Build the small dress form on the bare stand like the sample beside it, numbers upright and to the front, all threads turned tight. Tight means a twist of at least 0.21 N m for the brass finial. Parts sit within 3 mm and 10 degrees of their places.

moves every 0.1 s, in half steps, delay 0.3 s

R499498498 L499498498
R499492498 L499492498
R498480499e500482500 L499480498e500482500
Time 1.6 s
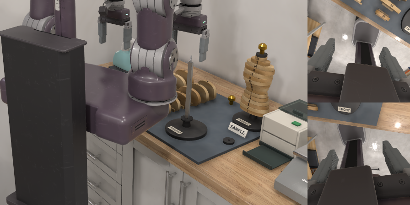C525 R531627610500600499585500447094e509526560 L472637667500600501585500447094e442533625

R498464499e500464500 L499464498e500464500
R499456498e500456500 L498456499e500456500
R499458498e500458500 L498458499e500458500
R499466498e501462504 L499466498e503464503
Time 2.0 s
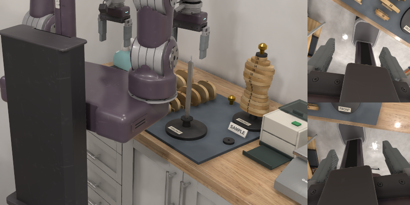C525 R531624610500600499585500447094e509525559 L472633667500600501585500447094e442531624

R499482498e501478504 L499482498e503480503
hold
hold
R498498499
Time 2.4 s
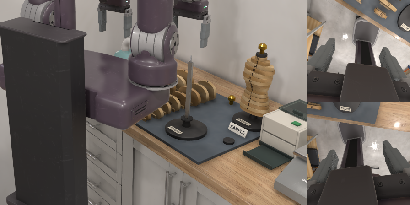C525 R531615610500600499585500447094e509516560 L472625667500600501585500447094e442522625

hold
hold
B500501497
B499502492
B497504485
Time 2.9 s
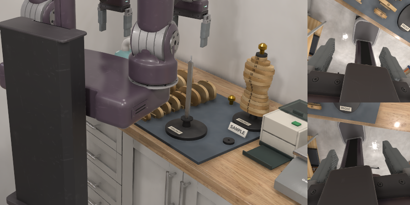C525 R531616610500600499585500447094e509515560 L472625667500600501585500447094e442521625

B496507478
B496509472
B495510466
B494512459
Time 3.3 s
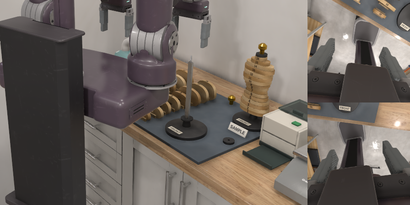C525 R531616608499600499583500445094e508515559 L474625667500600501583500445094e442521625

B493514453
B493516448
B492518443
B491519438
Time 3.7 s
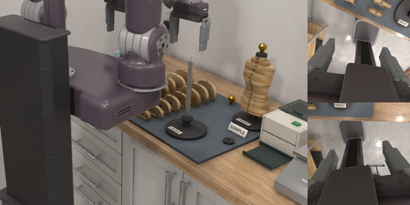C525 R530616601499600499577500436094e502515554 L479625665500600501577500436094e444521627

B491520434
B491521430
B490522427
B490523424
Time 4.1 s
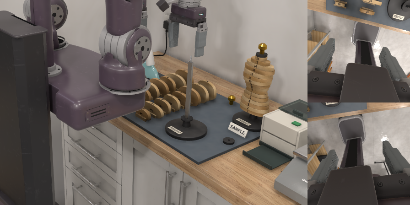C525 R527616589499600499565500424094e491515548 L488625661500600501565500424094e447521630

B489524421
B489525419
B489526418
B489526417
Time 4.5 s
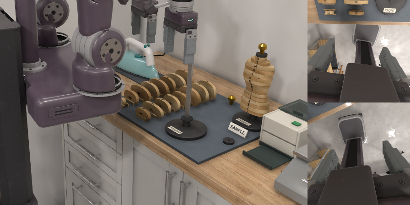C525 R521616575499600499546500411094e476515543 L499625653500600501546500411094e451521632

B489525417
B489525417
B489525418
B489525420
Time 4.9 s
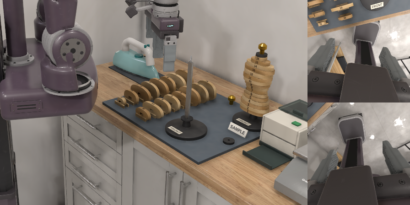C525 R509615561499600500523500403094e458515541 L508625643501600500523500403094e457521634

B490524422
B490523424
B490522427
B490521431
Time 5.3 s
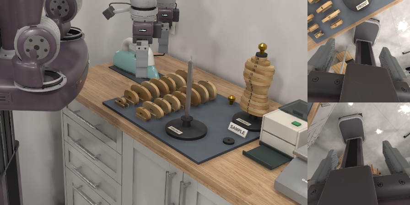C525 R495615550499600500497500400094e441515544 L514625630501600500497500400094e463521634

B491520435
B492519439
B492517444
B493515449
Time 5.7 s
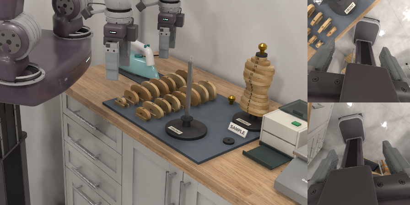C525 R480615544499600500475500403094e426515550 L517625617501600500475500403094e468521633

B494513455
B494512461
B495510467
B496508473
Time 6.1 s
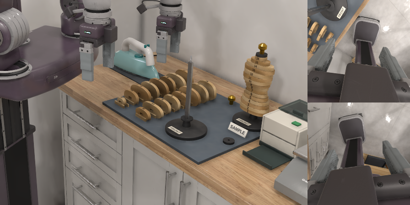C525 R469615542499600500458500409094e416515557 L517625608501600500458500409094e471521632

B497506480
B498504486
B499502493
hold
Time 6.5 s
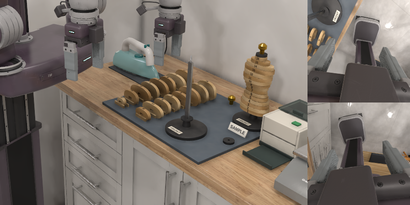C525 R461615542499600500449500414094e410515562 L516625602501600500449500414094e474521630

hold
L497508521500502500460
L497520544500502500460
L499530565498504501460
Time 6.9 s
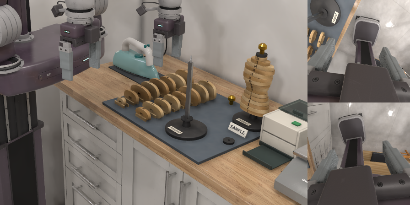C525 R459615541499600500447500415094e409515563 L516625600501600500447500415094e474521630

L498536577500506500478
L498540585502506501500
L498542592502506501500
L497544596500508500500
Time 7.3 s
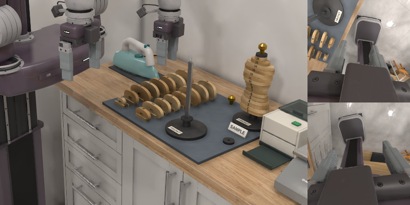C525 R459616541499600501447500415094e409515563 L516630608500600499445499416042e475522633

L497546596500508500500
L495546597502508499500
L495546597504510499500
L495546597502510499500
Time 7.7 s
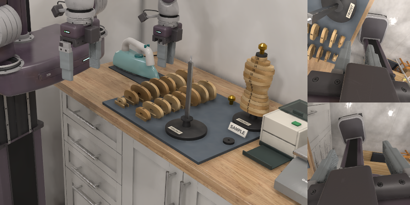C525 R459615541499600501447500415094e409515563 L516639628499600499441498419032e480524639

L497544596502510499500
L497546596504510499500
L497546596502510499500
L495546597502508499500
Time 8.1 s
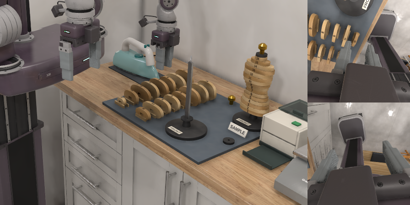C525 R459615541499600501447500415094e409515563 L516650649499600499436498424032e489529649

L495546597502508499500
L495546597502510499500
L495546597503510497500
L495546597503508497500
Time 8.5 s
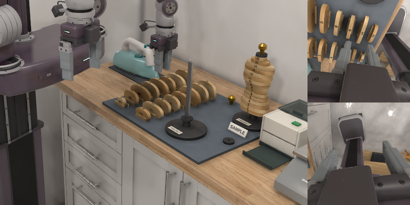C525 R459615542499600501447500415094e409515563 L515661671499600499430498428032e496537664

L494544595502506499500
L495542588502506499500
L495540580504506499500
L495532568504504499500
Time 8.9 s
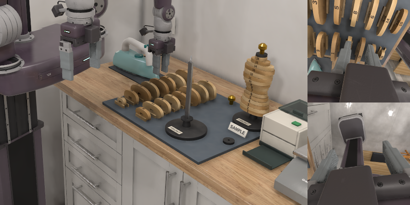C525 R459615542499600500447500415094e409515563 L514671692499600499426499433032e498547681

L498522552501504498500
L497512528
hold
L500498500
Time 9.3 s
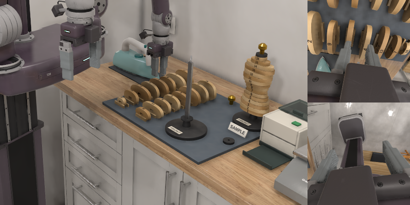C525 R459615542499600500447500415094e409515563 L513680710500600499423499436032e496557693

hold
L500500500
L501514510
L501528520
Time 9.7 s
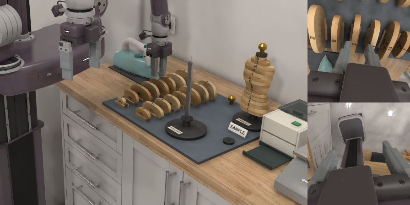C525 R459615542499600500447500415094e409515563 L513682714500600499422500437032e496559696

L500532515
L499526504502500499490
L498520499
L499514496
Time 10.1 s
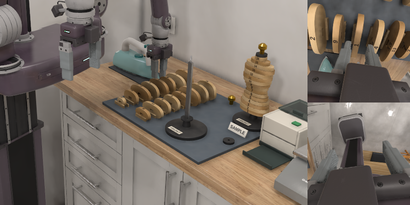C525 R459615542499600500447500415094e409515563 L513685716500600499422500437032e496563698

L499506498500500500500
L498500499
hold
L498498499500500500478
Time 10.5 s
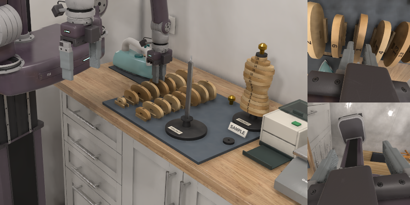C525 R459615542499600500447500415094e409515563 L513690717500600500422500437022e497567699

hold
hold
hold
L499494498
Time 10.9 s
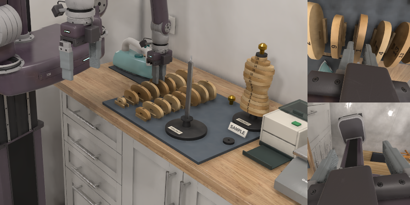C525 R459615542499600500447500415094e409515563 L513691717500600500422500437020e497568699

L499478498
L499460498
L502446491507500494500
L506438482513500488500
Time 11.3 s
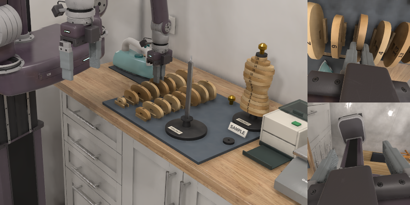C525 R459615542499600500447500415094e409515563 L513690717500600500422500437012e497567699

L513434470516500481500
Re502500499 L519430462519500478500e472440435
L524428452522500475500e470444421
L528428443524500473500e476446419
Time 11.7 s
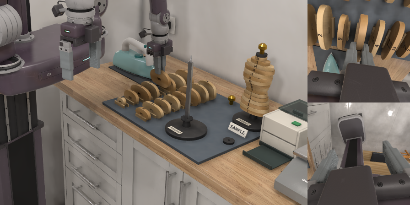C525 R459615542499600500447500415094e409515563 L515678714507600507423510437012e495557694

L532426435524500473500e480450416
L533426429524500473500
L531430423524500473500
L529434422523500471500
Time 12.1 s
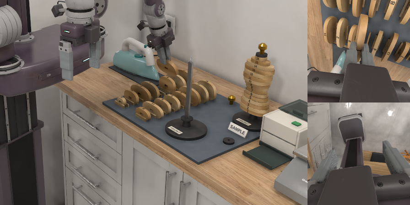C525 R459615542499600500447500415094e409515563 L520662703526593524427536441012e489544678

L527438422523500471500
L522440421525502470500
L519444423525502470500
L516448421523502469500
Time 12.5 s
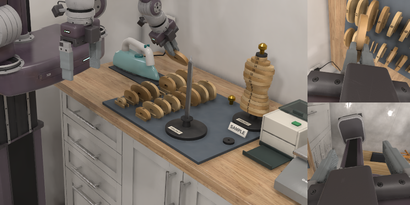C525 R459615542499600500447500415094e409515563 L527647686544580541438560450012e485534659

L510452421523504469500
L506456422523504469500
L504464424523504469500
L503470427523502469500
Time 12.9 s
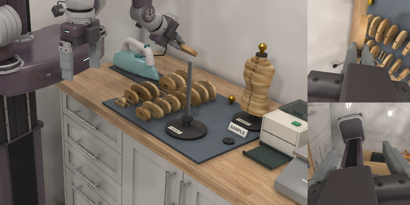C525 R459615541499600500447500415094e409515563 L531635668561559553454581463012e484533642

L502478429523502469500
L502486431523502469500
L504496439523502471500
L504504447522504473500
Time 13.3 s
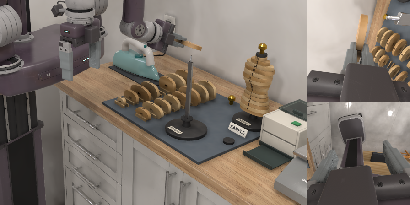C525 R459615541499600500447500415094e409515563 L531628652572534560473594479012e483538623

L505510457519504476500
L504512470514502482500
L502508485
L499502496501500498500
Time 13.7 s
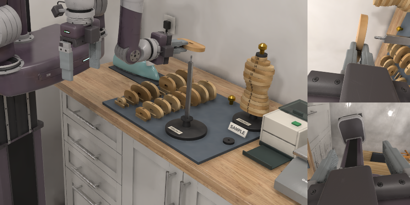C525 R459615541499600500447500415094e409515563 L532627639577508563494600495012e484552606

hold
hold
hold
hold
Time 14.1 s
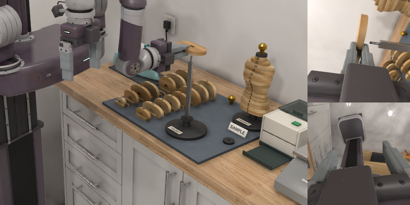C525 R459616541499600500447500415094e409515563 L532629636578500563500600500012e486560600

L498504494
L497510488
L497524490
L498536499
L499534502
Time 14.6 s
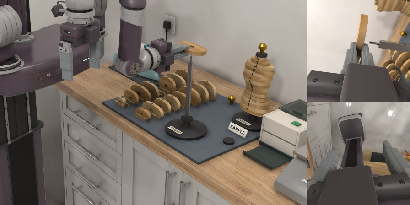C525 R459615541499600500447500415094e409515563 L532629635578500563500600500012e485561600

L499528502
L499524502
L499522502
L498528501
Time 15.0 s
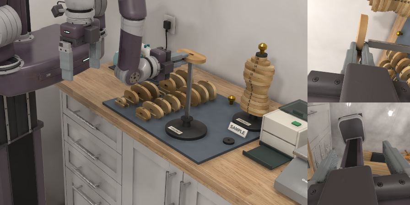C525 R459615541499600500447500415094e409515563 L532636634578500563500600500012e487568597

L499538502
L499554502
L501568502
L498576501
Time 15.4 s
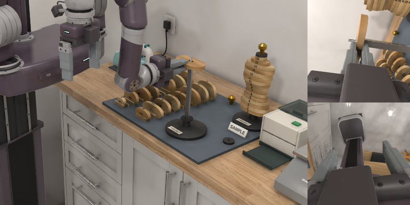C525 R459615541499600500447500415094e409515563 L532642634578500563500600500012e488574595

L499582502
L499586502
L499586502
L499586502
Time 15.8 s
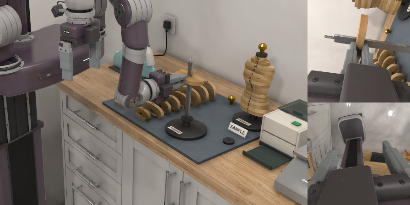C525 R459615541499600500447500415094e409515563 L532656634577499563500600500012e489589593

L499584502
L499572502
L499558502498502501510
L499538502498502501504
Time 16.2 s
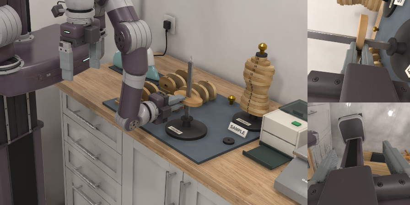C525 R459615541499600500447500415094e409515563 L532676634577499563500600501012e489608593

L499522502
L498510501501500502500
hold
hold
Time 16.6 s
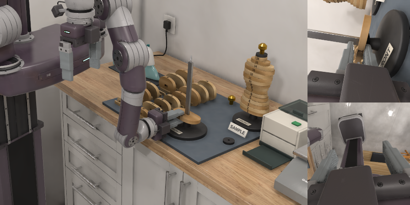C525 R459615541499600500447500415094e409515563 L532689634578499563501600500021e488621595

hold
hold
hold
hold
hold
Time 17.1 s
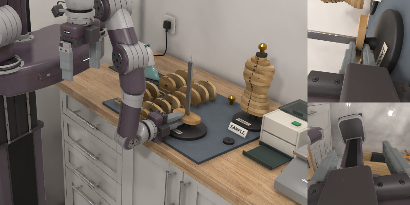C525 R459616541499600500447500415094e409515563 L532690634578500563500600500016e488622595

L499496502
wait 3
L491498496
L485498492
L480498487
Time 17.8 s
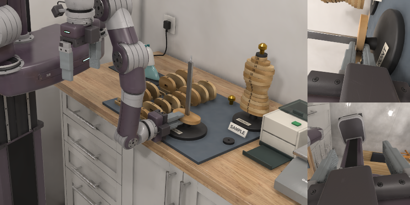C525 R459616541499600500447500415094e409515563 L532690634578500563500600500016e488622595

L475496486498500501500
L473480493492500508500
Re498500501 L474462505486500518500e486418485
L479452520480500524500
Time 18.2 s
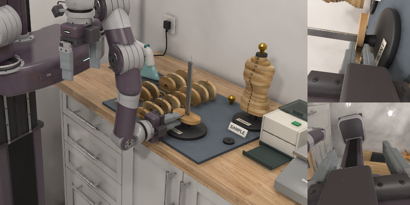C525 R459616541499600500447500415094e409515563 L529690631578500563500600500016e485622593

L485450537476500527500
L496456555477498529500
L507464566477498529516
L514472577477496529500
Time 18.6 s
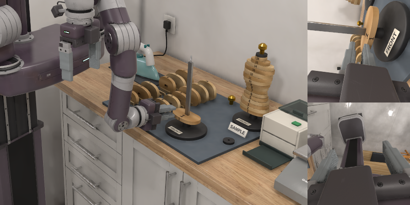C525 R459616541499600501447500415094e409515563 L524682633577519561485598488016e482607590

L518480582477496531500
L518488584477498531500
L517494587475498530500
L513498588474496528500
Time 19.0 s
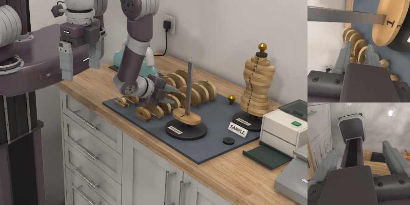C525 R459616541499600501447500415094e409515563 L526675648569547556464589471032e494583603

L509500589476498527500
L508504593474500528500
L506506598474500528500
L502506601474500528500
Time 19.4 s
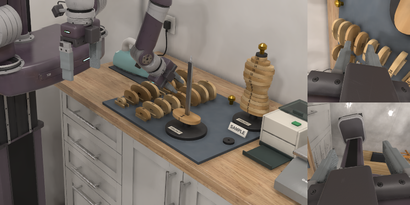C525 R460615542499600501447500415094e409515563 L531674667555570545446571455032e506567636

L502508599474502528500
L498510600474502528500
L496510594478500527500
L497508565487500520500
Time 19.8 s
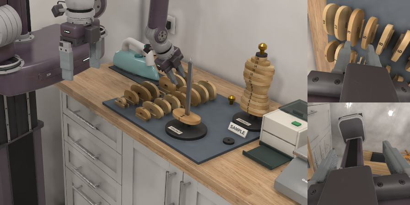C525 R459615542499600501447500415094e409515563 L532676690538587530432548444032e503557667

L496504532493500512500
Re498500501 L497500519496500507500e510502522
Re500502500 L497500519497498505500e521496534
Re500502500 L499502521495498505500e527494538
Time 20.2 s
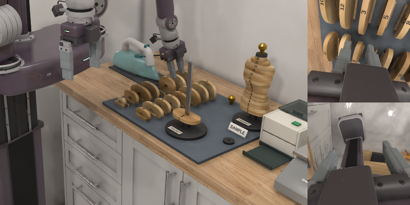C525 R459615542499600500447500415094e409515563 L532678708523596517425528440032e499557683

L502502522495500505500
L498502523497500505500
L492502525497500505500
L496502522495500505500
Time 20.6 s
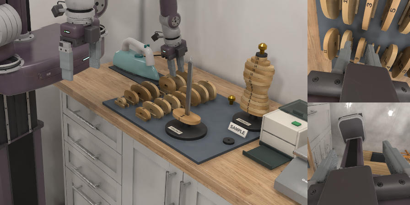C525 R459615542499600500447500415094e409515563 L532679712517598514424522439032e503557689

L500508539490500511500
L501514564486500516500
L497520567486500516500
L496522555487500514500
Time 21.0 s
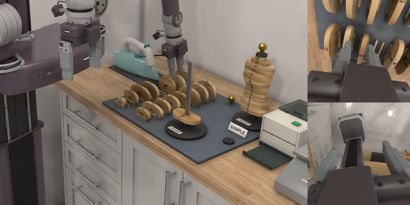C525 R459615542499600500447500415094e409515563 L531680718512599510423516438032e503558693

L498512532494500508500
hold
L497496497
hold
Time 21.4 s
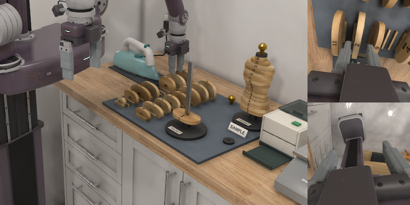C525 R460615542499600500447500415094e409515563 L531685731500600499422500437032e503569702

hold
hold
L500500500
L502500499
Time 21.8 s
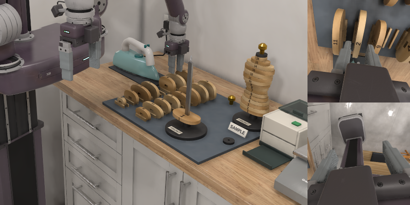C525 R459615541499600500447500415094e409515563 L531684731500600500422500437032e503570702

hold
hold
hold
hold
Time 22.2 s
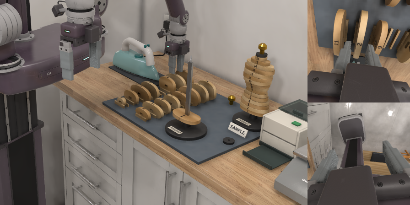C525 R459615542499600500447500415094e409515563 L531685732500600500422500437032e503571702

L499514496
L498530494500500500490
L499526496
L499516498
L498506499
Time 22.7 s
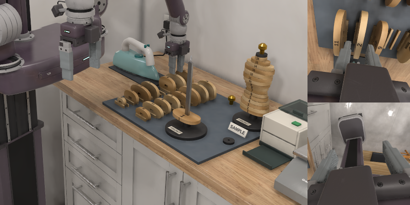C525 R459615542499600500447500415094e409515563 L531686731500600500422500437032e503572702

hold
hold
L499498498500500500478
hold
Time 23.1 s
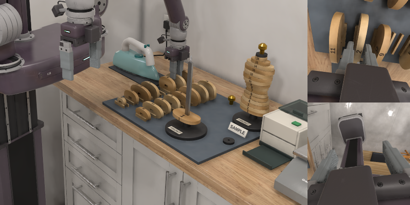C525 R460615542499600500447500415094e409515563 L531691731500600500422500437022e504575703

hold
hold
L498496499
L498480499
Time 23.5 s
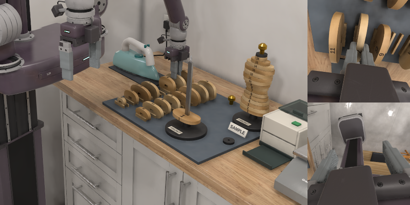C525 R459615542499600500447500415094e409515563 L531691731500600500422500437012e504576703

L497458497
L489440490507500494500
L481428482513500488500
L479422468518500483500
L484424457519500478500
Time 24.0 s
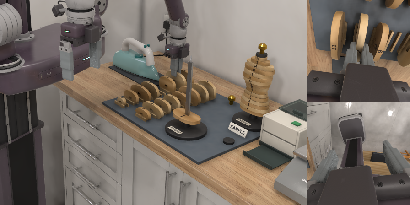C525 R460615542499600500447500415094e409515563 L531687731500600500422500437012e503572702

L493438452517500479500
Re500498500 L498450455516500481500e471456446
Re500496500 L501456458514500484500e458472435
L503452443515500479500
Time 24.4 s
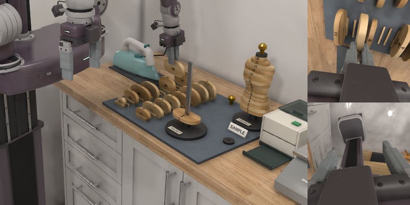C525 R459615542499600500447500415094e409515563 L528671725514598513424519438012e497552694

L506442424520500474500
L510440413523500471500
L511442410524498473500
L511446410524498473500
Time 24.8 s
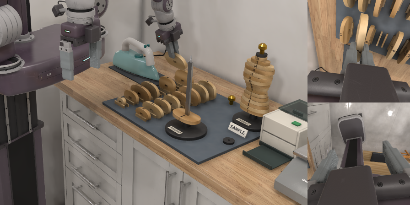C525 R460615542499600500447499415094e409515563 L528660714528593525428538442012e490543681

L511448410526500472500
L511450410525502470500
L511452408525502470500
L508452407525502470500
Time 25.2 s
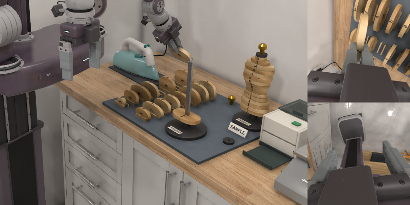C525 R459615541499600500447500415094e409515563 L530648694546578542439562450012e487536663

L505454403525502470500
L501458402523502471500
L499460403523504469500
L496466408523504469500
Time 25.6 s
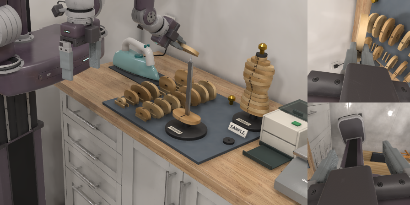C525 R459615542499600500447500415094e409515563 L532637674561557555455582464012e487536643

L495476412523504469500
L499488419523504469500
L501500427521504471500
L505516443519504476500
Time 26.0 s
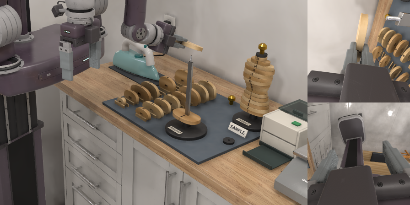C525 R459615541499600500447500415094e409515563 L532629652572532562475595480012e485542620

L508528459514502482500
Re500498500 L506524478508502490500e504552476
L502510493503502495500
L498502501
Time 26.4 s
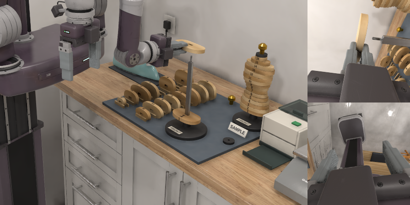C525 R459615541499600500447500415094e409515563 L531628637577506563495600497012e485556602

hold
hold
hold
L501512502
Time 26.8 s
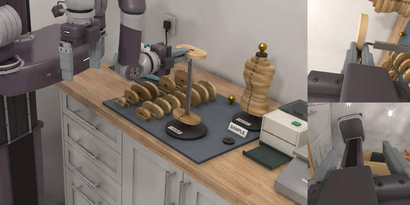C525 R459616541499600500447500415094e409515563 L532631634578499563500600501012e485563599

L499526502
L498528501
L498526501
L499524502
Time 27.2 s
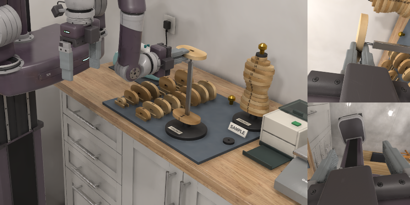C525 R459615541499600500447500415094e409515563 L532633634578500563500600500012e486565599

L499522502
L498530501
L499542502
L499558502
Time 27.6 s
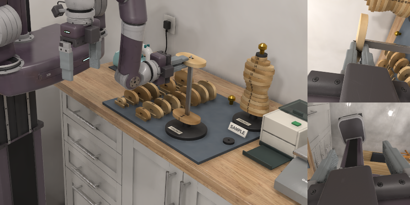C525 R459615541499600500447500415094e409515563 L532639634578499563500600501012e487571597

L499572502
L498584501
L500590500
L499592502
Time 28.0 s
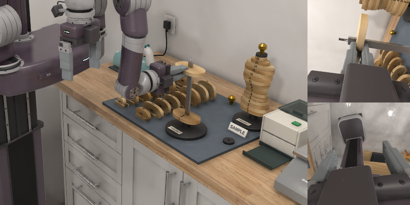C525 R459615541499600500447500415094e409515563 L532649634578499563501600501012e488581595

L499590502
L499580502
L499564502499502502510
L499542502499500502504
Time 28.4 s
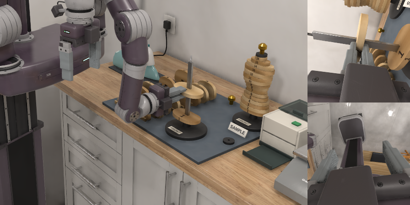C525 R459615541499600500447500415094e409515563 L532668634577499563501600501012e489601593

L499524502
hold
L498502501
hold
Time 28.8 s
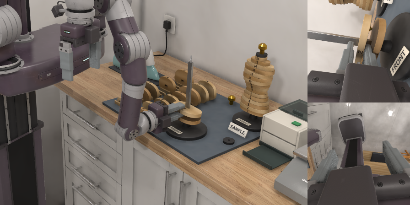C525 R459616541499600500447500415094e409515563 L532683634577499563500600501016e489615595

hold
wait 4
L493498498
L485498492
L479498485
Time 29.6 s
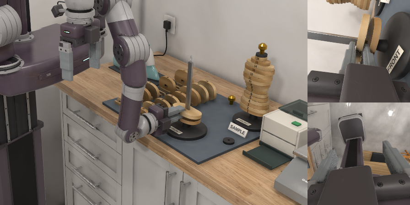C525 R459616541499600500447500415094e409515563 L532684634577500563500600501016e488616595

L477496483498502501500
L477488490492502508500
L480476501484502517500
L485470512479502522500
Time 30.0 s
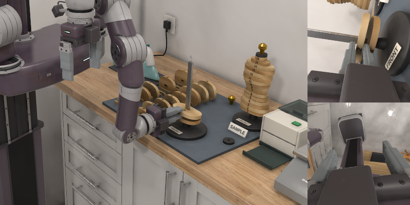C525 R460616541499600500447500415094e409515563 L530684632577500563500600500016e486616593

L487468522476502527500
L492470531474502528500
L496472540474500528516
L505480548474500528500
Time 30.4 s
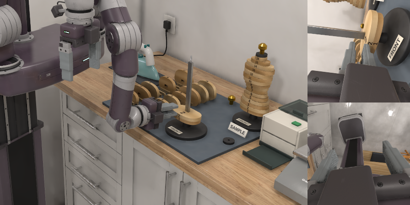C525 R459616541499600501447500415094e410515563 L526680631578515561489599490016e483603590

L510488553474502528500
L514496558474502528500
L517500562474502528500
L520504565474502528500e545442637
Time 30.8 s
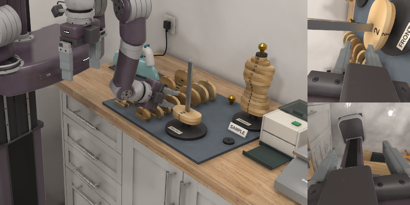C525 R459616541499600501447500415094e410515563 L525675639573543553468590472032e490582599

L520508567474502528500
L519510570474502528500
L520512573474502526500
L522512575474502526500
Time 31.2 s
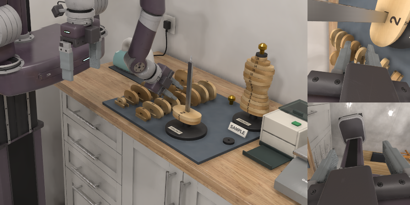C525 R460615541499600501447500415094e410515563 L530675653562567541449574456032e502568625

L520514575475502530500
L520514573477502531500
L521512569480500532500
L519512563484500531500
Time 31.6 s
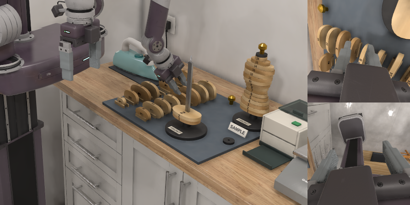C525 R459615542499600501447500415094e410515563 L535677669547585525435553445032e505559654

Re500502500 L516514558486498533500e509524543
L513514550487498530500e514532536
Re498500501 L512510544486498526500e515534533
L511510534489498522500
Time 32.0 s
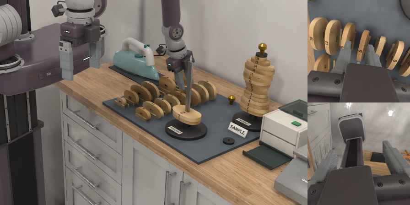C525 R459615542499600500447500415094e410515563 L540681686525596511425527440032e506559671

L508512523492500517500
L501508512496500509500
L499500502
hold
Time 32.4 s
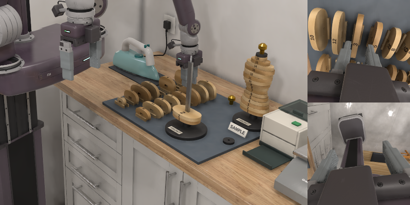C525 R460615542499600500447500415094e409515563 L543684696505600502422505437032e509566678

hold
hold
hold
hold
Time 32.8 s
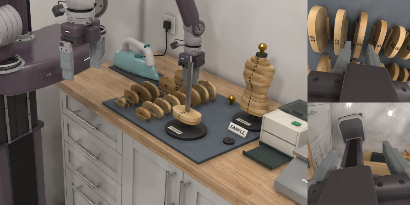C525 R460615542499600500447500415094e409515563 L544685698500600500422500437032e510569680

L498496499
hold
hold
hold
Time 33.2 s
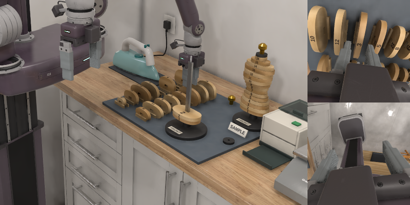C525 R460615542499600500447500415094e409515563 L544685698500600500422500437032e510569680

hold
L498514499
L497530497500500500490
L497528497
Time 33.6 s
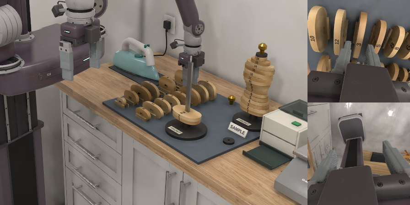C525 R459615542499600500447500415094e409515563 L543685697500600500422500437032e510569680

L499516498
L499506498
hold
hold
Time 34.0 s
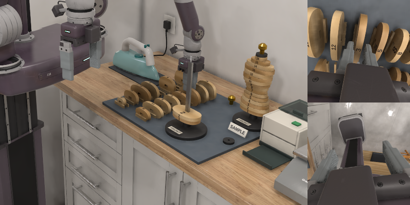C525 R460615542499600500447500415094e409515563 L543690697500600500422500437022e511573680

L496498499500500500478
hold
hold
hold
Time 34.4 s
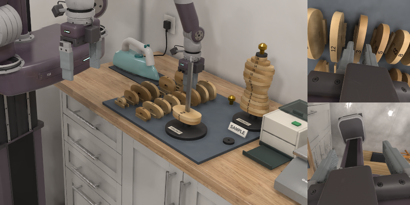C525 R459615542499600500447500415094e409515563 L544691697500600500422500437022e512574680

L498494499
L498478499
L498460499
L494448493506500492500
L492444486510500483500
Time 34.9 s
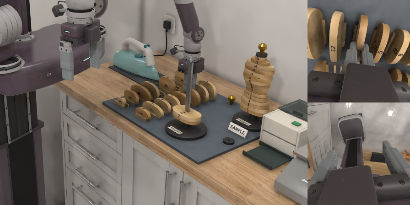C525 R460615542499600500447500415094e409515563 L544691697500600500422500437012e511574680

L490440478512502476500
L489438474513502472500
L487436468514502469500
L486434462514502467500e445444457
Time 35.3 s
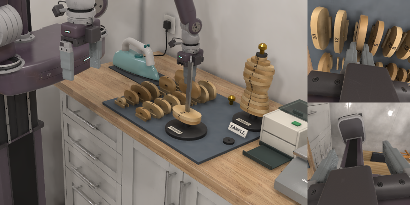C525 R460615542499600500447500415094e410515563 L543681696507600504422508437012e507563677

L488432456516502467500
L488432447518502468500
L487430443519500470500
L488430441521498470500
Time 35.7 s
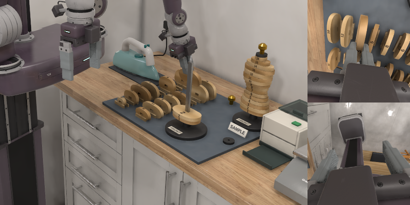C525 R460615542499600500447500415094e409515563 L541667689531594514426533441012e497549668

L488434439523498469500
Re500498500 L487436437523498471500e483474436
L489436437524498473500e494482431
L489440437526496472500e492490425
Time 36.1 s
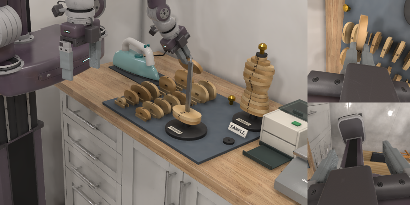C525 R459615542499600500447500415094e409515563 L538651677552581528438558448012e486539655

Re498502501 L489446435526496472500
L491452434525498470500
L491458434525496470500
L489466437528496472500
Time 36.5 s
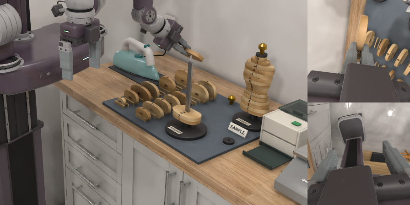C525 R459615542499600500447500415094e410514563 L535637662567561542454579459012e483535640

L492478438528496472500
L495488441526496472500
L497500449524496475500
L499512457525496477500
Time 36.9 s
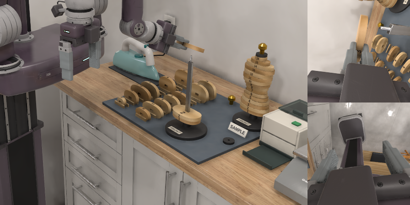C525 R459615541499600500447500415094e409515563 L533628648576536554473593475012e481539623

L502520468521496480500
L503524481515498486500
L502516491508500492500
hold
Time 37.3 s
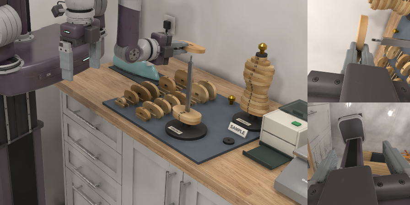C525 R459615541499600500447500415094e409515563 L532628637578510562493599493012e482554605

hold
hold
hold
hold
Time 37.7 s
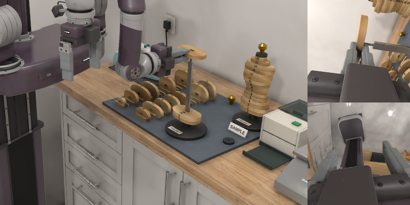C525 R460616541499600500447500415094e409515563 L533631634578499563500600501012e485564600

L499500502
hold
L497498503
hold
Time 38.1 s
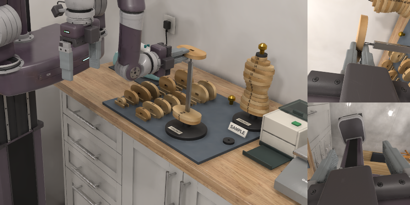C525 R459615541499600500447500415094e409515563 L532631634578500563500600500012e485563600

hold
hold
L498512501
L500524500
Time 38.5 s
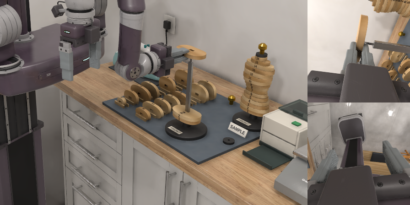C525 R459615541499600500447500415094e409515563 L532632634578500563500600500012e485563600

L500526500
L498526501
L497524503
L497522503
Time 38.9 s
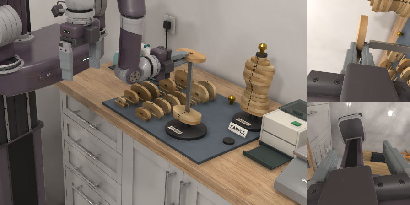C525 R459615541499600500447500415094e409515563 L532635634578499563500600501012e485566599

L499528502
L499538502
L498554501
L498568501
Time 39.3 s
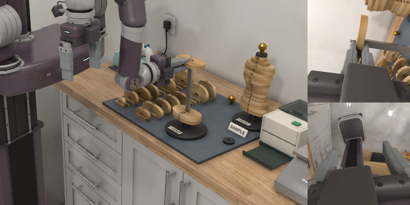C525 R459615541499600500447500415094e409515563 L532641634578500563500600500012e486572597

L499578502
L499584502
L499586502
L498582501
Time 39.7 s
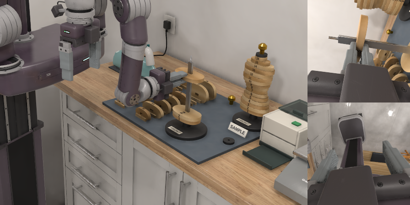C525 R459615541499600500447500415094e409515563 L532654634577499563501600501012e488584595

L498572501
L499558502499502502510
L499538502499502502504
L499522502
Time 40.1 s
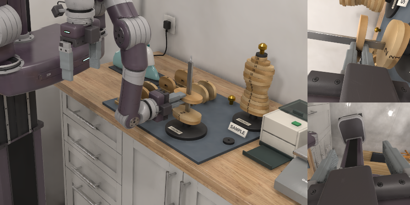C525 R459615541499600500447500415094e409515563 L532673634577499563501600501012e489603594

L498508501
hold
hold
hold
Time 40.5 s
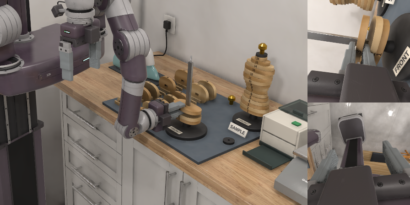C525 R459615541499600500447500415094e409515563 L532681634578500563500600501016e488612595

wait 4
L493498496
L487498491
L480498487
L475496484
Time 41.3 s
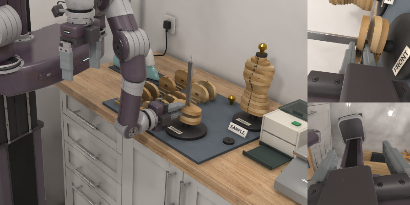C525 R459616541499600500447500415094e409515563 L532681634578500563499600500016e488612595

L475488490495498505500
L478480502489498513500
L483474513483496521500
L485472521480496526500
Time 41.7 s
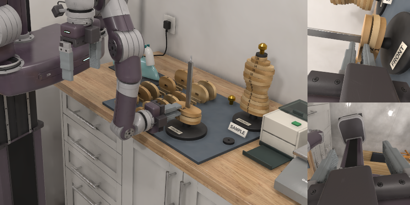C525 R459616541499600500447500415094e409515563 L528681631578500562499600500016e484612592

L487474530479496529500
L490476540479494530516
L495482551479494530500
L497488559479494530500
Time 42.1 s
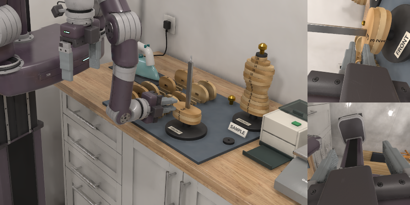C525 R459616541499600501447500415094e410515563 L525676632576519563485598489016e483596591

L499494565477494531500
L498500571477494529500
L496508576477496529500
L492512579477496529500
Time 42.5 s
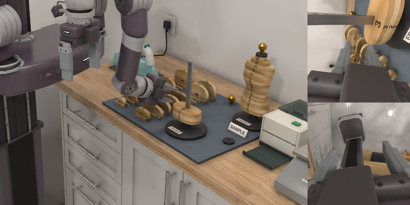C525 R459616541499600501447500415094e410515563 L524672642566546560463589473032e490577601

L486514580477496529500
L481518582474498528500
L475520583474500528500
L471520584474500528500
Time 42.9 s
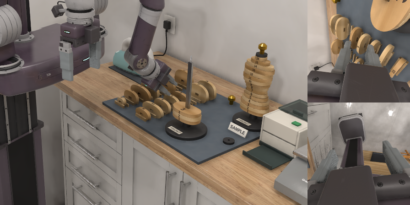C525 R459616541499600501447500415094e409515563 L523673659551569551446572457032e501565626

L468520583474500526500
L465520584471500524500
L464520580471500524500
L463520576474500526500
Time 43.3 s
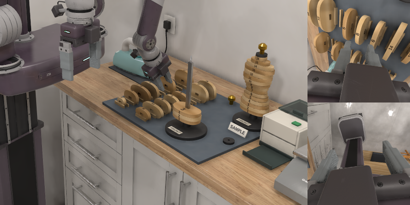C525 R459615542499600501447500415094e409515563 L519678678534587536432549445032e502559658

L465516570476500525500
L469514560477500523500
L474512548482502519500
L479508537485502514500
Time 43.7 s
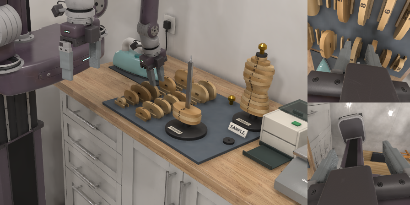C525 R459615542499600500447500415094e409515563 L511683696516597516425523438032e495558682

L487504522492500508500
hold
L499498498
hold
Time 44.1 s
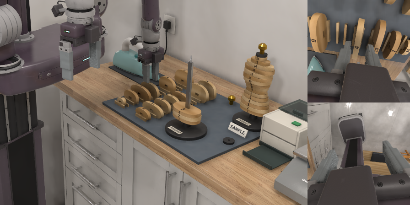C525 R459615542499600500447500415094e409515563 L505686708501600501422502437032e491561693

hold
hold
L499498498
hold
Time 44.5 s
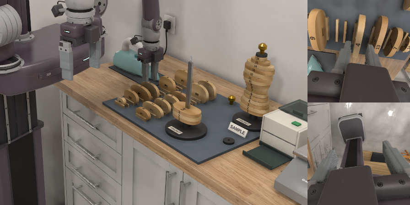C525 R459615542499600500447500415094e409515563 L504686709500600500422500437032e491562694

L499498496
hold
L499498498
hold
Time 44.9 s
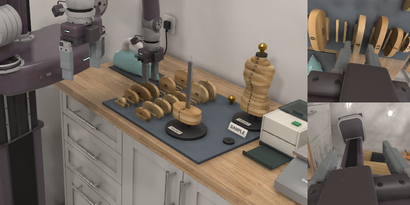C525 R459615542499600500447500415094e409515563 L504686709500600500422500437032e491562694

L498508501
L498524501
L498528501500500500490
L498522501
L498512501
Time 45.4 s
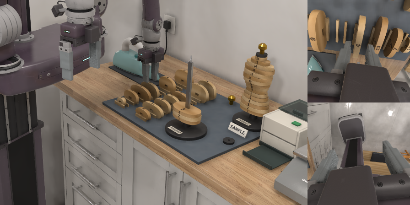C525 R459615542499600500447500415094e409515563 L504687709500600500422500437032e491562694

hold
hold
hold
L499498498500500500478
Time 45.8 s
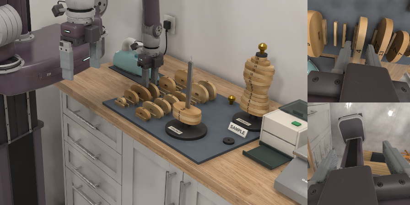C525 R459615542499600500447500415094e409515563 L504692709500600500422500437032e493567696

L499498498
hold
hold
L498488499
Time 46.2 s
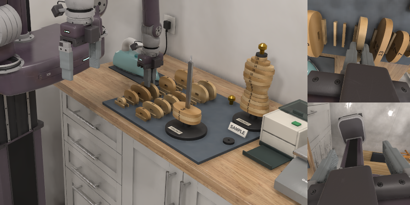C525 R459615542499600500447500415094e409515563 L504692709500600500422500437012e493567696

L498470499
L502454493503500497500
L512444484510500491500
L520438476514500484500e485446450
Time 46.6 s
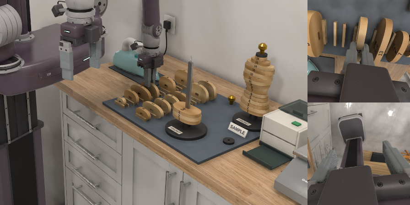C525 R459615542499600500447500415094e409515563 L504691709500600500422500437012e492566696

Re496502501 L527434468517500479500e468448428
Re498498501 L533432462520502476500e455456409
L540430456522502473500e459458410
L544430449524500473500e469458415
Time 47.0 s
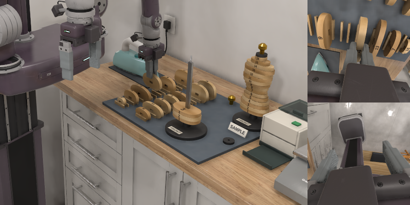C525 R459615542499600500447500415094e409515563 L507680707507600507422510438012e490555688

Re500498500 L548430441524500473500e484456424
Re500502500 L547430438523502471500e499456434
Re500504500 L545430436523502471500e510460437
Re499502502 L542432433523500469500e511468435
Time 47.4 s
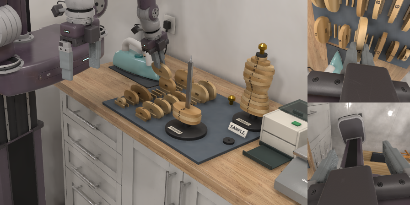C525 R459615542499600500447500415094e410515563 L515664697526594524427535442012e482545670

Re498502501 L539436429525502469500e514478430
L532438427525502469500e507490428
L527442424523502469500e500498423
L521446424523502469500
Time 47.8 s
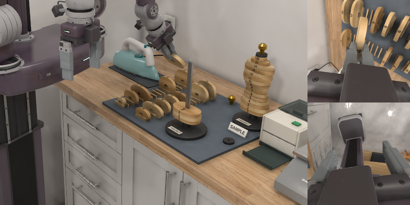C525 R459615542499600500447500415094e409515563 L525649683545580540437560451012e483536655

L513450424523502469500
L506454424523502469500
L503462425523502469500
L501470427525502469500
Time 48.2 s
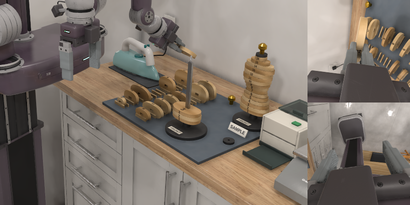C525 R459615541499600500447500415094e410515563 L531637666562559552453581464012e483535638

L500478430525502469500
L499488436523502469500
L501502444521502471500
L505514455520502476500
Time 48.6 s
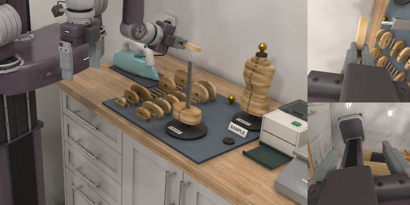C525 R459615541499600500447500415094e409515563 L532628649573534559473594479012e482541620

L508524469517500479500
L507522481510500485500
L502512493
hold
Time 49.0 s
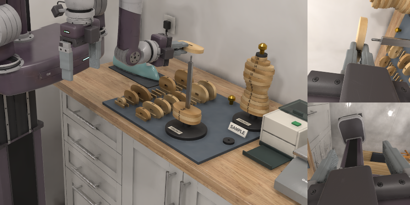C525 R459615541499600500447500415094e409515563 L532628637578508563494600496012e484556604

hold
L499498502
L499502502
L497506503
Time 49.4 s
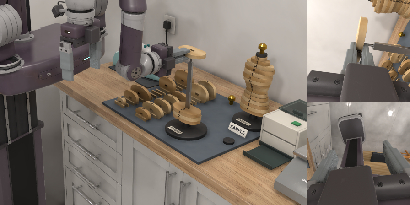C525 R460616541499600500447500415094e409515563 L533631634578500563500600500012e485563600

L497510503
L497516503
L499520502
L499522502
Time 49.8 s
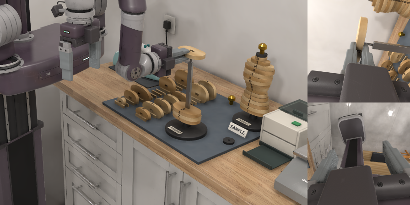C525 R459615541499600500447500415094e409515563 L533632634578500563500600500012e486564600

L499524502
L498522501
L498526501
L498538501
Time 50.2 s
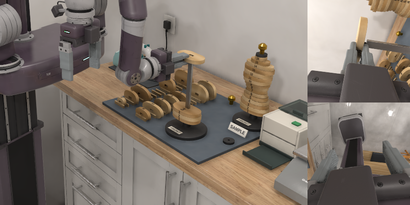C525 R459615541499600500447500415094e409515563 L533637635578500563500600500012e487569598

L499556502
L499574502
L499590502
L499600502
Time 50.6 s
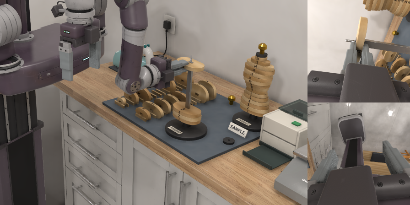C525 R459615541499600500447500415094e409515563 L533644634578500563500600500012e488576597

L499594502
L499580502
L499560502499500502510
L499538502499500502504
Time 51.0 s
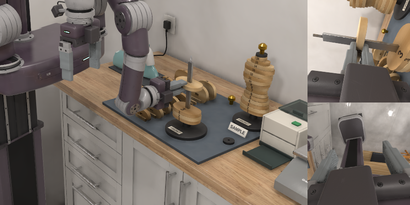C525 R459615541499600500447500415094e409515563 L533663635578499563501600501012e490595595

L499518502
L498506501
hold
hold
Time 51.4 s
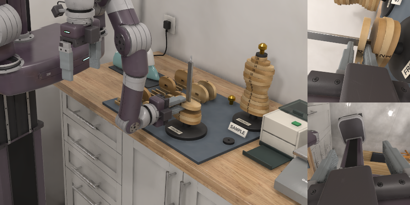C525 R459615541499600500447500415094e409515563 L533677635577499563500600501021e489609595

hold
hold
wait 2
L499498502
hold
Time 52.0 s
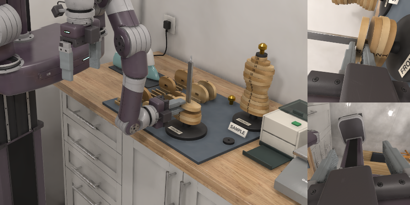C525 R459616541499600500447500415094e409515563 L533678635578500563500600500016e489609595

hold
L491498498
L486498493
L480498487
L475496484
L471494493494500508500
L471494506488498516500
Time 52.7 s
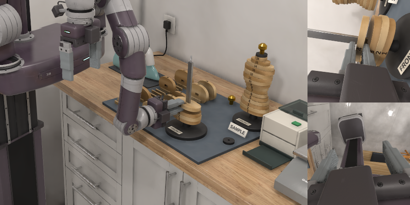C525 R460616541499600500447500415094e409515563 L531678634578500563500600500016e488609594

L471492516483496523500
L472492526479494529500
L474492534477494529500
L477492539477494529516
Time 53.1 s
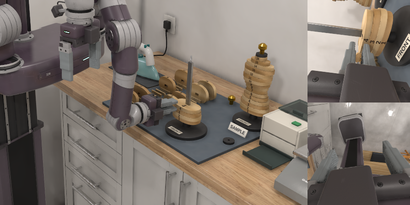C525 R459616541499600500447500415094e410515563 L525677632577510563491599494016e483605591

L483492544477492531500
L488494547477494531500
L495498549477496529500
L502500553477496529500
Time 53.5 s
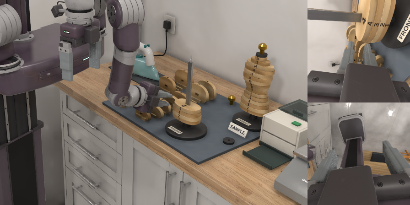C525 R459616541499600501447500415094e410515563 L520675639569538561470593477032e484588593

L511504555474496528500e551440613
L518508557472498526500
L520510559471502524500
L522512560471502524500
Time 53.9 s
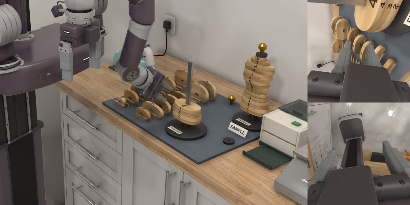C525 R459616541499600501447500415094e410515563 L520675650556563554451578460032e494573609

L523514562469504523500
L522514565468504521500
L522514565470504520500
L521516563471504524500
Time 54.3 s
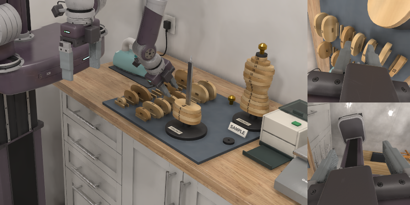C525 R459615542499600501447500415094e410515563 L525678664543582537438557446032e503562638

L519516557474504526500
L518514551476504527500
L514514546483502529500
L512514538487500528500
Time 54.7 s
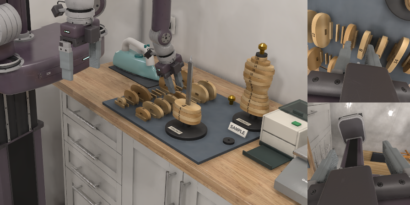C525 R459615542499600500447500415094e410515563 L530682679528595516428532439032e502559663

L507516527488500524500
L505516517491500519500
L500510508495500512500
hold
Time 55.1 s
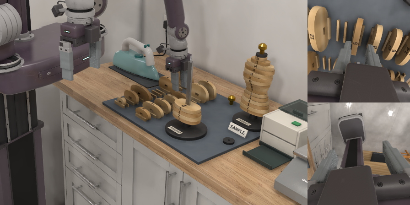C525 R459615542499600500447500415094e410514563 L534685689507600503423508437032e505563674

hold
hold
hold
hold
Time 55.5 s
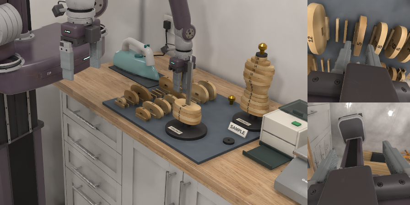C525 R460615542499600500447500415094e410514563 L534687691500600500422499437032e508567677

L499498498
hold
L499498496
hold
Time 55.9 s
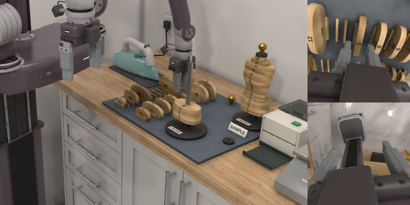C525 R460615542499600500447500415094e410515563 L534687691500600500422500437032e508567677

L498498499
hold
L498506499
L499522496
L499528496500500500490
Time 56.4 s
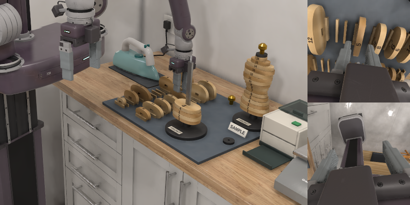C525 R459615542499600500447500415094e410514563 L534687690500600500422500437032e508567677

L497522497
L498510499
L498502499
hold
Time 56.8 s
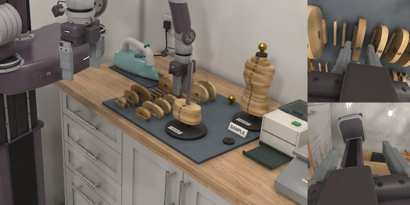C525 R459615542499600500447500415094e410515563 L535692690500600500422499437030e509571677

hold
L498498501500500500478
hold
L498498499
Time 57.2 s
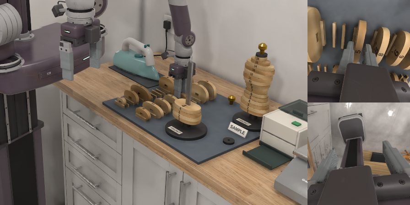C525 R459615542499600500447500415094e410514563 L535693690500600500422500437022e510572677

hold
L498486499
L498468499
L497454495503500495500
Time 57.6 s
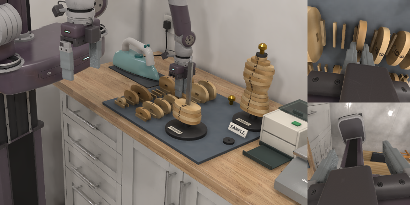C525 R460615542499600500447500415094e410514563 L535693690500600500422499437012e510572677

L495450489507500486500
L496446485510502477500
L496442478513502472500
L499440471514500469500
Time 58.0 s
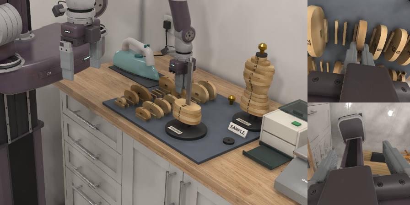C525 R460615542499600500447500415094e410515563 L535688689501600501422501437012e508567676

Re500502500 L499438467516500469500e468446459
L500434463518500468500
L501432458521500470500
L500430454521500470500
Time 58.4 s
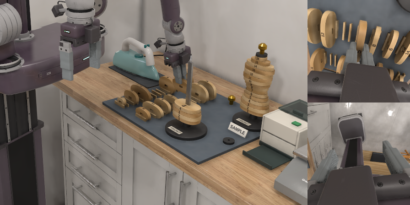C525 R459615542499600500447500415094e410515563 L534675685522597510424524439012e500554669

L500426452523498471500
L500426452523498471500
L498428453525498470500
L497432451525498470500
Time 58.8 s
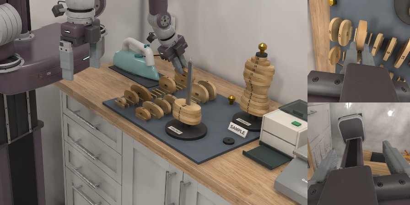C525 R460615542499600500447500415094e410515563 L535660676544586524434550444012e492543657

L497434451525498470500
L497438449525498470500
L494442448525498470500
L494450446525498470500
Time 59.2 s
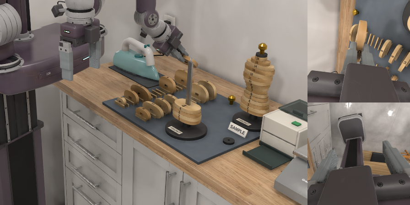C525 R459615541499600500447500415094e410515563 L534645665561568540448573455012e486537643

L494456446526498472500
L492466446526498472500
L494478446526498472500
L498492447526498472500
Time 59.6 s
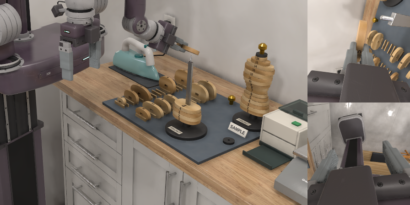C525 R459615541499600500447500415094e410515563 L532632653573545552467589469012e482538628

L504506451524498475500
L508516461519498478500
L513524472516498483500
L512522484512500491500
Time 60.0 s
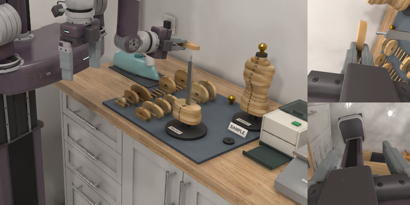C525 R459615541499600500447500415094e410515563 L531627642578518560487598487012e482548611

L505510495
hold
L497500503499500498500
hold
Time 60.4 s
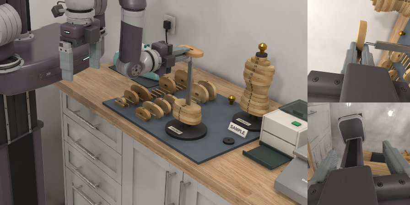C525 R459616541499600500447500415094e410515563 L533631635578500563499600500012e486563601

hold
L500510500
L500524500
L499528502
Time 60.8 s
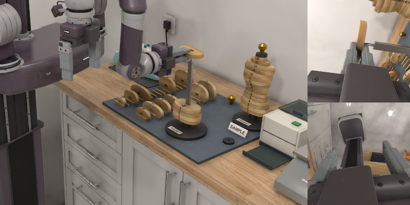C525 R459615541499600500447500415094e410515563 L533632635578499563500600500012e486564601

L499526502
L499522502
L498522501
L498530501
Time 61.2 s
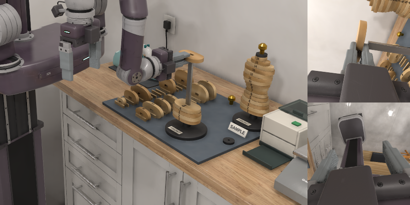C525 R459615541499600500447500415094e410515563 L534636635578499563501600501012e487568600

L499542502
L499560502
L498576501
L498586501
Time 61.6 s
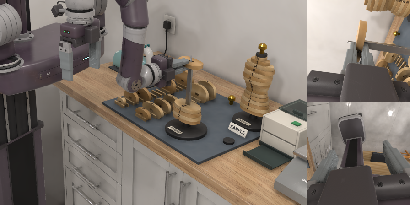C525 R459615541499600500447500415094e410515563 L534642635578499563501600501012e488574598

L498590501
L499580502
L499564502499502502510
L499542502499502502504
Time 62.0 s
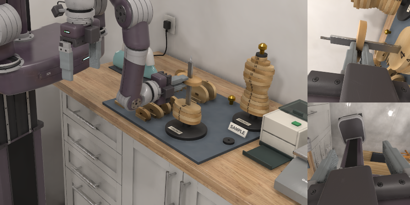C525 R459615541499600500447500415094e410515563 L534658635577499563501600501012e490591596

L497524503
L498510501
L498502501
hold
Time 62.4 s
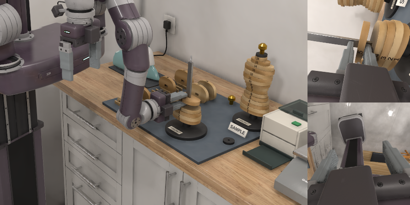C525 R459615541499600500447500415094e409515563 L534673635578499563500600501021e490605596

hold
hold
hold
hold
hold
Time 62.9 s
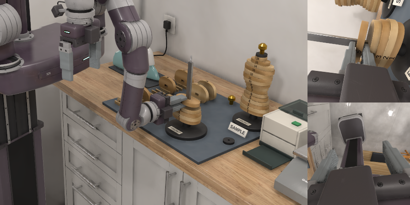C525 R459616541499600500447500415094e410515563 L534674635578500563500600500016e490606596

L499498504
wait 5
L491498496
L485498492
L480498487
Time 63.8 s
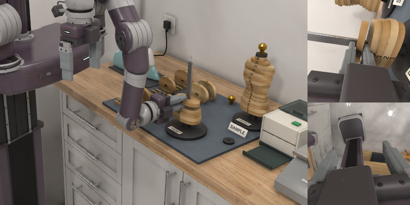C525 R459616541499600500447500415094e410515563 L534674635578500563500600500016e490606596

L475498484498500501500
L475496490494498508500
L477494500488498516500
L480494510483500521500
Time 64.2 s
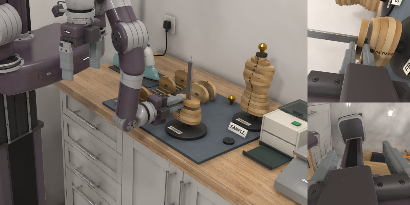C525 R459616541499600500447500415094e410515563 L530674633578500562500600500016e487606594

L481496515480498524500
L482496519478498527500
L483494523477498529516
L483496527475498530500
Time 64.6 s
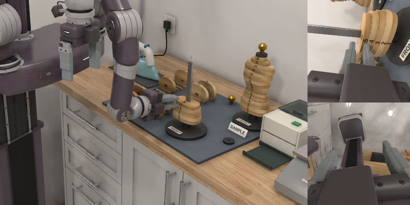C525 R459616541499600501447500415094e410515563 L526674633577517562487599490016e483598592

L484498531477496529500
L486498533477498531500
L488500534475498531500
L490506538477498529500
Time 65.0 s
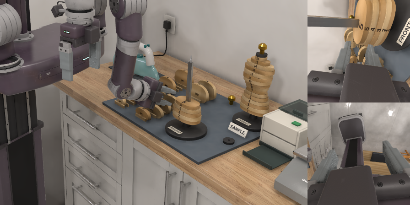C525 R459616541499600501447500415094e410515563 L522673638570544557466590473032e486582596

L492510539476498527500
L496514540474498528500
L497518544474500528500
L496522547474500528500
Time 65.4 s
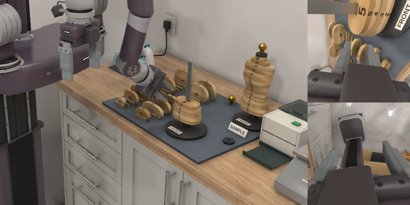C525 R459616541499600501447500415094e410515563 L520674645557568547447574458032e493568610

L494524547472500528500e514480614
L494524545472502526500
L492524548472502526500
L490524546474500526500
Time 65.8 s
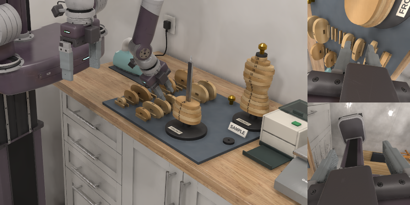C525 R459615541499600501447500415094e410515563 L520678655540586532434551445032e500560633

L489524544476500527500
L491520542478502527500
L493516537482502526500
Re502500499 L492514531488500524500e494518533
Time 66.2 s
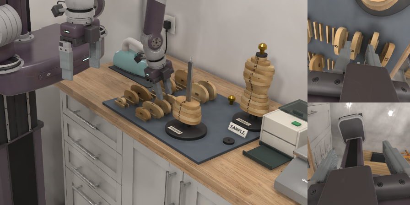C525 R459615542499600500447500415094e409515563 L518684666522597513425525438032e501559656

L494510522493500519500e493520519
Re502500499 L494504510496500509500e496510509
hold
L499496498500500500500
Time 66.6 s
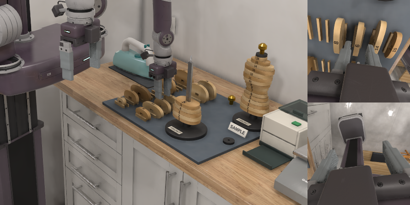C525 R460615542499600500447500415094e409515563 L517688675503600501422503437032e500562667

L498498499
hold
L498502499
L498516499
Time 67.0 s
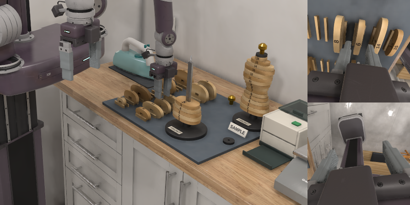C525 R459615542499600500447500415094e409515563 L517688676500600500422500437032e500564669

L498528499500500500490
L500526500
L500516500
L498506499
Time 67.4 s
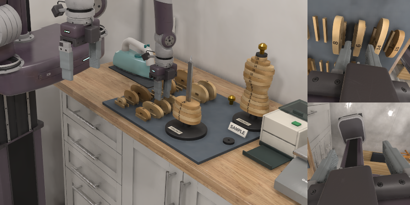C525 R459615542499600500447500415094e409515563 L516691676500600500422500437032e500565669

L498500499
hold
L498498501500500500478
hold
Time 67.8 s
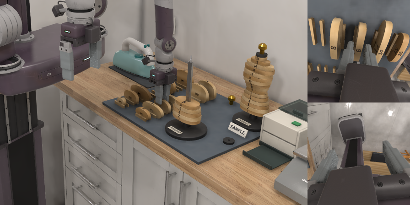C525 R460615542499600500447500415094e409515563 L517694676500600500422500437022e502569670

hold
hold
L498496499
L498480499
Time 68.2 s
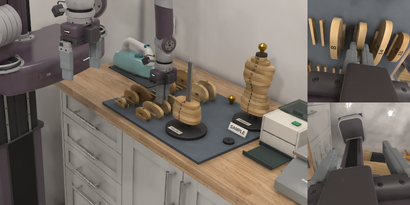C525 R459615542499600500447500415094e409515563 L517694676500600500422500437012e502569670

L499460498501500498500
L500452494505500488500
L502450491509500479500
L505448488511500472500
L512444482514500469500
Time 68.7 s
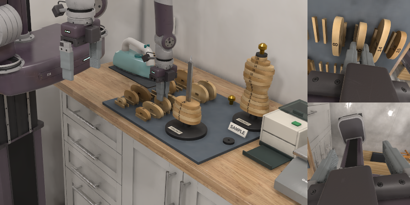C525 R460615542499600500447500415094e409515563 L517690676501600500422501437012e500565669

L519438478516500467500
L523434477518498468500
Re500502500 L527428476521498470500e479454454
Re499502502 L527424476521498470500e491454453
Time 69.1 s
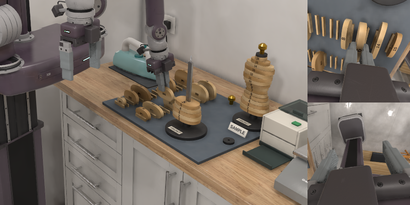C525 R459615542499600500447500415094e409515563 L519679673521597509425522438012e492555662

Re496502501 L528422474523498469500e494458448
Re499502502 L529422469525496470500e495464441
Re500502500 L527422468526496472500e494470439
L526422466526498472500
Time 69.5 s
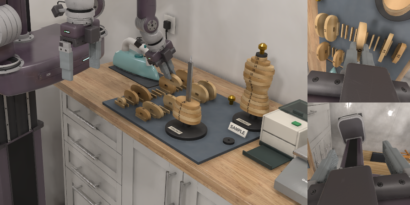C525 R459615541499600500447500415094e409515563 L524663668543587523434548442012e487544652

L521426463525498470500
L515430463527496470500
L510434460528496472500
L508442459526498472500
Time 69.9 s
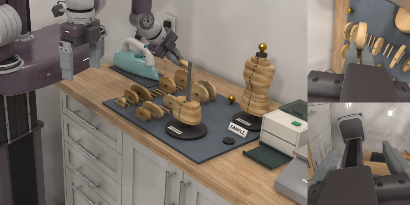C525 R459615541499600500447500415094e409516563 L530646660559570539448571452012e484537640

L505454457526498472500
L503466456528498472500
L500478454528500472500
L501490456528500474500
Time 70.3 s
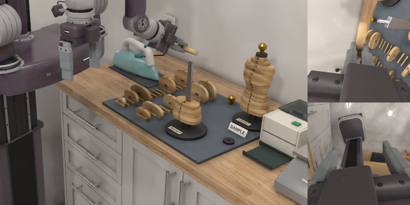C525 R459615541499600500447500415094e409516563 L532631652571548553466588466012e481536627

L502504460525500477500
L503516466521500478500
L506522476518500483500
L506524484515500488500
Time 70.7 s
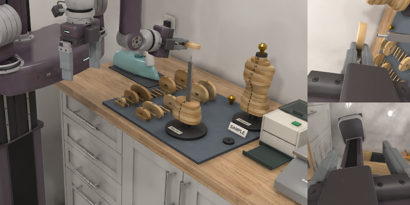C525 R459615541499600500447500415094e409516563 L532626642577521561485598485012e482546612

L504516493
L500506500501502498500
L499500502
hold
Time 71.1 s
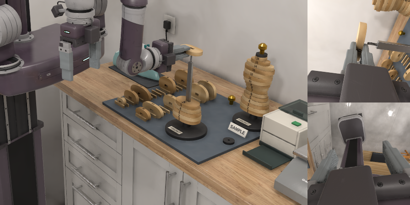C525 R459616541499600500447500415094e409516563 L534631636577501563499600500012e486562601

L498498501
hold
hold
L500498500
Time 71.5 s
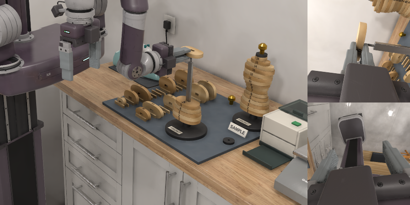C525 R459615541499600500447500415094e409516563 L534632636578500563500600500012e487563601

hold
L498498501
hold
hold
L497502503
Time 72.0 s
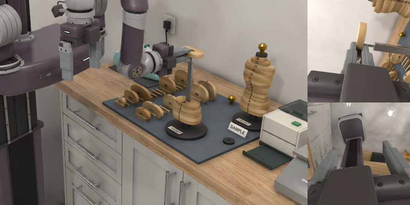C525 R459615541499600500447500415094e409516563 L534631635578500563500600500012e487563601

L495508503
L494514502
L496516501
L498520501
L499524502
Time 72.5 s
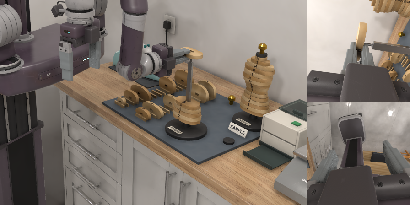C525 R459615541499600500447500415094e409516563 L534633636578500563500600500012e487564600

L499524502
L499524502
L498528501
L498538501
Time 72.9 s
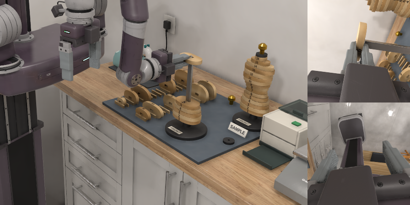C525 R459615541499600500447500415094e409516563 L533638636578500563500600500012e488569599

L499554502
L499566502
L498576501
L498582501
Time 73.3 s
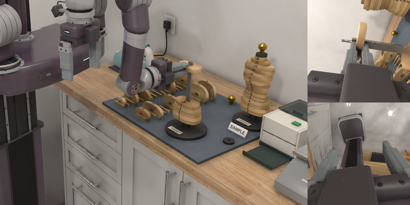C525 R459615541499600500447500415094e409516563 L533646635578500563500600501012e489576597

L499572502
L499558502498500501510
L497540503498500501505
L496522501
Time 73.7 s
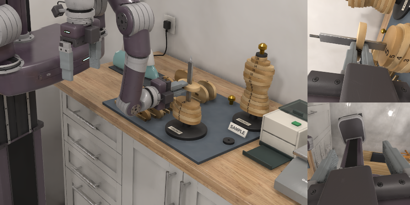C525 R459616541499600500447500415094e409516563 L533663635578499563500600501012e491593595

L498508501
hold
hold
hold
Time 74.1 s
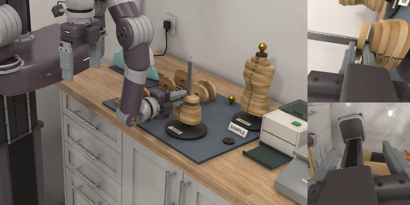C525 R459615541499600500447500415094e409516563 L533671636578499563500600500017e491603595

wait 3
L499498502
hold
hold
L491498498
L485498492
L480498487
L475498484501500502500
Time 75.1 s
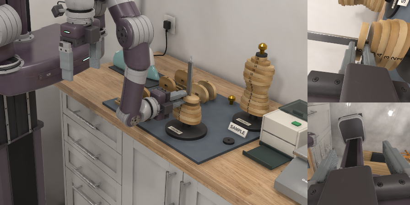C525 R459616541499600500447500415094e409516563 L533671636578500563500600500017e491603595

L475494490494500508500
L475490500484498517500
L476488511480496524500
L477488516479496529500
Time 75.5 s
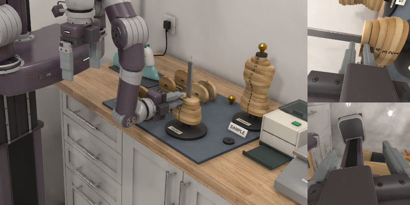C525 R459616541499600500447500415094e409516563 L529671633578501563499600500017e486603592

L481488522477496529500
L483490529475494530515
L487496535475494530500
L488502539477496529500
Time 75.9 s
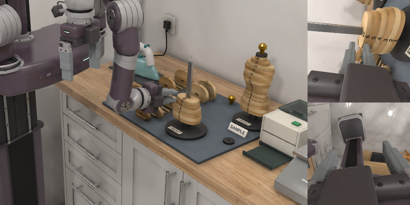C525 R459616541499600501447500415094e409516563 L524669634575522562483598486017e484588592

L491506544477496529500
L495510549477494529500
L496516555477494529500
L493520558475496530500e535462607
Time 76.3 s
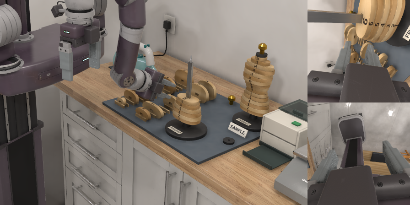C525 R459616541499600501447500415094e409516563 L522668640565549557462587468032e488571601

L487524561475498530500
L480526565474498528500
L471526568474498528500
L459526569474500528500
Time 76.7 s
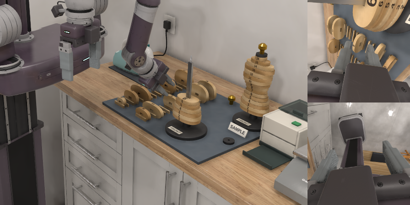C525 R459616541499600501447500415094e409516563 L521672652550572548446569452032e497561621

L448528570474500528500
L438528569474502528500
L429524567474502526500
L424522564475502523500
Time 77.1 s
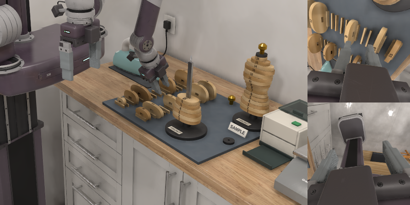C525 R459615541499600501447500415094e409516563 L515678668532589532433546441032e500557649

L427522559479502522500
L432522554481504522500
L446520546484504517500
L460516536489502513500
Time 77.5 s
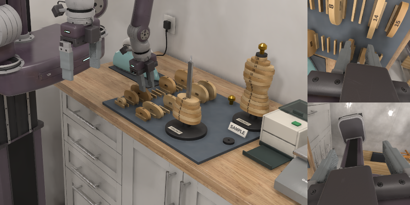C525 R459615542499600501447500415094e409516563 L500684683514598513425519436032e493558676

L479508520496500507500
L493502506
hold
hold
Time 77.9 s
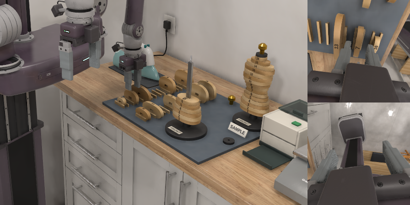C525 R459615542499600500447500415094e409516563 L487688694501600500422501437032e485561691

L501498498500500500500
hold
L498508501
L496526501
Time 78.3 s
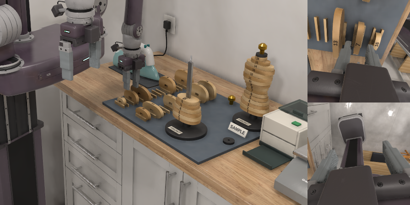C525 R459615542499600500447500415094e409516563 L486689695500600500422500437032e484562692

L496530501500500500490
L498522501
L500512500
hold
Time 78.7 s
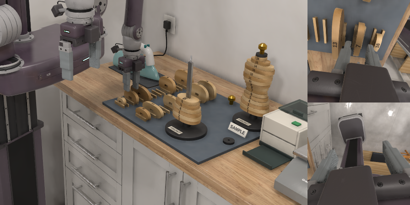C525 R459615542499600500447500415094e409516563 L486692695500600500422500437032e485565693

hold
L498498499500500500478
hold
hold
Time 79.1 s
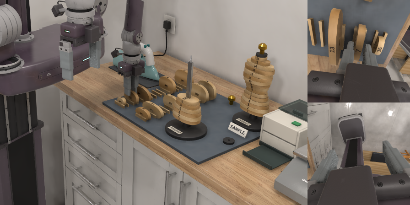C525 R459615542499600500447500415094e409516563 L486695695500600500422500437022e485568695

hold
L499496498
L499478498
L501460498502500499500
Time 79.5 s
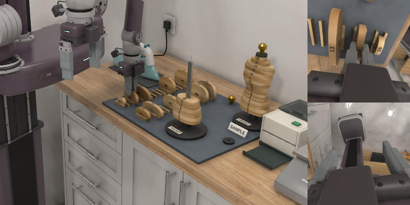C525 R459615542499600500447500415094e409516563 L486695695500600500422500437012e485568695

L511446487507498496500
L523438477514498490500
L540434473519500485500
L554430469524498481500
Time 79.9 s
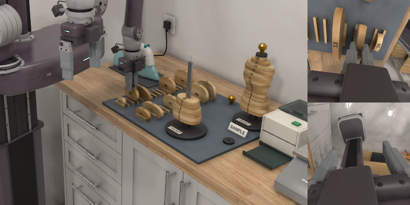C525 R459615542499600500447500415094e409516563 L487689695501600501422501437012e484564693

L563428466525498479500
L571428464527500476500
L575428463528500474500
L574428459526500472500
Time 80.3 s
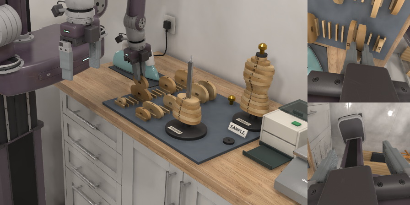C525 R459615542499600500447500415094e409516563 L497674689512598517425521438012e486550679

L569428457525500470500
L564428454525500470500
L555430450525502470500
L546432446525502469500
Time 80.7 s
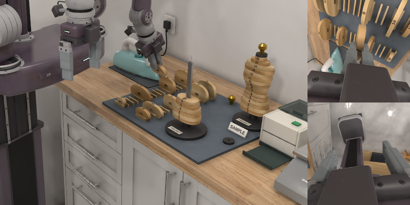C525 R459615542499600500447500415094e409516563 L513659680530588536432547444012e487540659

L538434442525502469500
L530436440523504469500
L524442442523504469500e483504438
Re498500501 L521448440525504469500e485516438
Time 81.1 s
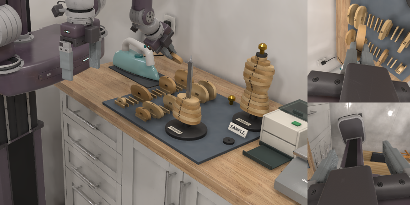C525 R459615541499600500447500415094e409516563 L524643668549571551445570455012e485535642

L515456442525504469500e494524433
L511462441522506467500e501534427
Re500498500 L510474444522506467500e503548427
L510486445523504469500
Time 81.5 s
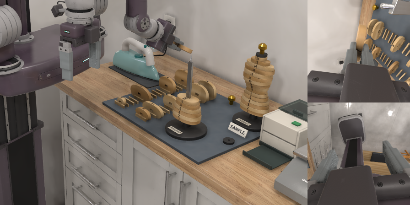C525 R459615541499600500447500415094e409516563 L529631655564548560462587470012e482535628

L511500449523506471500
L511510458521506471500
L512518468518506474500
L511522478516506481500
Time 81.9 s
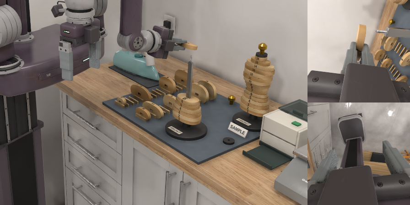C525 R459615541499600500447500415094e409516563 L531627643574522564483598487012e482545613

L506514490510504489500
hold
hold
hold
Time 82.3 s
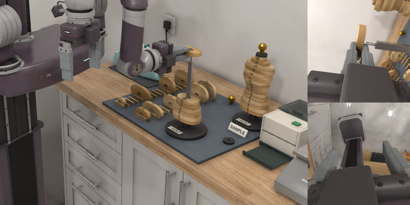C525 R459616541499600500447500415094e409516563 L534631636578500563499600500012e486562601

hold
L500512500
L501526498
L501528498
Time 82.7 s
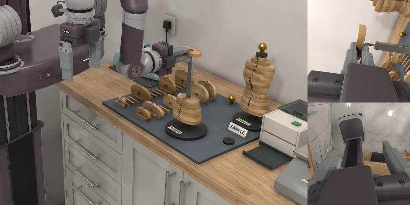C525 R459615541499600500447500415094e409516563 L534631636578500563500600500012e487563601

L498526501
L497524503
L499522502
L499526502
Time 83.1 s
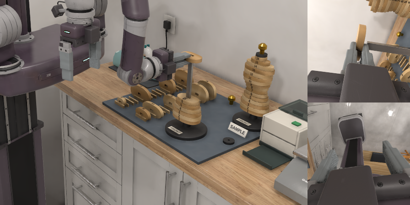C525 R459616541499600500447500415094e409516563 L534637635578500563500600501012e488568599

L498534501
L498548501
L498560501
L499570502
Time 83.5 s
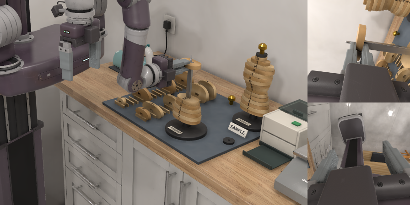C525 R459615541499600500447500415094e409516563 L534643636578500563500600501012e489574598

L499572502
L499564502
L498552501498500501510
L498534501498500501504
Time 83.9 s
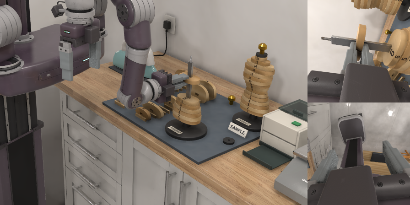C525 R459615541499600500447500415094e409516563 L534657636578499563500600501012e491587595

L499520502
hold
hold
hold
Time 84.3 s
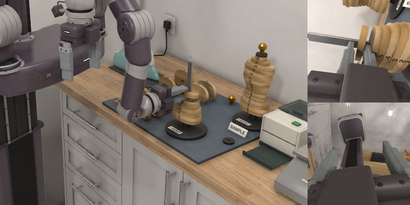C525 R459616541499600500447500415094e409516563 L534667635578499563500600500016e491599595

hold
hold
L491500496
L485500492
L480498487
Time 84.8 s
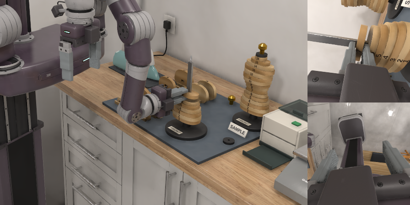C525 R459616541499600500447500415094e409516563 L534668636578500563500600500016e491600595

L475498484
L473496491496500507500
L474496503490498515500
L476496513485498521500
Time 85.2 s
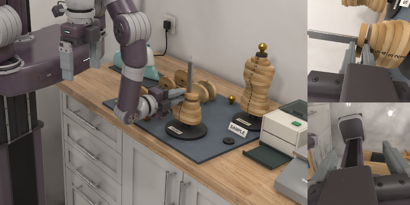C525 R460616541499600500447500415094e409516563 L531668633578500563500600500016e489600593

L479496520481496524500
L478498527478496527500
L480500532477496529516
L483502536477496529500e515430548
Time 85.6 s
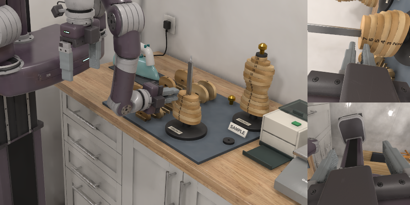C525 R459616541499600501447500415094e409516563 L526668633577515563488599492016e484593591

Re504496499 L488504539477496529500e523432556
L491506542477496529500
L494510545477496529500
L498514546475498530500
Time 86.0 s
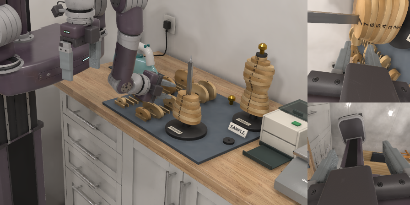C525 R459615541499600501447500415094e409515563 L522668640569542559467591474032e486577597

L502520547475498530500
L503524549474498528500
L503526551472500526500
L504526553472502526500
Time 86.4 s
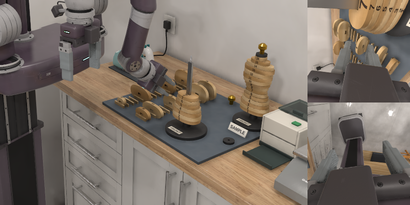C525 R459616541499600501447500415094e409515563 L521671650556566550449575458032e494565613

L502528553471502524500
L504528553471502524500
L504526553471502524500
L503526551472504526500
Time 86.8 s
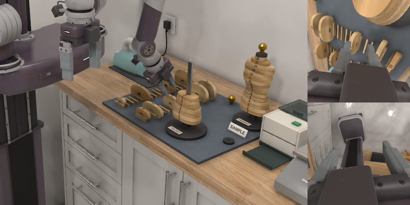C525 R459615541499600501447500415094e409515563 L523677662540585534435553445032e502559638

L502524547474502528500
L504520545478502527500
L504516538481502528500
Re500502500 L504514530486500525500e535516545
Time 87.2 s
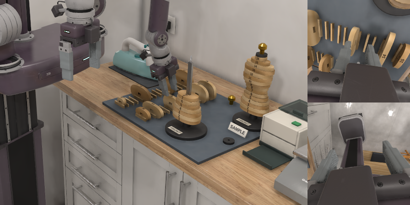C525 R459615542499600500447500415094e409515563 L524683674523596514426527439032e503559661

L504512522491500521500e534516532
L499508511495500514500
L499500502
hold
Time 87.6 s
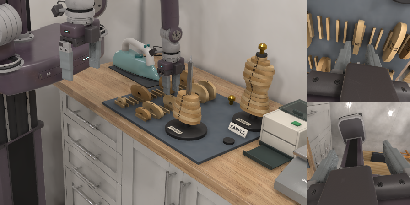C525 R459615542499600500447500415094e409515563 L525687682504600501422504437032e506562673

hold
hold
hold
hold
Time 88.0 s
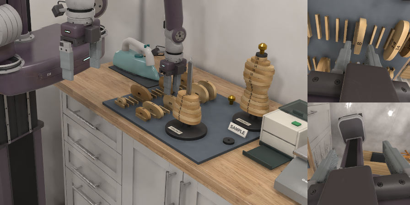C525 R459615542499600500447500415094e409516563 L525688683500600500422500437032e508563675

hold
L497498497
hold
hold
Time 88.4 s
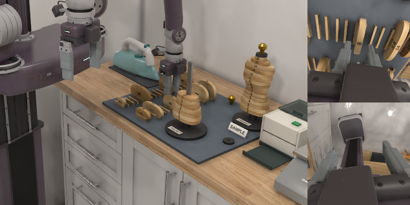C525 R460615542499600500447500415094e409516563 L525688684500600500422500437032e508563675

hold
L499514496
L500528494500500500490
L501526496
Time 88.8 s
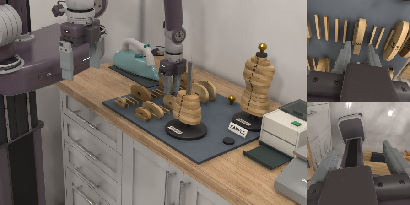C525 R459615542499600500447500415094e409516563 L525688683500600500422500437032e508563675

L499516498
L498508499
hold
hold
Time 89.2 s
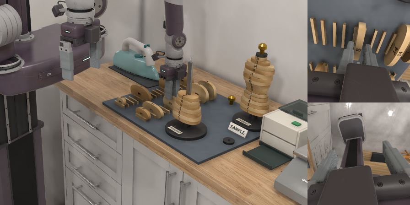C525 R460615542499600500447500415094e409516563 L526693683499600500422500437022e510568675

L498496499499500498478
hold
hold
hold
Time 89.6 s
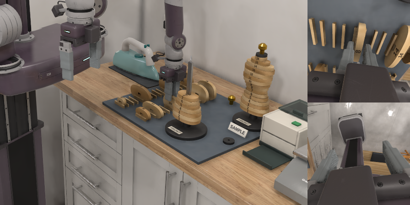C525 R459615542499600500447500415094e409516563 L526694682500600500422500437021e510569675

L498494499
L498478499
L498460499
L501448496504500491500
L502442491510500483500
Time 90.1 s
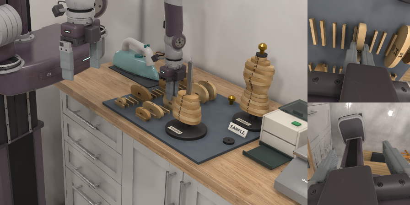C525 R460615542499600500447500415094e409516563 L526693682500600500422500437012e510568675

L506436484512502474500
Re498500501 L511432478514502469500e468440467
L511428472516500467500e466442457
L513426470516500467500e462446450
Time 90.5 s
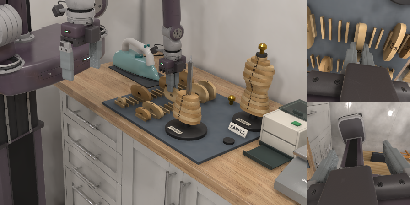C525 R460615542499600500447500415094e409516563 L526683682507600503422508437012e506558672

Re502498499 L512424466518500468500e463450446
L512424461520500468500
L512424460523500469500
L511426458523498469500
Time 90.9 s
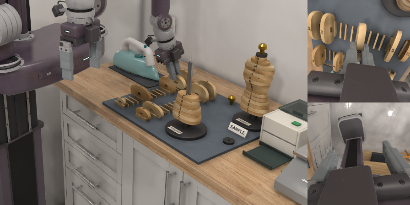C525 R459615542499600500447500415094e409515563 L529667676531594515427534440012e498545663

L511428456523498469500
L508430454523498471500
L508432452525498470500
L505438451525498470500
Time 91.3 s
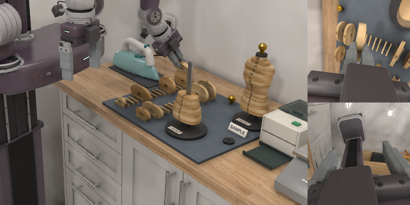C525 R459615542499600500447500415094e409515563 L532651667552580529439559447012e490536649

L503444449525498470500
L501450448525496470500
L497460449527496470500
L495472450528496472500
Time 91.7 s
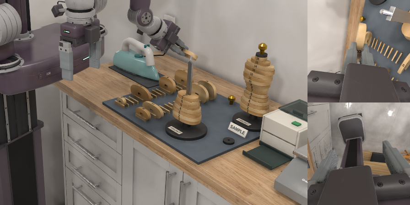C525 R459615541499600500447500415094e409515563 L533636656567560543455579459012e484533634

L495484452528496472500
L496494455528496474500
L498506463527498476500
L501516473523498477500
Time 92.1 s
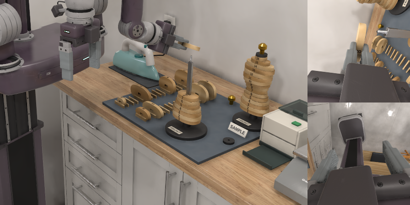C525 R459615541499600500447500415094e409515563 L532627645576535555475593475012e483539617

L506522482518498481500
L508522490513498486500
L505514497509498494500
hold
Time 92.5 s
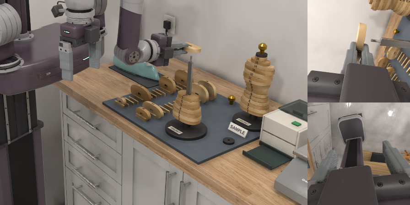C525 R459615541499600500447500415094e409515563 L532628636578509561494600494012e485555602

hold
hold
hold
hold
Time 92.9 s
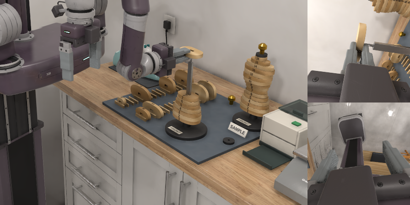C525 R460616541499600500447500415094e409515563 L534632635578500563500600501012e488564598

L499498502
hold
hold
L499510502
L501522502
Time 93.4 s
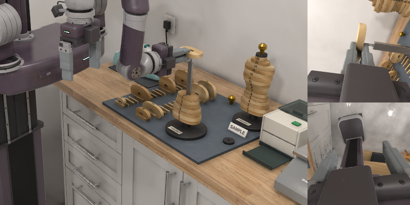C525 R459616541499600500447500415094e409515563 L533632635578500563500600500012e488563598

L501528502
L498526501
L498524501
L499524502
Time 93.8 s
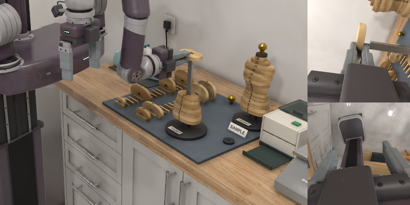C525 R459615541499600500447500415094e409515563 L534635635578500563500600500012e489566597

L499530502
L499544502
L499562502
L499576502
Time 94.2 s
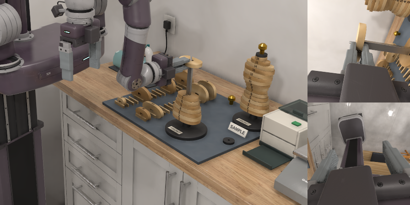C525 R459615541499600500447500415094e409515563 L534641635578500563500600500012e490572596

L499574502
L499564502498502501510
L499544502498502501504
L499526502
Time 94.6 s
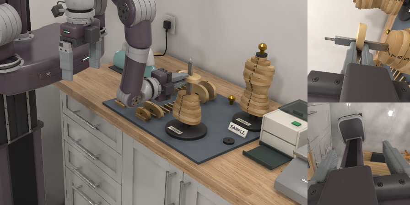C525 R459616541499600500447500415094e409515563 L534655635577499563500600501012e492586593

L498512501
hold
hold
hold
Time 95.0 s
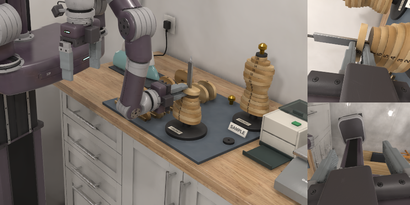C525 R459615541499600500447500415094e409515563 L534664635578500563500600500016e492596593

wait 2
L491498498
L485498492
L480498487
L475498486
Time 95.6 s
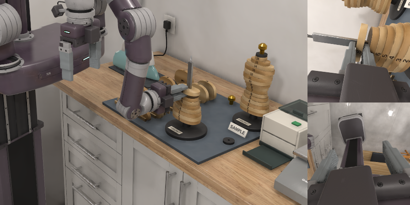C525 R459616541499600500447500415094e409515563 L534665635578500563500600500016e492597593

L468498496496498507500
L462500512490494515500
L464502528483494523500
L468504542480492526500
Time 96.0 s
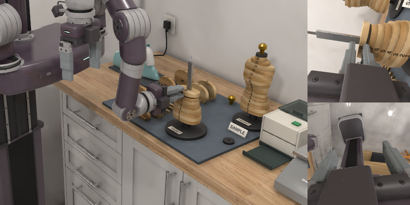C525 R459616541499600500447500415094e409515563 L530665632578500562500600500016e488597590

L475504552479490529500
L485506560477490531516
L497508565477492531500
L507510571477492531500
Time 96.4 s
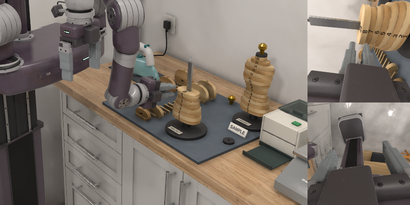C525 R459616541499600501447500415094e409515563 L522665637574519564484598489016e485587590

L512514575477494529500
L516516576477494529500
L515520579474496528500
L512522582472498526500
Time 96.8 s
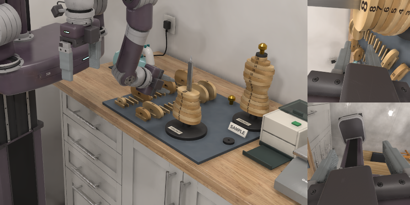C525 R459616541499600501447500415094e409515563 L522667651563546563463589471032e496574604

L506522585472500526500e511460663
L503522588472502526500
L500522591471502524500
L496520594471502522500
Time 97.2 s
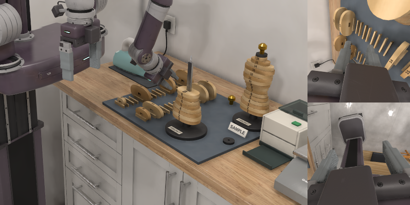C525 R460616541499600501447500415094e409515563 L526672669549569553447572455032e508564635

L494520595471504522500
L492520593471504524500
L489520590474502526500
L490518586474502528500
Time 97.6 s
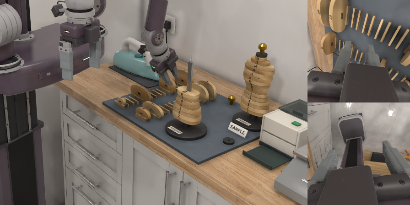C525 R459615542499600501447500415094e409516563 L526677689535587535434549443032e504558668

Re501500502 L489516575476502527500e486528557
L488514563480502524500
L487512551483502521500
L492510539486502516500
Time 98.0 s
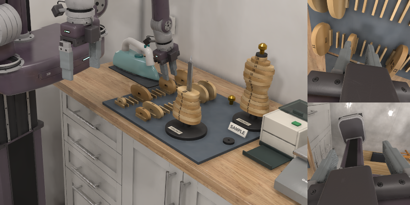C525 R459615542499600500447500415094e409516563 L524682710517597515425523437032e499559688

L495506520492500508500
hold
L499498498
hold
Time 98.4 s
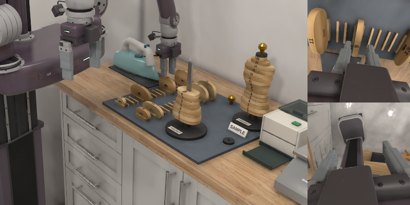C525 R459615542499600500447500415094e409516563 L522685723501600501422501437032e498567697

L499500498
L498514499
L498528499500500500490
L498526501
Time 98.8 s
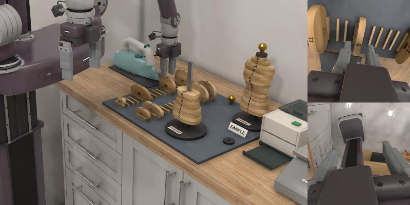C525 R459615542499600500447500415094e409516563 L522685724500600500422500437032e498568698

L498516501
L498506499
hold
hold
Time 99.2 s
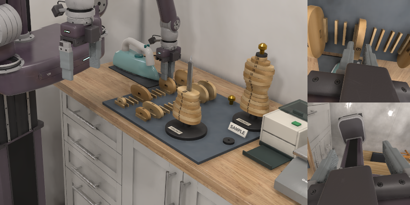C525 R459615542499600500447500415094e409516563 L522690724500600500422500437022e499572699

L499498498500500500478
hold
hold
L498498499
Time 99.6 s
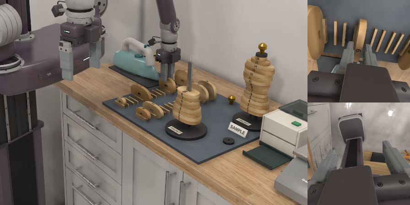C525 R459615542499600500447500415094e409516563 L522691724500600500422500437022e499573699

L498488499
L498470499
L500452494503500497500
L502440483510500491500
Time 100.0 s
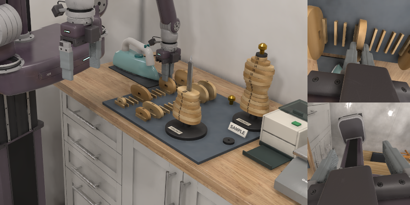C525 R459615542499600500447500415094e409516563 L522691724500600500422500437012e499573699

L505432474516502483500
L512428466521502478500
L514428459522500473500
Re500498500 L515428457520500474500e456448427
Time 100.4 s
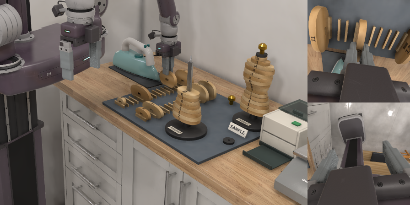C525 R459615542499600500447500415094e409516563 L523682723504600504423505437012e497563696

Re500496500 L516430450520502474500e436466407
Re500496500 L517430440520500474500e432470402
Re502498501 L518428429521500471500e452462415
Re498500501 L519428423523500471500e477452432
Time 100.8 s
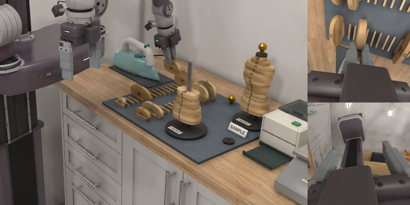C525 R459615542499600500447499415094e409516563 L526666714522595520425530440012e490549682

Re496502501 L519432418523500471500e494454438
Re498504501 L517438417524500473500e506462438
Re498504501 L514442413524500473500e516472436
L511446410525500470500e518488429
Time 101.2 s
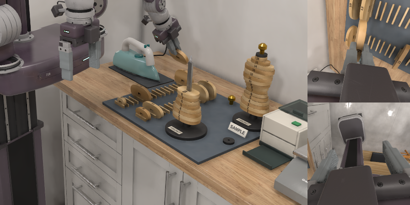C525 R459615541499600500447500415094e409515563 L529650699542583536435555448012e480540664

Re502498499 L508450407525502469500e526500419
L503456404525502469500
L501462402523502469500
L498468399523504469500
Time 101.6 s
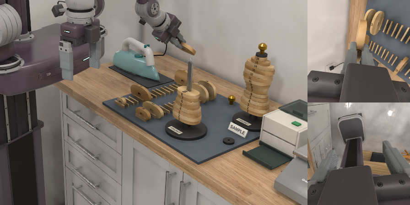C525 R459615542499600500447499415094e409516563 L533638680557565550449576460012e482533649

L494474400523504469500
L494482406525502469500
L495492419523502471500
L498506432522502473500
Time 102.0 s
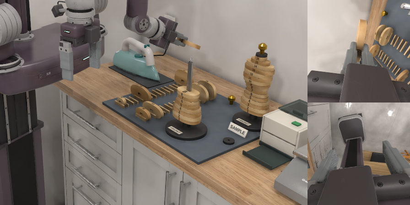C525 R459615541499600500447500415094e409516563 L532629658570540558469592475012e484538628

L502516446519502476500
L506524461514502482500
L508524477511500487500
L506514490
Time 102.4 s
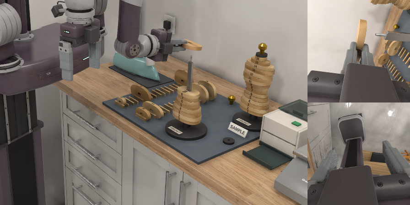C525 R459615541499600500447500415094e409516563 L531627640577513563489599492012e483551607

hold
hold
L497500503
hold
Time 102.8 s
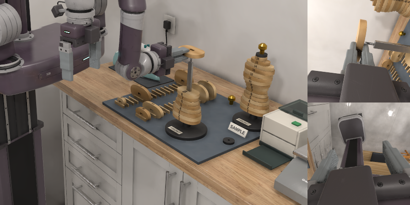C525 R460616541499600500447500415094e409516563 L532631634577500563500600501012e485563599

hold
L499500502
hold
hold
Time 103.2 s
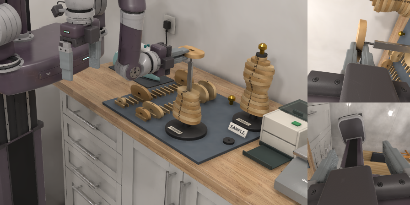C525 R459615541499600500447500415094e409516563 L532631634578500563500600500012e485563599

L496512501
L496524501
L498526501
L499526502
L499524502
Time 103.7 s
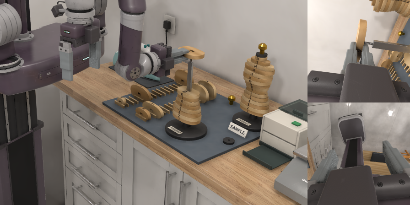C525 R459615541499600500447500415094e409516563 L532633634578500563499600500012e486564599

L498522501
L498528501
L499538502
L499552502
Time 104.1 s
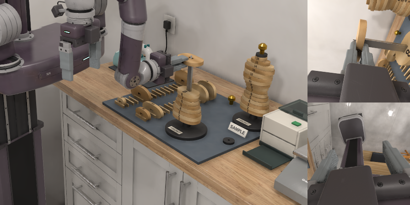C525 R459616541499600500447500415094e409516563 L532639634578500563500600500012e487571597

L499564502
L498564501
L498556501500502500510
L499540502500502500504
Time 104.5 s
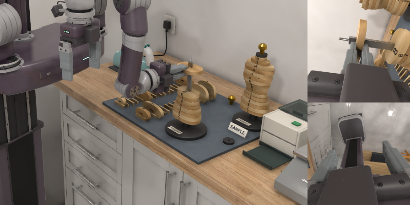C525 R459615541499600500447500415094e409516563 L532648634577500563500600500012e488580595

L497522503
L499508502498500501500
hold
hold
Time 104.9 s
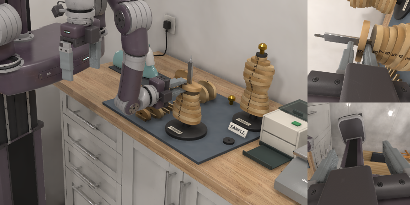C525 R459616541499600500447500415094e409516563 L532660634578499563500600501018e489593594

L498498501
hold
hold
hold
hold
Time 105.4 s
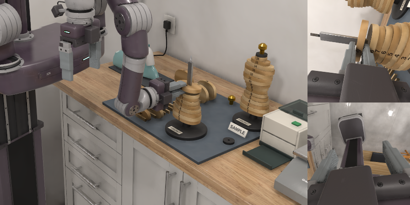C525 R459616541499600500447500415094e409516563 L532661634578500563500600500016e489593594

hold
L499496502
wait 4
L493498496
L485498492
L480498487
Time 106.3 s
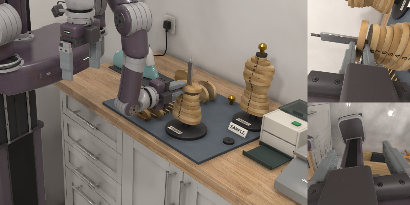C525 R459616541499600500447500415094e409516563 L532661634578500563500600500016e489593594

L474498486498500501500
L465500501494498508500
L459502524488494516500
L459502542483492523500
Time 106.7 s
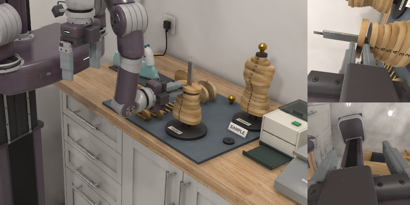C525 R459616541499600500447500415094e409516563 L529661632578500563500600500016e486593592

L464504551478490527500
L477508560477490529500
L493508566477490529516
L510510568475492530500
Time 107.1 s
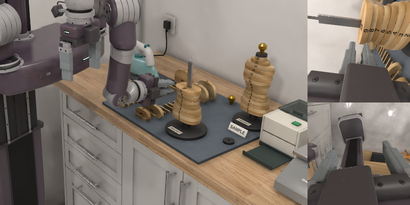C525 R459616541499600501447500415094e409516563 L521662637574517565486599490016e482586591

L524514568472494528500
L535516567472498526500
L539518568471500524500
L541522570469504525500e537454652
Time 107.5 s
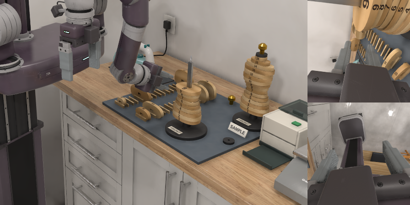C525 R459616541499600501447500415094e409516563 L521664651564544563467590471032e490573603

L546522572469506523500
L549520576468508521500
L550520578468508519500
L550520580470508520500
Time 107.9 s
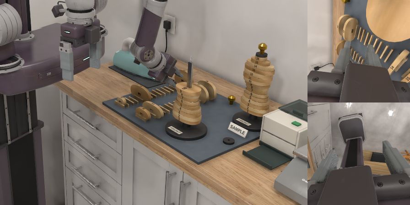C525 R460616541499600501447500415094e409516563 L531669666554568550450573453032e503562632

L551518582471508522500
L550518580474508526500
L547518576477506529500
L547516568479502530500
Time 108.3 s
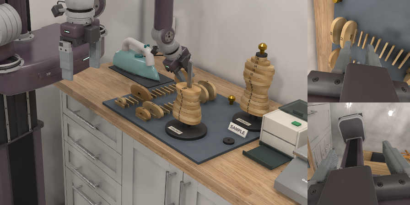C525 R459615542499600501447500415094e409516563 L542674685544585529437552442032e504557661

L545516560482502532500
L539516554484502531500
L533516545485500529500
L525518533488500524500
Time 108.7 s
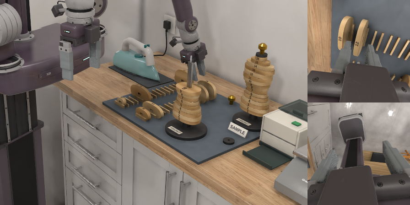C525 R459615542499600500447500415094e409516563 L553678702524596512426526438032e507561677

L518518522491502519500
L509510510
L501500502499500502500
hold
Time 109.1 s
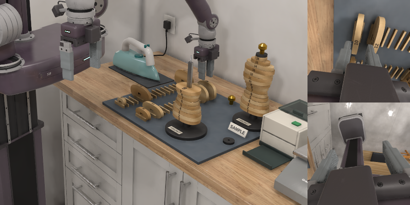C525 R460615542499600500447500415094e409516563 L560682711503600501422503437032e514575685

hold
hold
hold
L498500499
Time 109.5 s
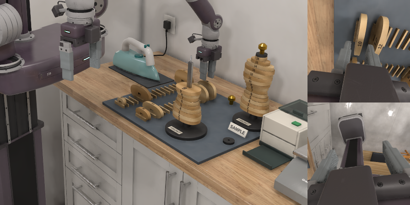C525 R459615542499600500447500415094e409516563 L561683712500600500422500437032e516580686

L497498497
hold
hold
L498498499
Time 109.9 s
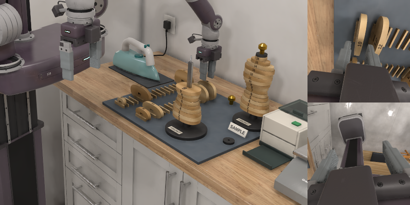C525 R460615542499600500447500415094e409516563 L561683712500600500422500437032e516580686

hold
L497506497
L497522495
L498528494500500500490
L499522496
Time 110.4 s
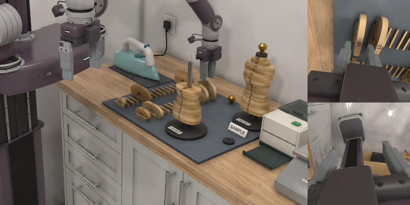C525 R460615542499600500447500415094e409516563 L561683712500600500422500437032e516580686

L498510499
L496502499
hold
L498496501502500499478
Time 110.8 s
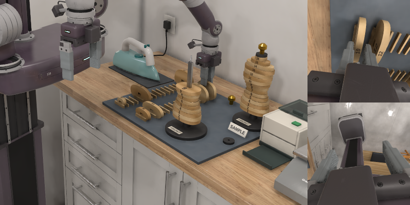C525 R460615542499600500447500415094e409516563 L561689711500600500422499437022e517584686

hold
L498498499
hold
L498488499
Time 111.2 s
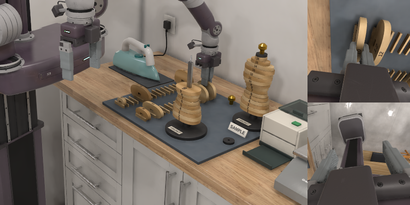C525 R459615542499600500447500415094e409516563 L561689711500600500422500437012e517585686

L498468499
L495452495501500496500
L489446489504500491500
L485444481508500485500
L483444474511502480500
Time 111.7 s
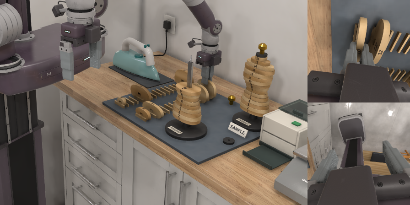C525 R460615542499600500447500415094e409516563 L561686711500600501422500437012e516582685

L480442466512504476500
L477440461513504472500
L474440455514502469500
L471442452514502469500
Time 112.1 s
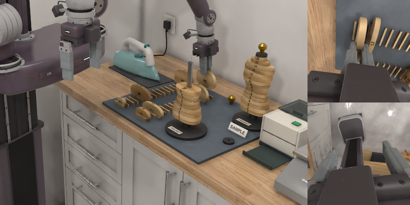C525 R460615542499600500447500415094e409516563 L559675708512599507423513438012e512566681

Re500502500 L470442444514502467500e457440456
L469442438516502467500
L469442432518502468500
L468442428521500470500
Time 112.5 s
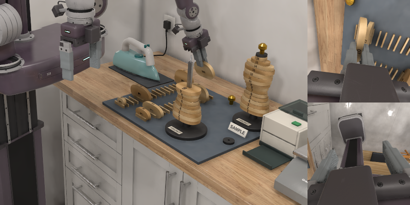C525 R459615542499600500447500415094e409516563 L554662698534592517427538443012e501549672

L468442426523498471500
L468444426523498471500
L470448427523496471500
L472450427526496472500
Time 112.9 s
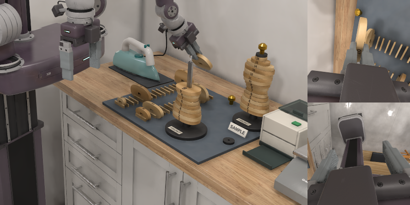C525 R459615542499600500447499415094e409516563 L547649683556578529439562450012e492539660

L472452427526496472500
L473456429526496472500
L475462430528496472500
L479466431528496472500
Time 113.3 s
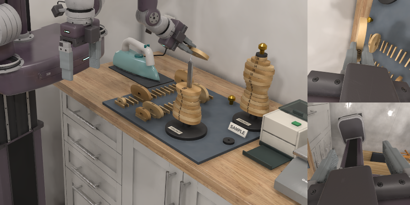C525 R459615541499600500447500415094e409516563 L540638667570558543456581462012e487537643

L482474432526496472500
L482486434522496473500
L486496440520496476500
L491506444520496480500
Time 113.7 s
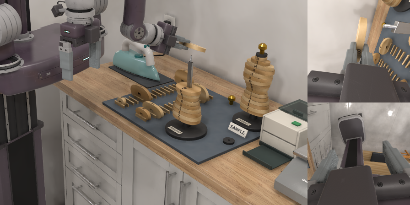C525 R459615541499600500447500415094e409516563 L534629651577532555476595478012e484542622

L496516453516496483500
L499524465511496487500
L501520479508498492500
L500510492
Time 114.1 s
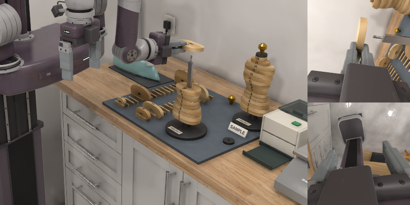C525 R459615541499600500447500415094e409516563 L531628638579509561493600494012e483554605

hold
hold
hold
hold
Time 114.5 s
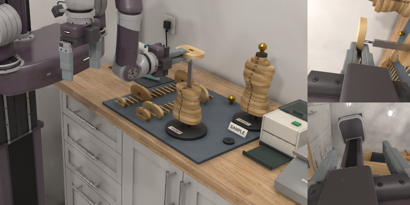C525 R460616541499600500447500415094e409516563 L531631632578499563500600501012e483564598

L501498502
hold
hold
L499498502
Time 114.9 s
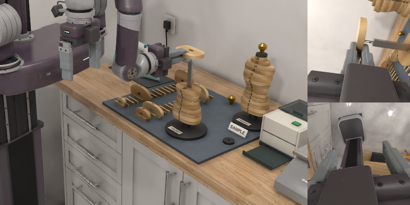C525 R459615541499600500447500415094e409516563 L531632633578500563500600500012e483563598

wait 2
L499512502
L501526502
L501528502
L499526502
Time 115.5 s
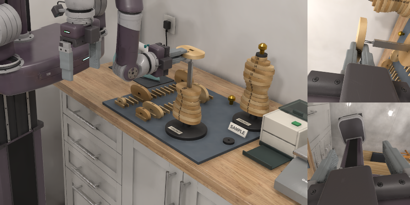C525 R459615541499600500447500415094e409516563 L531632633578500563500600500012e484563598

L499524502
L499522502
L499526502
L499534502
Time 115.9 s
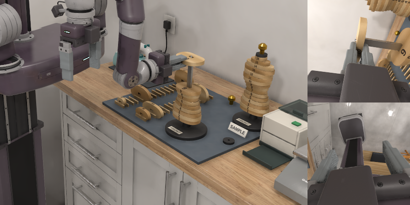C525 R459616541499600500447500415094e409516563 L531638633578500563500600501012e485569597

L499546502
L498554501
L498554501
L499546502498500501510
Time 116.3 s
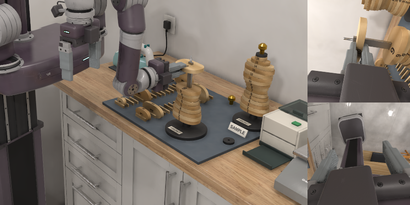C525 R459615541499600500447500415094e409516563 L531645633578499563500600501012e486576595

L499532502498500501504
L499518502
L498506501
hold
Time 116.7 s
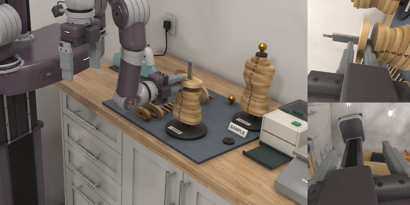C525 R459616541499600500447500415094e409516563 L531656633578499563501600500022e488588593

hold
hold
L499498502
hold
hold
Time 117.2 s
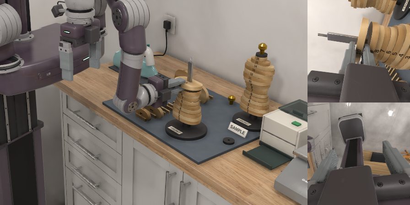C525 R459616541499600500447500415094e409516563 L531658633578500563500600500016e488590593

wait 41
L491498498
L485498492
L480498487
L474498486
L461500508493496506500
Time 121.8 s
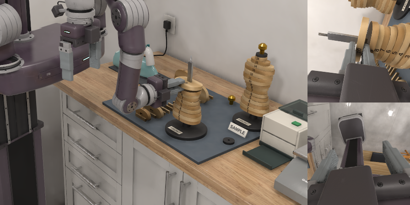C525 R459616541499600500447500415094e409516563 L530658632578500563500600500016e487590593

L452504536487490514500
L454506560482486519500
L465510578479484522500
Re500502500 L488514586476484525500e540448558
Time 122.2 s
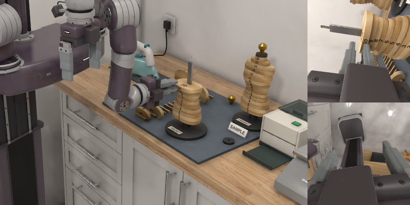C525 R459616541499600500447500415094e409516563 L523659632577505564497600497016e482589590

L507516589474484526516
L522516589474486528500
L532516589474490528500
L534518586472494526500
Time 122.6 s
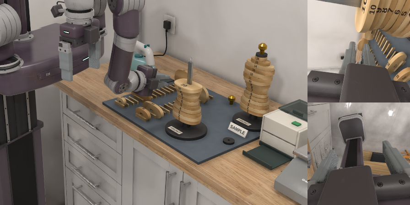C525 R459616541499600501447500415094e409516563 L518661648567528569481596480016e484579596

L529520583470498527500
L525520584469502525500
L521520587469506523500
L520522590469508523500
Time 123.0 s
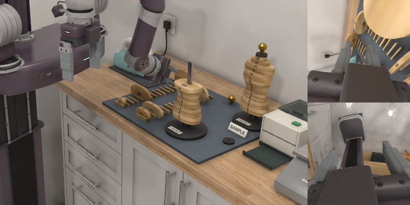C525 R460616541499600501447500415094e409516563 L526665667554554565464584460032e501567622

L519522594471508522500
L517520595471510522500
L515520593471510522500
L513518596473508524500
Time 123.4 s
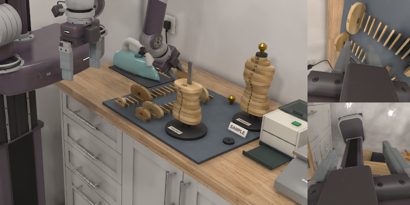C525 R459615542499600501447500415094e409516563 L531670687545576548448566445032e503558655

L515518595474508526500
L515518593477506529500
L514518590479506530500
L515518581479506529500
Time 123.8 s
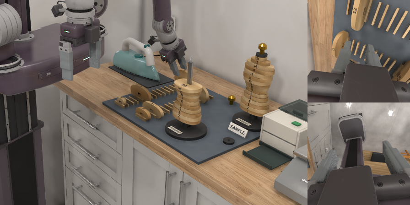C525 R459615542499600500447500415094e409516563 L535675709532591527434542438032e499557679

L511518574478504527500
L510516560480504524500
L508514545484504519500
L502506524492502510500
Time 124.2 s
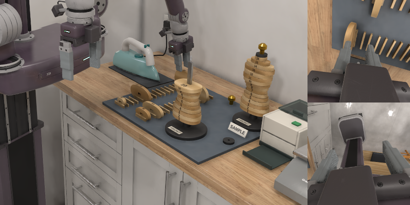C525 R460615542499600500447500415094e409516563 L539680729512599510424515436032e501565694

L499500504
hold
hold
L499498498500500500500
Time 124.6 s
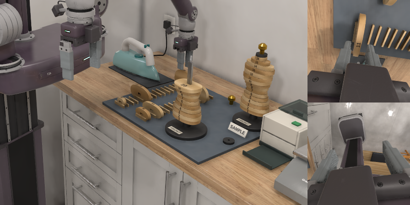C525 R460615542499600500447500415094e408516563 L540682738500600500422500437032e503578701

hold
L498508501
L498522501
L498528499500500500490
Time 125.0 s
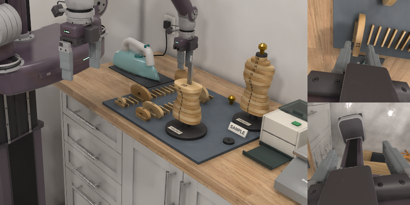C525 R459615542499600500447500415094e408516563 L540682738500600500422500437032e503578701

L498522499
L498512499
hold
hold
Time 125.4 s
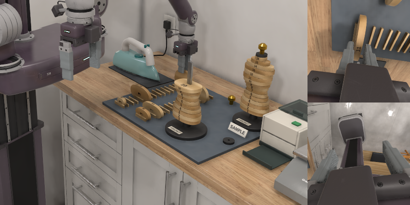C525 R459615542499600500447500415094e409516563 L540687738500600500422499437022e504582702

L499496498500500500478
hold
hold
L498498499
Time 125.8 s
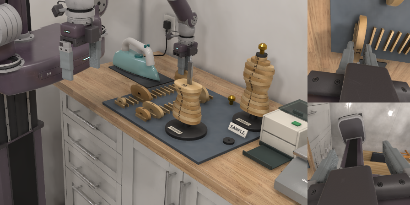C525 R459615542499600500447500415094e409516563 L540688738500600500422500437012e504584702

L498494499
L498478499
L497460497501500498500
L497446482507500494500
L495436464511500489500
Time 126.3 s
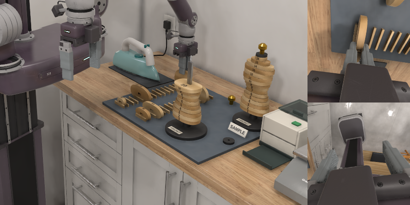C525 R459615542499600500447500415094e409516563 L540688738500600500422500437012e504584702

L492430448516502483500
L492428438517502479500
L491428430518502474500
L492428425519502472500
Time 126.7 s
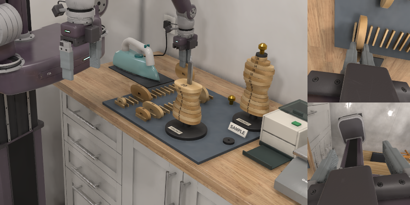C525 R459615542499600500447500415094e409516563 L540678735505600505422507437012e502570698

L493436429518502474500
Re500498500 L493446436514502475500e440468425
Re500496500 L494450433514502475500e420488412
L495446421517502473500e434478416
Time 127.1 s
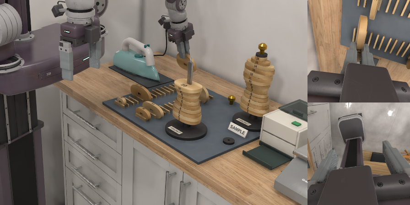C525 R459615542499600500447500415094e409516563 L539662720524595520425531442012e495549684

Re504498499 L495440412521500471500e462460429
Re500502500 L496442410524500473500e486456440
Re498504501 L496446410526498472500e501464442
Re498504501 L496450410526498472500e514474438
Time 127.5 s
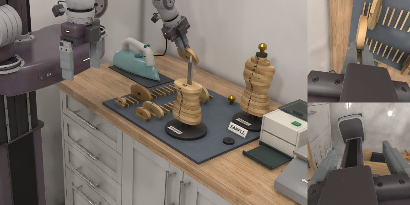C525 R459615542499600500447499415094e409516563 L537650704543585531433553448012e481542667

Re498504501 L494452408526498472500e525486431
L492454407525500470500e522502420
L489458406525500470500
L488464402525500470500
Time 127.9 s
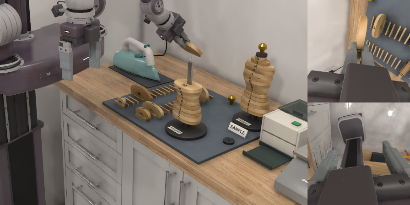C525 R459615542499600500447500415094e409516563 L536638684558567546447574459012e481534653

L488472402525500470500
L489480404525502469500
L490488408525502469500
L491500413523502469500
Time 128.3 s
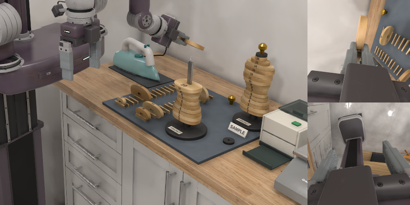C525 R459615542499600500447500415094e409516563 L534630663570543557466590474012e484537633

L492512423519502472500
L495522435517502477500
L496524453512500484500
L497516480506500492500
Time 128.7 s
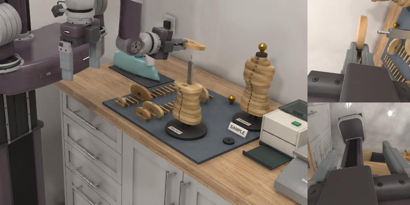C525 R459615541499600500447500415094e409516563 L531627643577516562487599491012e483550610

L499506496
hold
hold
hold
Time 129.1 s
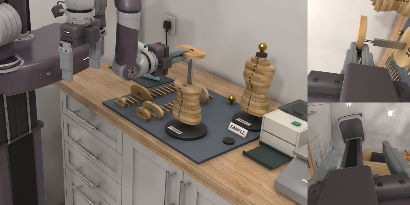C525 R459616541499600500447500415094e409516563 L530631632577500563500600500012e483563599

L498512501
L498524501
L501526502
L501526502
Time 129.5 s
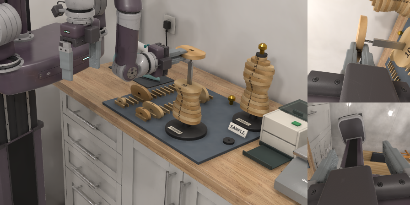C525 R459615541499600500447500415094e409516563 L530632633578500563500600500012e483563599

L499524502
L496524501
L496530501
L499540502
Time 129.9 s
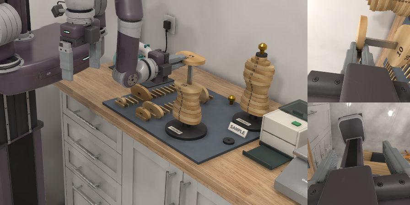C525 R459616541499600500447500415094e409516563 L531637633578500563500600500012e484569597

L501552502
L500556500500502500510
L498544501500502500504
L499526502
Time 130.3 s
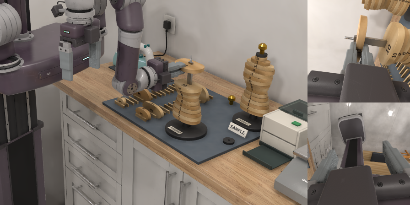C525 R459615541499600500447500415094e409516563 L530645633577500563500600500012e485576595

L499510502
hold
hold
hold
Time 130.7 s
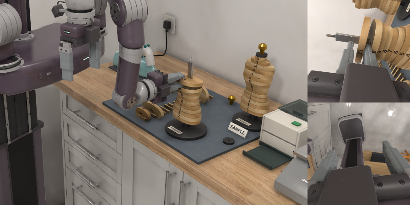C525 R459616541499600500447500415094e409516563 L530654632578499563500600501022e486587594

hold
L499498502
hold
hold
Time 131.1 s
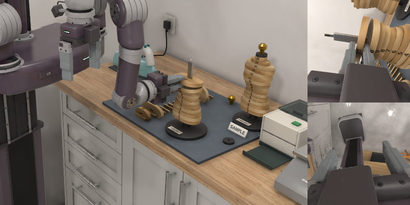C525 R459616541499600500447500415094e409516563 L530655632578500563500600500016e486587594

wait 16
L493498496
L485498492
L480498487
L474498486498498501500
L463506500491496505500
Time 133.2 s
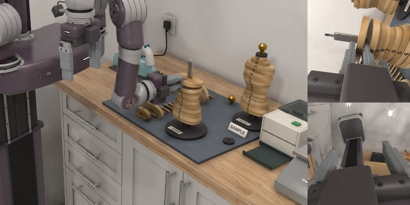C525 R459616541499600500447500415094e409516563 L530655632578500563500600500016e486587593

L455516516484494510500
L453524531479490516500
L454528544474488519500
L465530553470486520500
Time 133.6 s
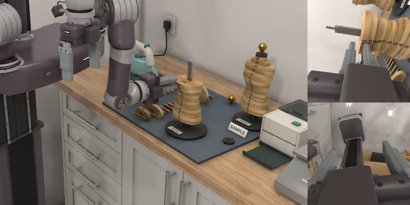C525 R459616541499600500447500415094e409516563 L523656630577505564497600496016e480586590

L478530558471486522516
L497526557471488524500
L513522555471492524500
L527514555472494526500
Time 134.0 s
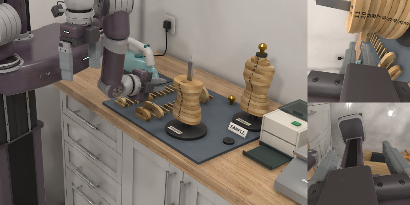C525 R459616541499600501447500415094e409516563 L514662639569528567484596476018e477579592

Re500502500 L533506555470498527500e562434616
Re500504500 L535500559469502525500e546432633
L533498562469506525500
L532504564471508522500
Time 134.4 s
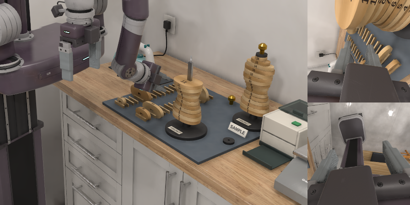C525 R459616541499600501447500415094e409516563 L519667651558554561469584455032e489569607

L535510567471510522500
L540518570471512522500
L541524574473514522500
L544528577475512523500
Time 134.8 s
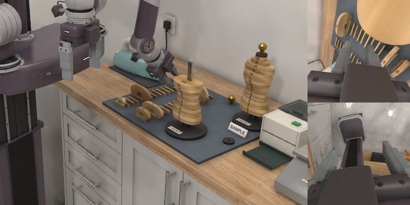C525 R459615542499600501447500415094e408516563 L527668666548576544453565440032e497556636

L544530577475512523500
L538526564481510522500
L530518550487506520500
Re500502500 L529516540489506520500e541516545
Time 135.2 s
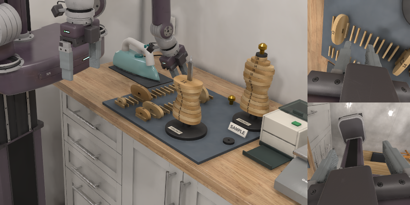C525 R459615542499600501447500415094e408516563 L537673683536590523437542435032e499554662

Re500504500 L534518541487506522500e562520552
L540524547487506528500
L540526547487506528500
L533520539488504526500
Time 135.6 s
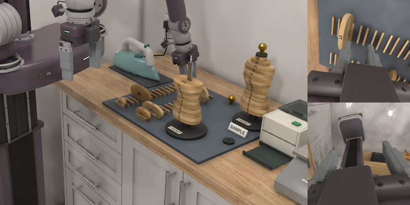C525 R459615542499600500447500415094e408517564 L544678695522597510427523435032e504558674

L520510520492502517500
hold
L498496499
hold
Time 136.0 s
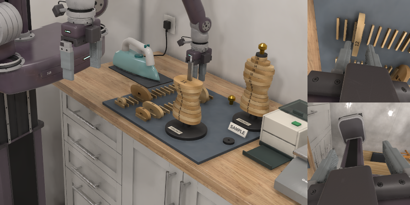C525 R460615542499600500447500415094e408517564 L552684705501600500423501437032e514569683

hold
hold
L499516498
L499530496500500500490
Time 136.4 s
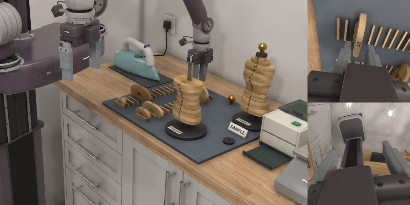C525 R459615541499600500447500415094e408517564 L552684705500600500422500437032e515571684

L497528497
L498516499
L498506499
hold
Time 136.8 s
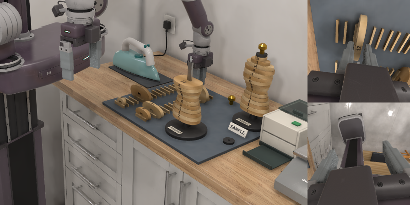C525 R460615542499600500447500415094e408517564 L552688704500600500422500437022e516574684

hold
L498498501500500500478
hold
hold
hold
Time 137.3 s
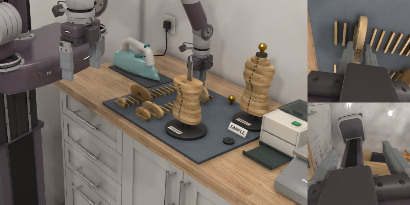C525 R459615542499600500447500415094e408517564 L552690704500600500422500437022e516577684

L498494499
L498478499
L497460497501500498500
L494448491504502493500
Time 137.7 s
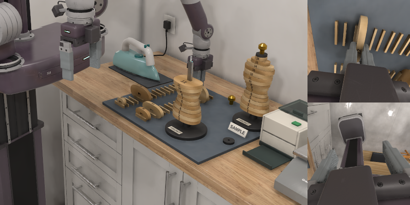C525 R460615542499600500447500415094e408517564 L553690704500600500422500437012e516577684

L490440484508504485500
L485436475513504478500
L483434467514504474500
L481432462514504469500
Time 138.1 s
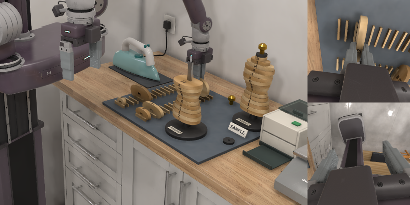C525 R460615542499600500447500415094e408517564 L552681703505600502422505438012e514569683

L480430456516504469500
L480428447516502469500
L480430441518502468500
L480430435521502470500
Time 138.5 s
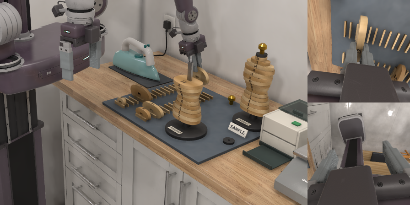C525 R459615542499600500447500415094e408517564 L549667696527595513424529442012e506552675

L479430431521500471500
L477434430523498471500
L476438428525498470500
L478442427526498472500
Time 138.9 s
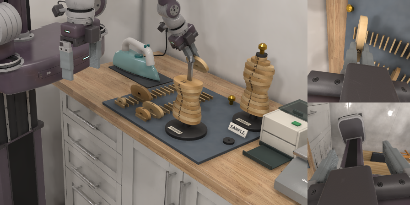C525 R459615542499600500447499415094e408517564 L545651682549583526433555449012e497538663

L479446429524498473500
L479452429523498471500
L479458429525496470500
L481464430525496470500
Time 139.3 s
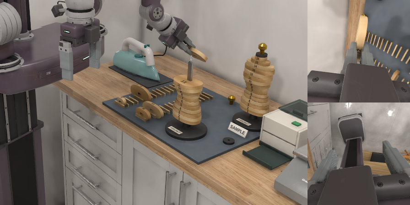C525 R459615541499600500447500415094e408517564 L539638666564565541449576460012e490533645

L482470432525498470500
L484480434525496469500
L488490439525496469500
L490502447524496473500
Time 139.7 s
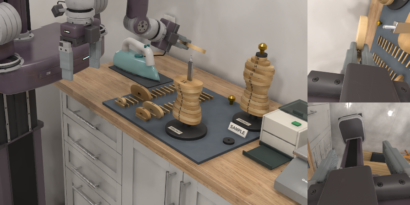C525 R459615541499600500447500415094e408517564 L534629651575541553468591475012e487536625

L494512454522496475500
L497520466519496478500
L500522475514498482500
L501516487
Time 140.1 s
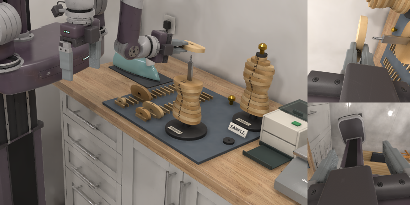C525 R459615541499600500447500415094e408517564 L532628638578514561489599492012e485549605

L499506498501500498500
hold
hold
hold
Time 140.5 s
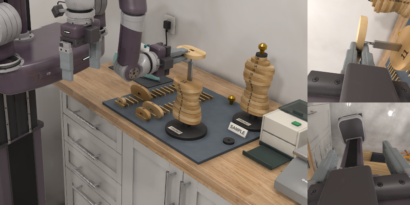C525 R460616541499600500447500415094e408517564 L532632633578500563500600500012e487563596

hold
L499510502
L499524502
L499528502
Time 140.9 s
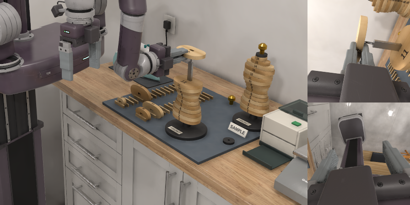C525 R459615541499600500447500415094e408517564 L532632633578500563500600500012e487563596

L499526502
L497524503
L497522503
L498526501
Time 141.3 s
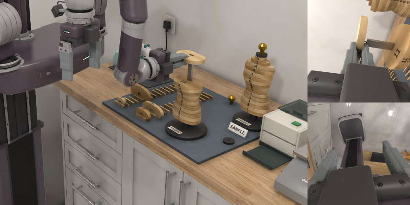C525 R459616541499600500447500415094e408517564 L532637634578500563500600500012e488568594

L499532502
L499540502
L498544501500500500510
L498534501500500500504
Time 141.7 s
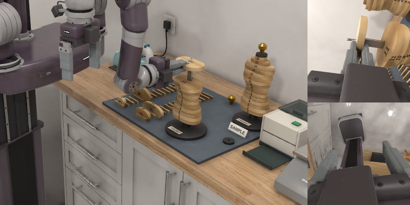C525 R459616541499600500447500415094e408517564 L532643634578500563500600500012e489574593

L499518502
L499506502
hold
hold
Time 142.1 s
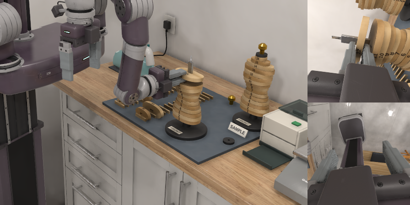C525 R459616541499600500447500415094e408517564 L532651634578499563500600501016e490583591

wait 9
L498500501
L493500496
L485498492
L480498487
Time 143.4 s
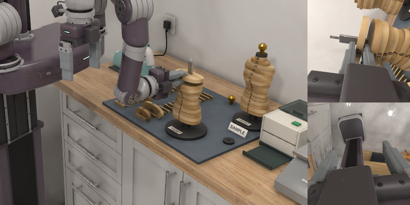C525 R459616541499600500447500415094e408517564 L532651634578500563500600500016e490584591

L474500486498500501500
L466510490492498508500
L462522498486496518500
L461534508482494526500
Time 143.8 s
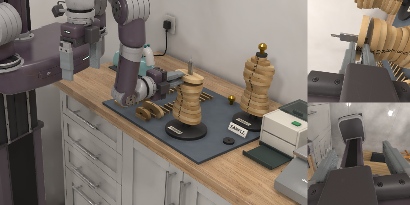C525 R460616541499600500447500415094e408517564 L529652631578500563500600500016e487584589

L461542517479492529500
L463546522477492531500
L468548529477492531516
L479546537477492531500
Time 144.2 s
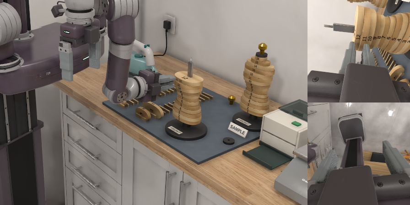C525 R459616541499600500447500415094e408517564 L521656630576515564488599491016e480580586

L487542543475492531500
L497536551475492531500
L505528557477494531500
L506520562477494531500
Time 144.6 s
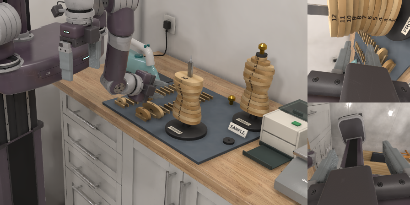C525 R459616541499600501447500415094e408517564 L515667636566541563467591474032e482575590

L504514569475496531500
L501510574475496530500
L496508576474498528500
L485512574474500526500
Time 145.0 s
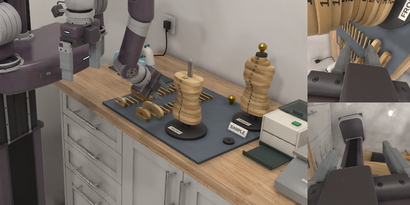C525 R459616541499600501447500415094e408517564 L516674648550566556449575457032e496568607

L475516575471500524500
L468520575471500524500
L462524574471502524500
L456524576471504522500
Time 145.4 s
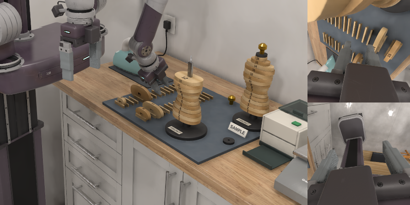C525 R460616541499600501447500415094e408517564 L515676665533585542436552444032e506559639

L453522579472504520500
L450520576474504519500
L455518570478502518500
L462514560482502517500
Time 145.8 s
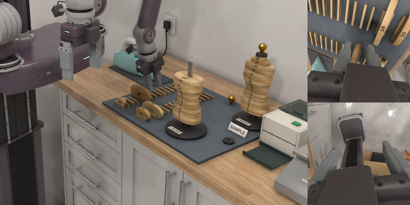C525 R459615542499600501447500415094e408517564 L508682682517596521427526437032e501557672

Re500502500 L471510545487502514500e483512554
L485506523494500508500
L497502505
hold
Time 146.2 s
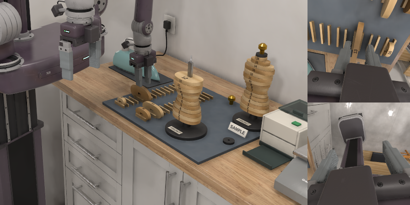C525 R459615542499600500447500415094e408517564 L497686699503600503423504437032e491559692

hold
L499498498
hold
L498508501
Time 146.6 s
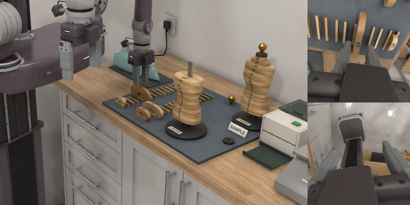C525 R459615542499600500447500415094e408517564 L495687702500600500422500437032e490560696

L498526501
Re500502500 L498530501500500500490e512530520
L498522501
L498512501
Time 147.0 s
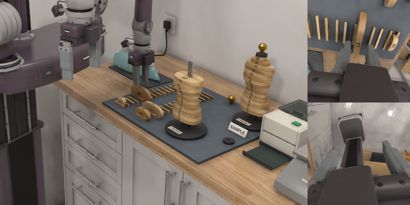C525 R459615542499600500447500415094e408517564 L495688702500600500423500437032e491561697

hold
hold
hold
L499498498500500500478
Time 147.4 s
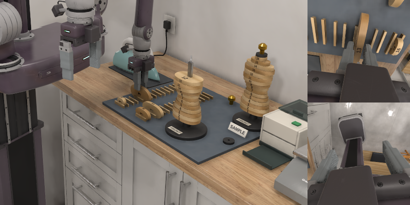C525 R459615542499600500447500415094e408517564 L495693703500600500423500437022e493566700

hold
hold
hold
L499488498
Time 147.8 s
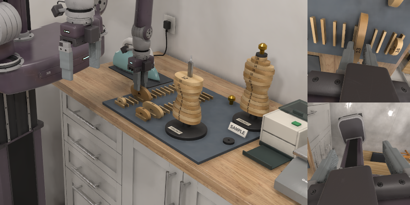C525 R459615542499600500447500415094e408517564 L495693702500600500423500437014e493566700

L499470498
L504454493505500495500
L514446484510500491500
L529440476517500485500
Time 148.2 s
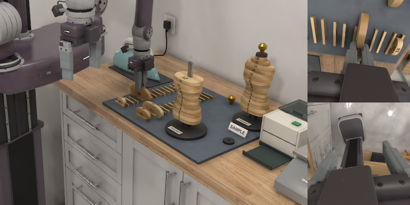C525 R459615542499600500447500415094e408517564 L495692702500600500423500437012e492565699

L539436469520498482500
L546434463523498477500
L551432457526498474500
L552428453526498474500
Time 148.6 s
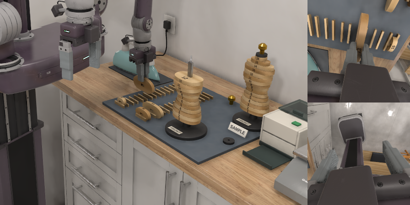C525 R459615542499600500447500415094e408517564 L499681700507599508423510437012e492554692

L552426449526498472500
L553428444526500472500
L551428443526500472500
L548430439525500470500
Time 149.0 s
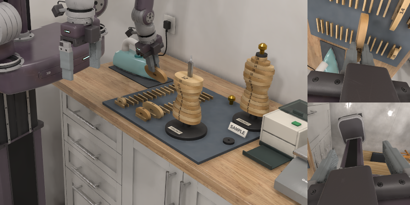C525 R459615542499600500447499415094e408517564 L510666690524593527428535440012e494542673

L545430438525502470500
L539432436525502470500
L530436434523502469500
L524442434523502469500
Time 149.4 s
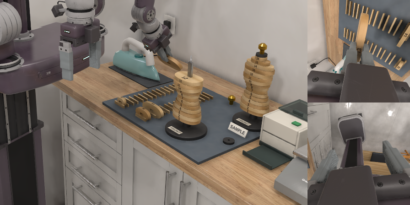C525 R459615542499600500447500415094e408517564 L521650677542579544439561449012e493535651

L520448435525504469500
L515454434525504469500
L511460433523504469500
L507472434523504469500
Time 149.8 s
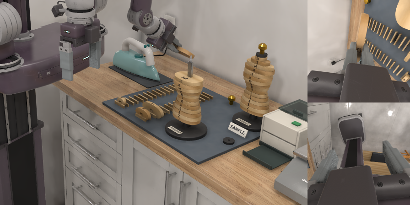C525 R459615541499600500447500415094e408517564 L528636663558559556454580462012e489533632

L506482438525506469500
L508494444523506471500
L507506450521506471500
L509516462520504474500
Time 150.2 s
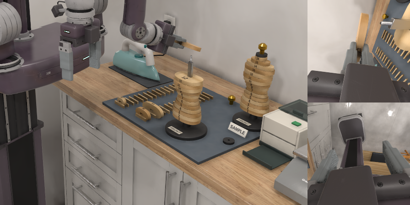C525 R459615541499600500447500415094e408517564 L530628648570534562474594478012e486539614

L510524475515504479500
L509522487511504487500
L503510497
hold
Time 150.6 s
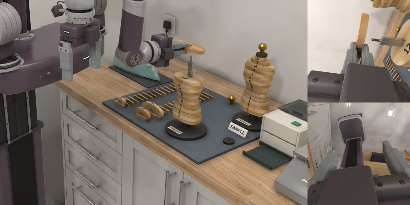C525 R459616541499600500447500415094e408517564 L532629637577507564494600495012e488556599

hold
hold
hold
L496512501
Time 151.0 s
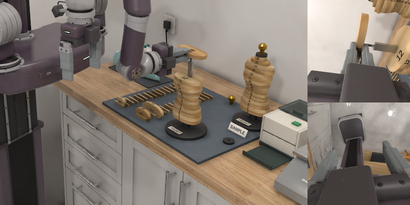C525 R460616541499600500447500415094e408517564 L534632635578500563500600500012e490563596

L494526502
L496528501
L498526501
L499524502
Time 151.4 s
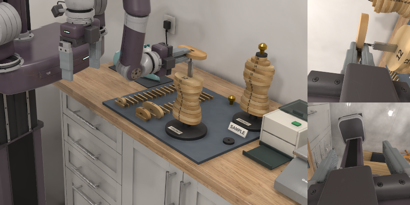C525 R459616541499600500447500415094e408517564 L533633635578500563500600500012e490565595

L499524502
L497532503
L498540501500500500510
L498536501500500500504
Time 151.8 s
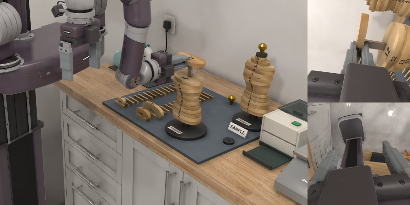C525 R459616541499600500447500415094e408517564 L533639635578500563500600500012e491571593

L499524502
L499512502
hold
hold
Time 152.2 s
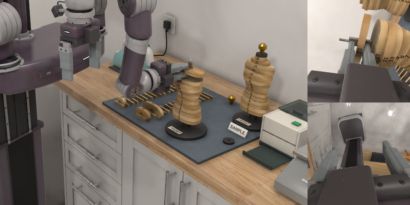C525 R459616541499600500447500415094e408517564 L533647635578499563500600501016e492579592

hold
hold
hold
hold
L493498496
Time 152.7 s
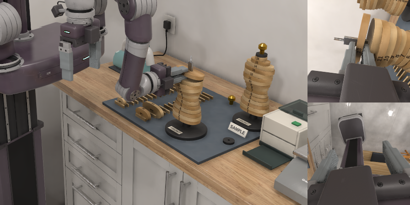C525 R459616541499600500447500415094e408517564 L533649635578500563500600500016e492581592

L485498492
L480498487
L475498484498500501500
L471502485494500508500
L470508487488498516500
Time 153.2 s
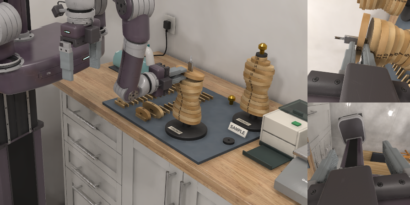C525 R460616541499600500447500415094e408517564 L531649633578500563500600500016e490581590

L470518489481498522500
L473526493476498527500
L473532499475498530500
L473536501475498530516
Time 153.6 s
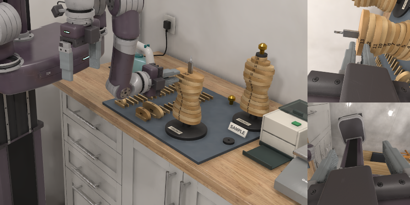C525 R459616541499600500447500415094e408517564 L525650629577510562492599494016e484577587

L476540504475498530500
L477542508475498530500
L479544514475498530500
L482546519475498530500
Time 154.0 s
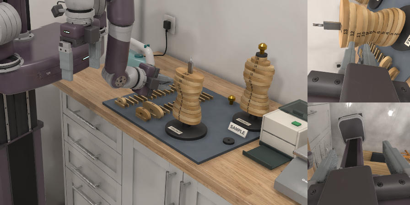C525 R459616541499600500447500415094e408517564 L519658628572538558471592475031e480568588

L488544526475498530500
L492542531475498531500
L492540539475498531500
L492538546475498530500
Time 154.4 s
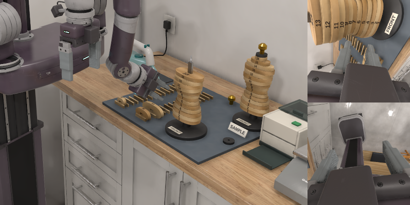C525 R459616541499600501447500415094e408517564 L515668632560563549452578459032e484564594

L491536550474500528500
L489534553474500528500
L488532555474500528500
L484530556474502528500
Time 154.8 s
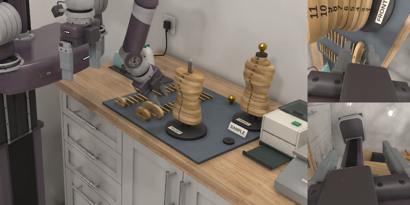C525 R459616541499600501447500415094e408517564 L514677641543583537437556446032e496561610

L482526557474502528500
L484522556474502528500
L485520554478502525500
L484518550481502522500
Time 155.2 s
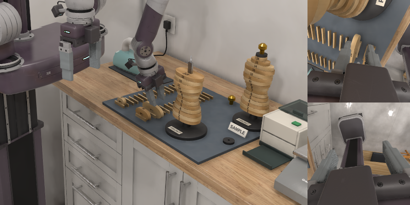C525 R459615541499600501447500415094e408517564 L512684653524595519427530438032e506561638

L486514541487502520500
L490510532492502517500
L494504516496500507500
L499500504
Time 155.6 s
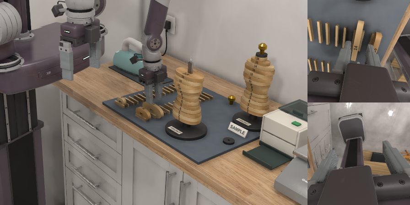C525 R459615542499600500447500415094e408517564 L508689666506600503423506437032e507562663

L498498499500500500500
hold
hold
hold
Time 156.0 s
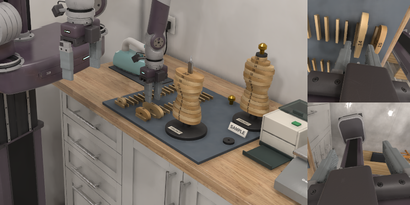C525 R459615542499600500447500415094e408517564 L508690669500600500422500437032e506563669

hold
L499500498
L497500497
hold
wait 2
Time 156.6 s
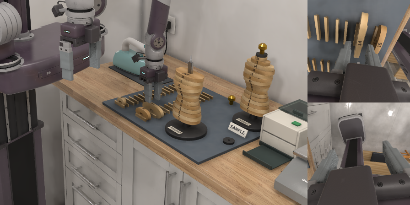C525 R459615542499600500447500415094e408517564 L508690669500600500422500437032e507563669

L499514496
L500528494500500500490
L501526496
L499516498
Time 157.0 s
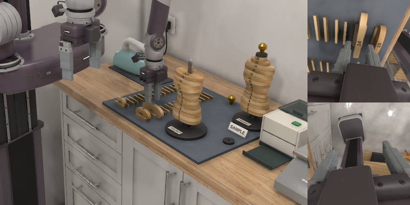C525 R459615542499600500447500415094e408517564 L508691669500600500422500437032e507563669

L498508499
hold
hold
L498498499500500500478
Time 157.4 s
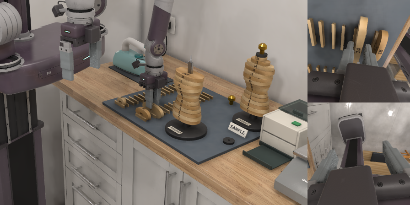C525 R460615542499600500447500415094e408517564 L508696668500600500422500437022e509569669

hold
hold
hold
L498494499
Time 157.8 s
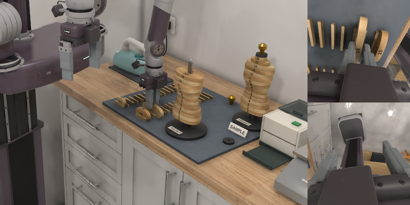C525 R459615542499600500447500415094e408517564 L508696668500600500422500437012e509569669

L498478499
L499460498502500499500
L506448500506500492500
L513440503510498485500
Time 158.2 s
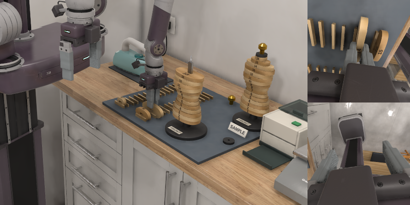C525 R460615542499600500447500415094e408517564 L508695668500600500422500437012e509569669

L520434505515498479500
L528432505520498474500
L534428503521498471500
L536424503523498469500
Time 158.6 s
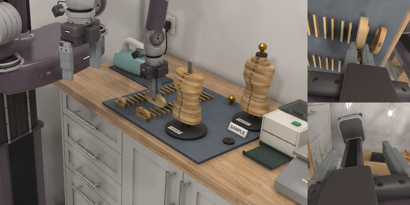C525 R459615542499600500447500415094e408517564 L510683668508600506423510437012e505558666

L537424500523498469500e459452455
L539422498523498471500
L535422493525498470500
L534424489525498469500
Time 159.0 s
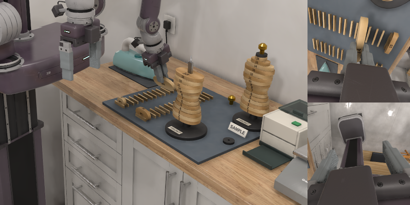C525 R459615542499600500447500415094e408517564 L518667669529593522429536439012e498546657

L535426482525498469500
L531430475525500470500
L527434468525500470500
L521438463525500469500
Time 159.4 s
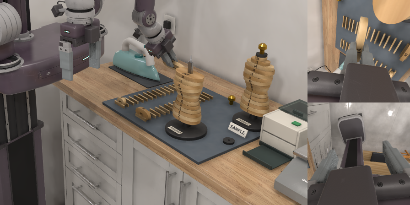C525 R459615541499600500447500415094e408517564 L526651667548579537441561447012e490537646

L516444458525500469500
L510450454527500470500
L507458450527500470500
L504464447527502470500
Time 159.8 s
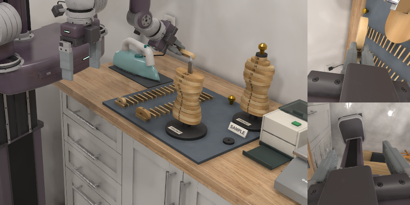C525 R459615541499600500447500415094e408517564 L531637659564559550457581460012e486534634

L504474447528502472500
L503486449526502472500
L504498453524502473500
L506508459522502475500
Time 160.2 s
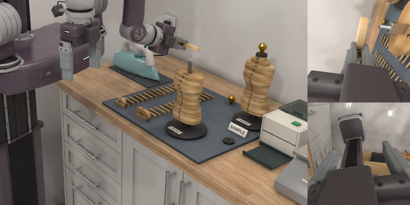C525 R459615541499600500447500415094e408517564 L532628648574533559476594477012e485540619

L508518469520500480500
L509522479515500486500
L506514490508502492500
hold
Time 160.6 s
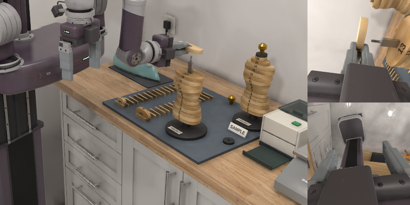C525 R459615541499600500447500415094e408517564 L533629638577507563495600495012e487554604

hold
hold
hold
hold
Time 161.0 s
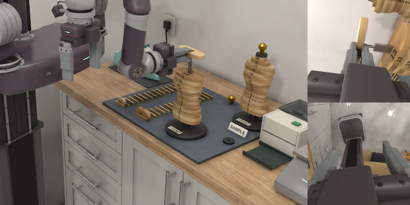C525 R460616541499600500447500415094e408517564 L534632636578500563500600500012e489563599

L499500502
hold
hold
hold
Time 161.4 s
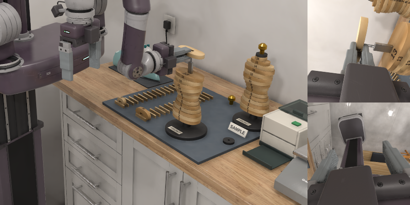C525 R459616541499600500447500415094e408517564 L534632636578500563500600500012e489563599

L498510501
L498522501
L500526500
L499526502
L499524502
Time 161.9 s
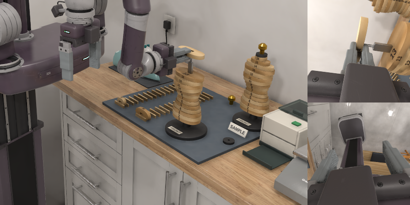C525 R459615541499600500447500415094e408517564 L534633636578500563500600500012e489564599

L498522501
L498522501
L499524502500500500510
L499520502500500500504
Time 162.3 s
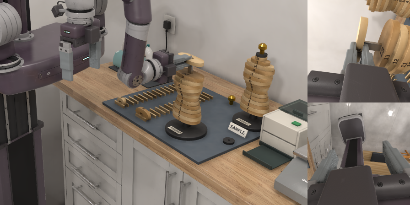C525 R459616541499600500447500415094e408517564 L534639636578500563500600500012e490571597

L498514501
L498506501
hold
hold
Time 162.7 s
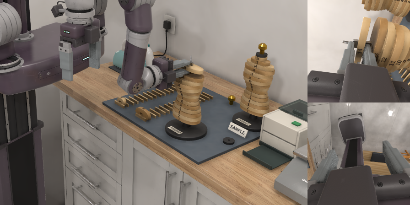C525 R459616541499600500447500415094e408517564 L534644636578500563500600500016e491576596

hold
hold
L493500498
L485500492
L480498487
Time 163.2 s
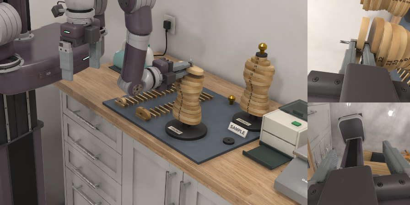C525 R459616541499600500447500415094e408517564 L534645636578500563500600500016e491577596

L475496484
L471498483494500508500
L469500484486502516500
L469510486481502522500
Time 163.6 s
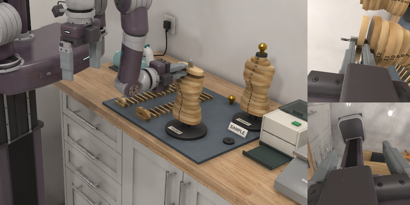C525 R460616541499600500447500415094e408517564 L531645633578500563500600500016e489577594

L468522490478502527500
L471532493475502530500
L474540497475502530516
L476546502475502530500
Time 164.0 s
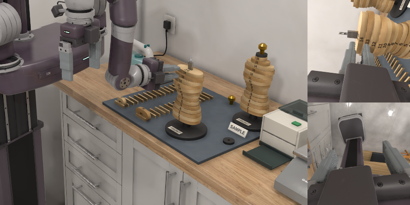C525 R459616541499600500447500415094e408517564 L525647629578517560487599489016e481570591

L476550504475500530500e505478526
Re502496499 L480552510477500531500e513484532
L483554513477500531500
L484554519475500531500
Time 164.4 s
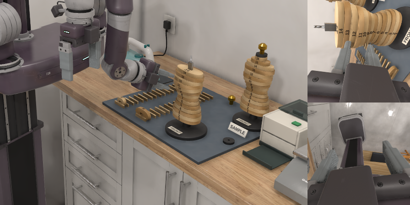C525 R459616541499600500447500415094e408517564 L519656628572544553465590472032e478562594

L486554525478498533500
L487550530478498533500
L487548535477498531500
L484544542477498531500
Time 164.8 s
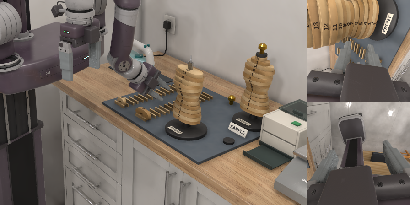C525 R459616541499600501447500415094e408517564 L516668632559568543446573458032e483560601

L481542544477498531500
L477540546477498531500
L473536547477498531500
L469530546477498529500
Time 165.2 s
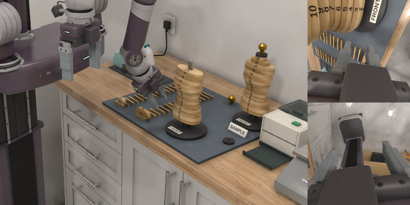C525 R459616541499600501447500415094e408517564 L513679640540586531432551447032e494560616

L465526547477498529500
L462522545478498527500
L461520541481498522500
Re501500502 L468516534484500517500e486512570
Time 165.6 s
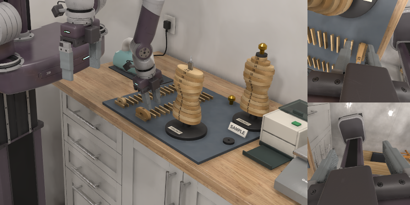C525 R459615541499600501447500415094e408517564 L507687651518597515424524440032e501562638

L476510525487500514500
L485504514494500508500
hold
hold
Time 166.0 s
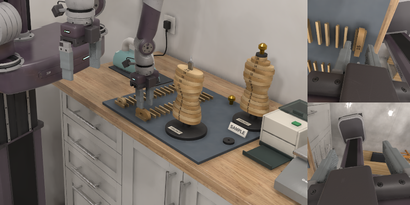C525 R459615542499600500447500415094e408517564 L500692660503600502422503437032e500564658

L499498498
hold
hold
L498514499
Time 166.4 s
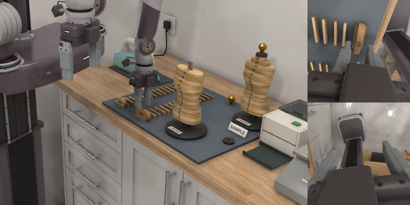C525 R459615542499600500447500415094e408517564 L499692661500600500422500437032e499565661

L498528499500500500490
L498526499
L498516499
L498506499
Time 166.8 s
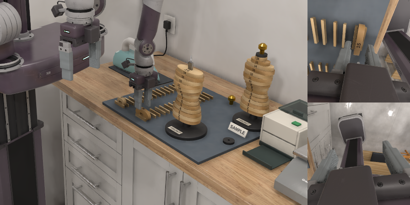C525 R459615542499600500447500415094e408517564 L499694661500600500422500437032e500566661

hold
hold
L498498501500500500478
hold
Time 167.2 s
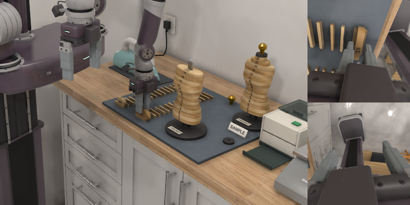C525 R460615542499600500447500415094e408517564 L499698661500600500422500437022e501570662

hold
hold
L498490499
L498470499
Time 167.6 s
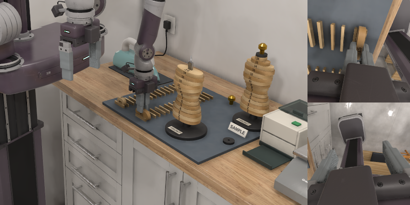C525 R459615542499600500447500415094e408517564 L499697661500600500422500437012e501570662

L504456491503500495500
L515450477510500489500
L526446464514502484500
L533442454519504478500
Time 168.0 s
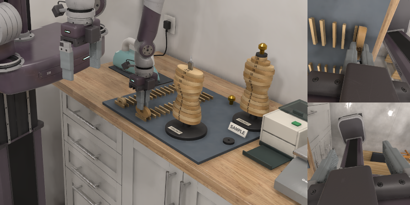C525 R460615542499600500447500415094e408517564 L499693661501600500422501437012e500567662

L537440446522504475500
L536438443522504473500
L532434442521506470500
L528430443523506469500
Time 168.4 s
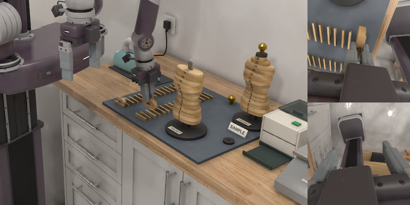C525 R459615542499600500447500415094e408517564 L505681652514598513423519440012e498557647

L521428447523504469500
L515426448522504467500
L515426455522502467500
L515428465523502469500
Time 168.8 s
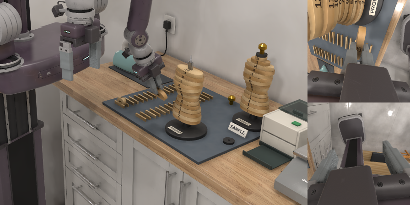C525 R459615541499600500447500415094e408517564 L512666639536589527428545448012e492547625

L516428475523500469500
L521430484522500467500
L525434493524500467500
L529438499525498469500
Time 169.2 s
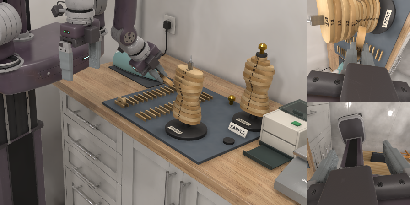C525 R459616541499600500447500415094e408517564 L515650629556573540440568458012e481540611

L532444504523498469500
L536450509522498467500
L535458515524498467500
L536468517525498469500
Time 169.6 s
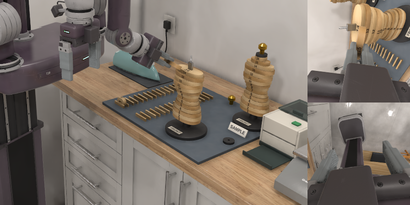C525 R459615541499600500447500415094e408517564 L520636628569551551459586471012e476539605

L534482520523498469500
L533496522521498471500
L531508523520498474500
L527518522517498479500
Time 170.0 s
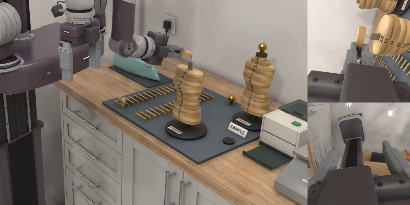C525 R459615541499600500447500415094e408517564 L528629631577524560481597486012e480545601

L517518516510500485500
L506508509
hold
hold
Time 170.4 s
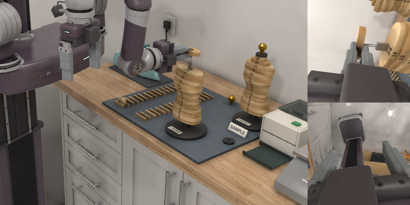C525 R459616541499600500447500415094e408517564 L535631636577502563498600499012e490560597

hold
L496504501
L494510502
L496514501
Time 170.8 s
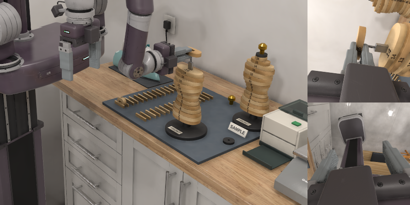C525 R459615541499600500447500415094e408517564 L535631637578500563500600500012e492563597

L498516501
L496520501
L497524503
L499524502
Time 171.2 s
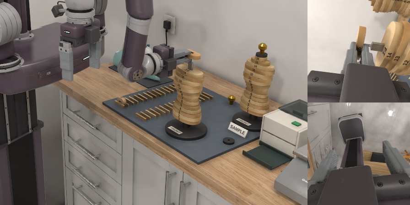C525 R459616541499600500447500415094e408517564 L534634636578500563500600500012e492565596

L498522501
L498518501
L499512502500500500510
L499506502500500500505
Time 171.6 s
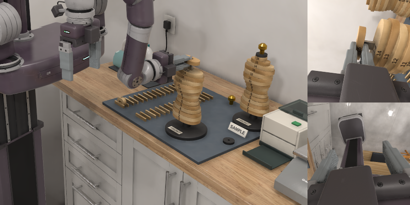C525 R459616541499600500447500415094e408517564 L534639637578500563500600500012e493571595

hold
hold
hold
hold
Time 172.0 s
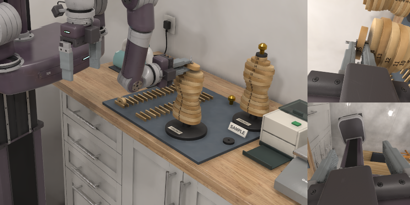C525 R459616541499600500447500415094e408517564 L534642637578500563500600500017e493574594

hold
hold
hold
hold
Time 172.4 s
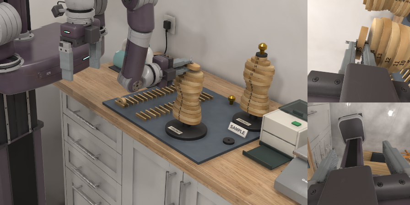C525 R459616541499600500447500415094e408517564 L534642637578500563500600500017e493574594

hold
hold
L491498496
L485498492
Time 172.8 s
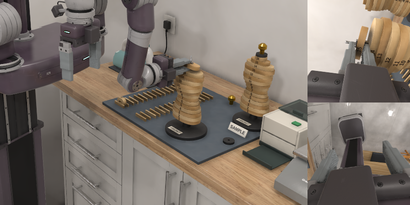C525 R459616541499600500447500415094e408517564 L534642637578500563500600500017e493574594

L480498487
L474498482
L466502480494498510500
L459508480487496520500e452458492
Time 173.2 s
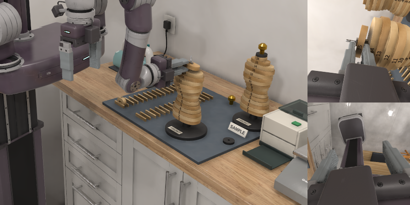C525 R459616541499600500447500415094e408517564 L533642635578500563500600500017e492574593

L456522483482494526500
L456538489479494529500
L460552496477494531500
L464562504478494533515
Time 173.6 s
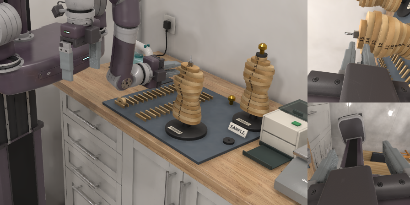C525 R459616541499600500447500415094e408517564 L525644630576512563490599494017e483570589

L470566510478494533500
L477568521478494533500
L486566533478494533500
L494562545478494533500
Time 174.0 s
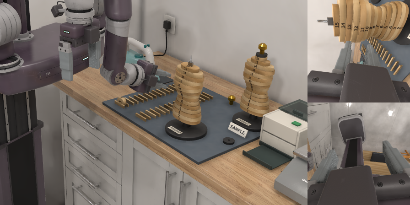C525 R459616541499600500447500415094e408517564 L516656629568539562468592478032e478565589

L500556560478494533500
L501550572478494533500
L497542582477496531500
L492538587477496529500
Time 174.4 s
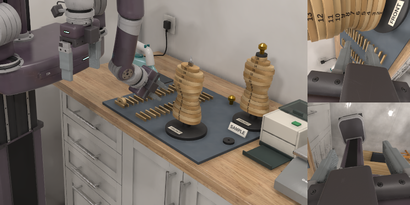C525 R459616541499600501447500415094e408517564 L514670637553563556449577462032e486566595

L482534586475496530500
L470528583475496530500
L455524580474496528500
L444522575474498526500
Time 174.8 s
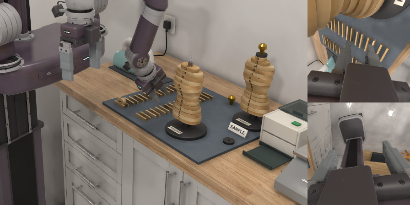C525 R460616541499600501447500415094e408517564 L514680655534582546435556449032e504565620

L429522567471500524500
L417520560471500522500
L410518549472500518500
L408518541473502514500
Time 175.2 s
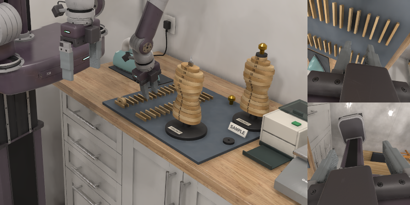C525 R460615542499600501447500415094e408517564 L504686673515595528426529439032e508563655

L418520532476502511500
L434520524481502507500
L462512512
hold
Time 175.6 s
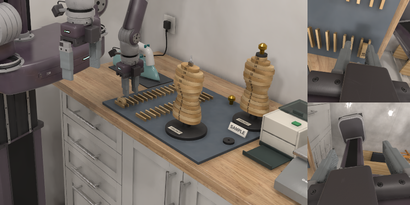C525 R459615542499600501447500415094e408517564 L484691684503600506423506437032e494565687

L501498498501498502500
L501498498
hold
L498502501
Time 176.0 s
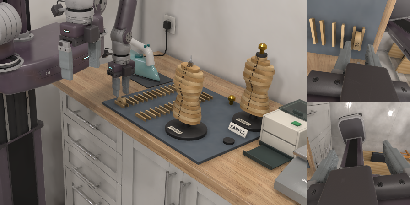C525 R459615542499600500447500415094e408517564 L477693687500600500422500437032e484567698

L497512505
L498524507500500500490
L499524502
L500516500
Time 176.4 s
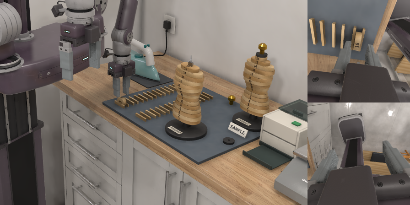C525 R459615542499600500447500415094e408517564 L477694687500600500422500437032e484567698

L499506498
hold
hold
L498498499502500499478
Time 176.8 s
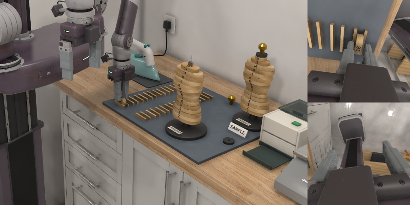C525 R459615542499600500447500415094e408517564 L477698688500600499422499437022e484572700

hold
hold
L499500498
L499496498
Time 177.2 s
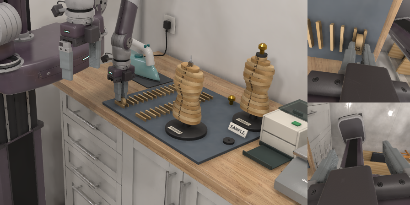C525 R459615542499600500447500415094e408517564 L477698688500600500422500437012e484573700

L499480498
L501462498
L522450496507500494500
L547444496514500490500
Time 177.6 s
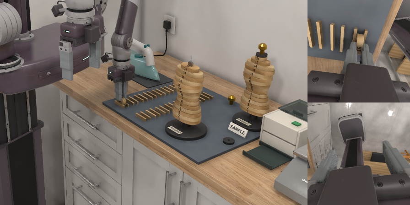C525 R459615542499600500447500415094e408517564 L477698688500600500422500437012e484573700

L567442494519498487500
L581440493522498482500
L586436489525500479500
L590434486526498474500
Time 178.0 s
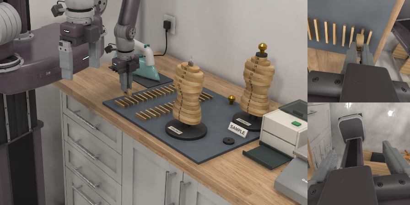C525 R459615542499600500447500415094e408517564 L484686688505600508423509437012e487562693

L588434481528498472500e515458403
L581432472528500472500e507462401
L575428463528502472500e496464402
L570428459525502470500e491468405
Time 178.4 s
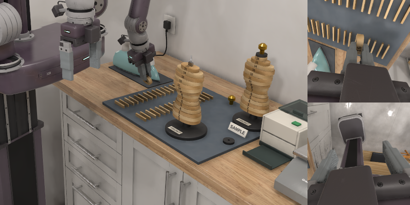C525 R460615542499600500447500415094e408517564 L503672685521594527427533440012e494550674

Re502500499 L560428453525502469500e491474411
L550426447525502469500
L541428443525504470500
L533430439523504469500
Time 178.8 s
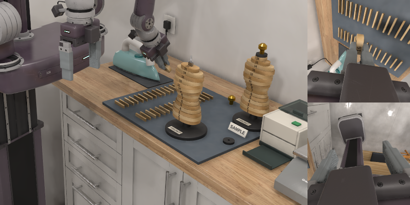C525 R459615541499600500447500415094e408517564 L520657676540581544437559449012e494542653

L527434439522504467500
L521438439525504469500
L516444438525504469500
L514452438523504469500
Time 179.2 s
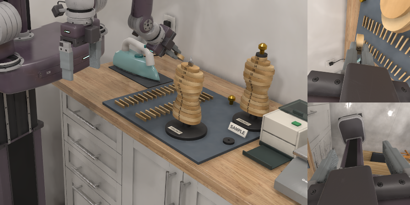C525 R459615541499600500447500415094e408517564 L528642663557561555452579462012e490538635

L511462441522504467500
L510472444524506467500
L509486448525506469500
L510500454523504471500
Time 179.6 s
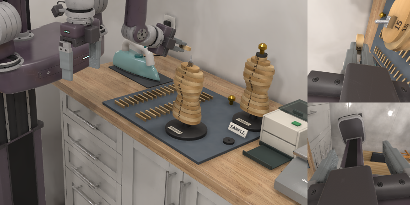C525 R459615541499600500447500415094e408517564 L531631649570536562471593478012e486540619

L512514466518504474500
L511520478515506479500
L506514490
L499504498501502498500
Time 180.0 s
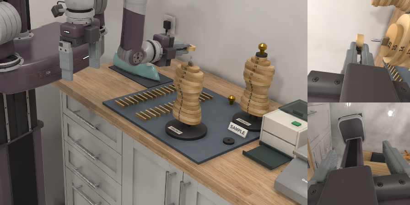C525 R459615541499600500447500415094e408517564 L533629639576509564493600495012e487553604

hold
hold
L499512502
L501524504
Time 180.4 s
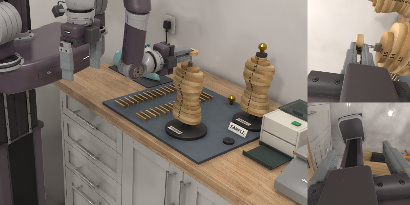C525 R460616541499600500447500415094e408517564 L535632636578500563500600500012e489563599

L501528504
L499526502500500500500
L496518501
L498512501500500500510
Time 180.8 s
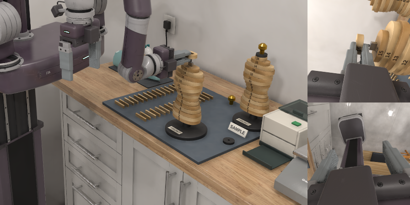C525 R459615541499600500447500415094e408517564 L535635637578500563500600500012e490566599

L499506502500500500505
hold
hold
hold
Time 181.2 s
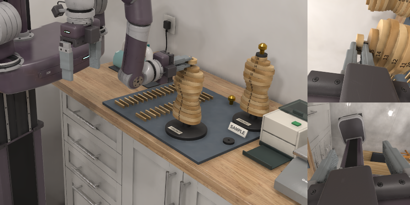C525 R459615541499600500447500415094e408517564 L535639637578499563500600501020e491571598

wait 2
L493500498
L485500492
L477500483
L469500477
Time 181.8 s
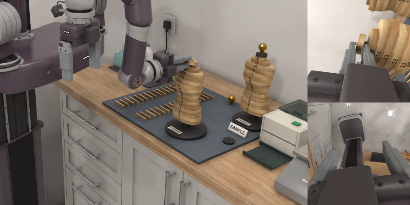C525 R459616541499600500447500415094e408517564 L535639637578499563500600501016e491571598

L467500476
L471498479
L482498488
hold
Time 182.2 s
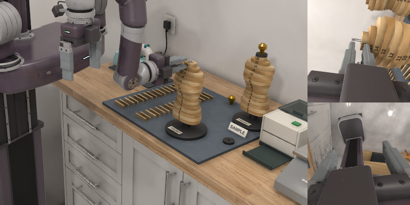C525 R460616541499600500447500415094e408517564 L530639633578500563500600500017e486571594

hold
L501498502
B500500498
B503502489
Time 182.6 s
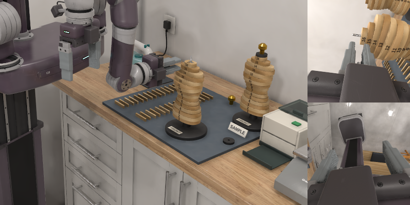C525 R459616541499600500447500415094e408517564 L526639630578500563500600500017e482571591

B508505474
B514508457
B518509445
B520510439
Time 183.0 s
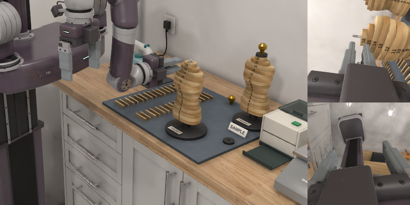C525 R459615541499600500446500416094e408517564 L527639629579500562500600500017e482571590

B520510441
B517509448
B512507461
B507504478
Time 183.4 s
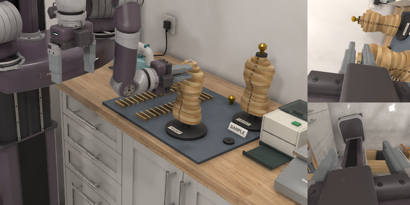C525 R455615534499600501433500425094e408517564 L536639610587500549500600500017e486571579

hold
hold
hold
hold
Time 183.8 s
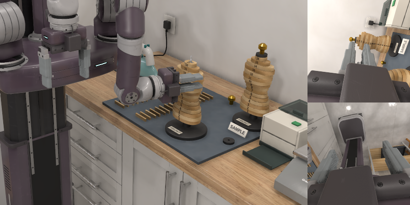C525 R452616528499600501425500434094e408517565 L541639594593500538500600500017e487571570

hold
hold
hold
hold
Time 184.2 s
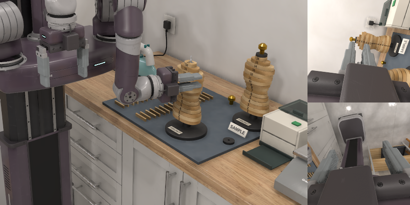C525 R451615529499600501425500434094e409517564 L541639594593500538500600500017e487571570

hold
L503502505492500502500
L508508508487498506500
L513512511481496507500
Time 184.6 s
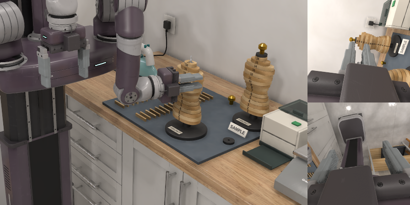C525 R451616528499600501425500434094e409517564 L541639594593500538500600500017e487571570

L518514514475496509500
L521518515472496512500
L521520517470496512540
L523520517466496513540
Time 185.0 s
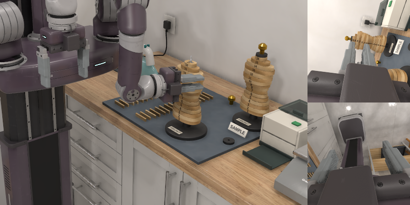C525 R451616528499600501425500434094e409517564 L543641595592506539497600491017e489569571

L523522517465496516540
L523524517465494516513
L525524516467494515500
L526524518467494515500
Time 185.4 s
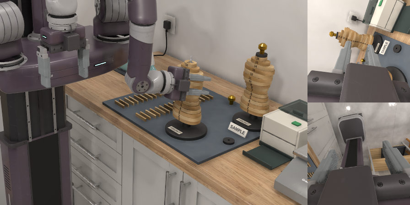C525 R451616528499600501425500434094e409517564 L548645598589523538489594468046e496563577

L524524519464494514500
L523522517464494514500
L523522517465494516500
L523522517467492515500
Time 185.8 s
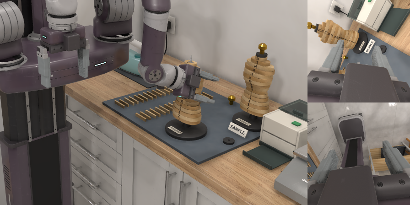C525 R451616528499600501425500434094e409517564 L554651602584543533481581445059e503557585

L523520517467492515500
L521520515467492517500
L521520515467490517500
L520518513467490517500
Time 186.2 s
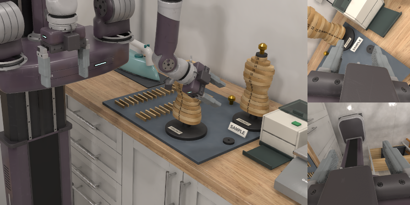C525 R451615528499600501425500434094e409517564 L560656605577559524476561425059e510553596

L516518514467488517500
L516518514467488517500
L514518515470486518500
L514516515472484520500
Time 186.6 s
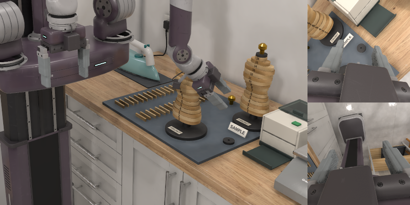C525 R451615529499600501425500434094e409517564 L566661609567573512476537410059e516551608

L512518513475484521500
L508518514477482523500
L506518515479478522500
L504518515484476525500
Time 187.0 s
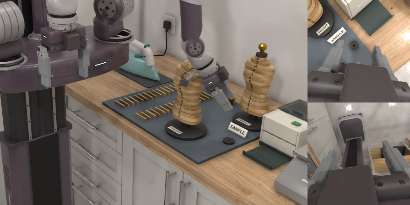C525 R451615529499600501425500434094e409517564 L569665612555583501483513402059e519550618

L504518514488476526500
Re500502500 L503518512492476525500e541506506
L501518510497476526500
L500516508499482521500
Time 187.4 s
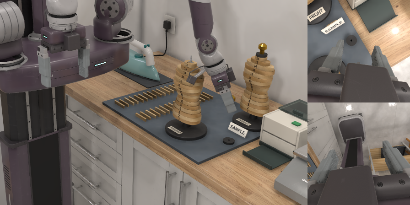C525 R451615529499600501425500434094e409517564 L571670616540592495498496400059e522553623

L499512504500488515500
L497510503501490510500
L494508502501490510500
L494510502501488510500
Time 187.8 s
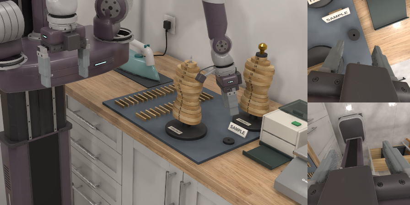C525 R451616529499600501425500434094e409517564 L572674618523597497516493402059e532554624

L495520505500486515500
L498530507501484518500
L499538504501484518500
L496544501502486516500
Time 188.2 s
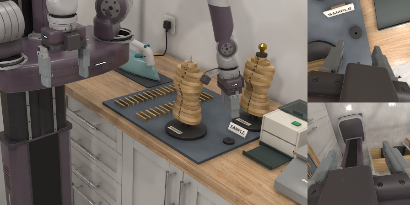C525 R451615529499600501425500434094e409517564 L572677619515599499525495403059e535556624

L496550501
L496554501
L496544501
L496528499
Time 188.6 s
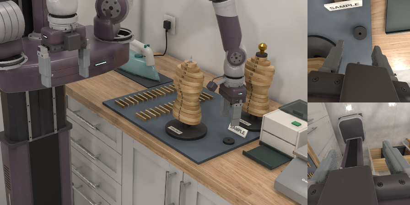C525 R452615529499600501425500434094e409517565 L572685620501600500536500407059e541565624

L498512499
hold
L496498501
hold
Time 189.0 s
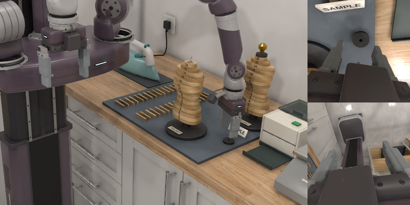C525 R452615529499600501425500434094e409517564 L572695620500600501537501407059e544574623

hold
hold
hold
hold
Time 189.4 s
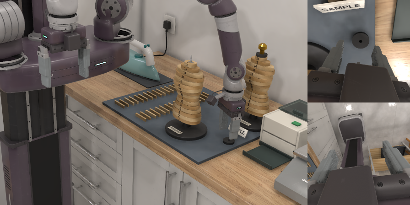C525 R452615529499600501425500434094e409517564 L572696620500600500537500407059e544575623

hold
L500518500
L502536499500500500490
L502534499
L500524500
hold
L498500499
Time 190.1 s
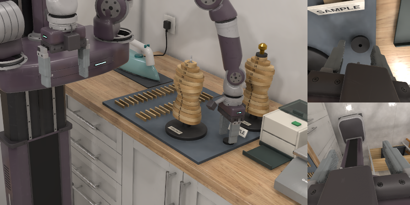C525 R451615529499600501425500434094e409517564 L572701620500600501537501407049e545579623

hold
L498498501500500500460
L498498501500500500460
L498498501500500500462
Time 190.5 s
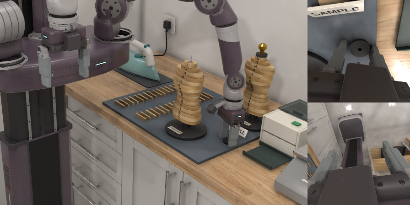C525 R452615529499600501425500434094e409517564 L572704619500600500537500407049e545582623

hold
L498486501
L498466501
L495446505500494500500
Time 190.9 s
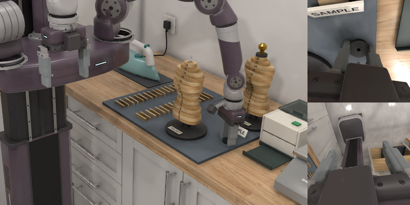C525 R452615529499600501425500434094e409517564 L572704620500600500537500407036e545582623

L488434516500488500500
L484426525500480500500
L480420534501472502500
L475414540501468502500
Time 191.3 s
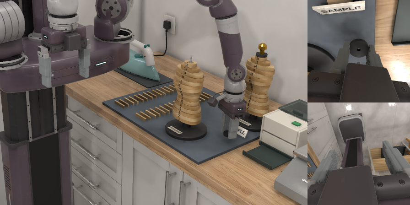C525 R452616529499600501425500434094e409517564 L572695620500600500540500408036e544576623

L473412545500464500500
L469410546501462502500
L465408547502462501500
L463410547502462501500
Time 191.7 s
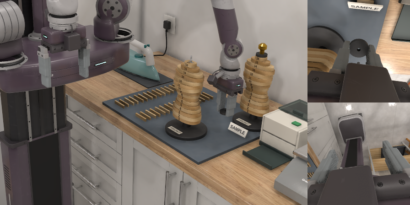C525 R452615529499600501425500434094e409517564 L568678628501600500558500418036e538560629

L461412546501462502500
L456414545501462502500
L453418540501462502500
L451426532501462502500
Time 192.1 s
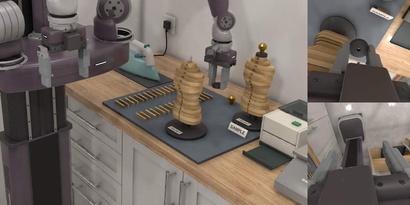C525 R451615529499600501425500434094e409517564 L561658638501600500579500438036e527543635

L450432524501460502500
L448442514501462502500
L450452505501466502500
L453466496501470502500
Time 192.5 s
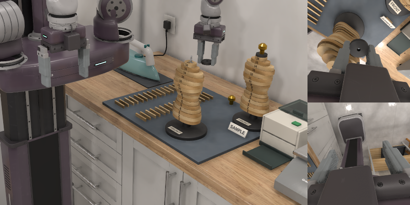C525 R451615529499600501425500434094e409517564 L551641646501600500593500463036e511529639

L458476489501474502500
L471488485500482500500
L486498485e495494497
Re501496498 L495502489e510494499
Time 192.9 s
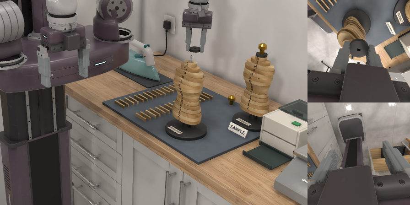C525 R451615529499600501425500434094e409517564 L540632647500600501599500487036e498522638

L500502494e506500500
Le501504502
L498498501
hold
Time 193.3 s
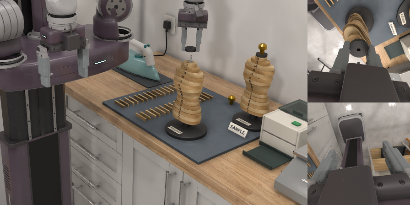C525 R451615529499600501425500434094e409516564 L537632644500600500600500493036e495520636

L497498490
L500500475
L499500471
L498502476
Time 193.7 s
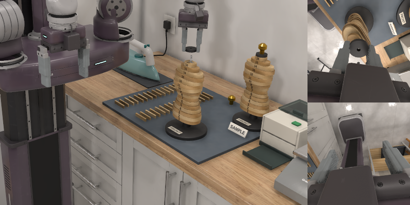C525 R451615529499600501425500434094e409517564 L537632644500600500600500493036e495520636

L497502482498500501500
L498504492
L499506498
L500508500
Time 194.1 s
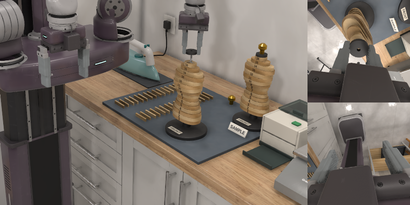C525 R451615529499600501425500434094e409517564 L538632639500600501600500493036e495520634

L498514499
L498518499
L498520501
L498518501
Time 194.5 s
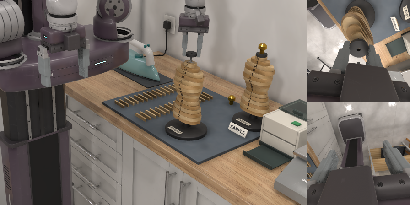C525 R451615529499600501425500434094e409517564 L538634638500600500600500493036e496521634

L498510501
hold
L498500501
hold
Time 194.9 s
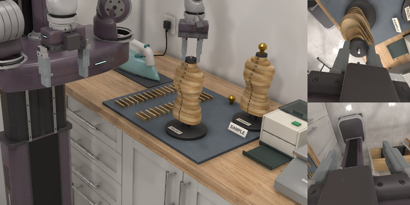C525 R451615529499600501425500434094e409517564 L537639638500600500600500493036e500523635

hold
L498498499500500500516
hold
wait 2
L500492500
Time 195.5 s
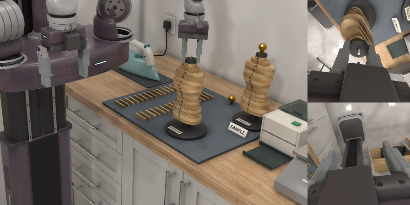C525 R451615529499600501425500434094e409517564 L537639638500600500600500493041e500523635

L500482500
L498468501
L498452501
L505452509500496500497
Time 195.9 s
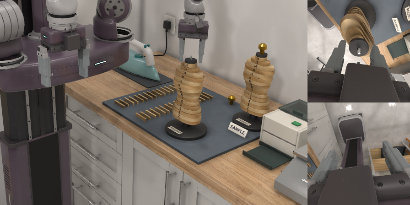C525 R451615529499600501425500434094e409517564 L538638638500600500600500493052e500523635

L516468527501488502497
L531488546501480502500
L543506559502474499500
L548518570502470499500
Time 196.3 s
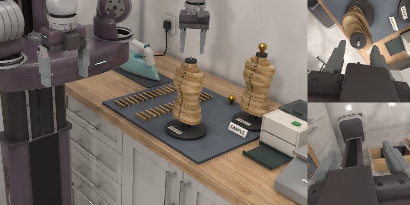C525 R451615529499600501425500434094e409517564 L538630639500600500600500494049e493519634

L552528577500466500500
L555536581501462498500
L553540583501462498500
L553544581501462498500
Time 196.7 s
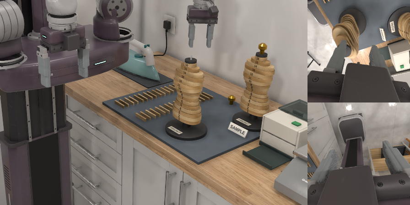C525 R451615529499600501425500434094e409517564 L546630651499600500599501512049e501522639

L554550577501462498500
L553556573501462498500
L552560571501462498500
L553566567501464498500
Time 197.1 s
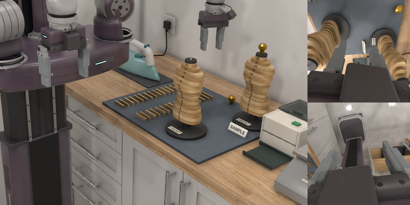C525 R451615529499600501425500434094e409517564 L558639669500600499592501540049e515531651

L553572558501466498500
L553576550502468499500
L551582542502470499500
L547586535504476499500
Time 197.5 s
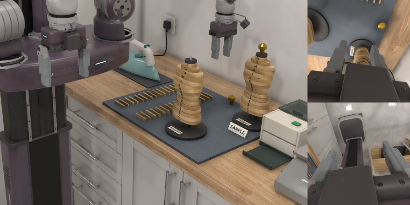C525 R451615529499600501425500434094e409517564 L570652685500600498577501564049e526546662

L540586526504482499500
L527580516504488499500
L512572505
L502556499501498498500
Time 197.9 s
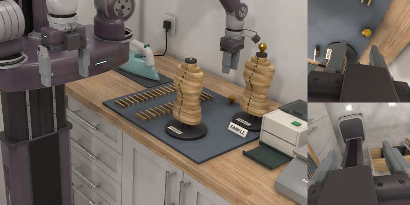C525 R451615529499600501425500434094e409517564 L581670695499600499561502579049e536567669

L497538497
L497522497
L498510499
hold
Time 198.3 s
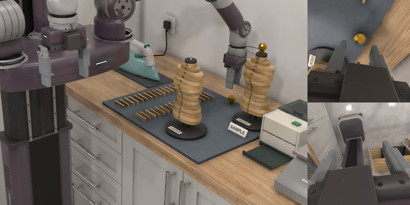C525 R452615529499600501425500434094e409517564 L585685697499600499556501583049e540583671

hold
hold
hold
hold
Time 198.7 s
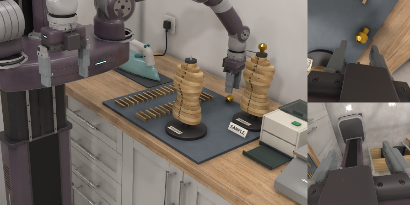C525 R451615529499600501425500434094e409517564 L585689697500600500556501583049e540585671

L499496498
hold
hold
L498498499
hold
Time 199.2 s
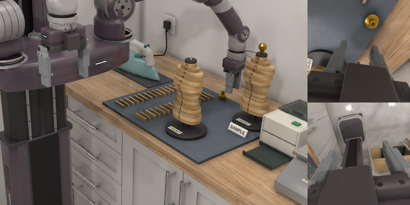C525 R451615529499600501425500434094e409517564 L585689697500600500556500583049e540585671

L496498501500498500497
L486498516500492500500
L474500534500486500500
L468506544500482500500
L468516544502484499500
L477528531502490499500
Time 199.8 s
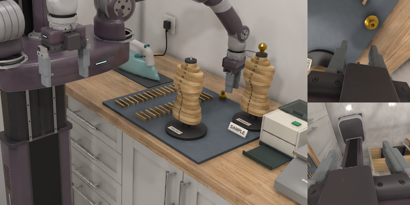C525 R451615529499600501425500434094e409517564 L584689699500600500554500584046e539585672

L487536514
L495540505500500500497
L498538501500500500497
L499528498
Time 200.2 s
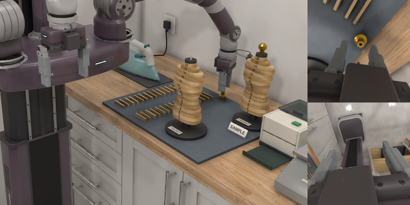C525 R451615529499600501425500434094e409517564 L578693707500600500544500590046e536588677

L499518498
L498510499
L498504499
hold
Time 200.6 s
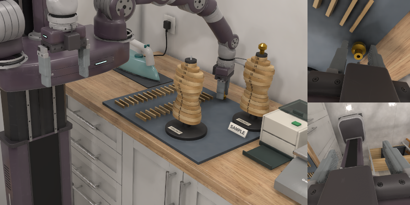C525 R451615529499600501425500434094e409517564 L578701708499600499544501590043e536597678

hold
L499498498500500500460
L498498499500500500460
L498498499500500500471
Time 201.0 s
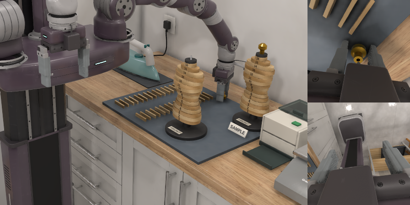C525 R451615529499600501425500434094e409517564 L578703708499600500544500590043e536599678

hold
L498494499
L498482499
L500468500
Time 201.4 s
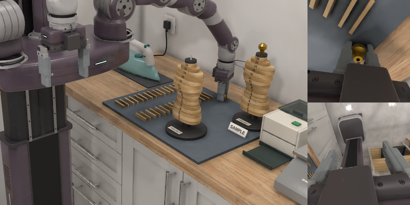C525 R451615529499600501425500434094e409517564 L578703708499600500544501590029e536599678

L499452498
L495438495
L476426481501504498500
L456420466501510496500
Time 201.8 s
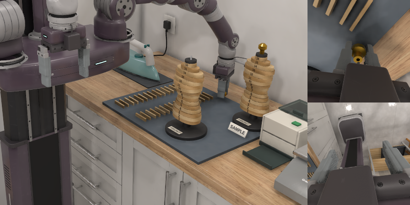C525 R451615529499600501425500434094e409517564 L578698708500600500544500590029e536595678

L443420451501514496500
L441426441499518496500
L444436432499522498500
L450444422502526499500
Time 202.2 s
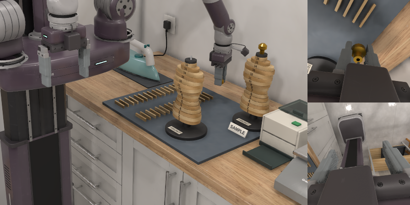C525 R451615529499600500425499434094e409517564 L572683703503600501548498587029e534576676

L460452411502528499500
L468460403501528502500
L481466397499530504500
L494472394498530507500
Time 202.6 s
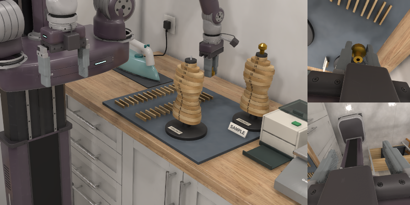C525 R451615529499600500425500434094e409517564 L561669688506600502563495577029e527555668

L509478394498528509500
L518482396496528509500
L523484394497528511500
L525490394499526511500
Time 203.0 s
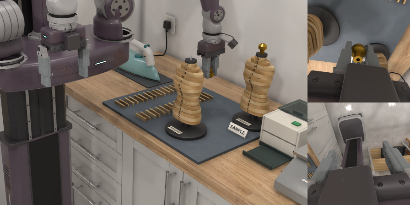C525 R451615529499600500425500434094e409517564 L558663665503600502579497562029e525545654

L521498395498524509500
L513506395498524509500
L499518397500524506500
L486532400499524504500
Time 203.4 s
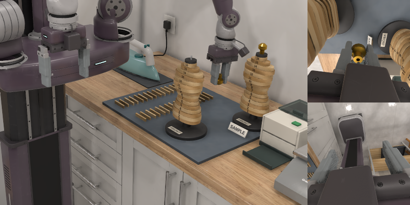C525 R452615529499600500425500434094e409517564 L564660642495600502589504545029e529544640

L471546408498522501500
L460556420498520499500
L448562431497520495500
L443566441496518493500
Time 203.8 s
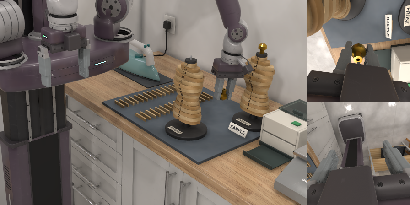C525 R452615529499600501425500434094e409517564 L563666620491600503596508528029e533548625

L438570448496516493500
L436572455496514493500
L439572465496510493500
L445568471494508493500
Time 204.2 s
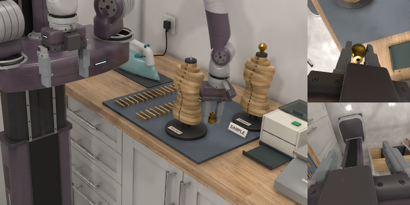C525 R452615529499600501425500434094e409517564 L553680605495600503599505514029e533556613

L465542485
hold
L496500501
hold
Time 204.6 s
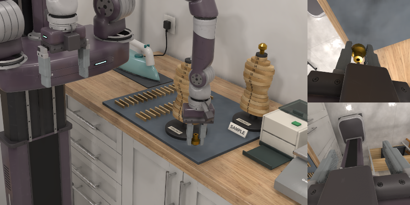C525 R451616528499600501425500434094e409517564 L541696597499600501600501507029e532568603

L498500501
L498512501
L498524501
Re500502500 L498524501e514524492
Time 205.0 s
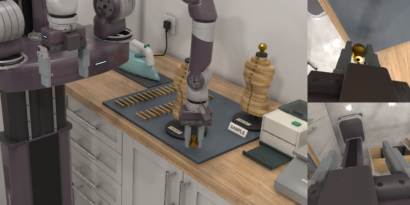C525 R451615529499600501425500434094e409517564 L540696597500600500600500507029e532570602

L498516501e515516494
Re500502500 L498510501e511510495
L498506501e506508498
Le502504499
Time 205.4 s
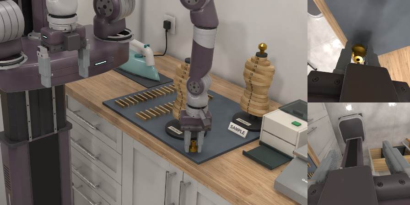C525 R451616528499600501425500434094e409517564 L540701597500600500600500507029e534574601

L499500502500500500510
L498500501500500500506
hold
hold
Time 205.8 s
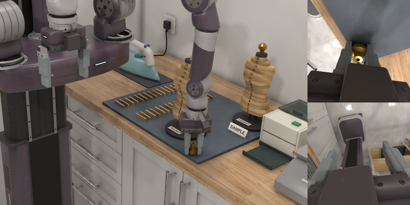C525 R451615529499600501425500434094e408517565 L540703597500600500600500507029e536576600

L499498502500500500509
hold
hold
hold
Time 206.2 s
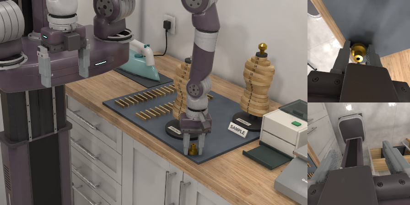C525 R451616528499600501425500434094e408517565 L540703597499600500600501507035e536576600

hold
L498490501
L498478501
L498466501
L496458501
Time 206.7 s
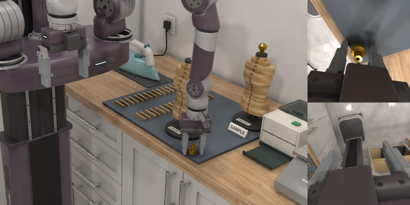C525 R451616528499600501425500434094e408517565 L541703597499600500600501507044e536576600

L496448501
L498442501499500498500
Re499500498 L500446500496496493500e467452515
Re500498500 L501456498495490489500e449464524
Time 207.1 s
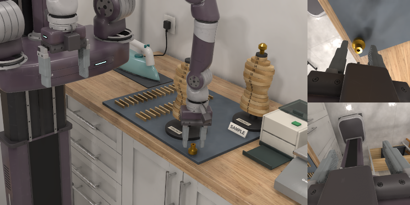C525 R451616528499600501425500434094e408517565 L540695597500600500600500507044e534570601

Re500496500 L501466496491486484500e432476531
Re500496500 L501472496488484478500e432486531
L501478496487480476500e453486517
L502482493489478474500e468492498
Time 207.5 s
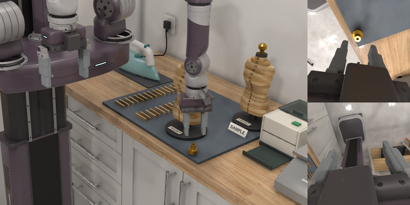C525 R452616528499600501425500434094e409517564 L541684597506600497599494512044e527559604

L504486491490478472500e473498491
L506490490490478472500
L504494491490478472500
L502494491492478471500
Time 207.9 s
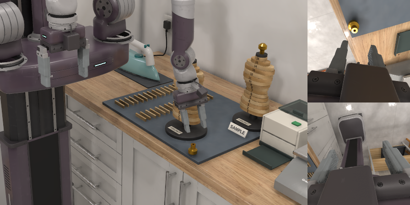C525 R451615529499600501425500434094e409516564 L542680595526596490593477528044e516556608

L500496492492478471500
L498500494492478471500
L500502494494478469500
L500502492494478469500
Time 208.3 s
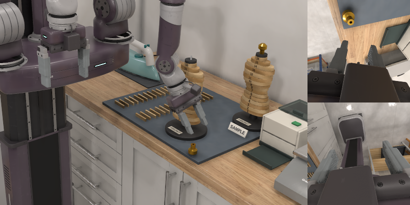C525 R451615529499600501425500434094e409517564 L542678593548587490580461545044e510558603

L498504492494478471500
L497506495492478471500
L497506495492478469500
L495506495494478471500
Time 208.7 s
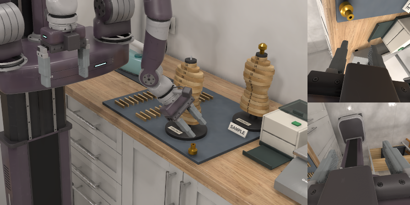C525 R451615528499600501425500434094e409517564 L542679591568574496561448560044e504566594

L493508496494478471500
L493510496492478471500
L491510496492476471500
L489510499494476471500
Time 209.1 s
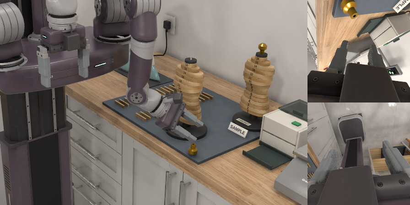C525 R451615528499600501425500434094e409517564 L541681589582557505537441572044e495578585

L487512499494476471500
L485514500493476473500
L486514502493476473500
L486516502493476473500
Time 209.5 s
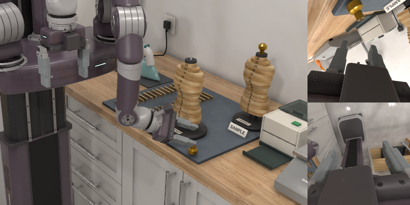C525 R451615528499600501425500434094e409517564 L539684588591538519509439579044e487591578

L484516502491476473500
L482516503491476475500
L483520505492474477500
L485520506492474477500
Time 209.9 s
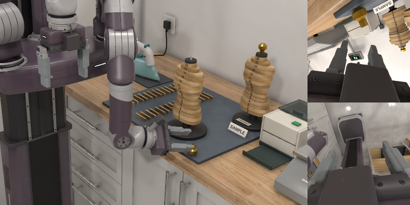C525 R451615528499600501425500434094e409517564 L536687588592520535481445582044e482606574

L487520506490476478500
L489518505491478482500
L491516506494480485500
L493516506494484487500
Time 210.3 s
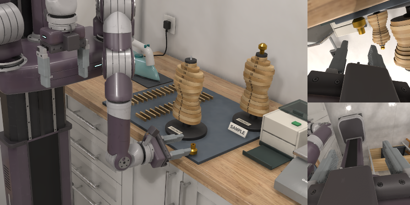C525 R451616528499600501425500434094e409517564 L532692589585506552456456578044e480620574

L497512505491492488500
L501508502487498489500
L501506502482500486500
L498508501479502483500
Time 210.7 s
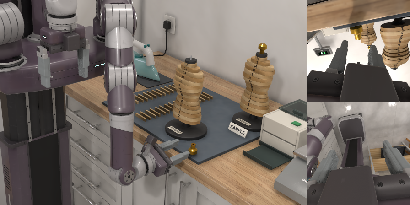C525 R451616528499600501425500434094e409517564 L531696590578500563441466573044e482630575

L499510502476502481500
L501510502477500483500e496516518
L501508502482500486500e496514518
L499506502487500491500e500508506
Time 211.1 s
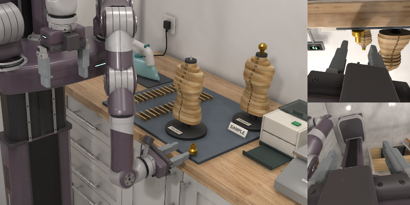C525 R451616528499600501425500434094e409517564 L531698590578500563438484577044e482633576

L499502502495500495500
hold
hold
hold
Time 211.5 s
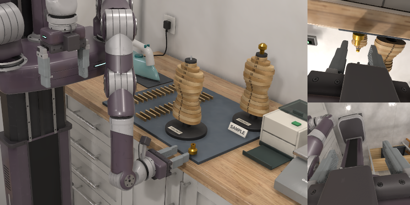C525 R451616528499600501425500434094e409517564 L531699590577500563437500577044e481636579

hold
L501500504
L502500506
hold
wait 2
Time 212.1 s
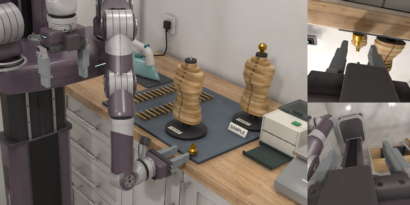C525 R451616528499600501425500434094e409517564 L531699590577500563437500577044e481636579

L516500514
L534500526
L537500529
L534498528
L525498522
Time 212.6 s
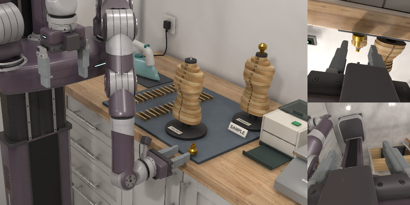C525 R451616528499600501425500434094e409517564 L532699591578500563437500578044e483636580

L514500515
L509498510
hold
L501498502
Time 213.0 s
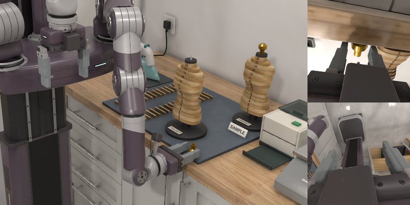C525 R451616528499600501425500434094e409517564 L540700597577500563437500577044e488635582

hold
L501500502500500500460
L499500502500500500460
L499498502500500500461
hold
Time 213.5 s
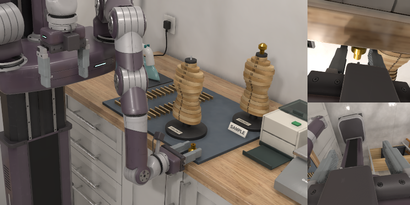C525 R451616528499600501425500434094e409517564 L541700598577500563437500577044e489635582

L499490502
L499476502
L501462502505500505500
L501450504516500514500
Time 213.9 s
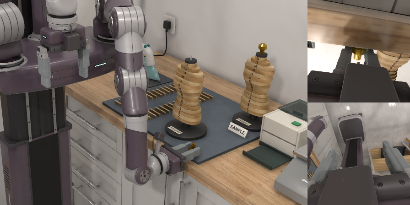C525 R451616528499600501425500434094e409517564 L541700598577500563437499577029e489635582

L502456506534500526500
L501476504550500538500
L499494502563498549500
L498498501574498559500
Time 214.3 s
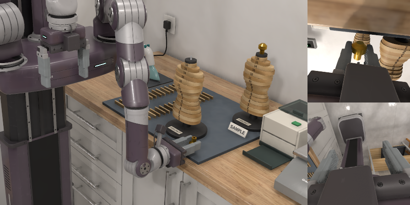C525 R451616528499600501425500434094e409517564 L542692598578501563438492578029e490626580

L500498500580500566500
L499498502582500567500
L499500502582500567500
L499500502582500567500
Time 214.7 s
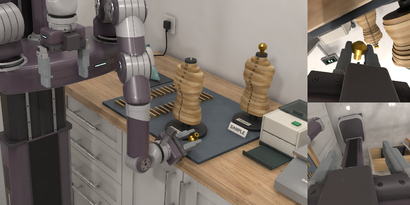C525 R451616528499600501425500434094e409517564 L542689598577500563451437560029e491623577

L499498502582500567500
L499498502582500567500
L498498501582500567500
L500498500582498567500
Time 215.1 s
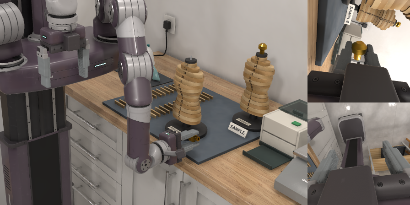C525 R451616528499600501425500434094e409517564 L542690598578500563495400506029e493622574

L501498502580498566500
L499498502577500562500
L499498502566500553500
L499498502550500540500
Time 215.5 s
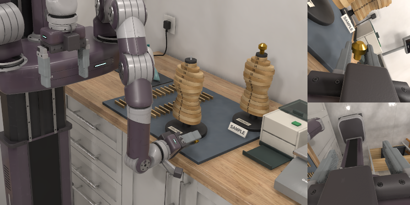C525 R451616528499600501425500434094e409517564 L542690598578500563543426448029e493622571

L499506504537498531500
L501520504527498522500
L503522505516500514500
hold
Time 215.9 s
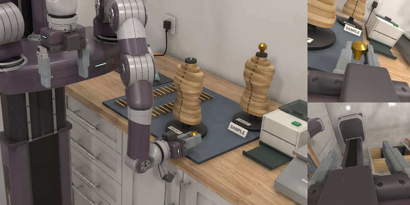C525 R451616528499600501425500434094e409517564 L542689598578500563562481424029e494622569

hold
L498498501
hold
hold
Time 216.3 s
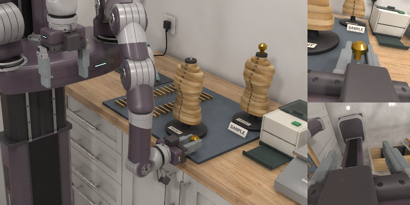C525 R451616528499600501425500434094e409517564 L542693599578500563563500422029e494625570

L499514502502500499500
L499526502
L499526502
L499518502
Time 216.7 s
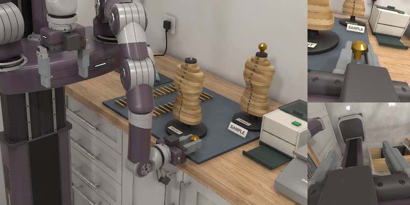C525 R451616528499600501425500434094e409517564 L542693599578500563563500422029e494625570

L499510502
L501506502
L501504502
L499502502498500501510
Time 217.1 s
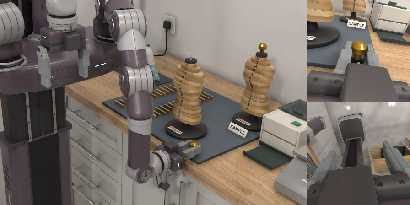C525 R451616528499600501425500434094e409517564 L542699599577499563563500423029e493631572

L499500502500500500506
hold
hold
L499500502498500501511
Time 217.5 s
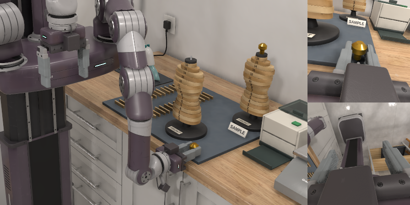C525 R451616528499600501425500434094e409517564 L542700599578500563563500422030e493632572

hold
hold
hold
L498496501
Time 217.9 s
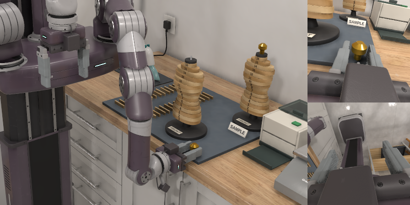C525 R451616528499600501425500434094e409517564 L542700599578500563563500422046e493633573

L498490501
L499482502
L501470502
L501458502
L499450502
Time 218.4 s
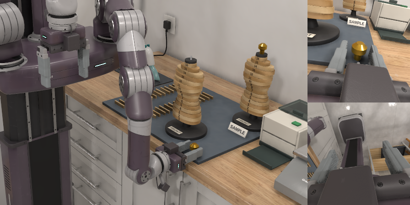C525 R451616528499600501425500434094e409517564 L542699599578500563563500422046e493632572

L499448502500500500504
L501456504495500503500
L503466505486502508500
L504478507479502514500
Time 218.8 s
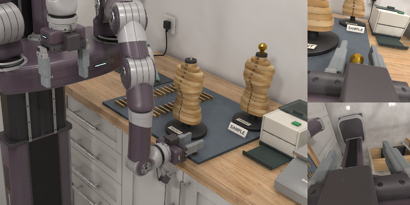C525 R451616528499600501425500434094e409517564 L542691599578501563563500422046e495623569

L505486509476502517500
L505494511474502519500
L503498512470504520500
L503502512468504521500
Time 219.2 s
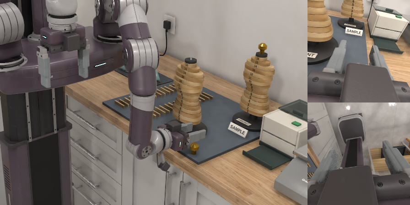C525 R451616528499600501425500434094e409517564 L543684600578512561562496421050e496608567

L503504512469502523500
L501508512471502522500
L499508511471502522500
L498508509469502523500
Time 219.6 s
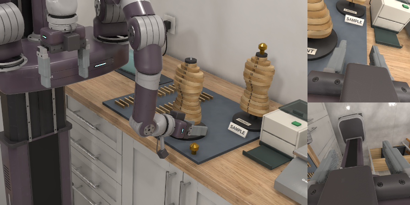C525 R451616528499600501425500434094e409517564 L544683601577537553560488421050e500593569

L496510509469502523500
L494510508471502524500
L491508506471502524500
L491508505471502524500
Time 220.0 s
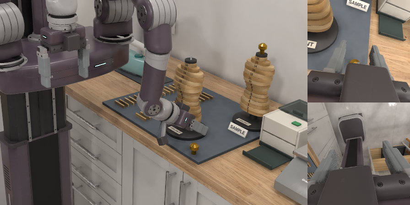C525 R451616528499600501425500434094e409517564 L545685603569560540561481423050e506582577

L490508503471500524500
L488508501472500526500
L489506499472500526500
L490504494472498528500
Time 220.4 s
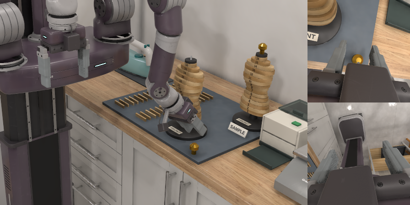C525 R451616528499600501425500434094e409517564 L543687605557579523564476427050e513573588

L490504492475498530500
L491502488480496532500
L493500488484496533500
L500498485492494531500
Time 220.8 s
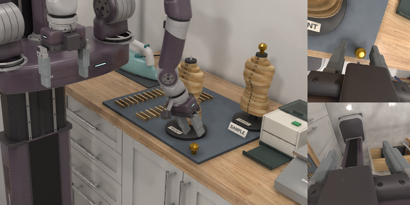C525 R451615529499600501425500434094e409517564 L541689604539592506570474433050e518567601

L502494483500492531500
L504492482503494526500
L504494484505496519500
L501498489506496513500
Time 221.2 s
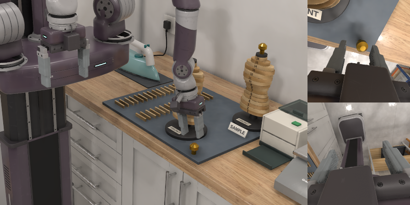C525 R451615529499600501425500434094e409517564 L540689602516599496577485438050e521564609

hold
hold
hold
hold
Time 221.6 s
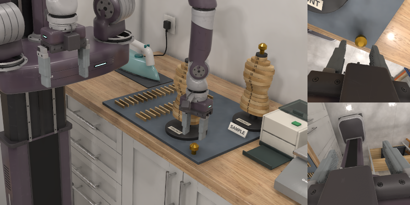C525 R452616528499600501425500434094e409517564 L541689599500600500581500441050e533562603

L500498500500500500500
L499518498
L499552496
L499560496500500500490
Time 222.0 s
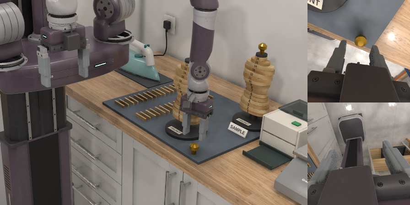C525 R451615529499600501425500434094e409517565 L541689599500600500581500441050e533562603

L498540499
L498518501
hold
L498498501
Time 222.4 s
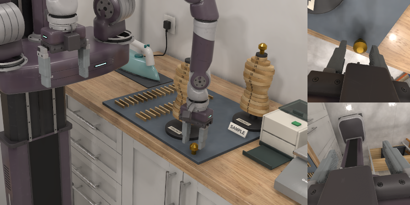C525 R452616528499600501425500434094e409517564 L541698598499600500581501441039e534571602

hold
L498498501500500500460
L498498501
hold
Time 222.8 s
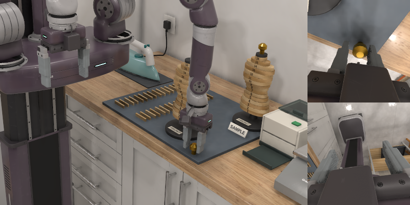C525 R451615529499600501425500434094e409517564 L541700598500600500581500441040e533574602

hold
L498488501
L498468501
L499452502500496500500
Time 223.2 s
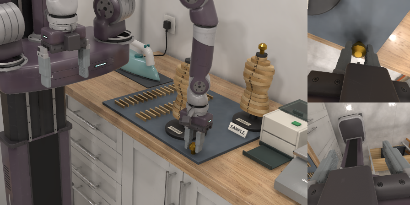C525 R451616528499600501425500434094e409517564 L541700598500600500581500441029e534574602

L497444505500490500500
L498444509500482500500
L499444511500474500500
L500444515501468502500
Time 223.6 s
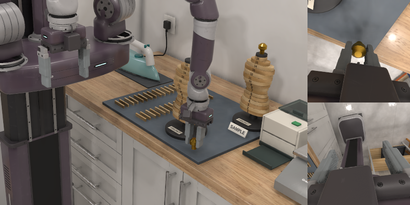C525 R452616528499600501425500434094e409517564 L541694598500600500582500442029e533568602

L500444516501466502500
L500446516502466501500
L498450517502468501500
L496454516501468502500
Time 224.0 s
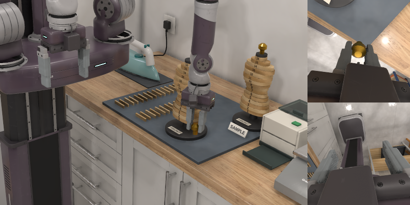C525 R451616528499600501425500434094e409517564 L542682600500600500591500458029e534555605

L497450519502466501500
L496446524502464501500
L497442526502462501500
L497442526502462499500
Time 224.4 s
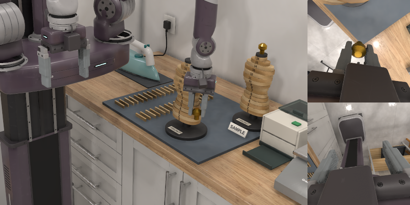C525 R452616528499600501425500434094e409517564 L542670604499600499598501482029e532544609

L499442525502464499500
L497444526501462502500
L497446528501462502500
L497446528500462500500
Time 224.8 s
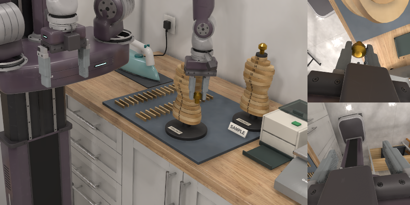C525 R451615529499600501425500434094e409517564 L542658609499600499599501510029e525533615

L496448530500464500500
L494450531500464500500
L494452531502462499500
L494454533502462499500
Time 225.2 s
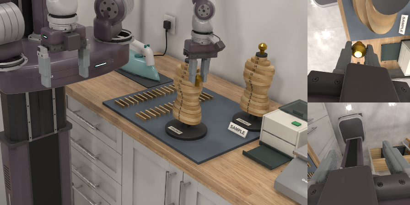C525 R451615529499600501425500434094e409517564 L542646615499600499592502538029e515525623

L492460533502462499500
L492464533500462500500
L494466533500464500500
L494470533502464501500
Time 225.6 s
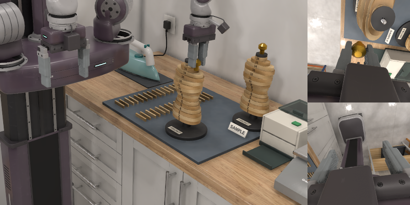C525 R451615529499600501425500434094e409517564 L541635622499600498578501563029e504519628

L494476531502464501500
L493482529502464499500
L493488527502466499500
L493494527502470499500
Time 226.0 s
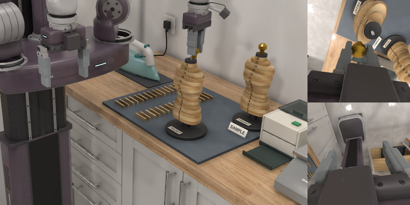C525 R451615529499600501425500434094e409517564 L539628630500600499556501583029e496516632

L494500522502476499500
L496506518502482499500
L496510509502490501500
L497510503500496500500
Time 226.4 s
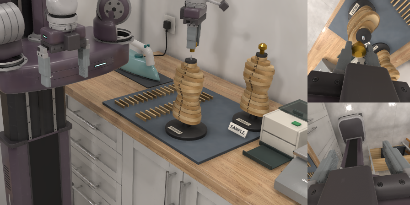C525 R451615529499600501425500434094e409517564 L538625636500600499533501594029e493515634

hold
L498500499500500500500
hold
hold
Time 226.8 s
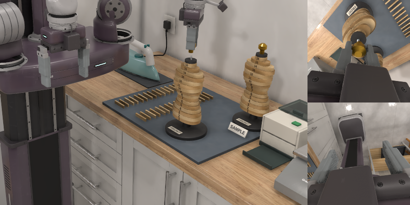C525 R451615529499600501425500434094e409517564 L537627639500600500525500597029e495515634

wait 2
L499498498
hold
L498498499
hold
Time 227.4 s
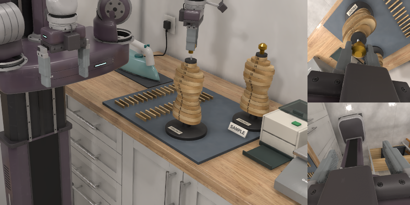C525 R451615529499600501425500434094e409517564 L537628639500600500525500597029e495515634

hold
L499506498
L499514498
L500514500
L500512500
L498514501
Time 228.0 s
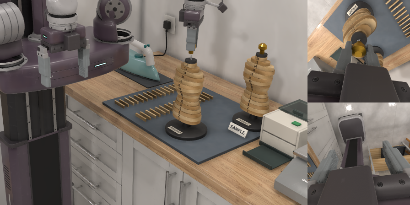C525 R451615529499600501425500434094e409517564 L537628638500600500525500597029e496516634

L498520499500502500500
L499520498501518502500
L503516497499540502500
L503514497498568501500e509508502
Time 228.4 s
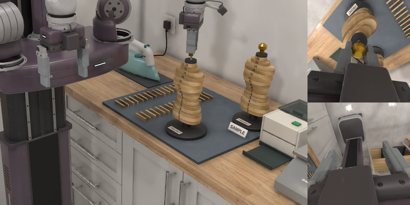C525 R451615529499600501425500434094e409517564 L537630638501600500525500597029e498516635

L503514497498594501500e507508502
L501508498498604501500e506504500
L499498498498606501500e501498502
L499498498498608499500e502500499
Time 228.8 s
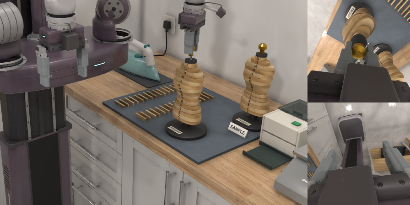C525 R451615529499600501425500434094e409517564 L537632639500600500552500585029e499517635

L499498496498606499500e500500500
L499498496498606499500e500498500
L499498496498606501500e500498500
L497498497500606500500e500500500
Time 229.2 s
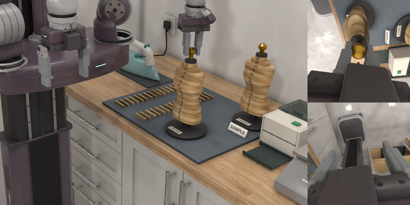C525 R451615529499600501425500434094e408517565 L538633639500600500598500521029e500518635

L497498497498606501500e498500501
L497498497498606501500e501500502
L497498497498606501500e501500502
L497498497498606501500e500500500
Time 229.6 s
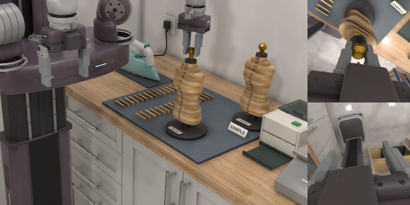C525 R451615529499600501425500434094e408517565 L538633639500600501583500444029e500517635

L495498497498606501500e500500500
L496498499500606500500e500500500
L496498499500606500500e500500500
L496498499500606500500e500500500
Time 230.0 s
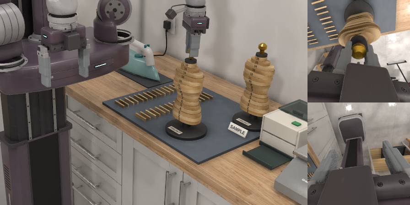C525 R451615529499600501425500434094e408517565 L538633638500600500516500401029e500518635

L496498499498606501500e500500500
L496498499498606501500e500500500
L496498499500606500500e500500500
L496498499500606500500e500500500
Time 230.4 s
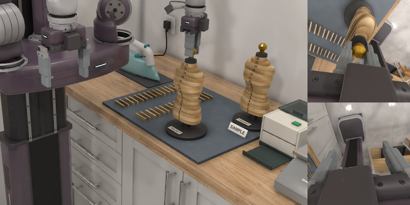C525 R451615529499600501425500434094e408517565 L538633638500600500439500421029e500517635

L498498501500606500500e500500500
L498498501499606498500e500500500
L498498501499606498500e500500500
L498498501500606500500e500500500
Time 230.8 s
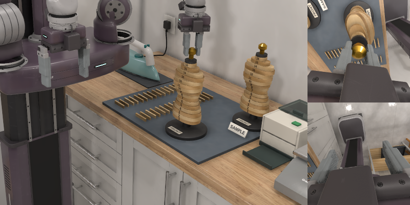C525 R451615529499600501425500434094e408517565 L538633638500600500401500489029e500518635

L498500501500604500500e500500500
L498500501499588498500e500500500
L498498501499566498500e501500502
L498500501500538500500e501500502
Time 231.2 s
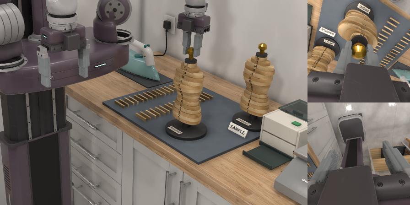C525 R451615529499600501425500434094e408517565 L538633638500600500424500565029e500518635

Le501502502
Le500500500
Le501500502
hold
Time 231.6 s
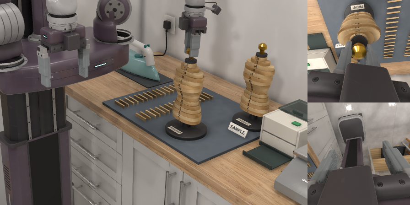C525 R451615529499600501425500434094e408517565 L538633638500600500465500594029e500517635

hold
L500500500500474500510
L500500500500444500509
L498498499500418500500e494502500
L498498499500400500500e494502500
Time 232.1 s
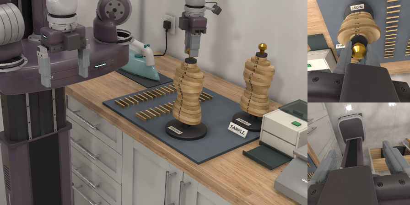C525 R451615529499600501425500434094e408517565 L538633638500600500464500593031e500518635

L498498501500394500500e498502501
L498498501502394499500e500500500
L498498501502394501500e500500500
L499500498501394502500e502500499
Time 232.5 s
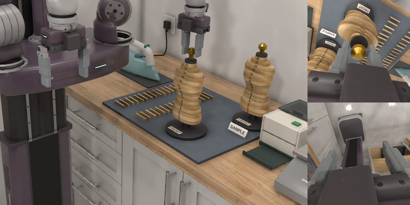C525 R451615529499600501425500434094e408518565 L538633638500600499414500551039e499518635

L499500498500394500500e502500499
L498498501502394499500e500500500
L498498501502392499500e500500500
L498498499500392500500e500500500
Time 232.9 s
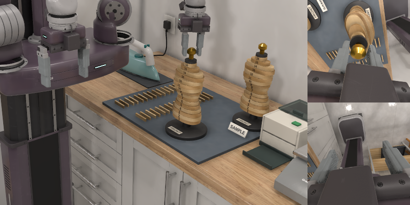C525 R451615529499600501425500434094e408518565 L538633638500600500404500473038e499518635

L498498499500394500500e501500502
L498498501500394500500e500500500
L498500501500394500500e501502502
L498500501501394502500
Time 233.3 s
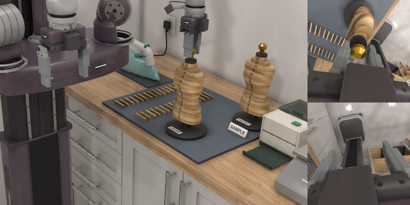C525 R451615529499600501425500434094e408518565 L538633638500600500454500411038e499518635

L498498501501394502500e500500500
L498498499502392499500e500500500
L498498499502392499500e500500500
L498498499500394500500e500500500
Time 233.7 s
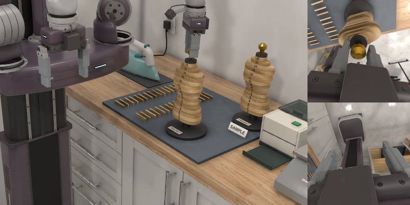C525 R451615529499600501425500434094e408518565 L538633638500600500533500406038e499518635

L498498501500394500500e501500502
L498500501500394500500e500500500
L498500501502394499500e500500500
L498498499502394499500e500500500
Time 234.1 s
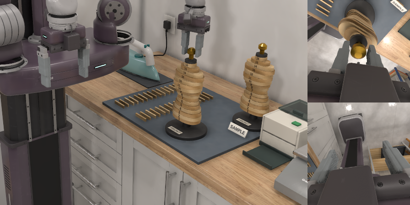C525 R451615529499600501425500434094e408518565 L538633638500600500592500460038e499518635

L499498498500394500500e500500500
L498498501500394500500e501502502
L498498501502392499500e498500501
L498498499502396499500e500500500
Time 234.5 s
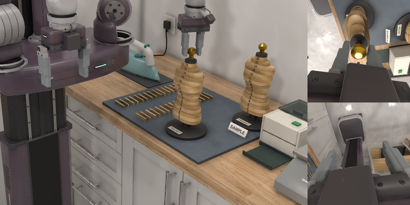C525 R451615529499600501425500434094e408518565 L538633638500600500592500539038e499518635

L498498499500412500500e500500500
L498498501500432500500e501500502
L498500501500462500500e500502500
Le500502500
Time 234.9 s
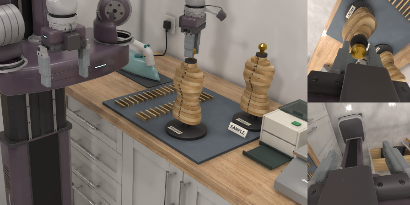C525 R451615529499600501425500434094e408518565 L538633638500600500537500593038e499518635

Le500500500
Le500500500
hold
hold
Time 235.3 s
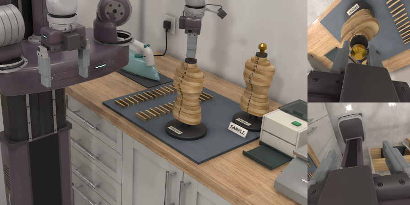C525 R451615529499600501425500434094e408518565 L538633638500600500514500599038e499518635

L500496500500526500487
L500496500500556500500
L499498498500582500500e495502497
L499498498499600498500e496504499
L499498498498606499500
L499498498498606501500e500500500
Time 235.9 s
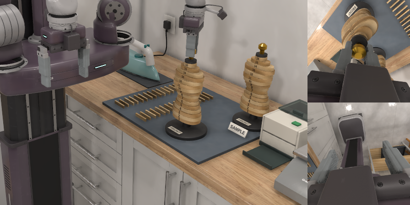C525 R451615529499600501425500434094e408518565 L538633638500600500534500594029e499518635

L499498498500606500500e498500501
L499498498498606501500e500500500
L499498498498608501500
L499498498498608501500
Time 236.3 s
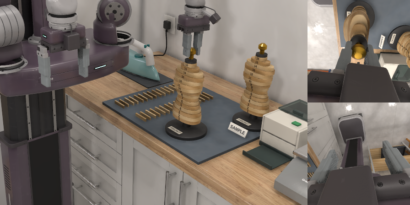C525 R451615529499600501425500434094e408518565 L538633638500600500590500543029e499519635

L499498498500606500500
L499498498499606498500e498500501
L499498498498606501500
L499498498498606501500
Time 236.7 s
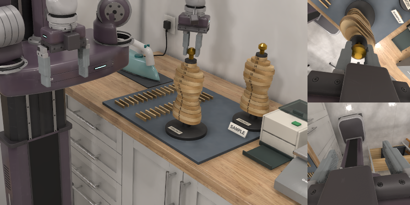C525 R451615529499600501425500434094e408518565 L538633638500600500593500463029e499519635

L499498498498608501500
L499498498499608498500e498500501
L499498498499606498500
L499498498498606501500
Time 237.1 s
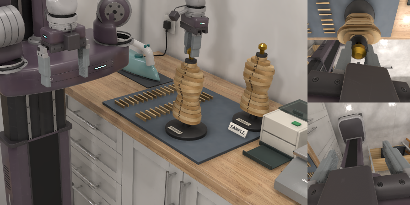C525 R451615529499600501425500434094e408518565 L538633638500600500537500407029e499519635

L499498498498608501500
L499498498498608499500
L499498498498606499500
L499498498500606500500
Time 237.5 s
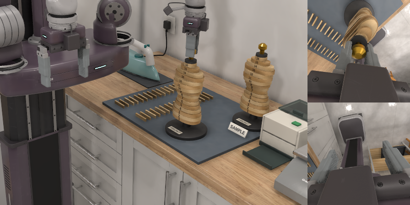C525 R451615529499600501425500434094e408518565 L538633638500600500458500409029e499519635

L499498498500606500500
L499498498498606501500
L499498498498608499500
L499498498498608499500
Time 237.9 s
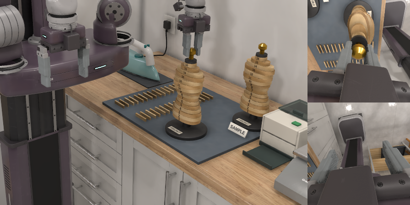C525 R451615529499600501425500434094e408518565 L538633638500600500405500469029e499519634

L499498498500606500500
L499498498499602498500
L499498498499588498500
L499498498500568500500
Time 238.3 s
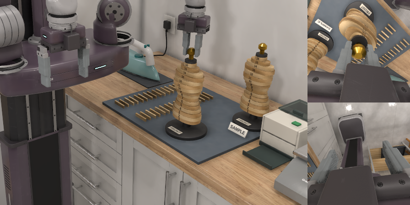C525 R451615529499600501425500434094e408518565 L538633638500600500413500548029e499519635

L499498498498540501500
hold
hold
hold
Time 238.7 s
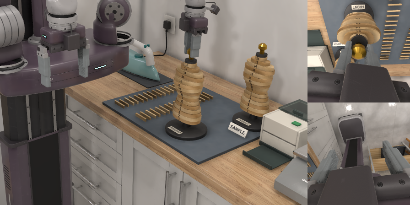C525 R451615529499600501425500434094e408518565 L538633638500600500461500592029e499519634

L499498498499472498510
L499498498499442498509
Re500498500 L499498498500418500500e491506498
L498498499501400502500
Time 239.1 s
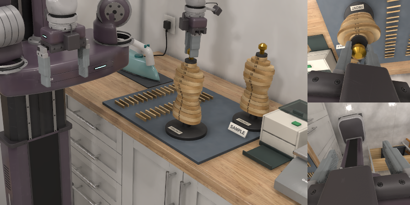C525 R451615529499600501425500434094e408518565 L538633638499600500467500594029e499519635

L498498501501394502500
L498498501502394499500
L498500501502394499500
L498500499500394500500
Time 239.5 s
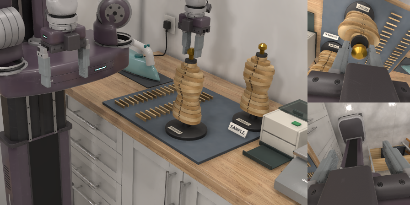C525 R451616529499600501425500434094e408518565 L538633638500600500420500560038e497520634

L498498499501392502500
L498498501501392502500
L498500501500394500500
L498500501502394499500
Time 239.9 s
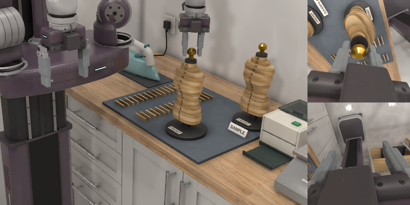C525 R451615529499600501425500434094e408518565 L538633638501600500401501483038e497520634

L498498501502394501500
L499498498500394500500
L499498498500392500500
L498498501500392500500
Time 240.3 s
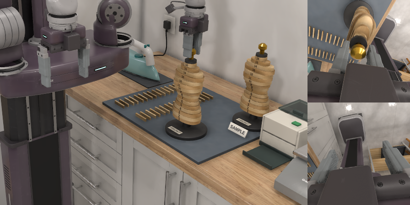C525 R451615529499600501425500434094e408518565 L538634638500600500445500416038e497520634

L498498501500394500500
L498498501500394500500
L498498499502394499500
L498500499502394501500
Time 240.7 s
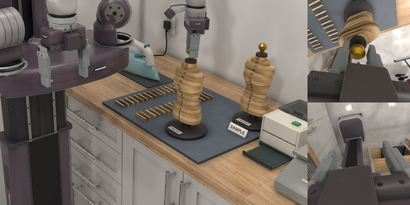C525 R451615529499600501425500434094e408518565 L538633638500600500524500403038e497520634

L498500501500394500500
L498498501500394500500
L498498499500392500500
L498498499500392500500
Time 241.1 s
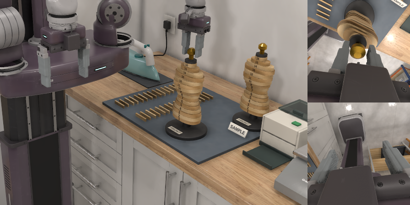C525 R451615529499600501425500434094e408518565 L538633638500600501587500450038e497520634

L498498501502394499500
L500498500502394499500
L500498500500394500500
L498498501500396500500
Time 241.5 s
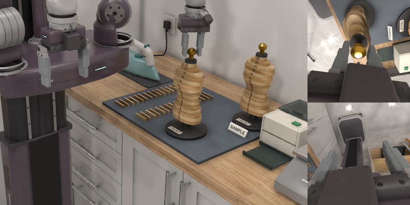C525 R451615529499600501425500434094e408518565 L538633638500600500595500530038e497520634

L498500499502412499500
L498500499502438499487
L498498501500490500500
L498498499498542501500
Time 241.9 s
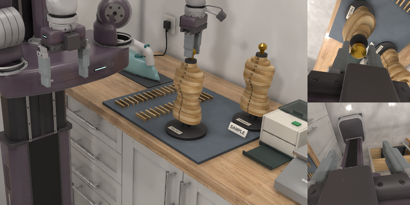C525 R451615529499600501425500434094e408518565 L538633638500600500544500590038e497520634

L498498499500578500500
L498498499500598500496
L498498499498606501500
L498498499498608501500
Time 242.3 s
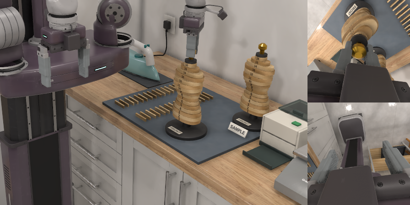C525 R451615529499600501425500434094e408518565 L538633638500600500534500594029e497520634

L498498501498608501500
L498498501498606501500
L500498500498606501500
L500498500500606500500
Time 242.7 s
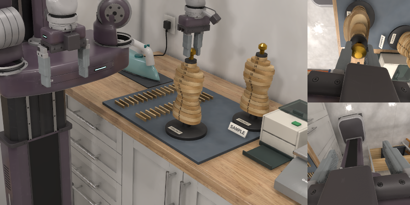C525 R451615529499600501425500434094e408518565 L538633638500600500590500543029e497520634

L500498500500606500500
L500498500498608501500
L500498500498608499500
L502498499499606498500
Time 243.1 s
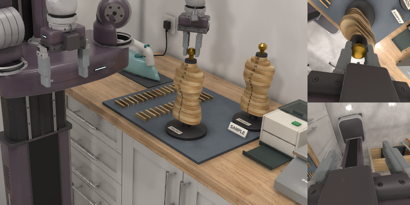C525 R451615529499600501425500434094e408518565 L538634638500600500593500464029e497520634

L502498499499606498505
L502498499500608500500
L501498498500606500500e506496500
Re500502500 L501498498498606499500e508496500
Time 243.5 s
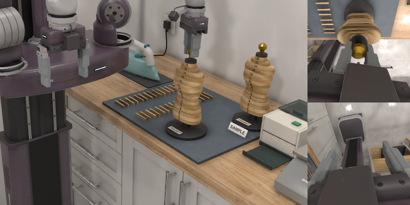C525 R451615529499600501425500434094e408518565 L537634638500600500537500407029e497520634

L501498498498608499500
L501498498500608500500
L501498498500606500500
L501498496498606499500
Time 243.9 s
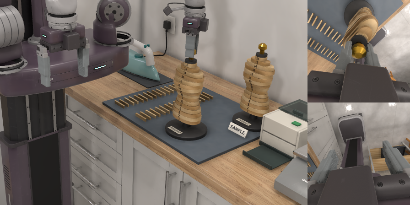C525 R451615529499600501425500434094e408518565 L537634638500600500458500409029e498520634

L501498496498606499500
L499498496500606500500
L499498496500608500500
L499498496498608501500
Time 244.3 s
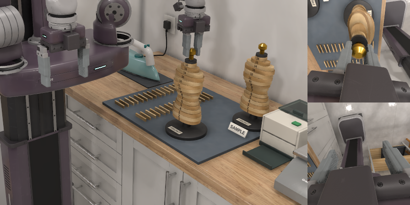C525 R451615529499600500425500434094e408518565 L538634639500600500405500469029e498520634

L499498496498606501500
L499498496498604499500
L499498496498590499500
L499498496500568500500
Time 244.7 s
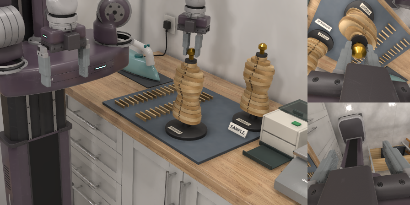C525 R451615529499600501425500434094e408518565 L538634639500600500413500548029e498520634

L497498497500538500500
hold
hold
hold
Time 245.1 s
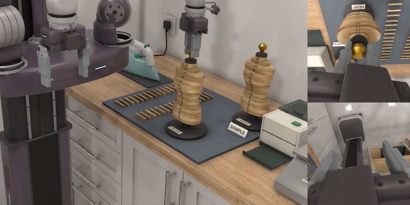C525 R451615529499600501425500434094e408518565 L538634638500600500461500592029e498520634

L497498497500472500510
L497498497500442500509
L498498499500418500500
L498498501500400500500
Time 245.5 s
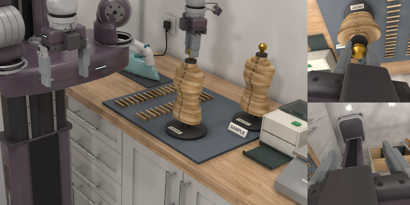C525 R451615529499600501425500434094e408518565 L538634638500600500467500594029e497520634

L500498500500394500500
L500500500502394499500
L498500501502394501500
L498498499501394502500
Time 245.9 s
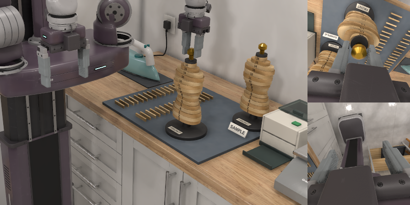C525 R451615529499600501425500434094e408518565 L538634638500600500420500560038e497520634

L498498499500394500500
L498498501500392500500
L498498501500392500500
L498500501502394499500
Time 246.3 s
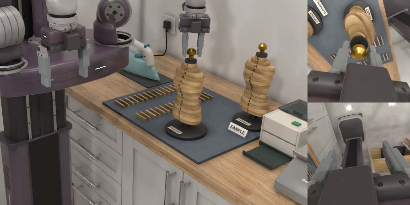C525 R451615529499600501425500434094e408518565 L538634638500600500401500483038e497520634

L498500499502394501500
L498498499501394502500
L498498501500394500500
L500498500500394500500
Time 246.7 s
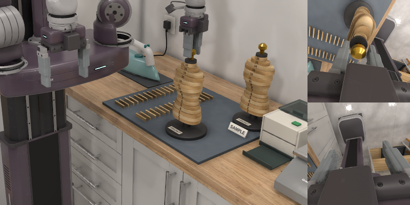C525 R451615529499600501425500434094e408518565 L538634638501600500445500416038e497520634

L500498500500392500500
L498498501502392499500
L498498501502394499500
L498500499500394500500
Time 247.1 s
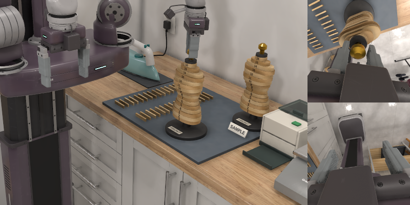C525 R451615529499600501425500434094e408518565 L538634638500600500523500403038e497520634

L498500499500394500500
L498498501500394500500
L498498501502394499500
L498498499502392499500
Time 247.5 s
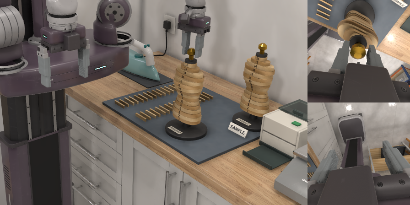C525 R451615529499600501425500434094e408518565 L538634638500600500587500450038e497520634

L498498499500392500500
L498498501500394500500
L500498500500394500500
L499500498502396499500
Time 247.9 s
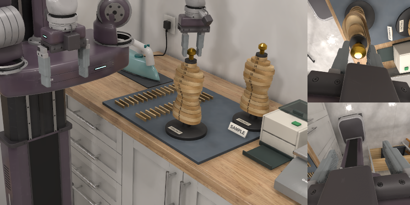C525 R451615529499600501425500434094e408518565 L538634638500600500596500530038e497520634

L498500499502412501500
L498498501500438500487
L498498501500490500500
L498498499500542500500e504498501
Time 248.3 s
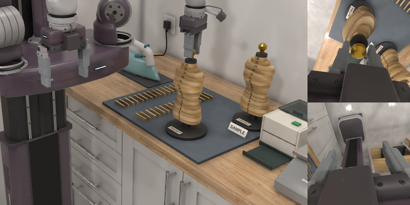C525 R451615529499600501425500434094e408518565 L538634638500600500544500590038e497520634

L498498499500578500500
L498498499498598501496
L498498499498606501500
L498498499498608499500
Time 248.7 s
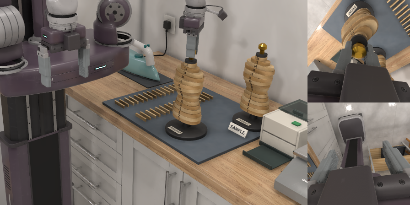C525 R451615529499600501425500434094e408518565 L538634638500600500534500594029e497520634

L498498501498608499500
L498498501498606501500
L500498500500606500500
L500498500500606500500
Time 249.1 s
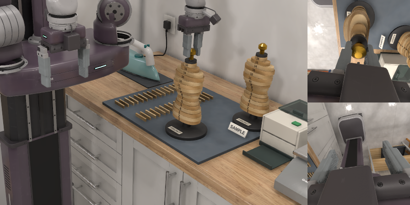C525 R451615529499600501425500434094e408518565 L538634638500600500591500542029e497520634

L500498500500606500500
L500498500500608500500
L500498500498608501500
L500498500498606501500
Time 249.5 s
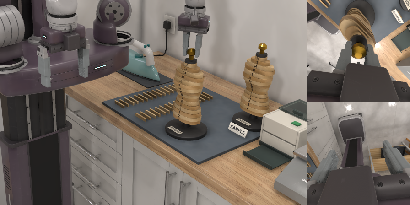C525 R451615529499600501425500434094e408518565 L538634638500600500593500463029e497520634

L502498499499606498500
L501498498499606498500
L501498498498606499500
L501498498498608501500
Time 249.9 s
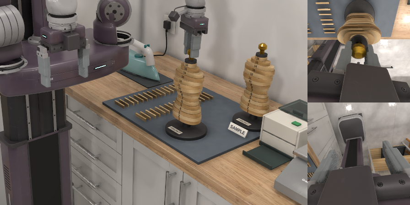C525 R451615529499600501425500434094e408518565 L537634638499600500537500407029e497520634

L501498498500608500500
L501498498499606498500
L501498498498606499500
L501498498498608499500
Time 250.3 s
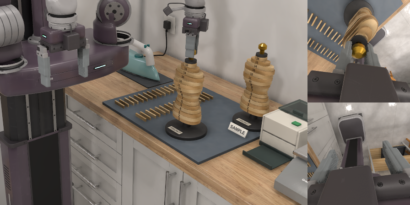C525 R451615529499600501425500434094e408518565 L538634638500600500457500410029e497520634

Re500502500 L499498496500608500500e506496500
L499498496500606500500
L499498496498606501505
L499498496498606501500
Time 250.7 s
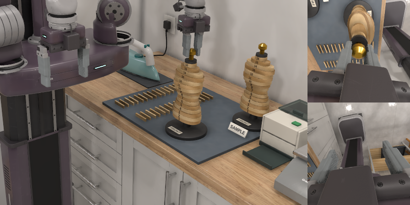C525 R451615529499600501425500434094e408518565 L538634638500600500405500469029e497520634

L499498496498606501500
L499498498498604499500
L499498498498590499500
L499498498499568498500
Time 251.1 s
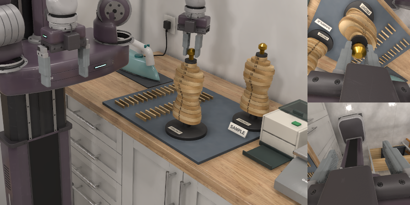C525 R451615529499600501425500434094e408518565 L538634638500600500412500548029e498520634

L499498498500538500500
hold
hold
L499498498500476500510
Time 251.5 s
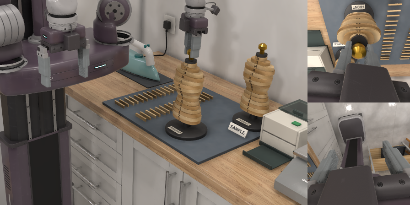C525 R451615529499600501425500434094e408518565 L538634638500600500461500592029e498520634

L499498498500448500509
L498500499500426500500
L498500499500410500500
L498498499502404499500
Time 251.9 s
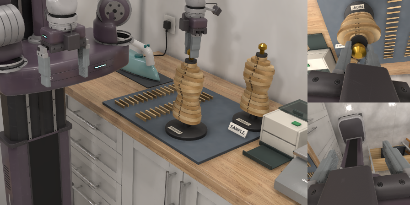C525 R451615529499600501425500434094e408518565 L538634638500600500460500592039e498520634

L498498501502404501500
L496498501500404500500
L498500501500402500500
L498500499500404500500
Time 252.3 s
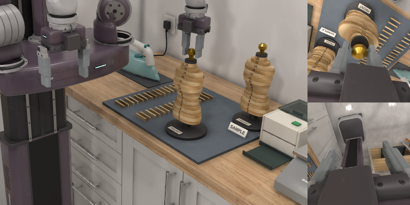C525 R451615529499600501425500434094e408518565 L538634638500600500413500549038e497520634

L498498499501404502500
L498498501501404502500
L500498500502404499500
L500498500502404499500
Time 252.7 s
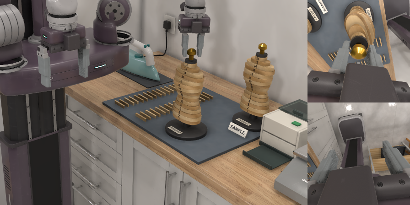C525 R451615529499600501425500434094e408518565 L538634638500600500403500478038e497520634

L498498499500404500500
L498498499500404500500
L498498501500406500500
L498500501500420500500
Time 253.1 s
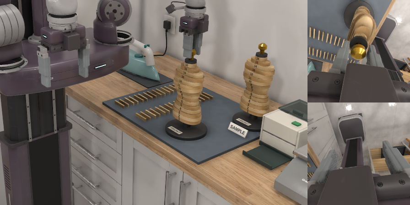C525 R451615529499600501425500434094e408518565 L538634638500600500443500418038e497520634

L498500501500442500482
L498498499500492500500
L499498498500542500500
L499498498500578500500
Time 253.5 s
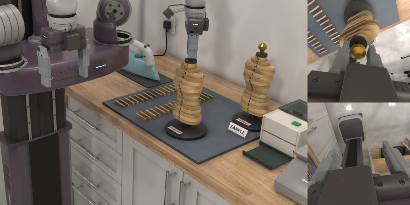C525 R451615529499600501425500434094e408518565 L538634638500600500508500400038e497520634

L499498498500598500500
L499498498500604500500
L499498498498606501500
L499498498498606501500
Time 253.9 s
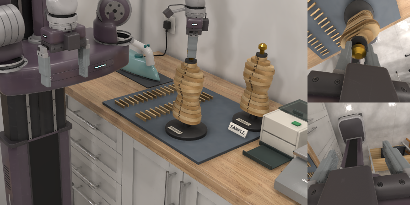C525 R451615529499600501425500434094e408518565 L538634638500600500486500401029e497520634

L499498498498604501500
L499498498498604501500
L499498498498606501500
L499498498498606501500
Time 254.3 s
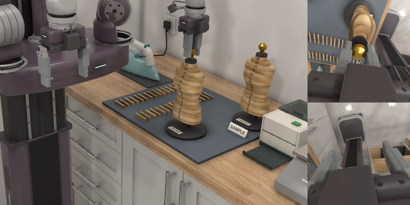C525 R451615529499600501425500434094e408518565 L538634638500600500419500441029e497520634

L499498498498602501500
L499498498498592501500
L499498498498582501500
L499498498500572500500
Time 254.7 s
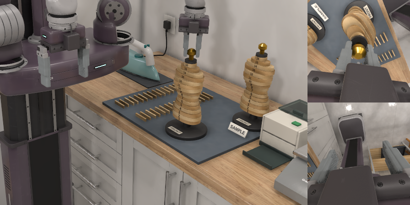C525 R451615529499600501425500434094e408518565 L538634638500600500402500518029e497520634

L499498498499562498500
L499498498499550498500
L499498498498542499500
L499498498498536501500
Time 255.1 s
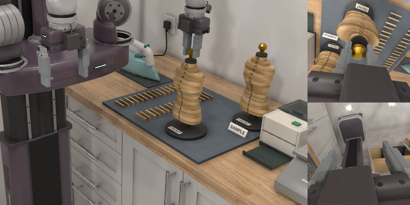C525 R451615529499600501425500434094e408518565 L538634638500600500432500573029e497520634

L499498498500528500500
L499498498499514498500
L499498498499504498500
hold
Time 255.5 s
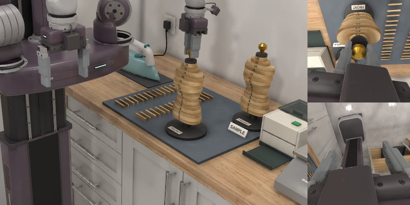C525 R451615529499600501425500434094e408518565 L538634638500600500460500592029e497520634

hold
L499498498500474500510
L499498498500444500509
L499498498500422500500
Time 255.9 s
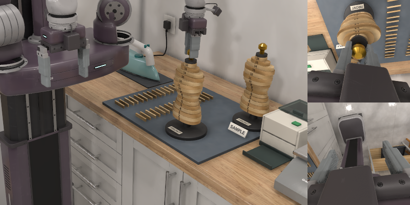C525 R451615529499600501425500434094e408518565 L538634638500600500467500594029e497520634

L498498501500406500500
L498498501500400500500
L498500501502398499500
L498500499502398499500
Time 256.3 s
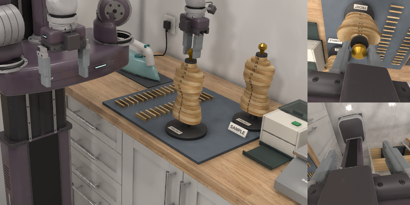C525 R451615529499600501425500434094e408518565 L538634638500600500435500576038e497520634

L498498499501400502500
L498498501501400502500
L498498501500398500500
L499498498500398500500
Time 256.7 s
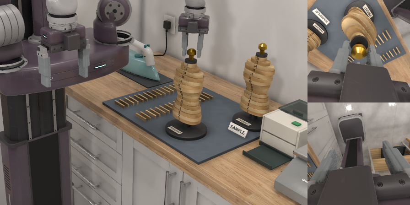C525 R451615529499600501425500434094e408518565 L538634638501600500400501509038e497520634

L498498499502398499500
L498500501502398499500
L498500501500402500500
L498498501500416500500
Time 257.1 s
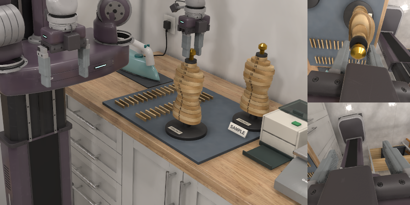C525 R451615529499600501425500434094e408518565 L538634638500600500423500436038e497520634

L500498500500440500482
L499498498500490500500
L498500499500540500500
L498498499500576500500
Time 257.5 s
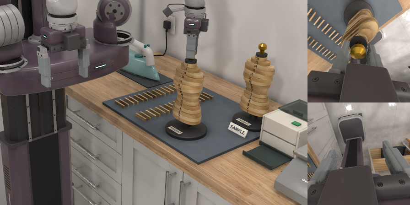C525 R451615529499600501425500434094e408518565 L538634638500600500484500401038e497520634

L498498499498594501500
L498498499498592501500
L498498499498582501500
L498498499498570501500
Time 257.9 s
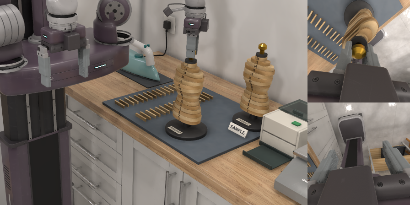C525 R451615529499600501425500434094e408518565 L538634638500600500464500407029e497521634

L498498499498560501500
L498498499498550501500
L498498499500542500500
L498498499500534500500
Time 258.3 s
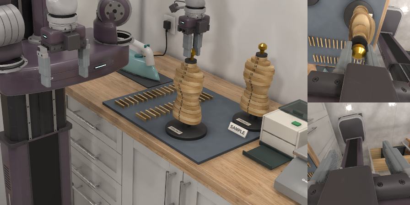C525 R451615529499600501425500434094e408518565 L538634638500600500416500446029e497521634

L500498500500526500500
L500498500500514500500
hold
hold
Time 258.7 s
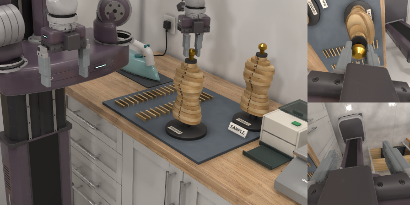C525 R451615529499600501425500434094e408518565 L538634638500600500403500476029e496521634

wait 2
L500498500500526500500
L500498500498556501500
L500498500498578501500
L500498500500592500500
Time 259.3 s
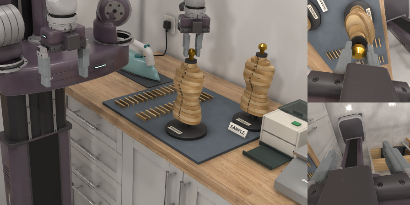C525 R451615529499600501425500434094e408518565 L538634638500600500402500482029e497521634

L500498500500590500500
L500498500500580500500
L500498500500568500500
L500498500498560501500
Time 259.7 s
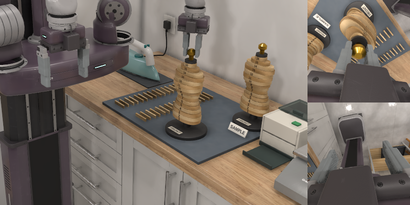C525 R451615529499600501425500434094e408518565 L538634638500600500407500537029e497521634

L500498500498550501500
L499498498499542498500
L499498498499534498500
L499498498500526500500
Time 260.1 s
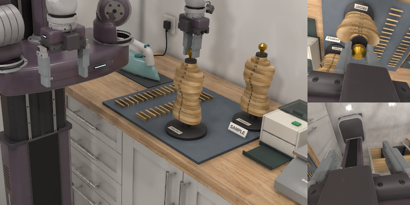C525 R451615529499600501425500434094e408518565 L538634638500600500440500580029e497521634

L499498498500516500500
hold
hold
L499498498500474500510
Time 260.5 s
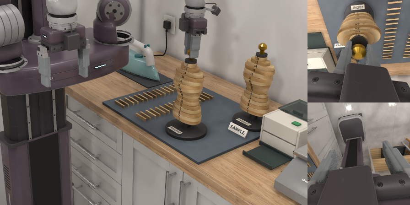C525 R451615529499600501425500434094e408518565 L538634638500600500463500593029e497521634

L499498498500444500509
L499498498500420500500
L500500500500406500500
L498500501500400500500
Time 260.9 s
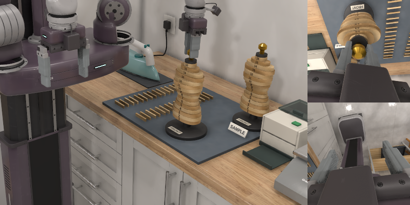C525 R451615529499600501425500434094e408518565 L538634638500600500459500591039e496521634

L498498501500398500500
L498498501502398501500
L498498501502398501500
L498498499500398500500
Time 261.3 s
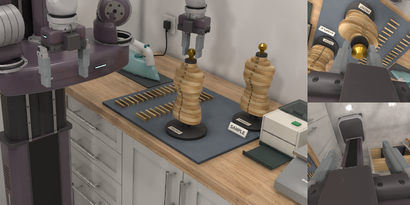C525 R451615529499600501425500434094e408518565 L538634638500600500411500545038e497521634

L498498499500398500500
L498498501500398500500
L500500500502398499500
L500500500502398501500
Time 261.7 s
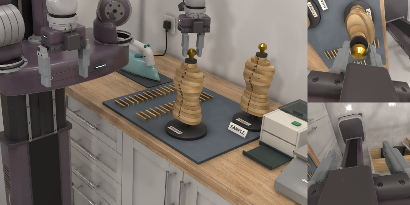C525 R451615529499600501425500434094e408518565 L538634638500600500405500469038e496521634

L498498499500398500500
L498498499500398500500
L498498501500402500500
L498498501500416500500
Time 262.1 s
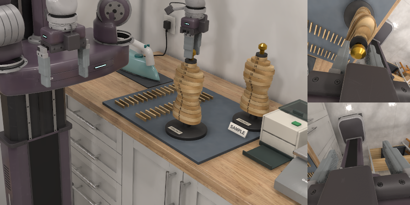C525 R451615529499600501425500434094e408518565 L538634638500600501455500411038e497521634

L498498501500440500482
L498500501500488500500
L498500499500534500500
L499500498500568500500
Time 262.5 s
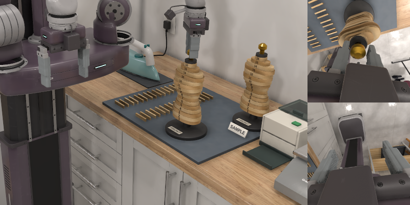C525 R451615529499600501425500434094e408518565 L538634638500600500525500403038e496521634

L499500498500586500500
L499500498498592501500
L499500498498592501500
L499500498498582501500
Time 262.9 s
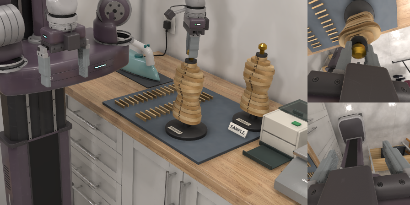C525 R451615529499600501425500434094e408518565 L538634638500600500509500400029e496521634

L499500498498572501500
L499498498498562501500
L499498498498554501500
L499498498498544501500
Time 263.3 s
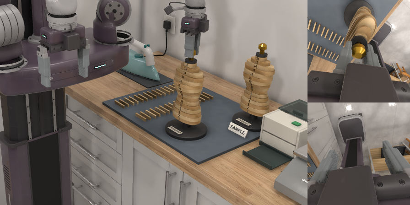C525 R451615529499600501425500434094e408518565 L538634638500600501445500417029e496521634

L499498498498538501500e505498503
L499498498498530501500
L499498498498524501500
hold
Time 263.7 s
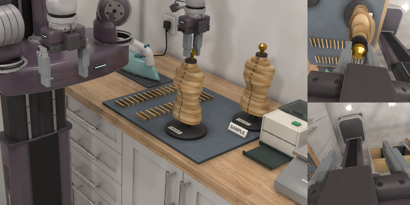C525 R451615529499600501425500434094e408518565 L538634638500600501416500446029e496521634

hold
hold
L499498498498524501500
L499498498498550501500
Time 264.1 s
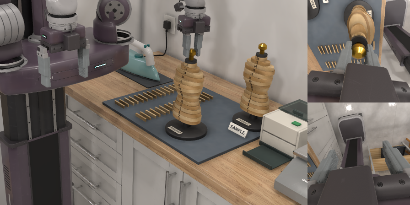C525 R451615529499600501425500434094e408518565 L538634638500600500407500462029e497521634

L499498498500570500500
L499498498500584500500
L499498498498590501500
L499498498498588501500
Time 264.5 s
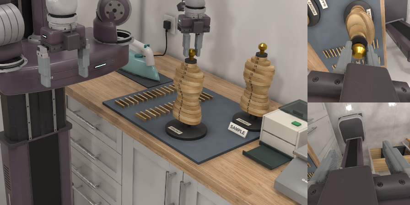C525 R451615529499600501425500434094e408518565 L538634638500600500402500480029e497521634

L499498498500580500500
L499498498500572500500
L499498498498562501500
L499498498498554501500
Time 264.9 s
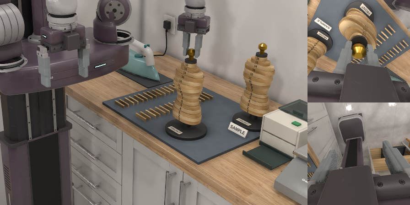C525 R451615529499600501425500434094e408518565 L538634638500600500410500544029e497521634

L500498500499548498500
L500498500499542498500
L499498498500532500500
L499498498500526500500
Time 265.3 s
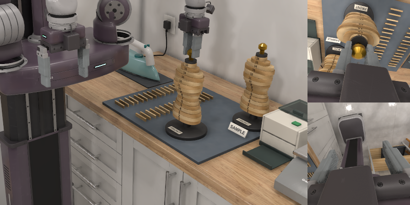C525 R451615529499600501425500434094e408518565 L537634638499600500440500580029e497521634

hold
L499498498500506500500
hold
hold
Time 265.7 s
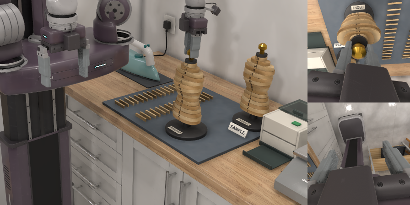C525 R451615529499600501425500434094e408518565 L538634638500600500462500592029e497521634

L499498498500508500500
L499498498500514500500
L499498498499514498500
L499498498499512498500
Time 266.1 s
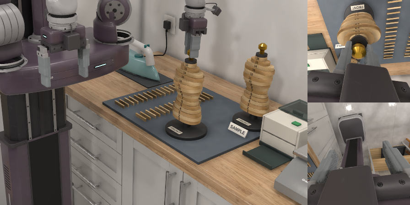C525 R451615529499600501425500434094e408518565 L538634638500600500464500593029e497521634

hold
hold
L499498498500502500526
hold
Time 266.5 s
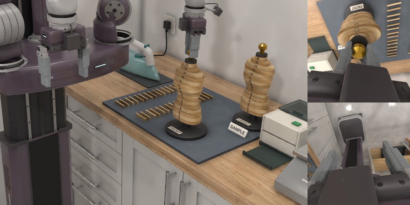C525 R451615529499600501425500434094e408518565 L538634638500600500472500596029e496521634

hold
hold
L498498501
L498488501
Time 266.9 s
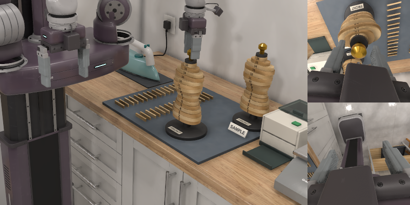C525 R451615529499600501425500434094e408518565 L538634638500600500473500596055e496521634

L498472501500498500500
L498454499500488500500
L498438501500476500500
L501438512501468502500
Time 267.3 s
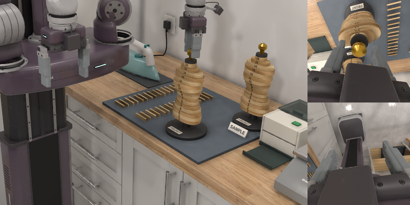C525 R451615529499600501425500434094e408518565 L538632638500600500473500596055e496520634

L505446526501466502500
L509464543500464500500
L513480557500464500500
L515490562501466502500
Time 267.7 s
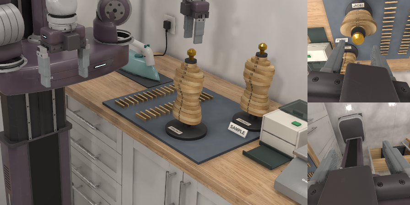C525 R451615529499600501425500434094e408518565 L538619640500600500455500589055e487517634

L513494563501466502500
L513496563502464499500
L513496563502464499500
L513496563502464499500
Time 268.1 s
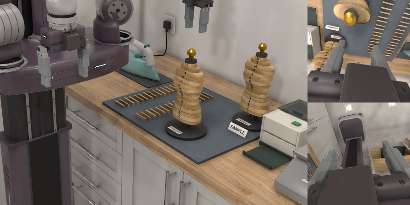C525 R451615529499600501425500434094e408518565 L541615652500600499433500574055e487517636

L512496561502466499500
L509496549502474501500
L505498534502482501500
L502498516
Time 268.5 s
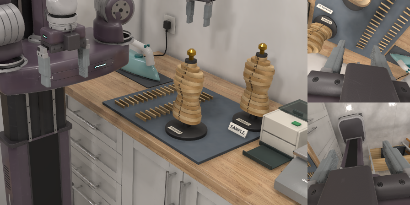C525 R451615529499600501425500434094e408518565 L544614666500600499415501553055e492518641

hold
L498498499
hold
hold
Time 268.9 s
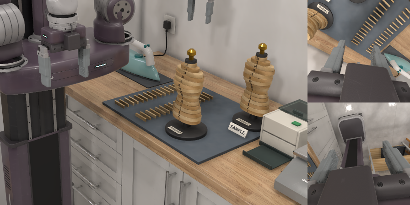C525 R451615529499600501425500434094e408518565 L545614673500600500410500544055e494519644

hold
hold
hold
hold
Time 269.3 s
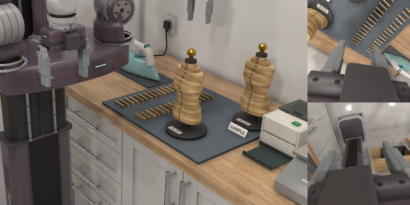C525 R451615529499600501425500434094e408518565 L545614672500600500410500544055e494519644

hold
hold
hold
hold
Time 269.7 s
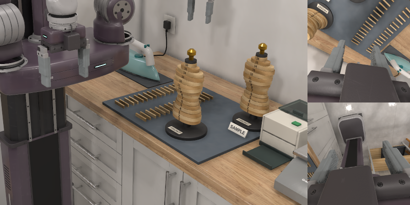C525 R451615529499600501425500434094e408518565 L545614672500600500410500544055e494519644

hold
hold
hold
hold
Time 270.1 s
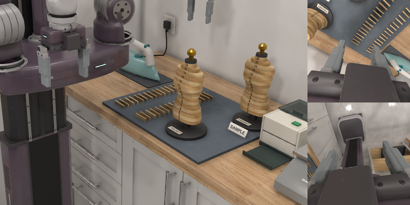C525 R451615529499600501425500434094e408518565 L545614672500600500410500544055e494519644

done
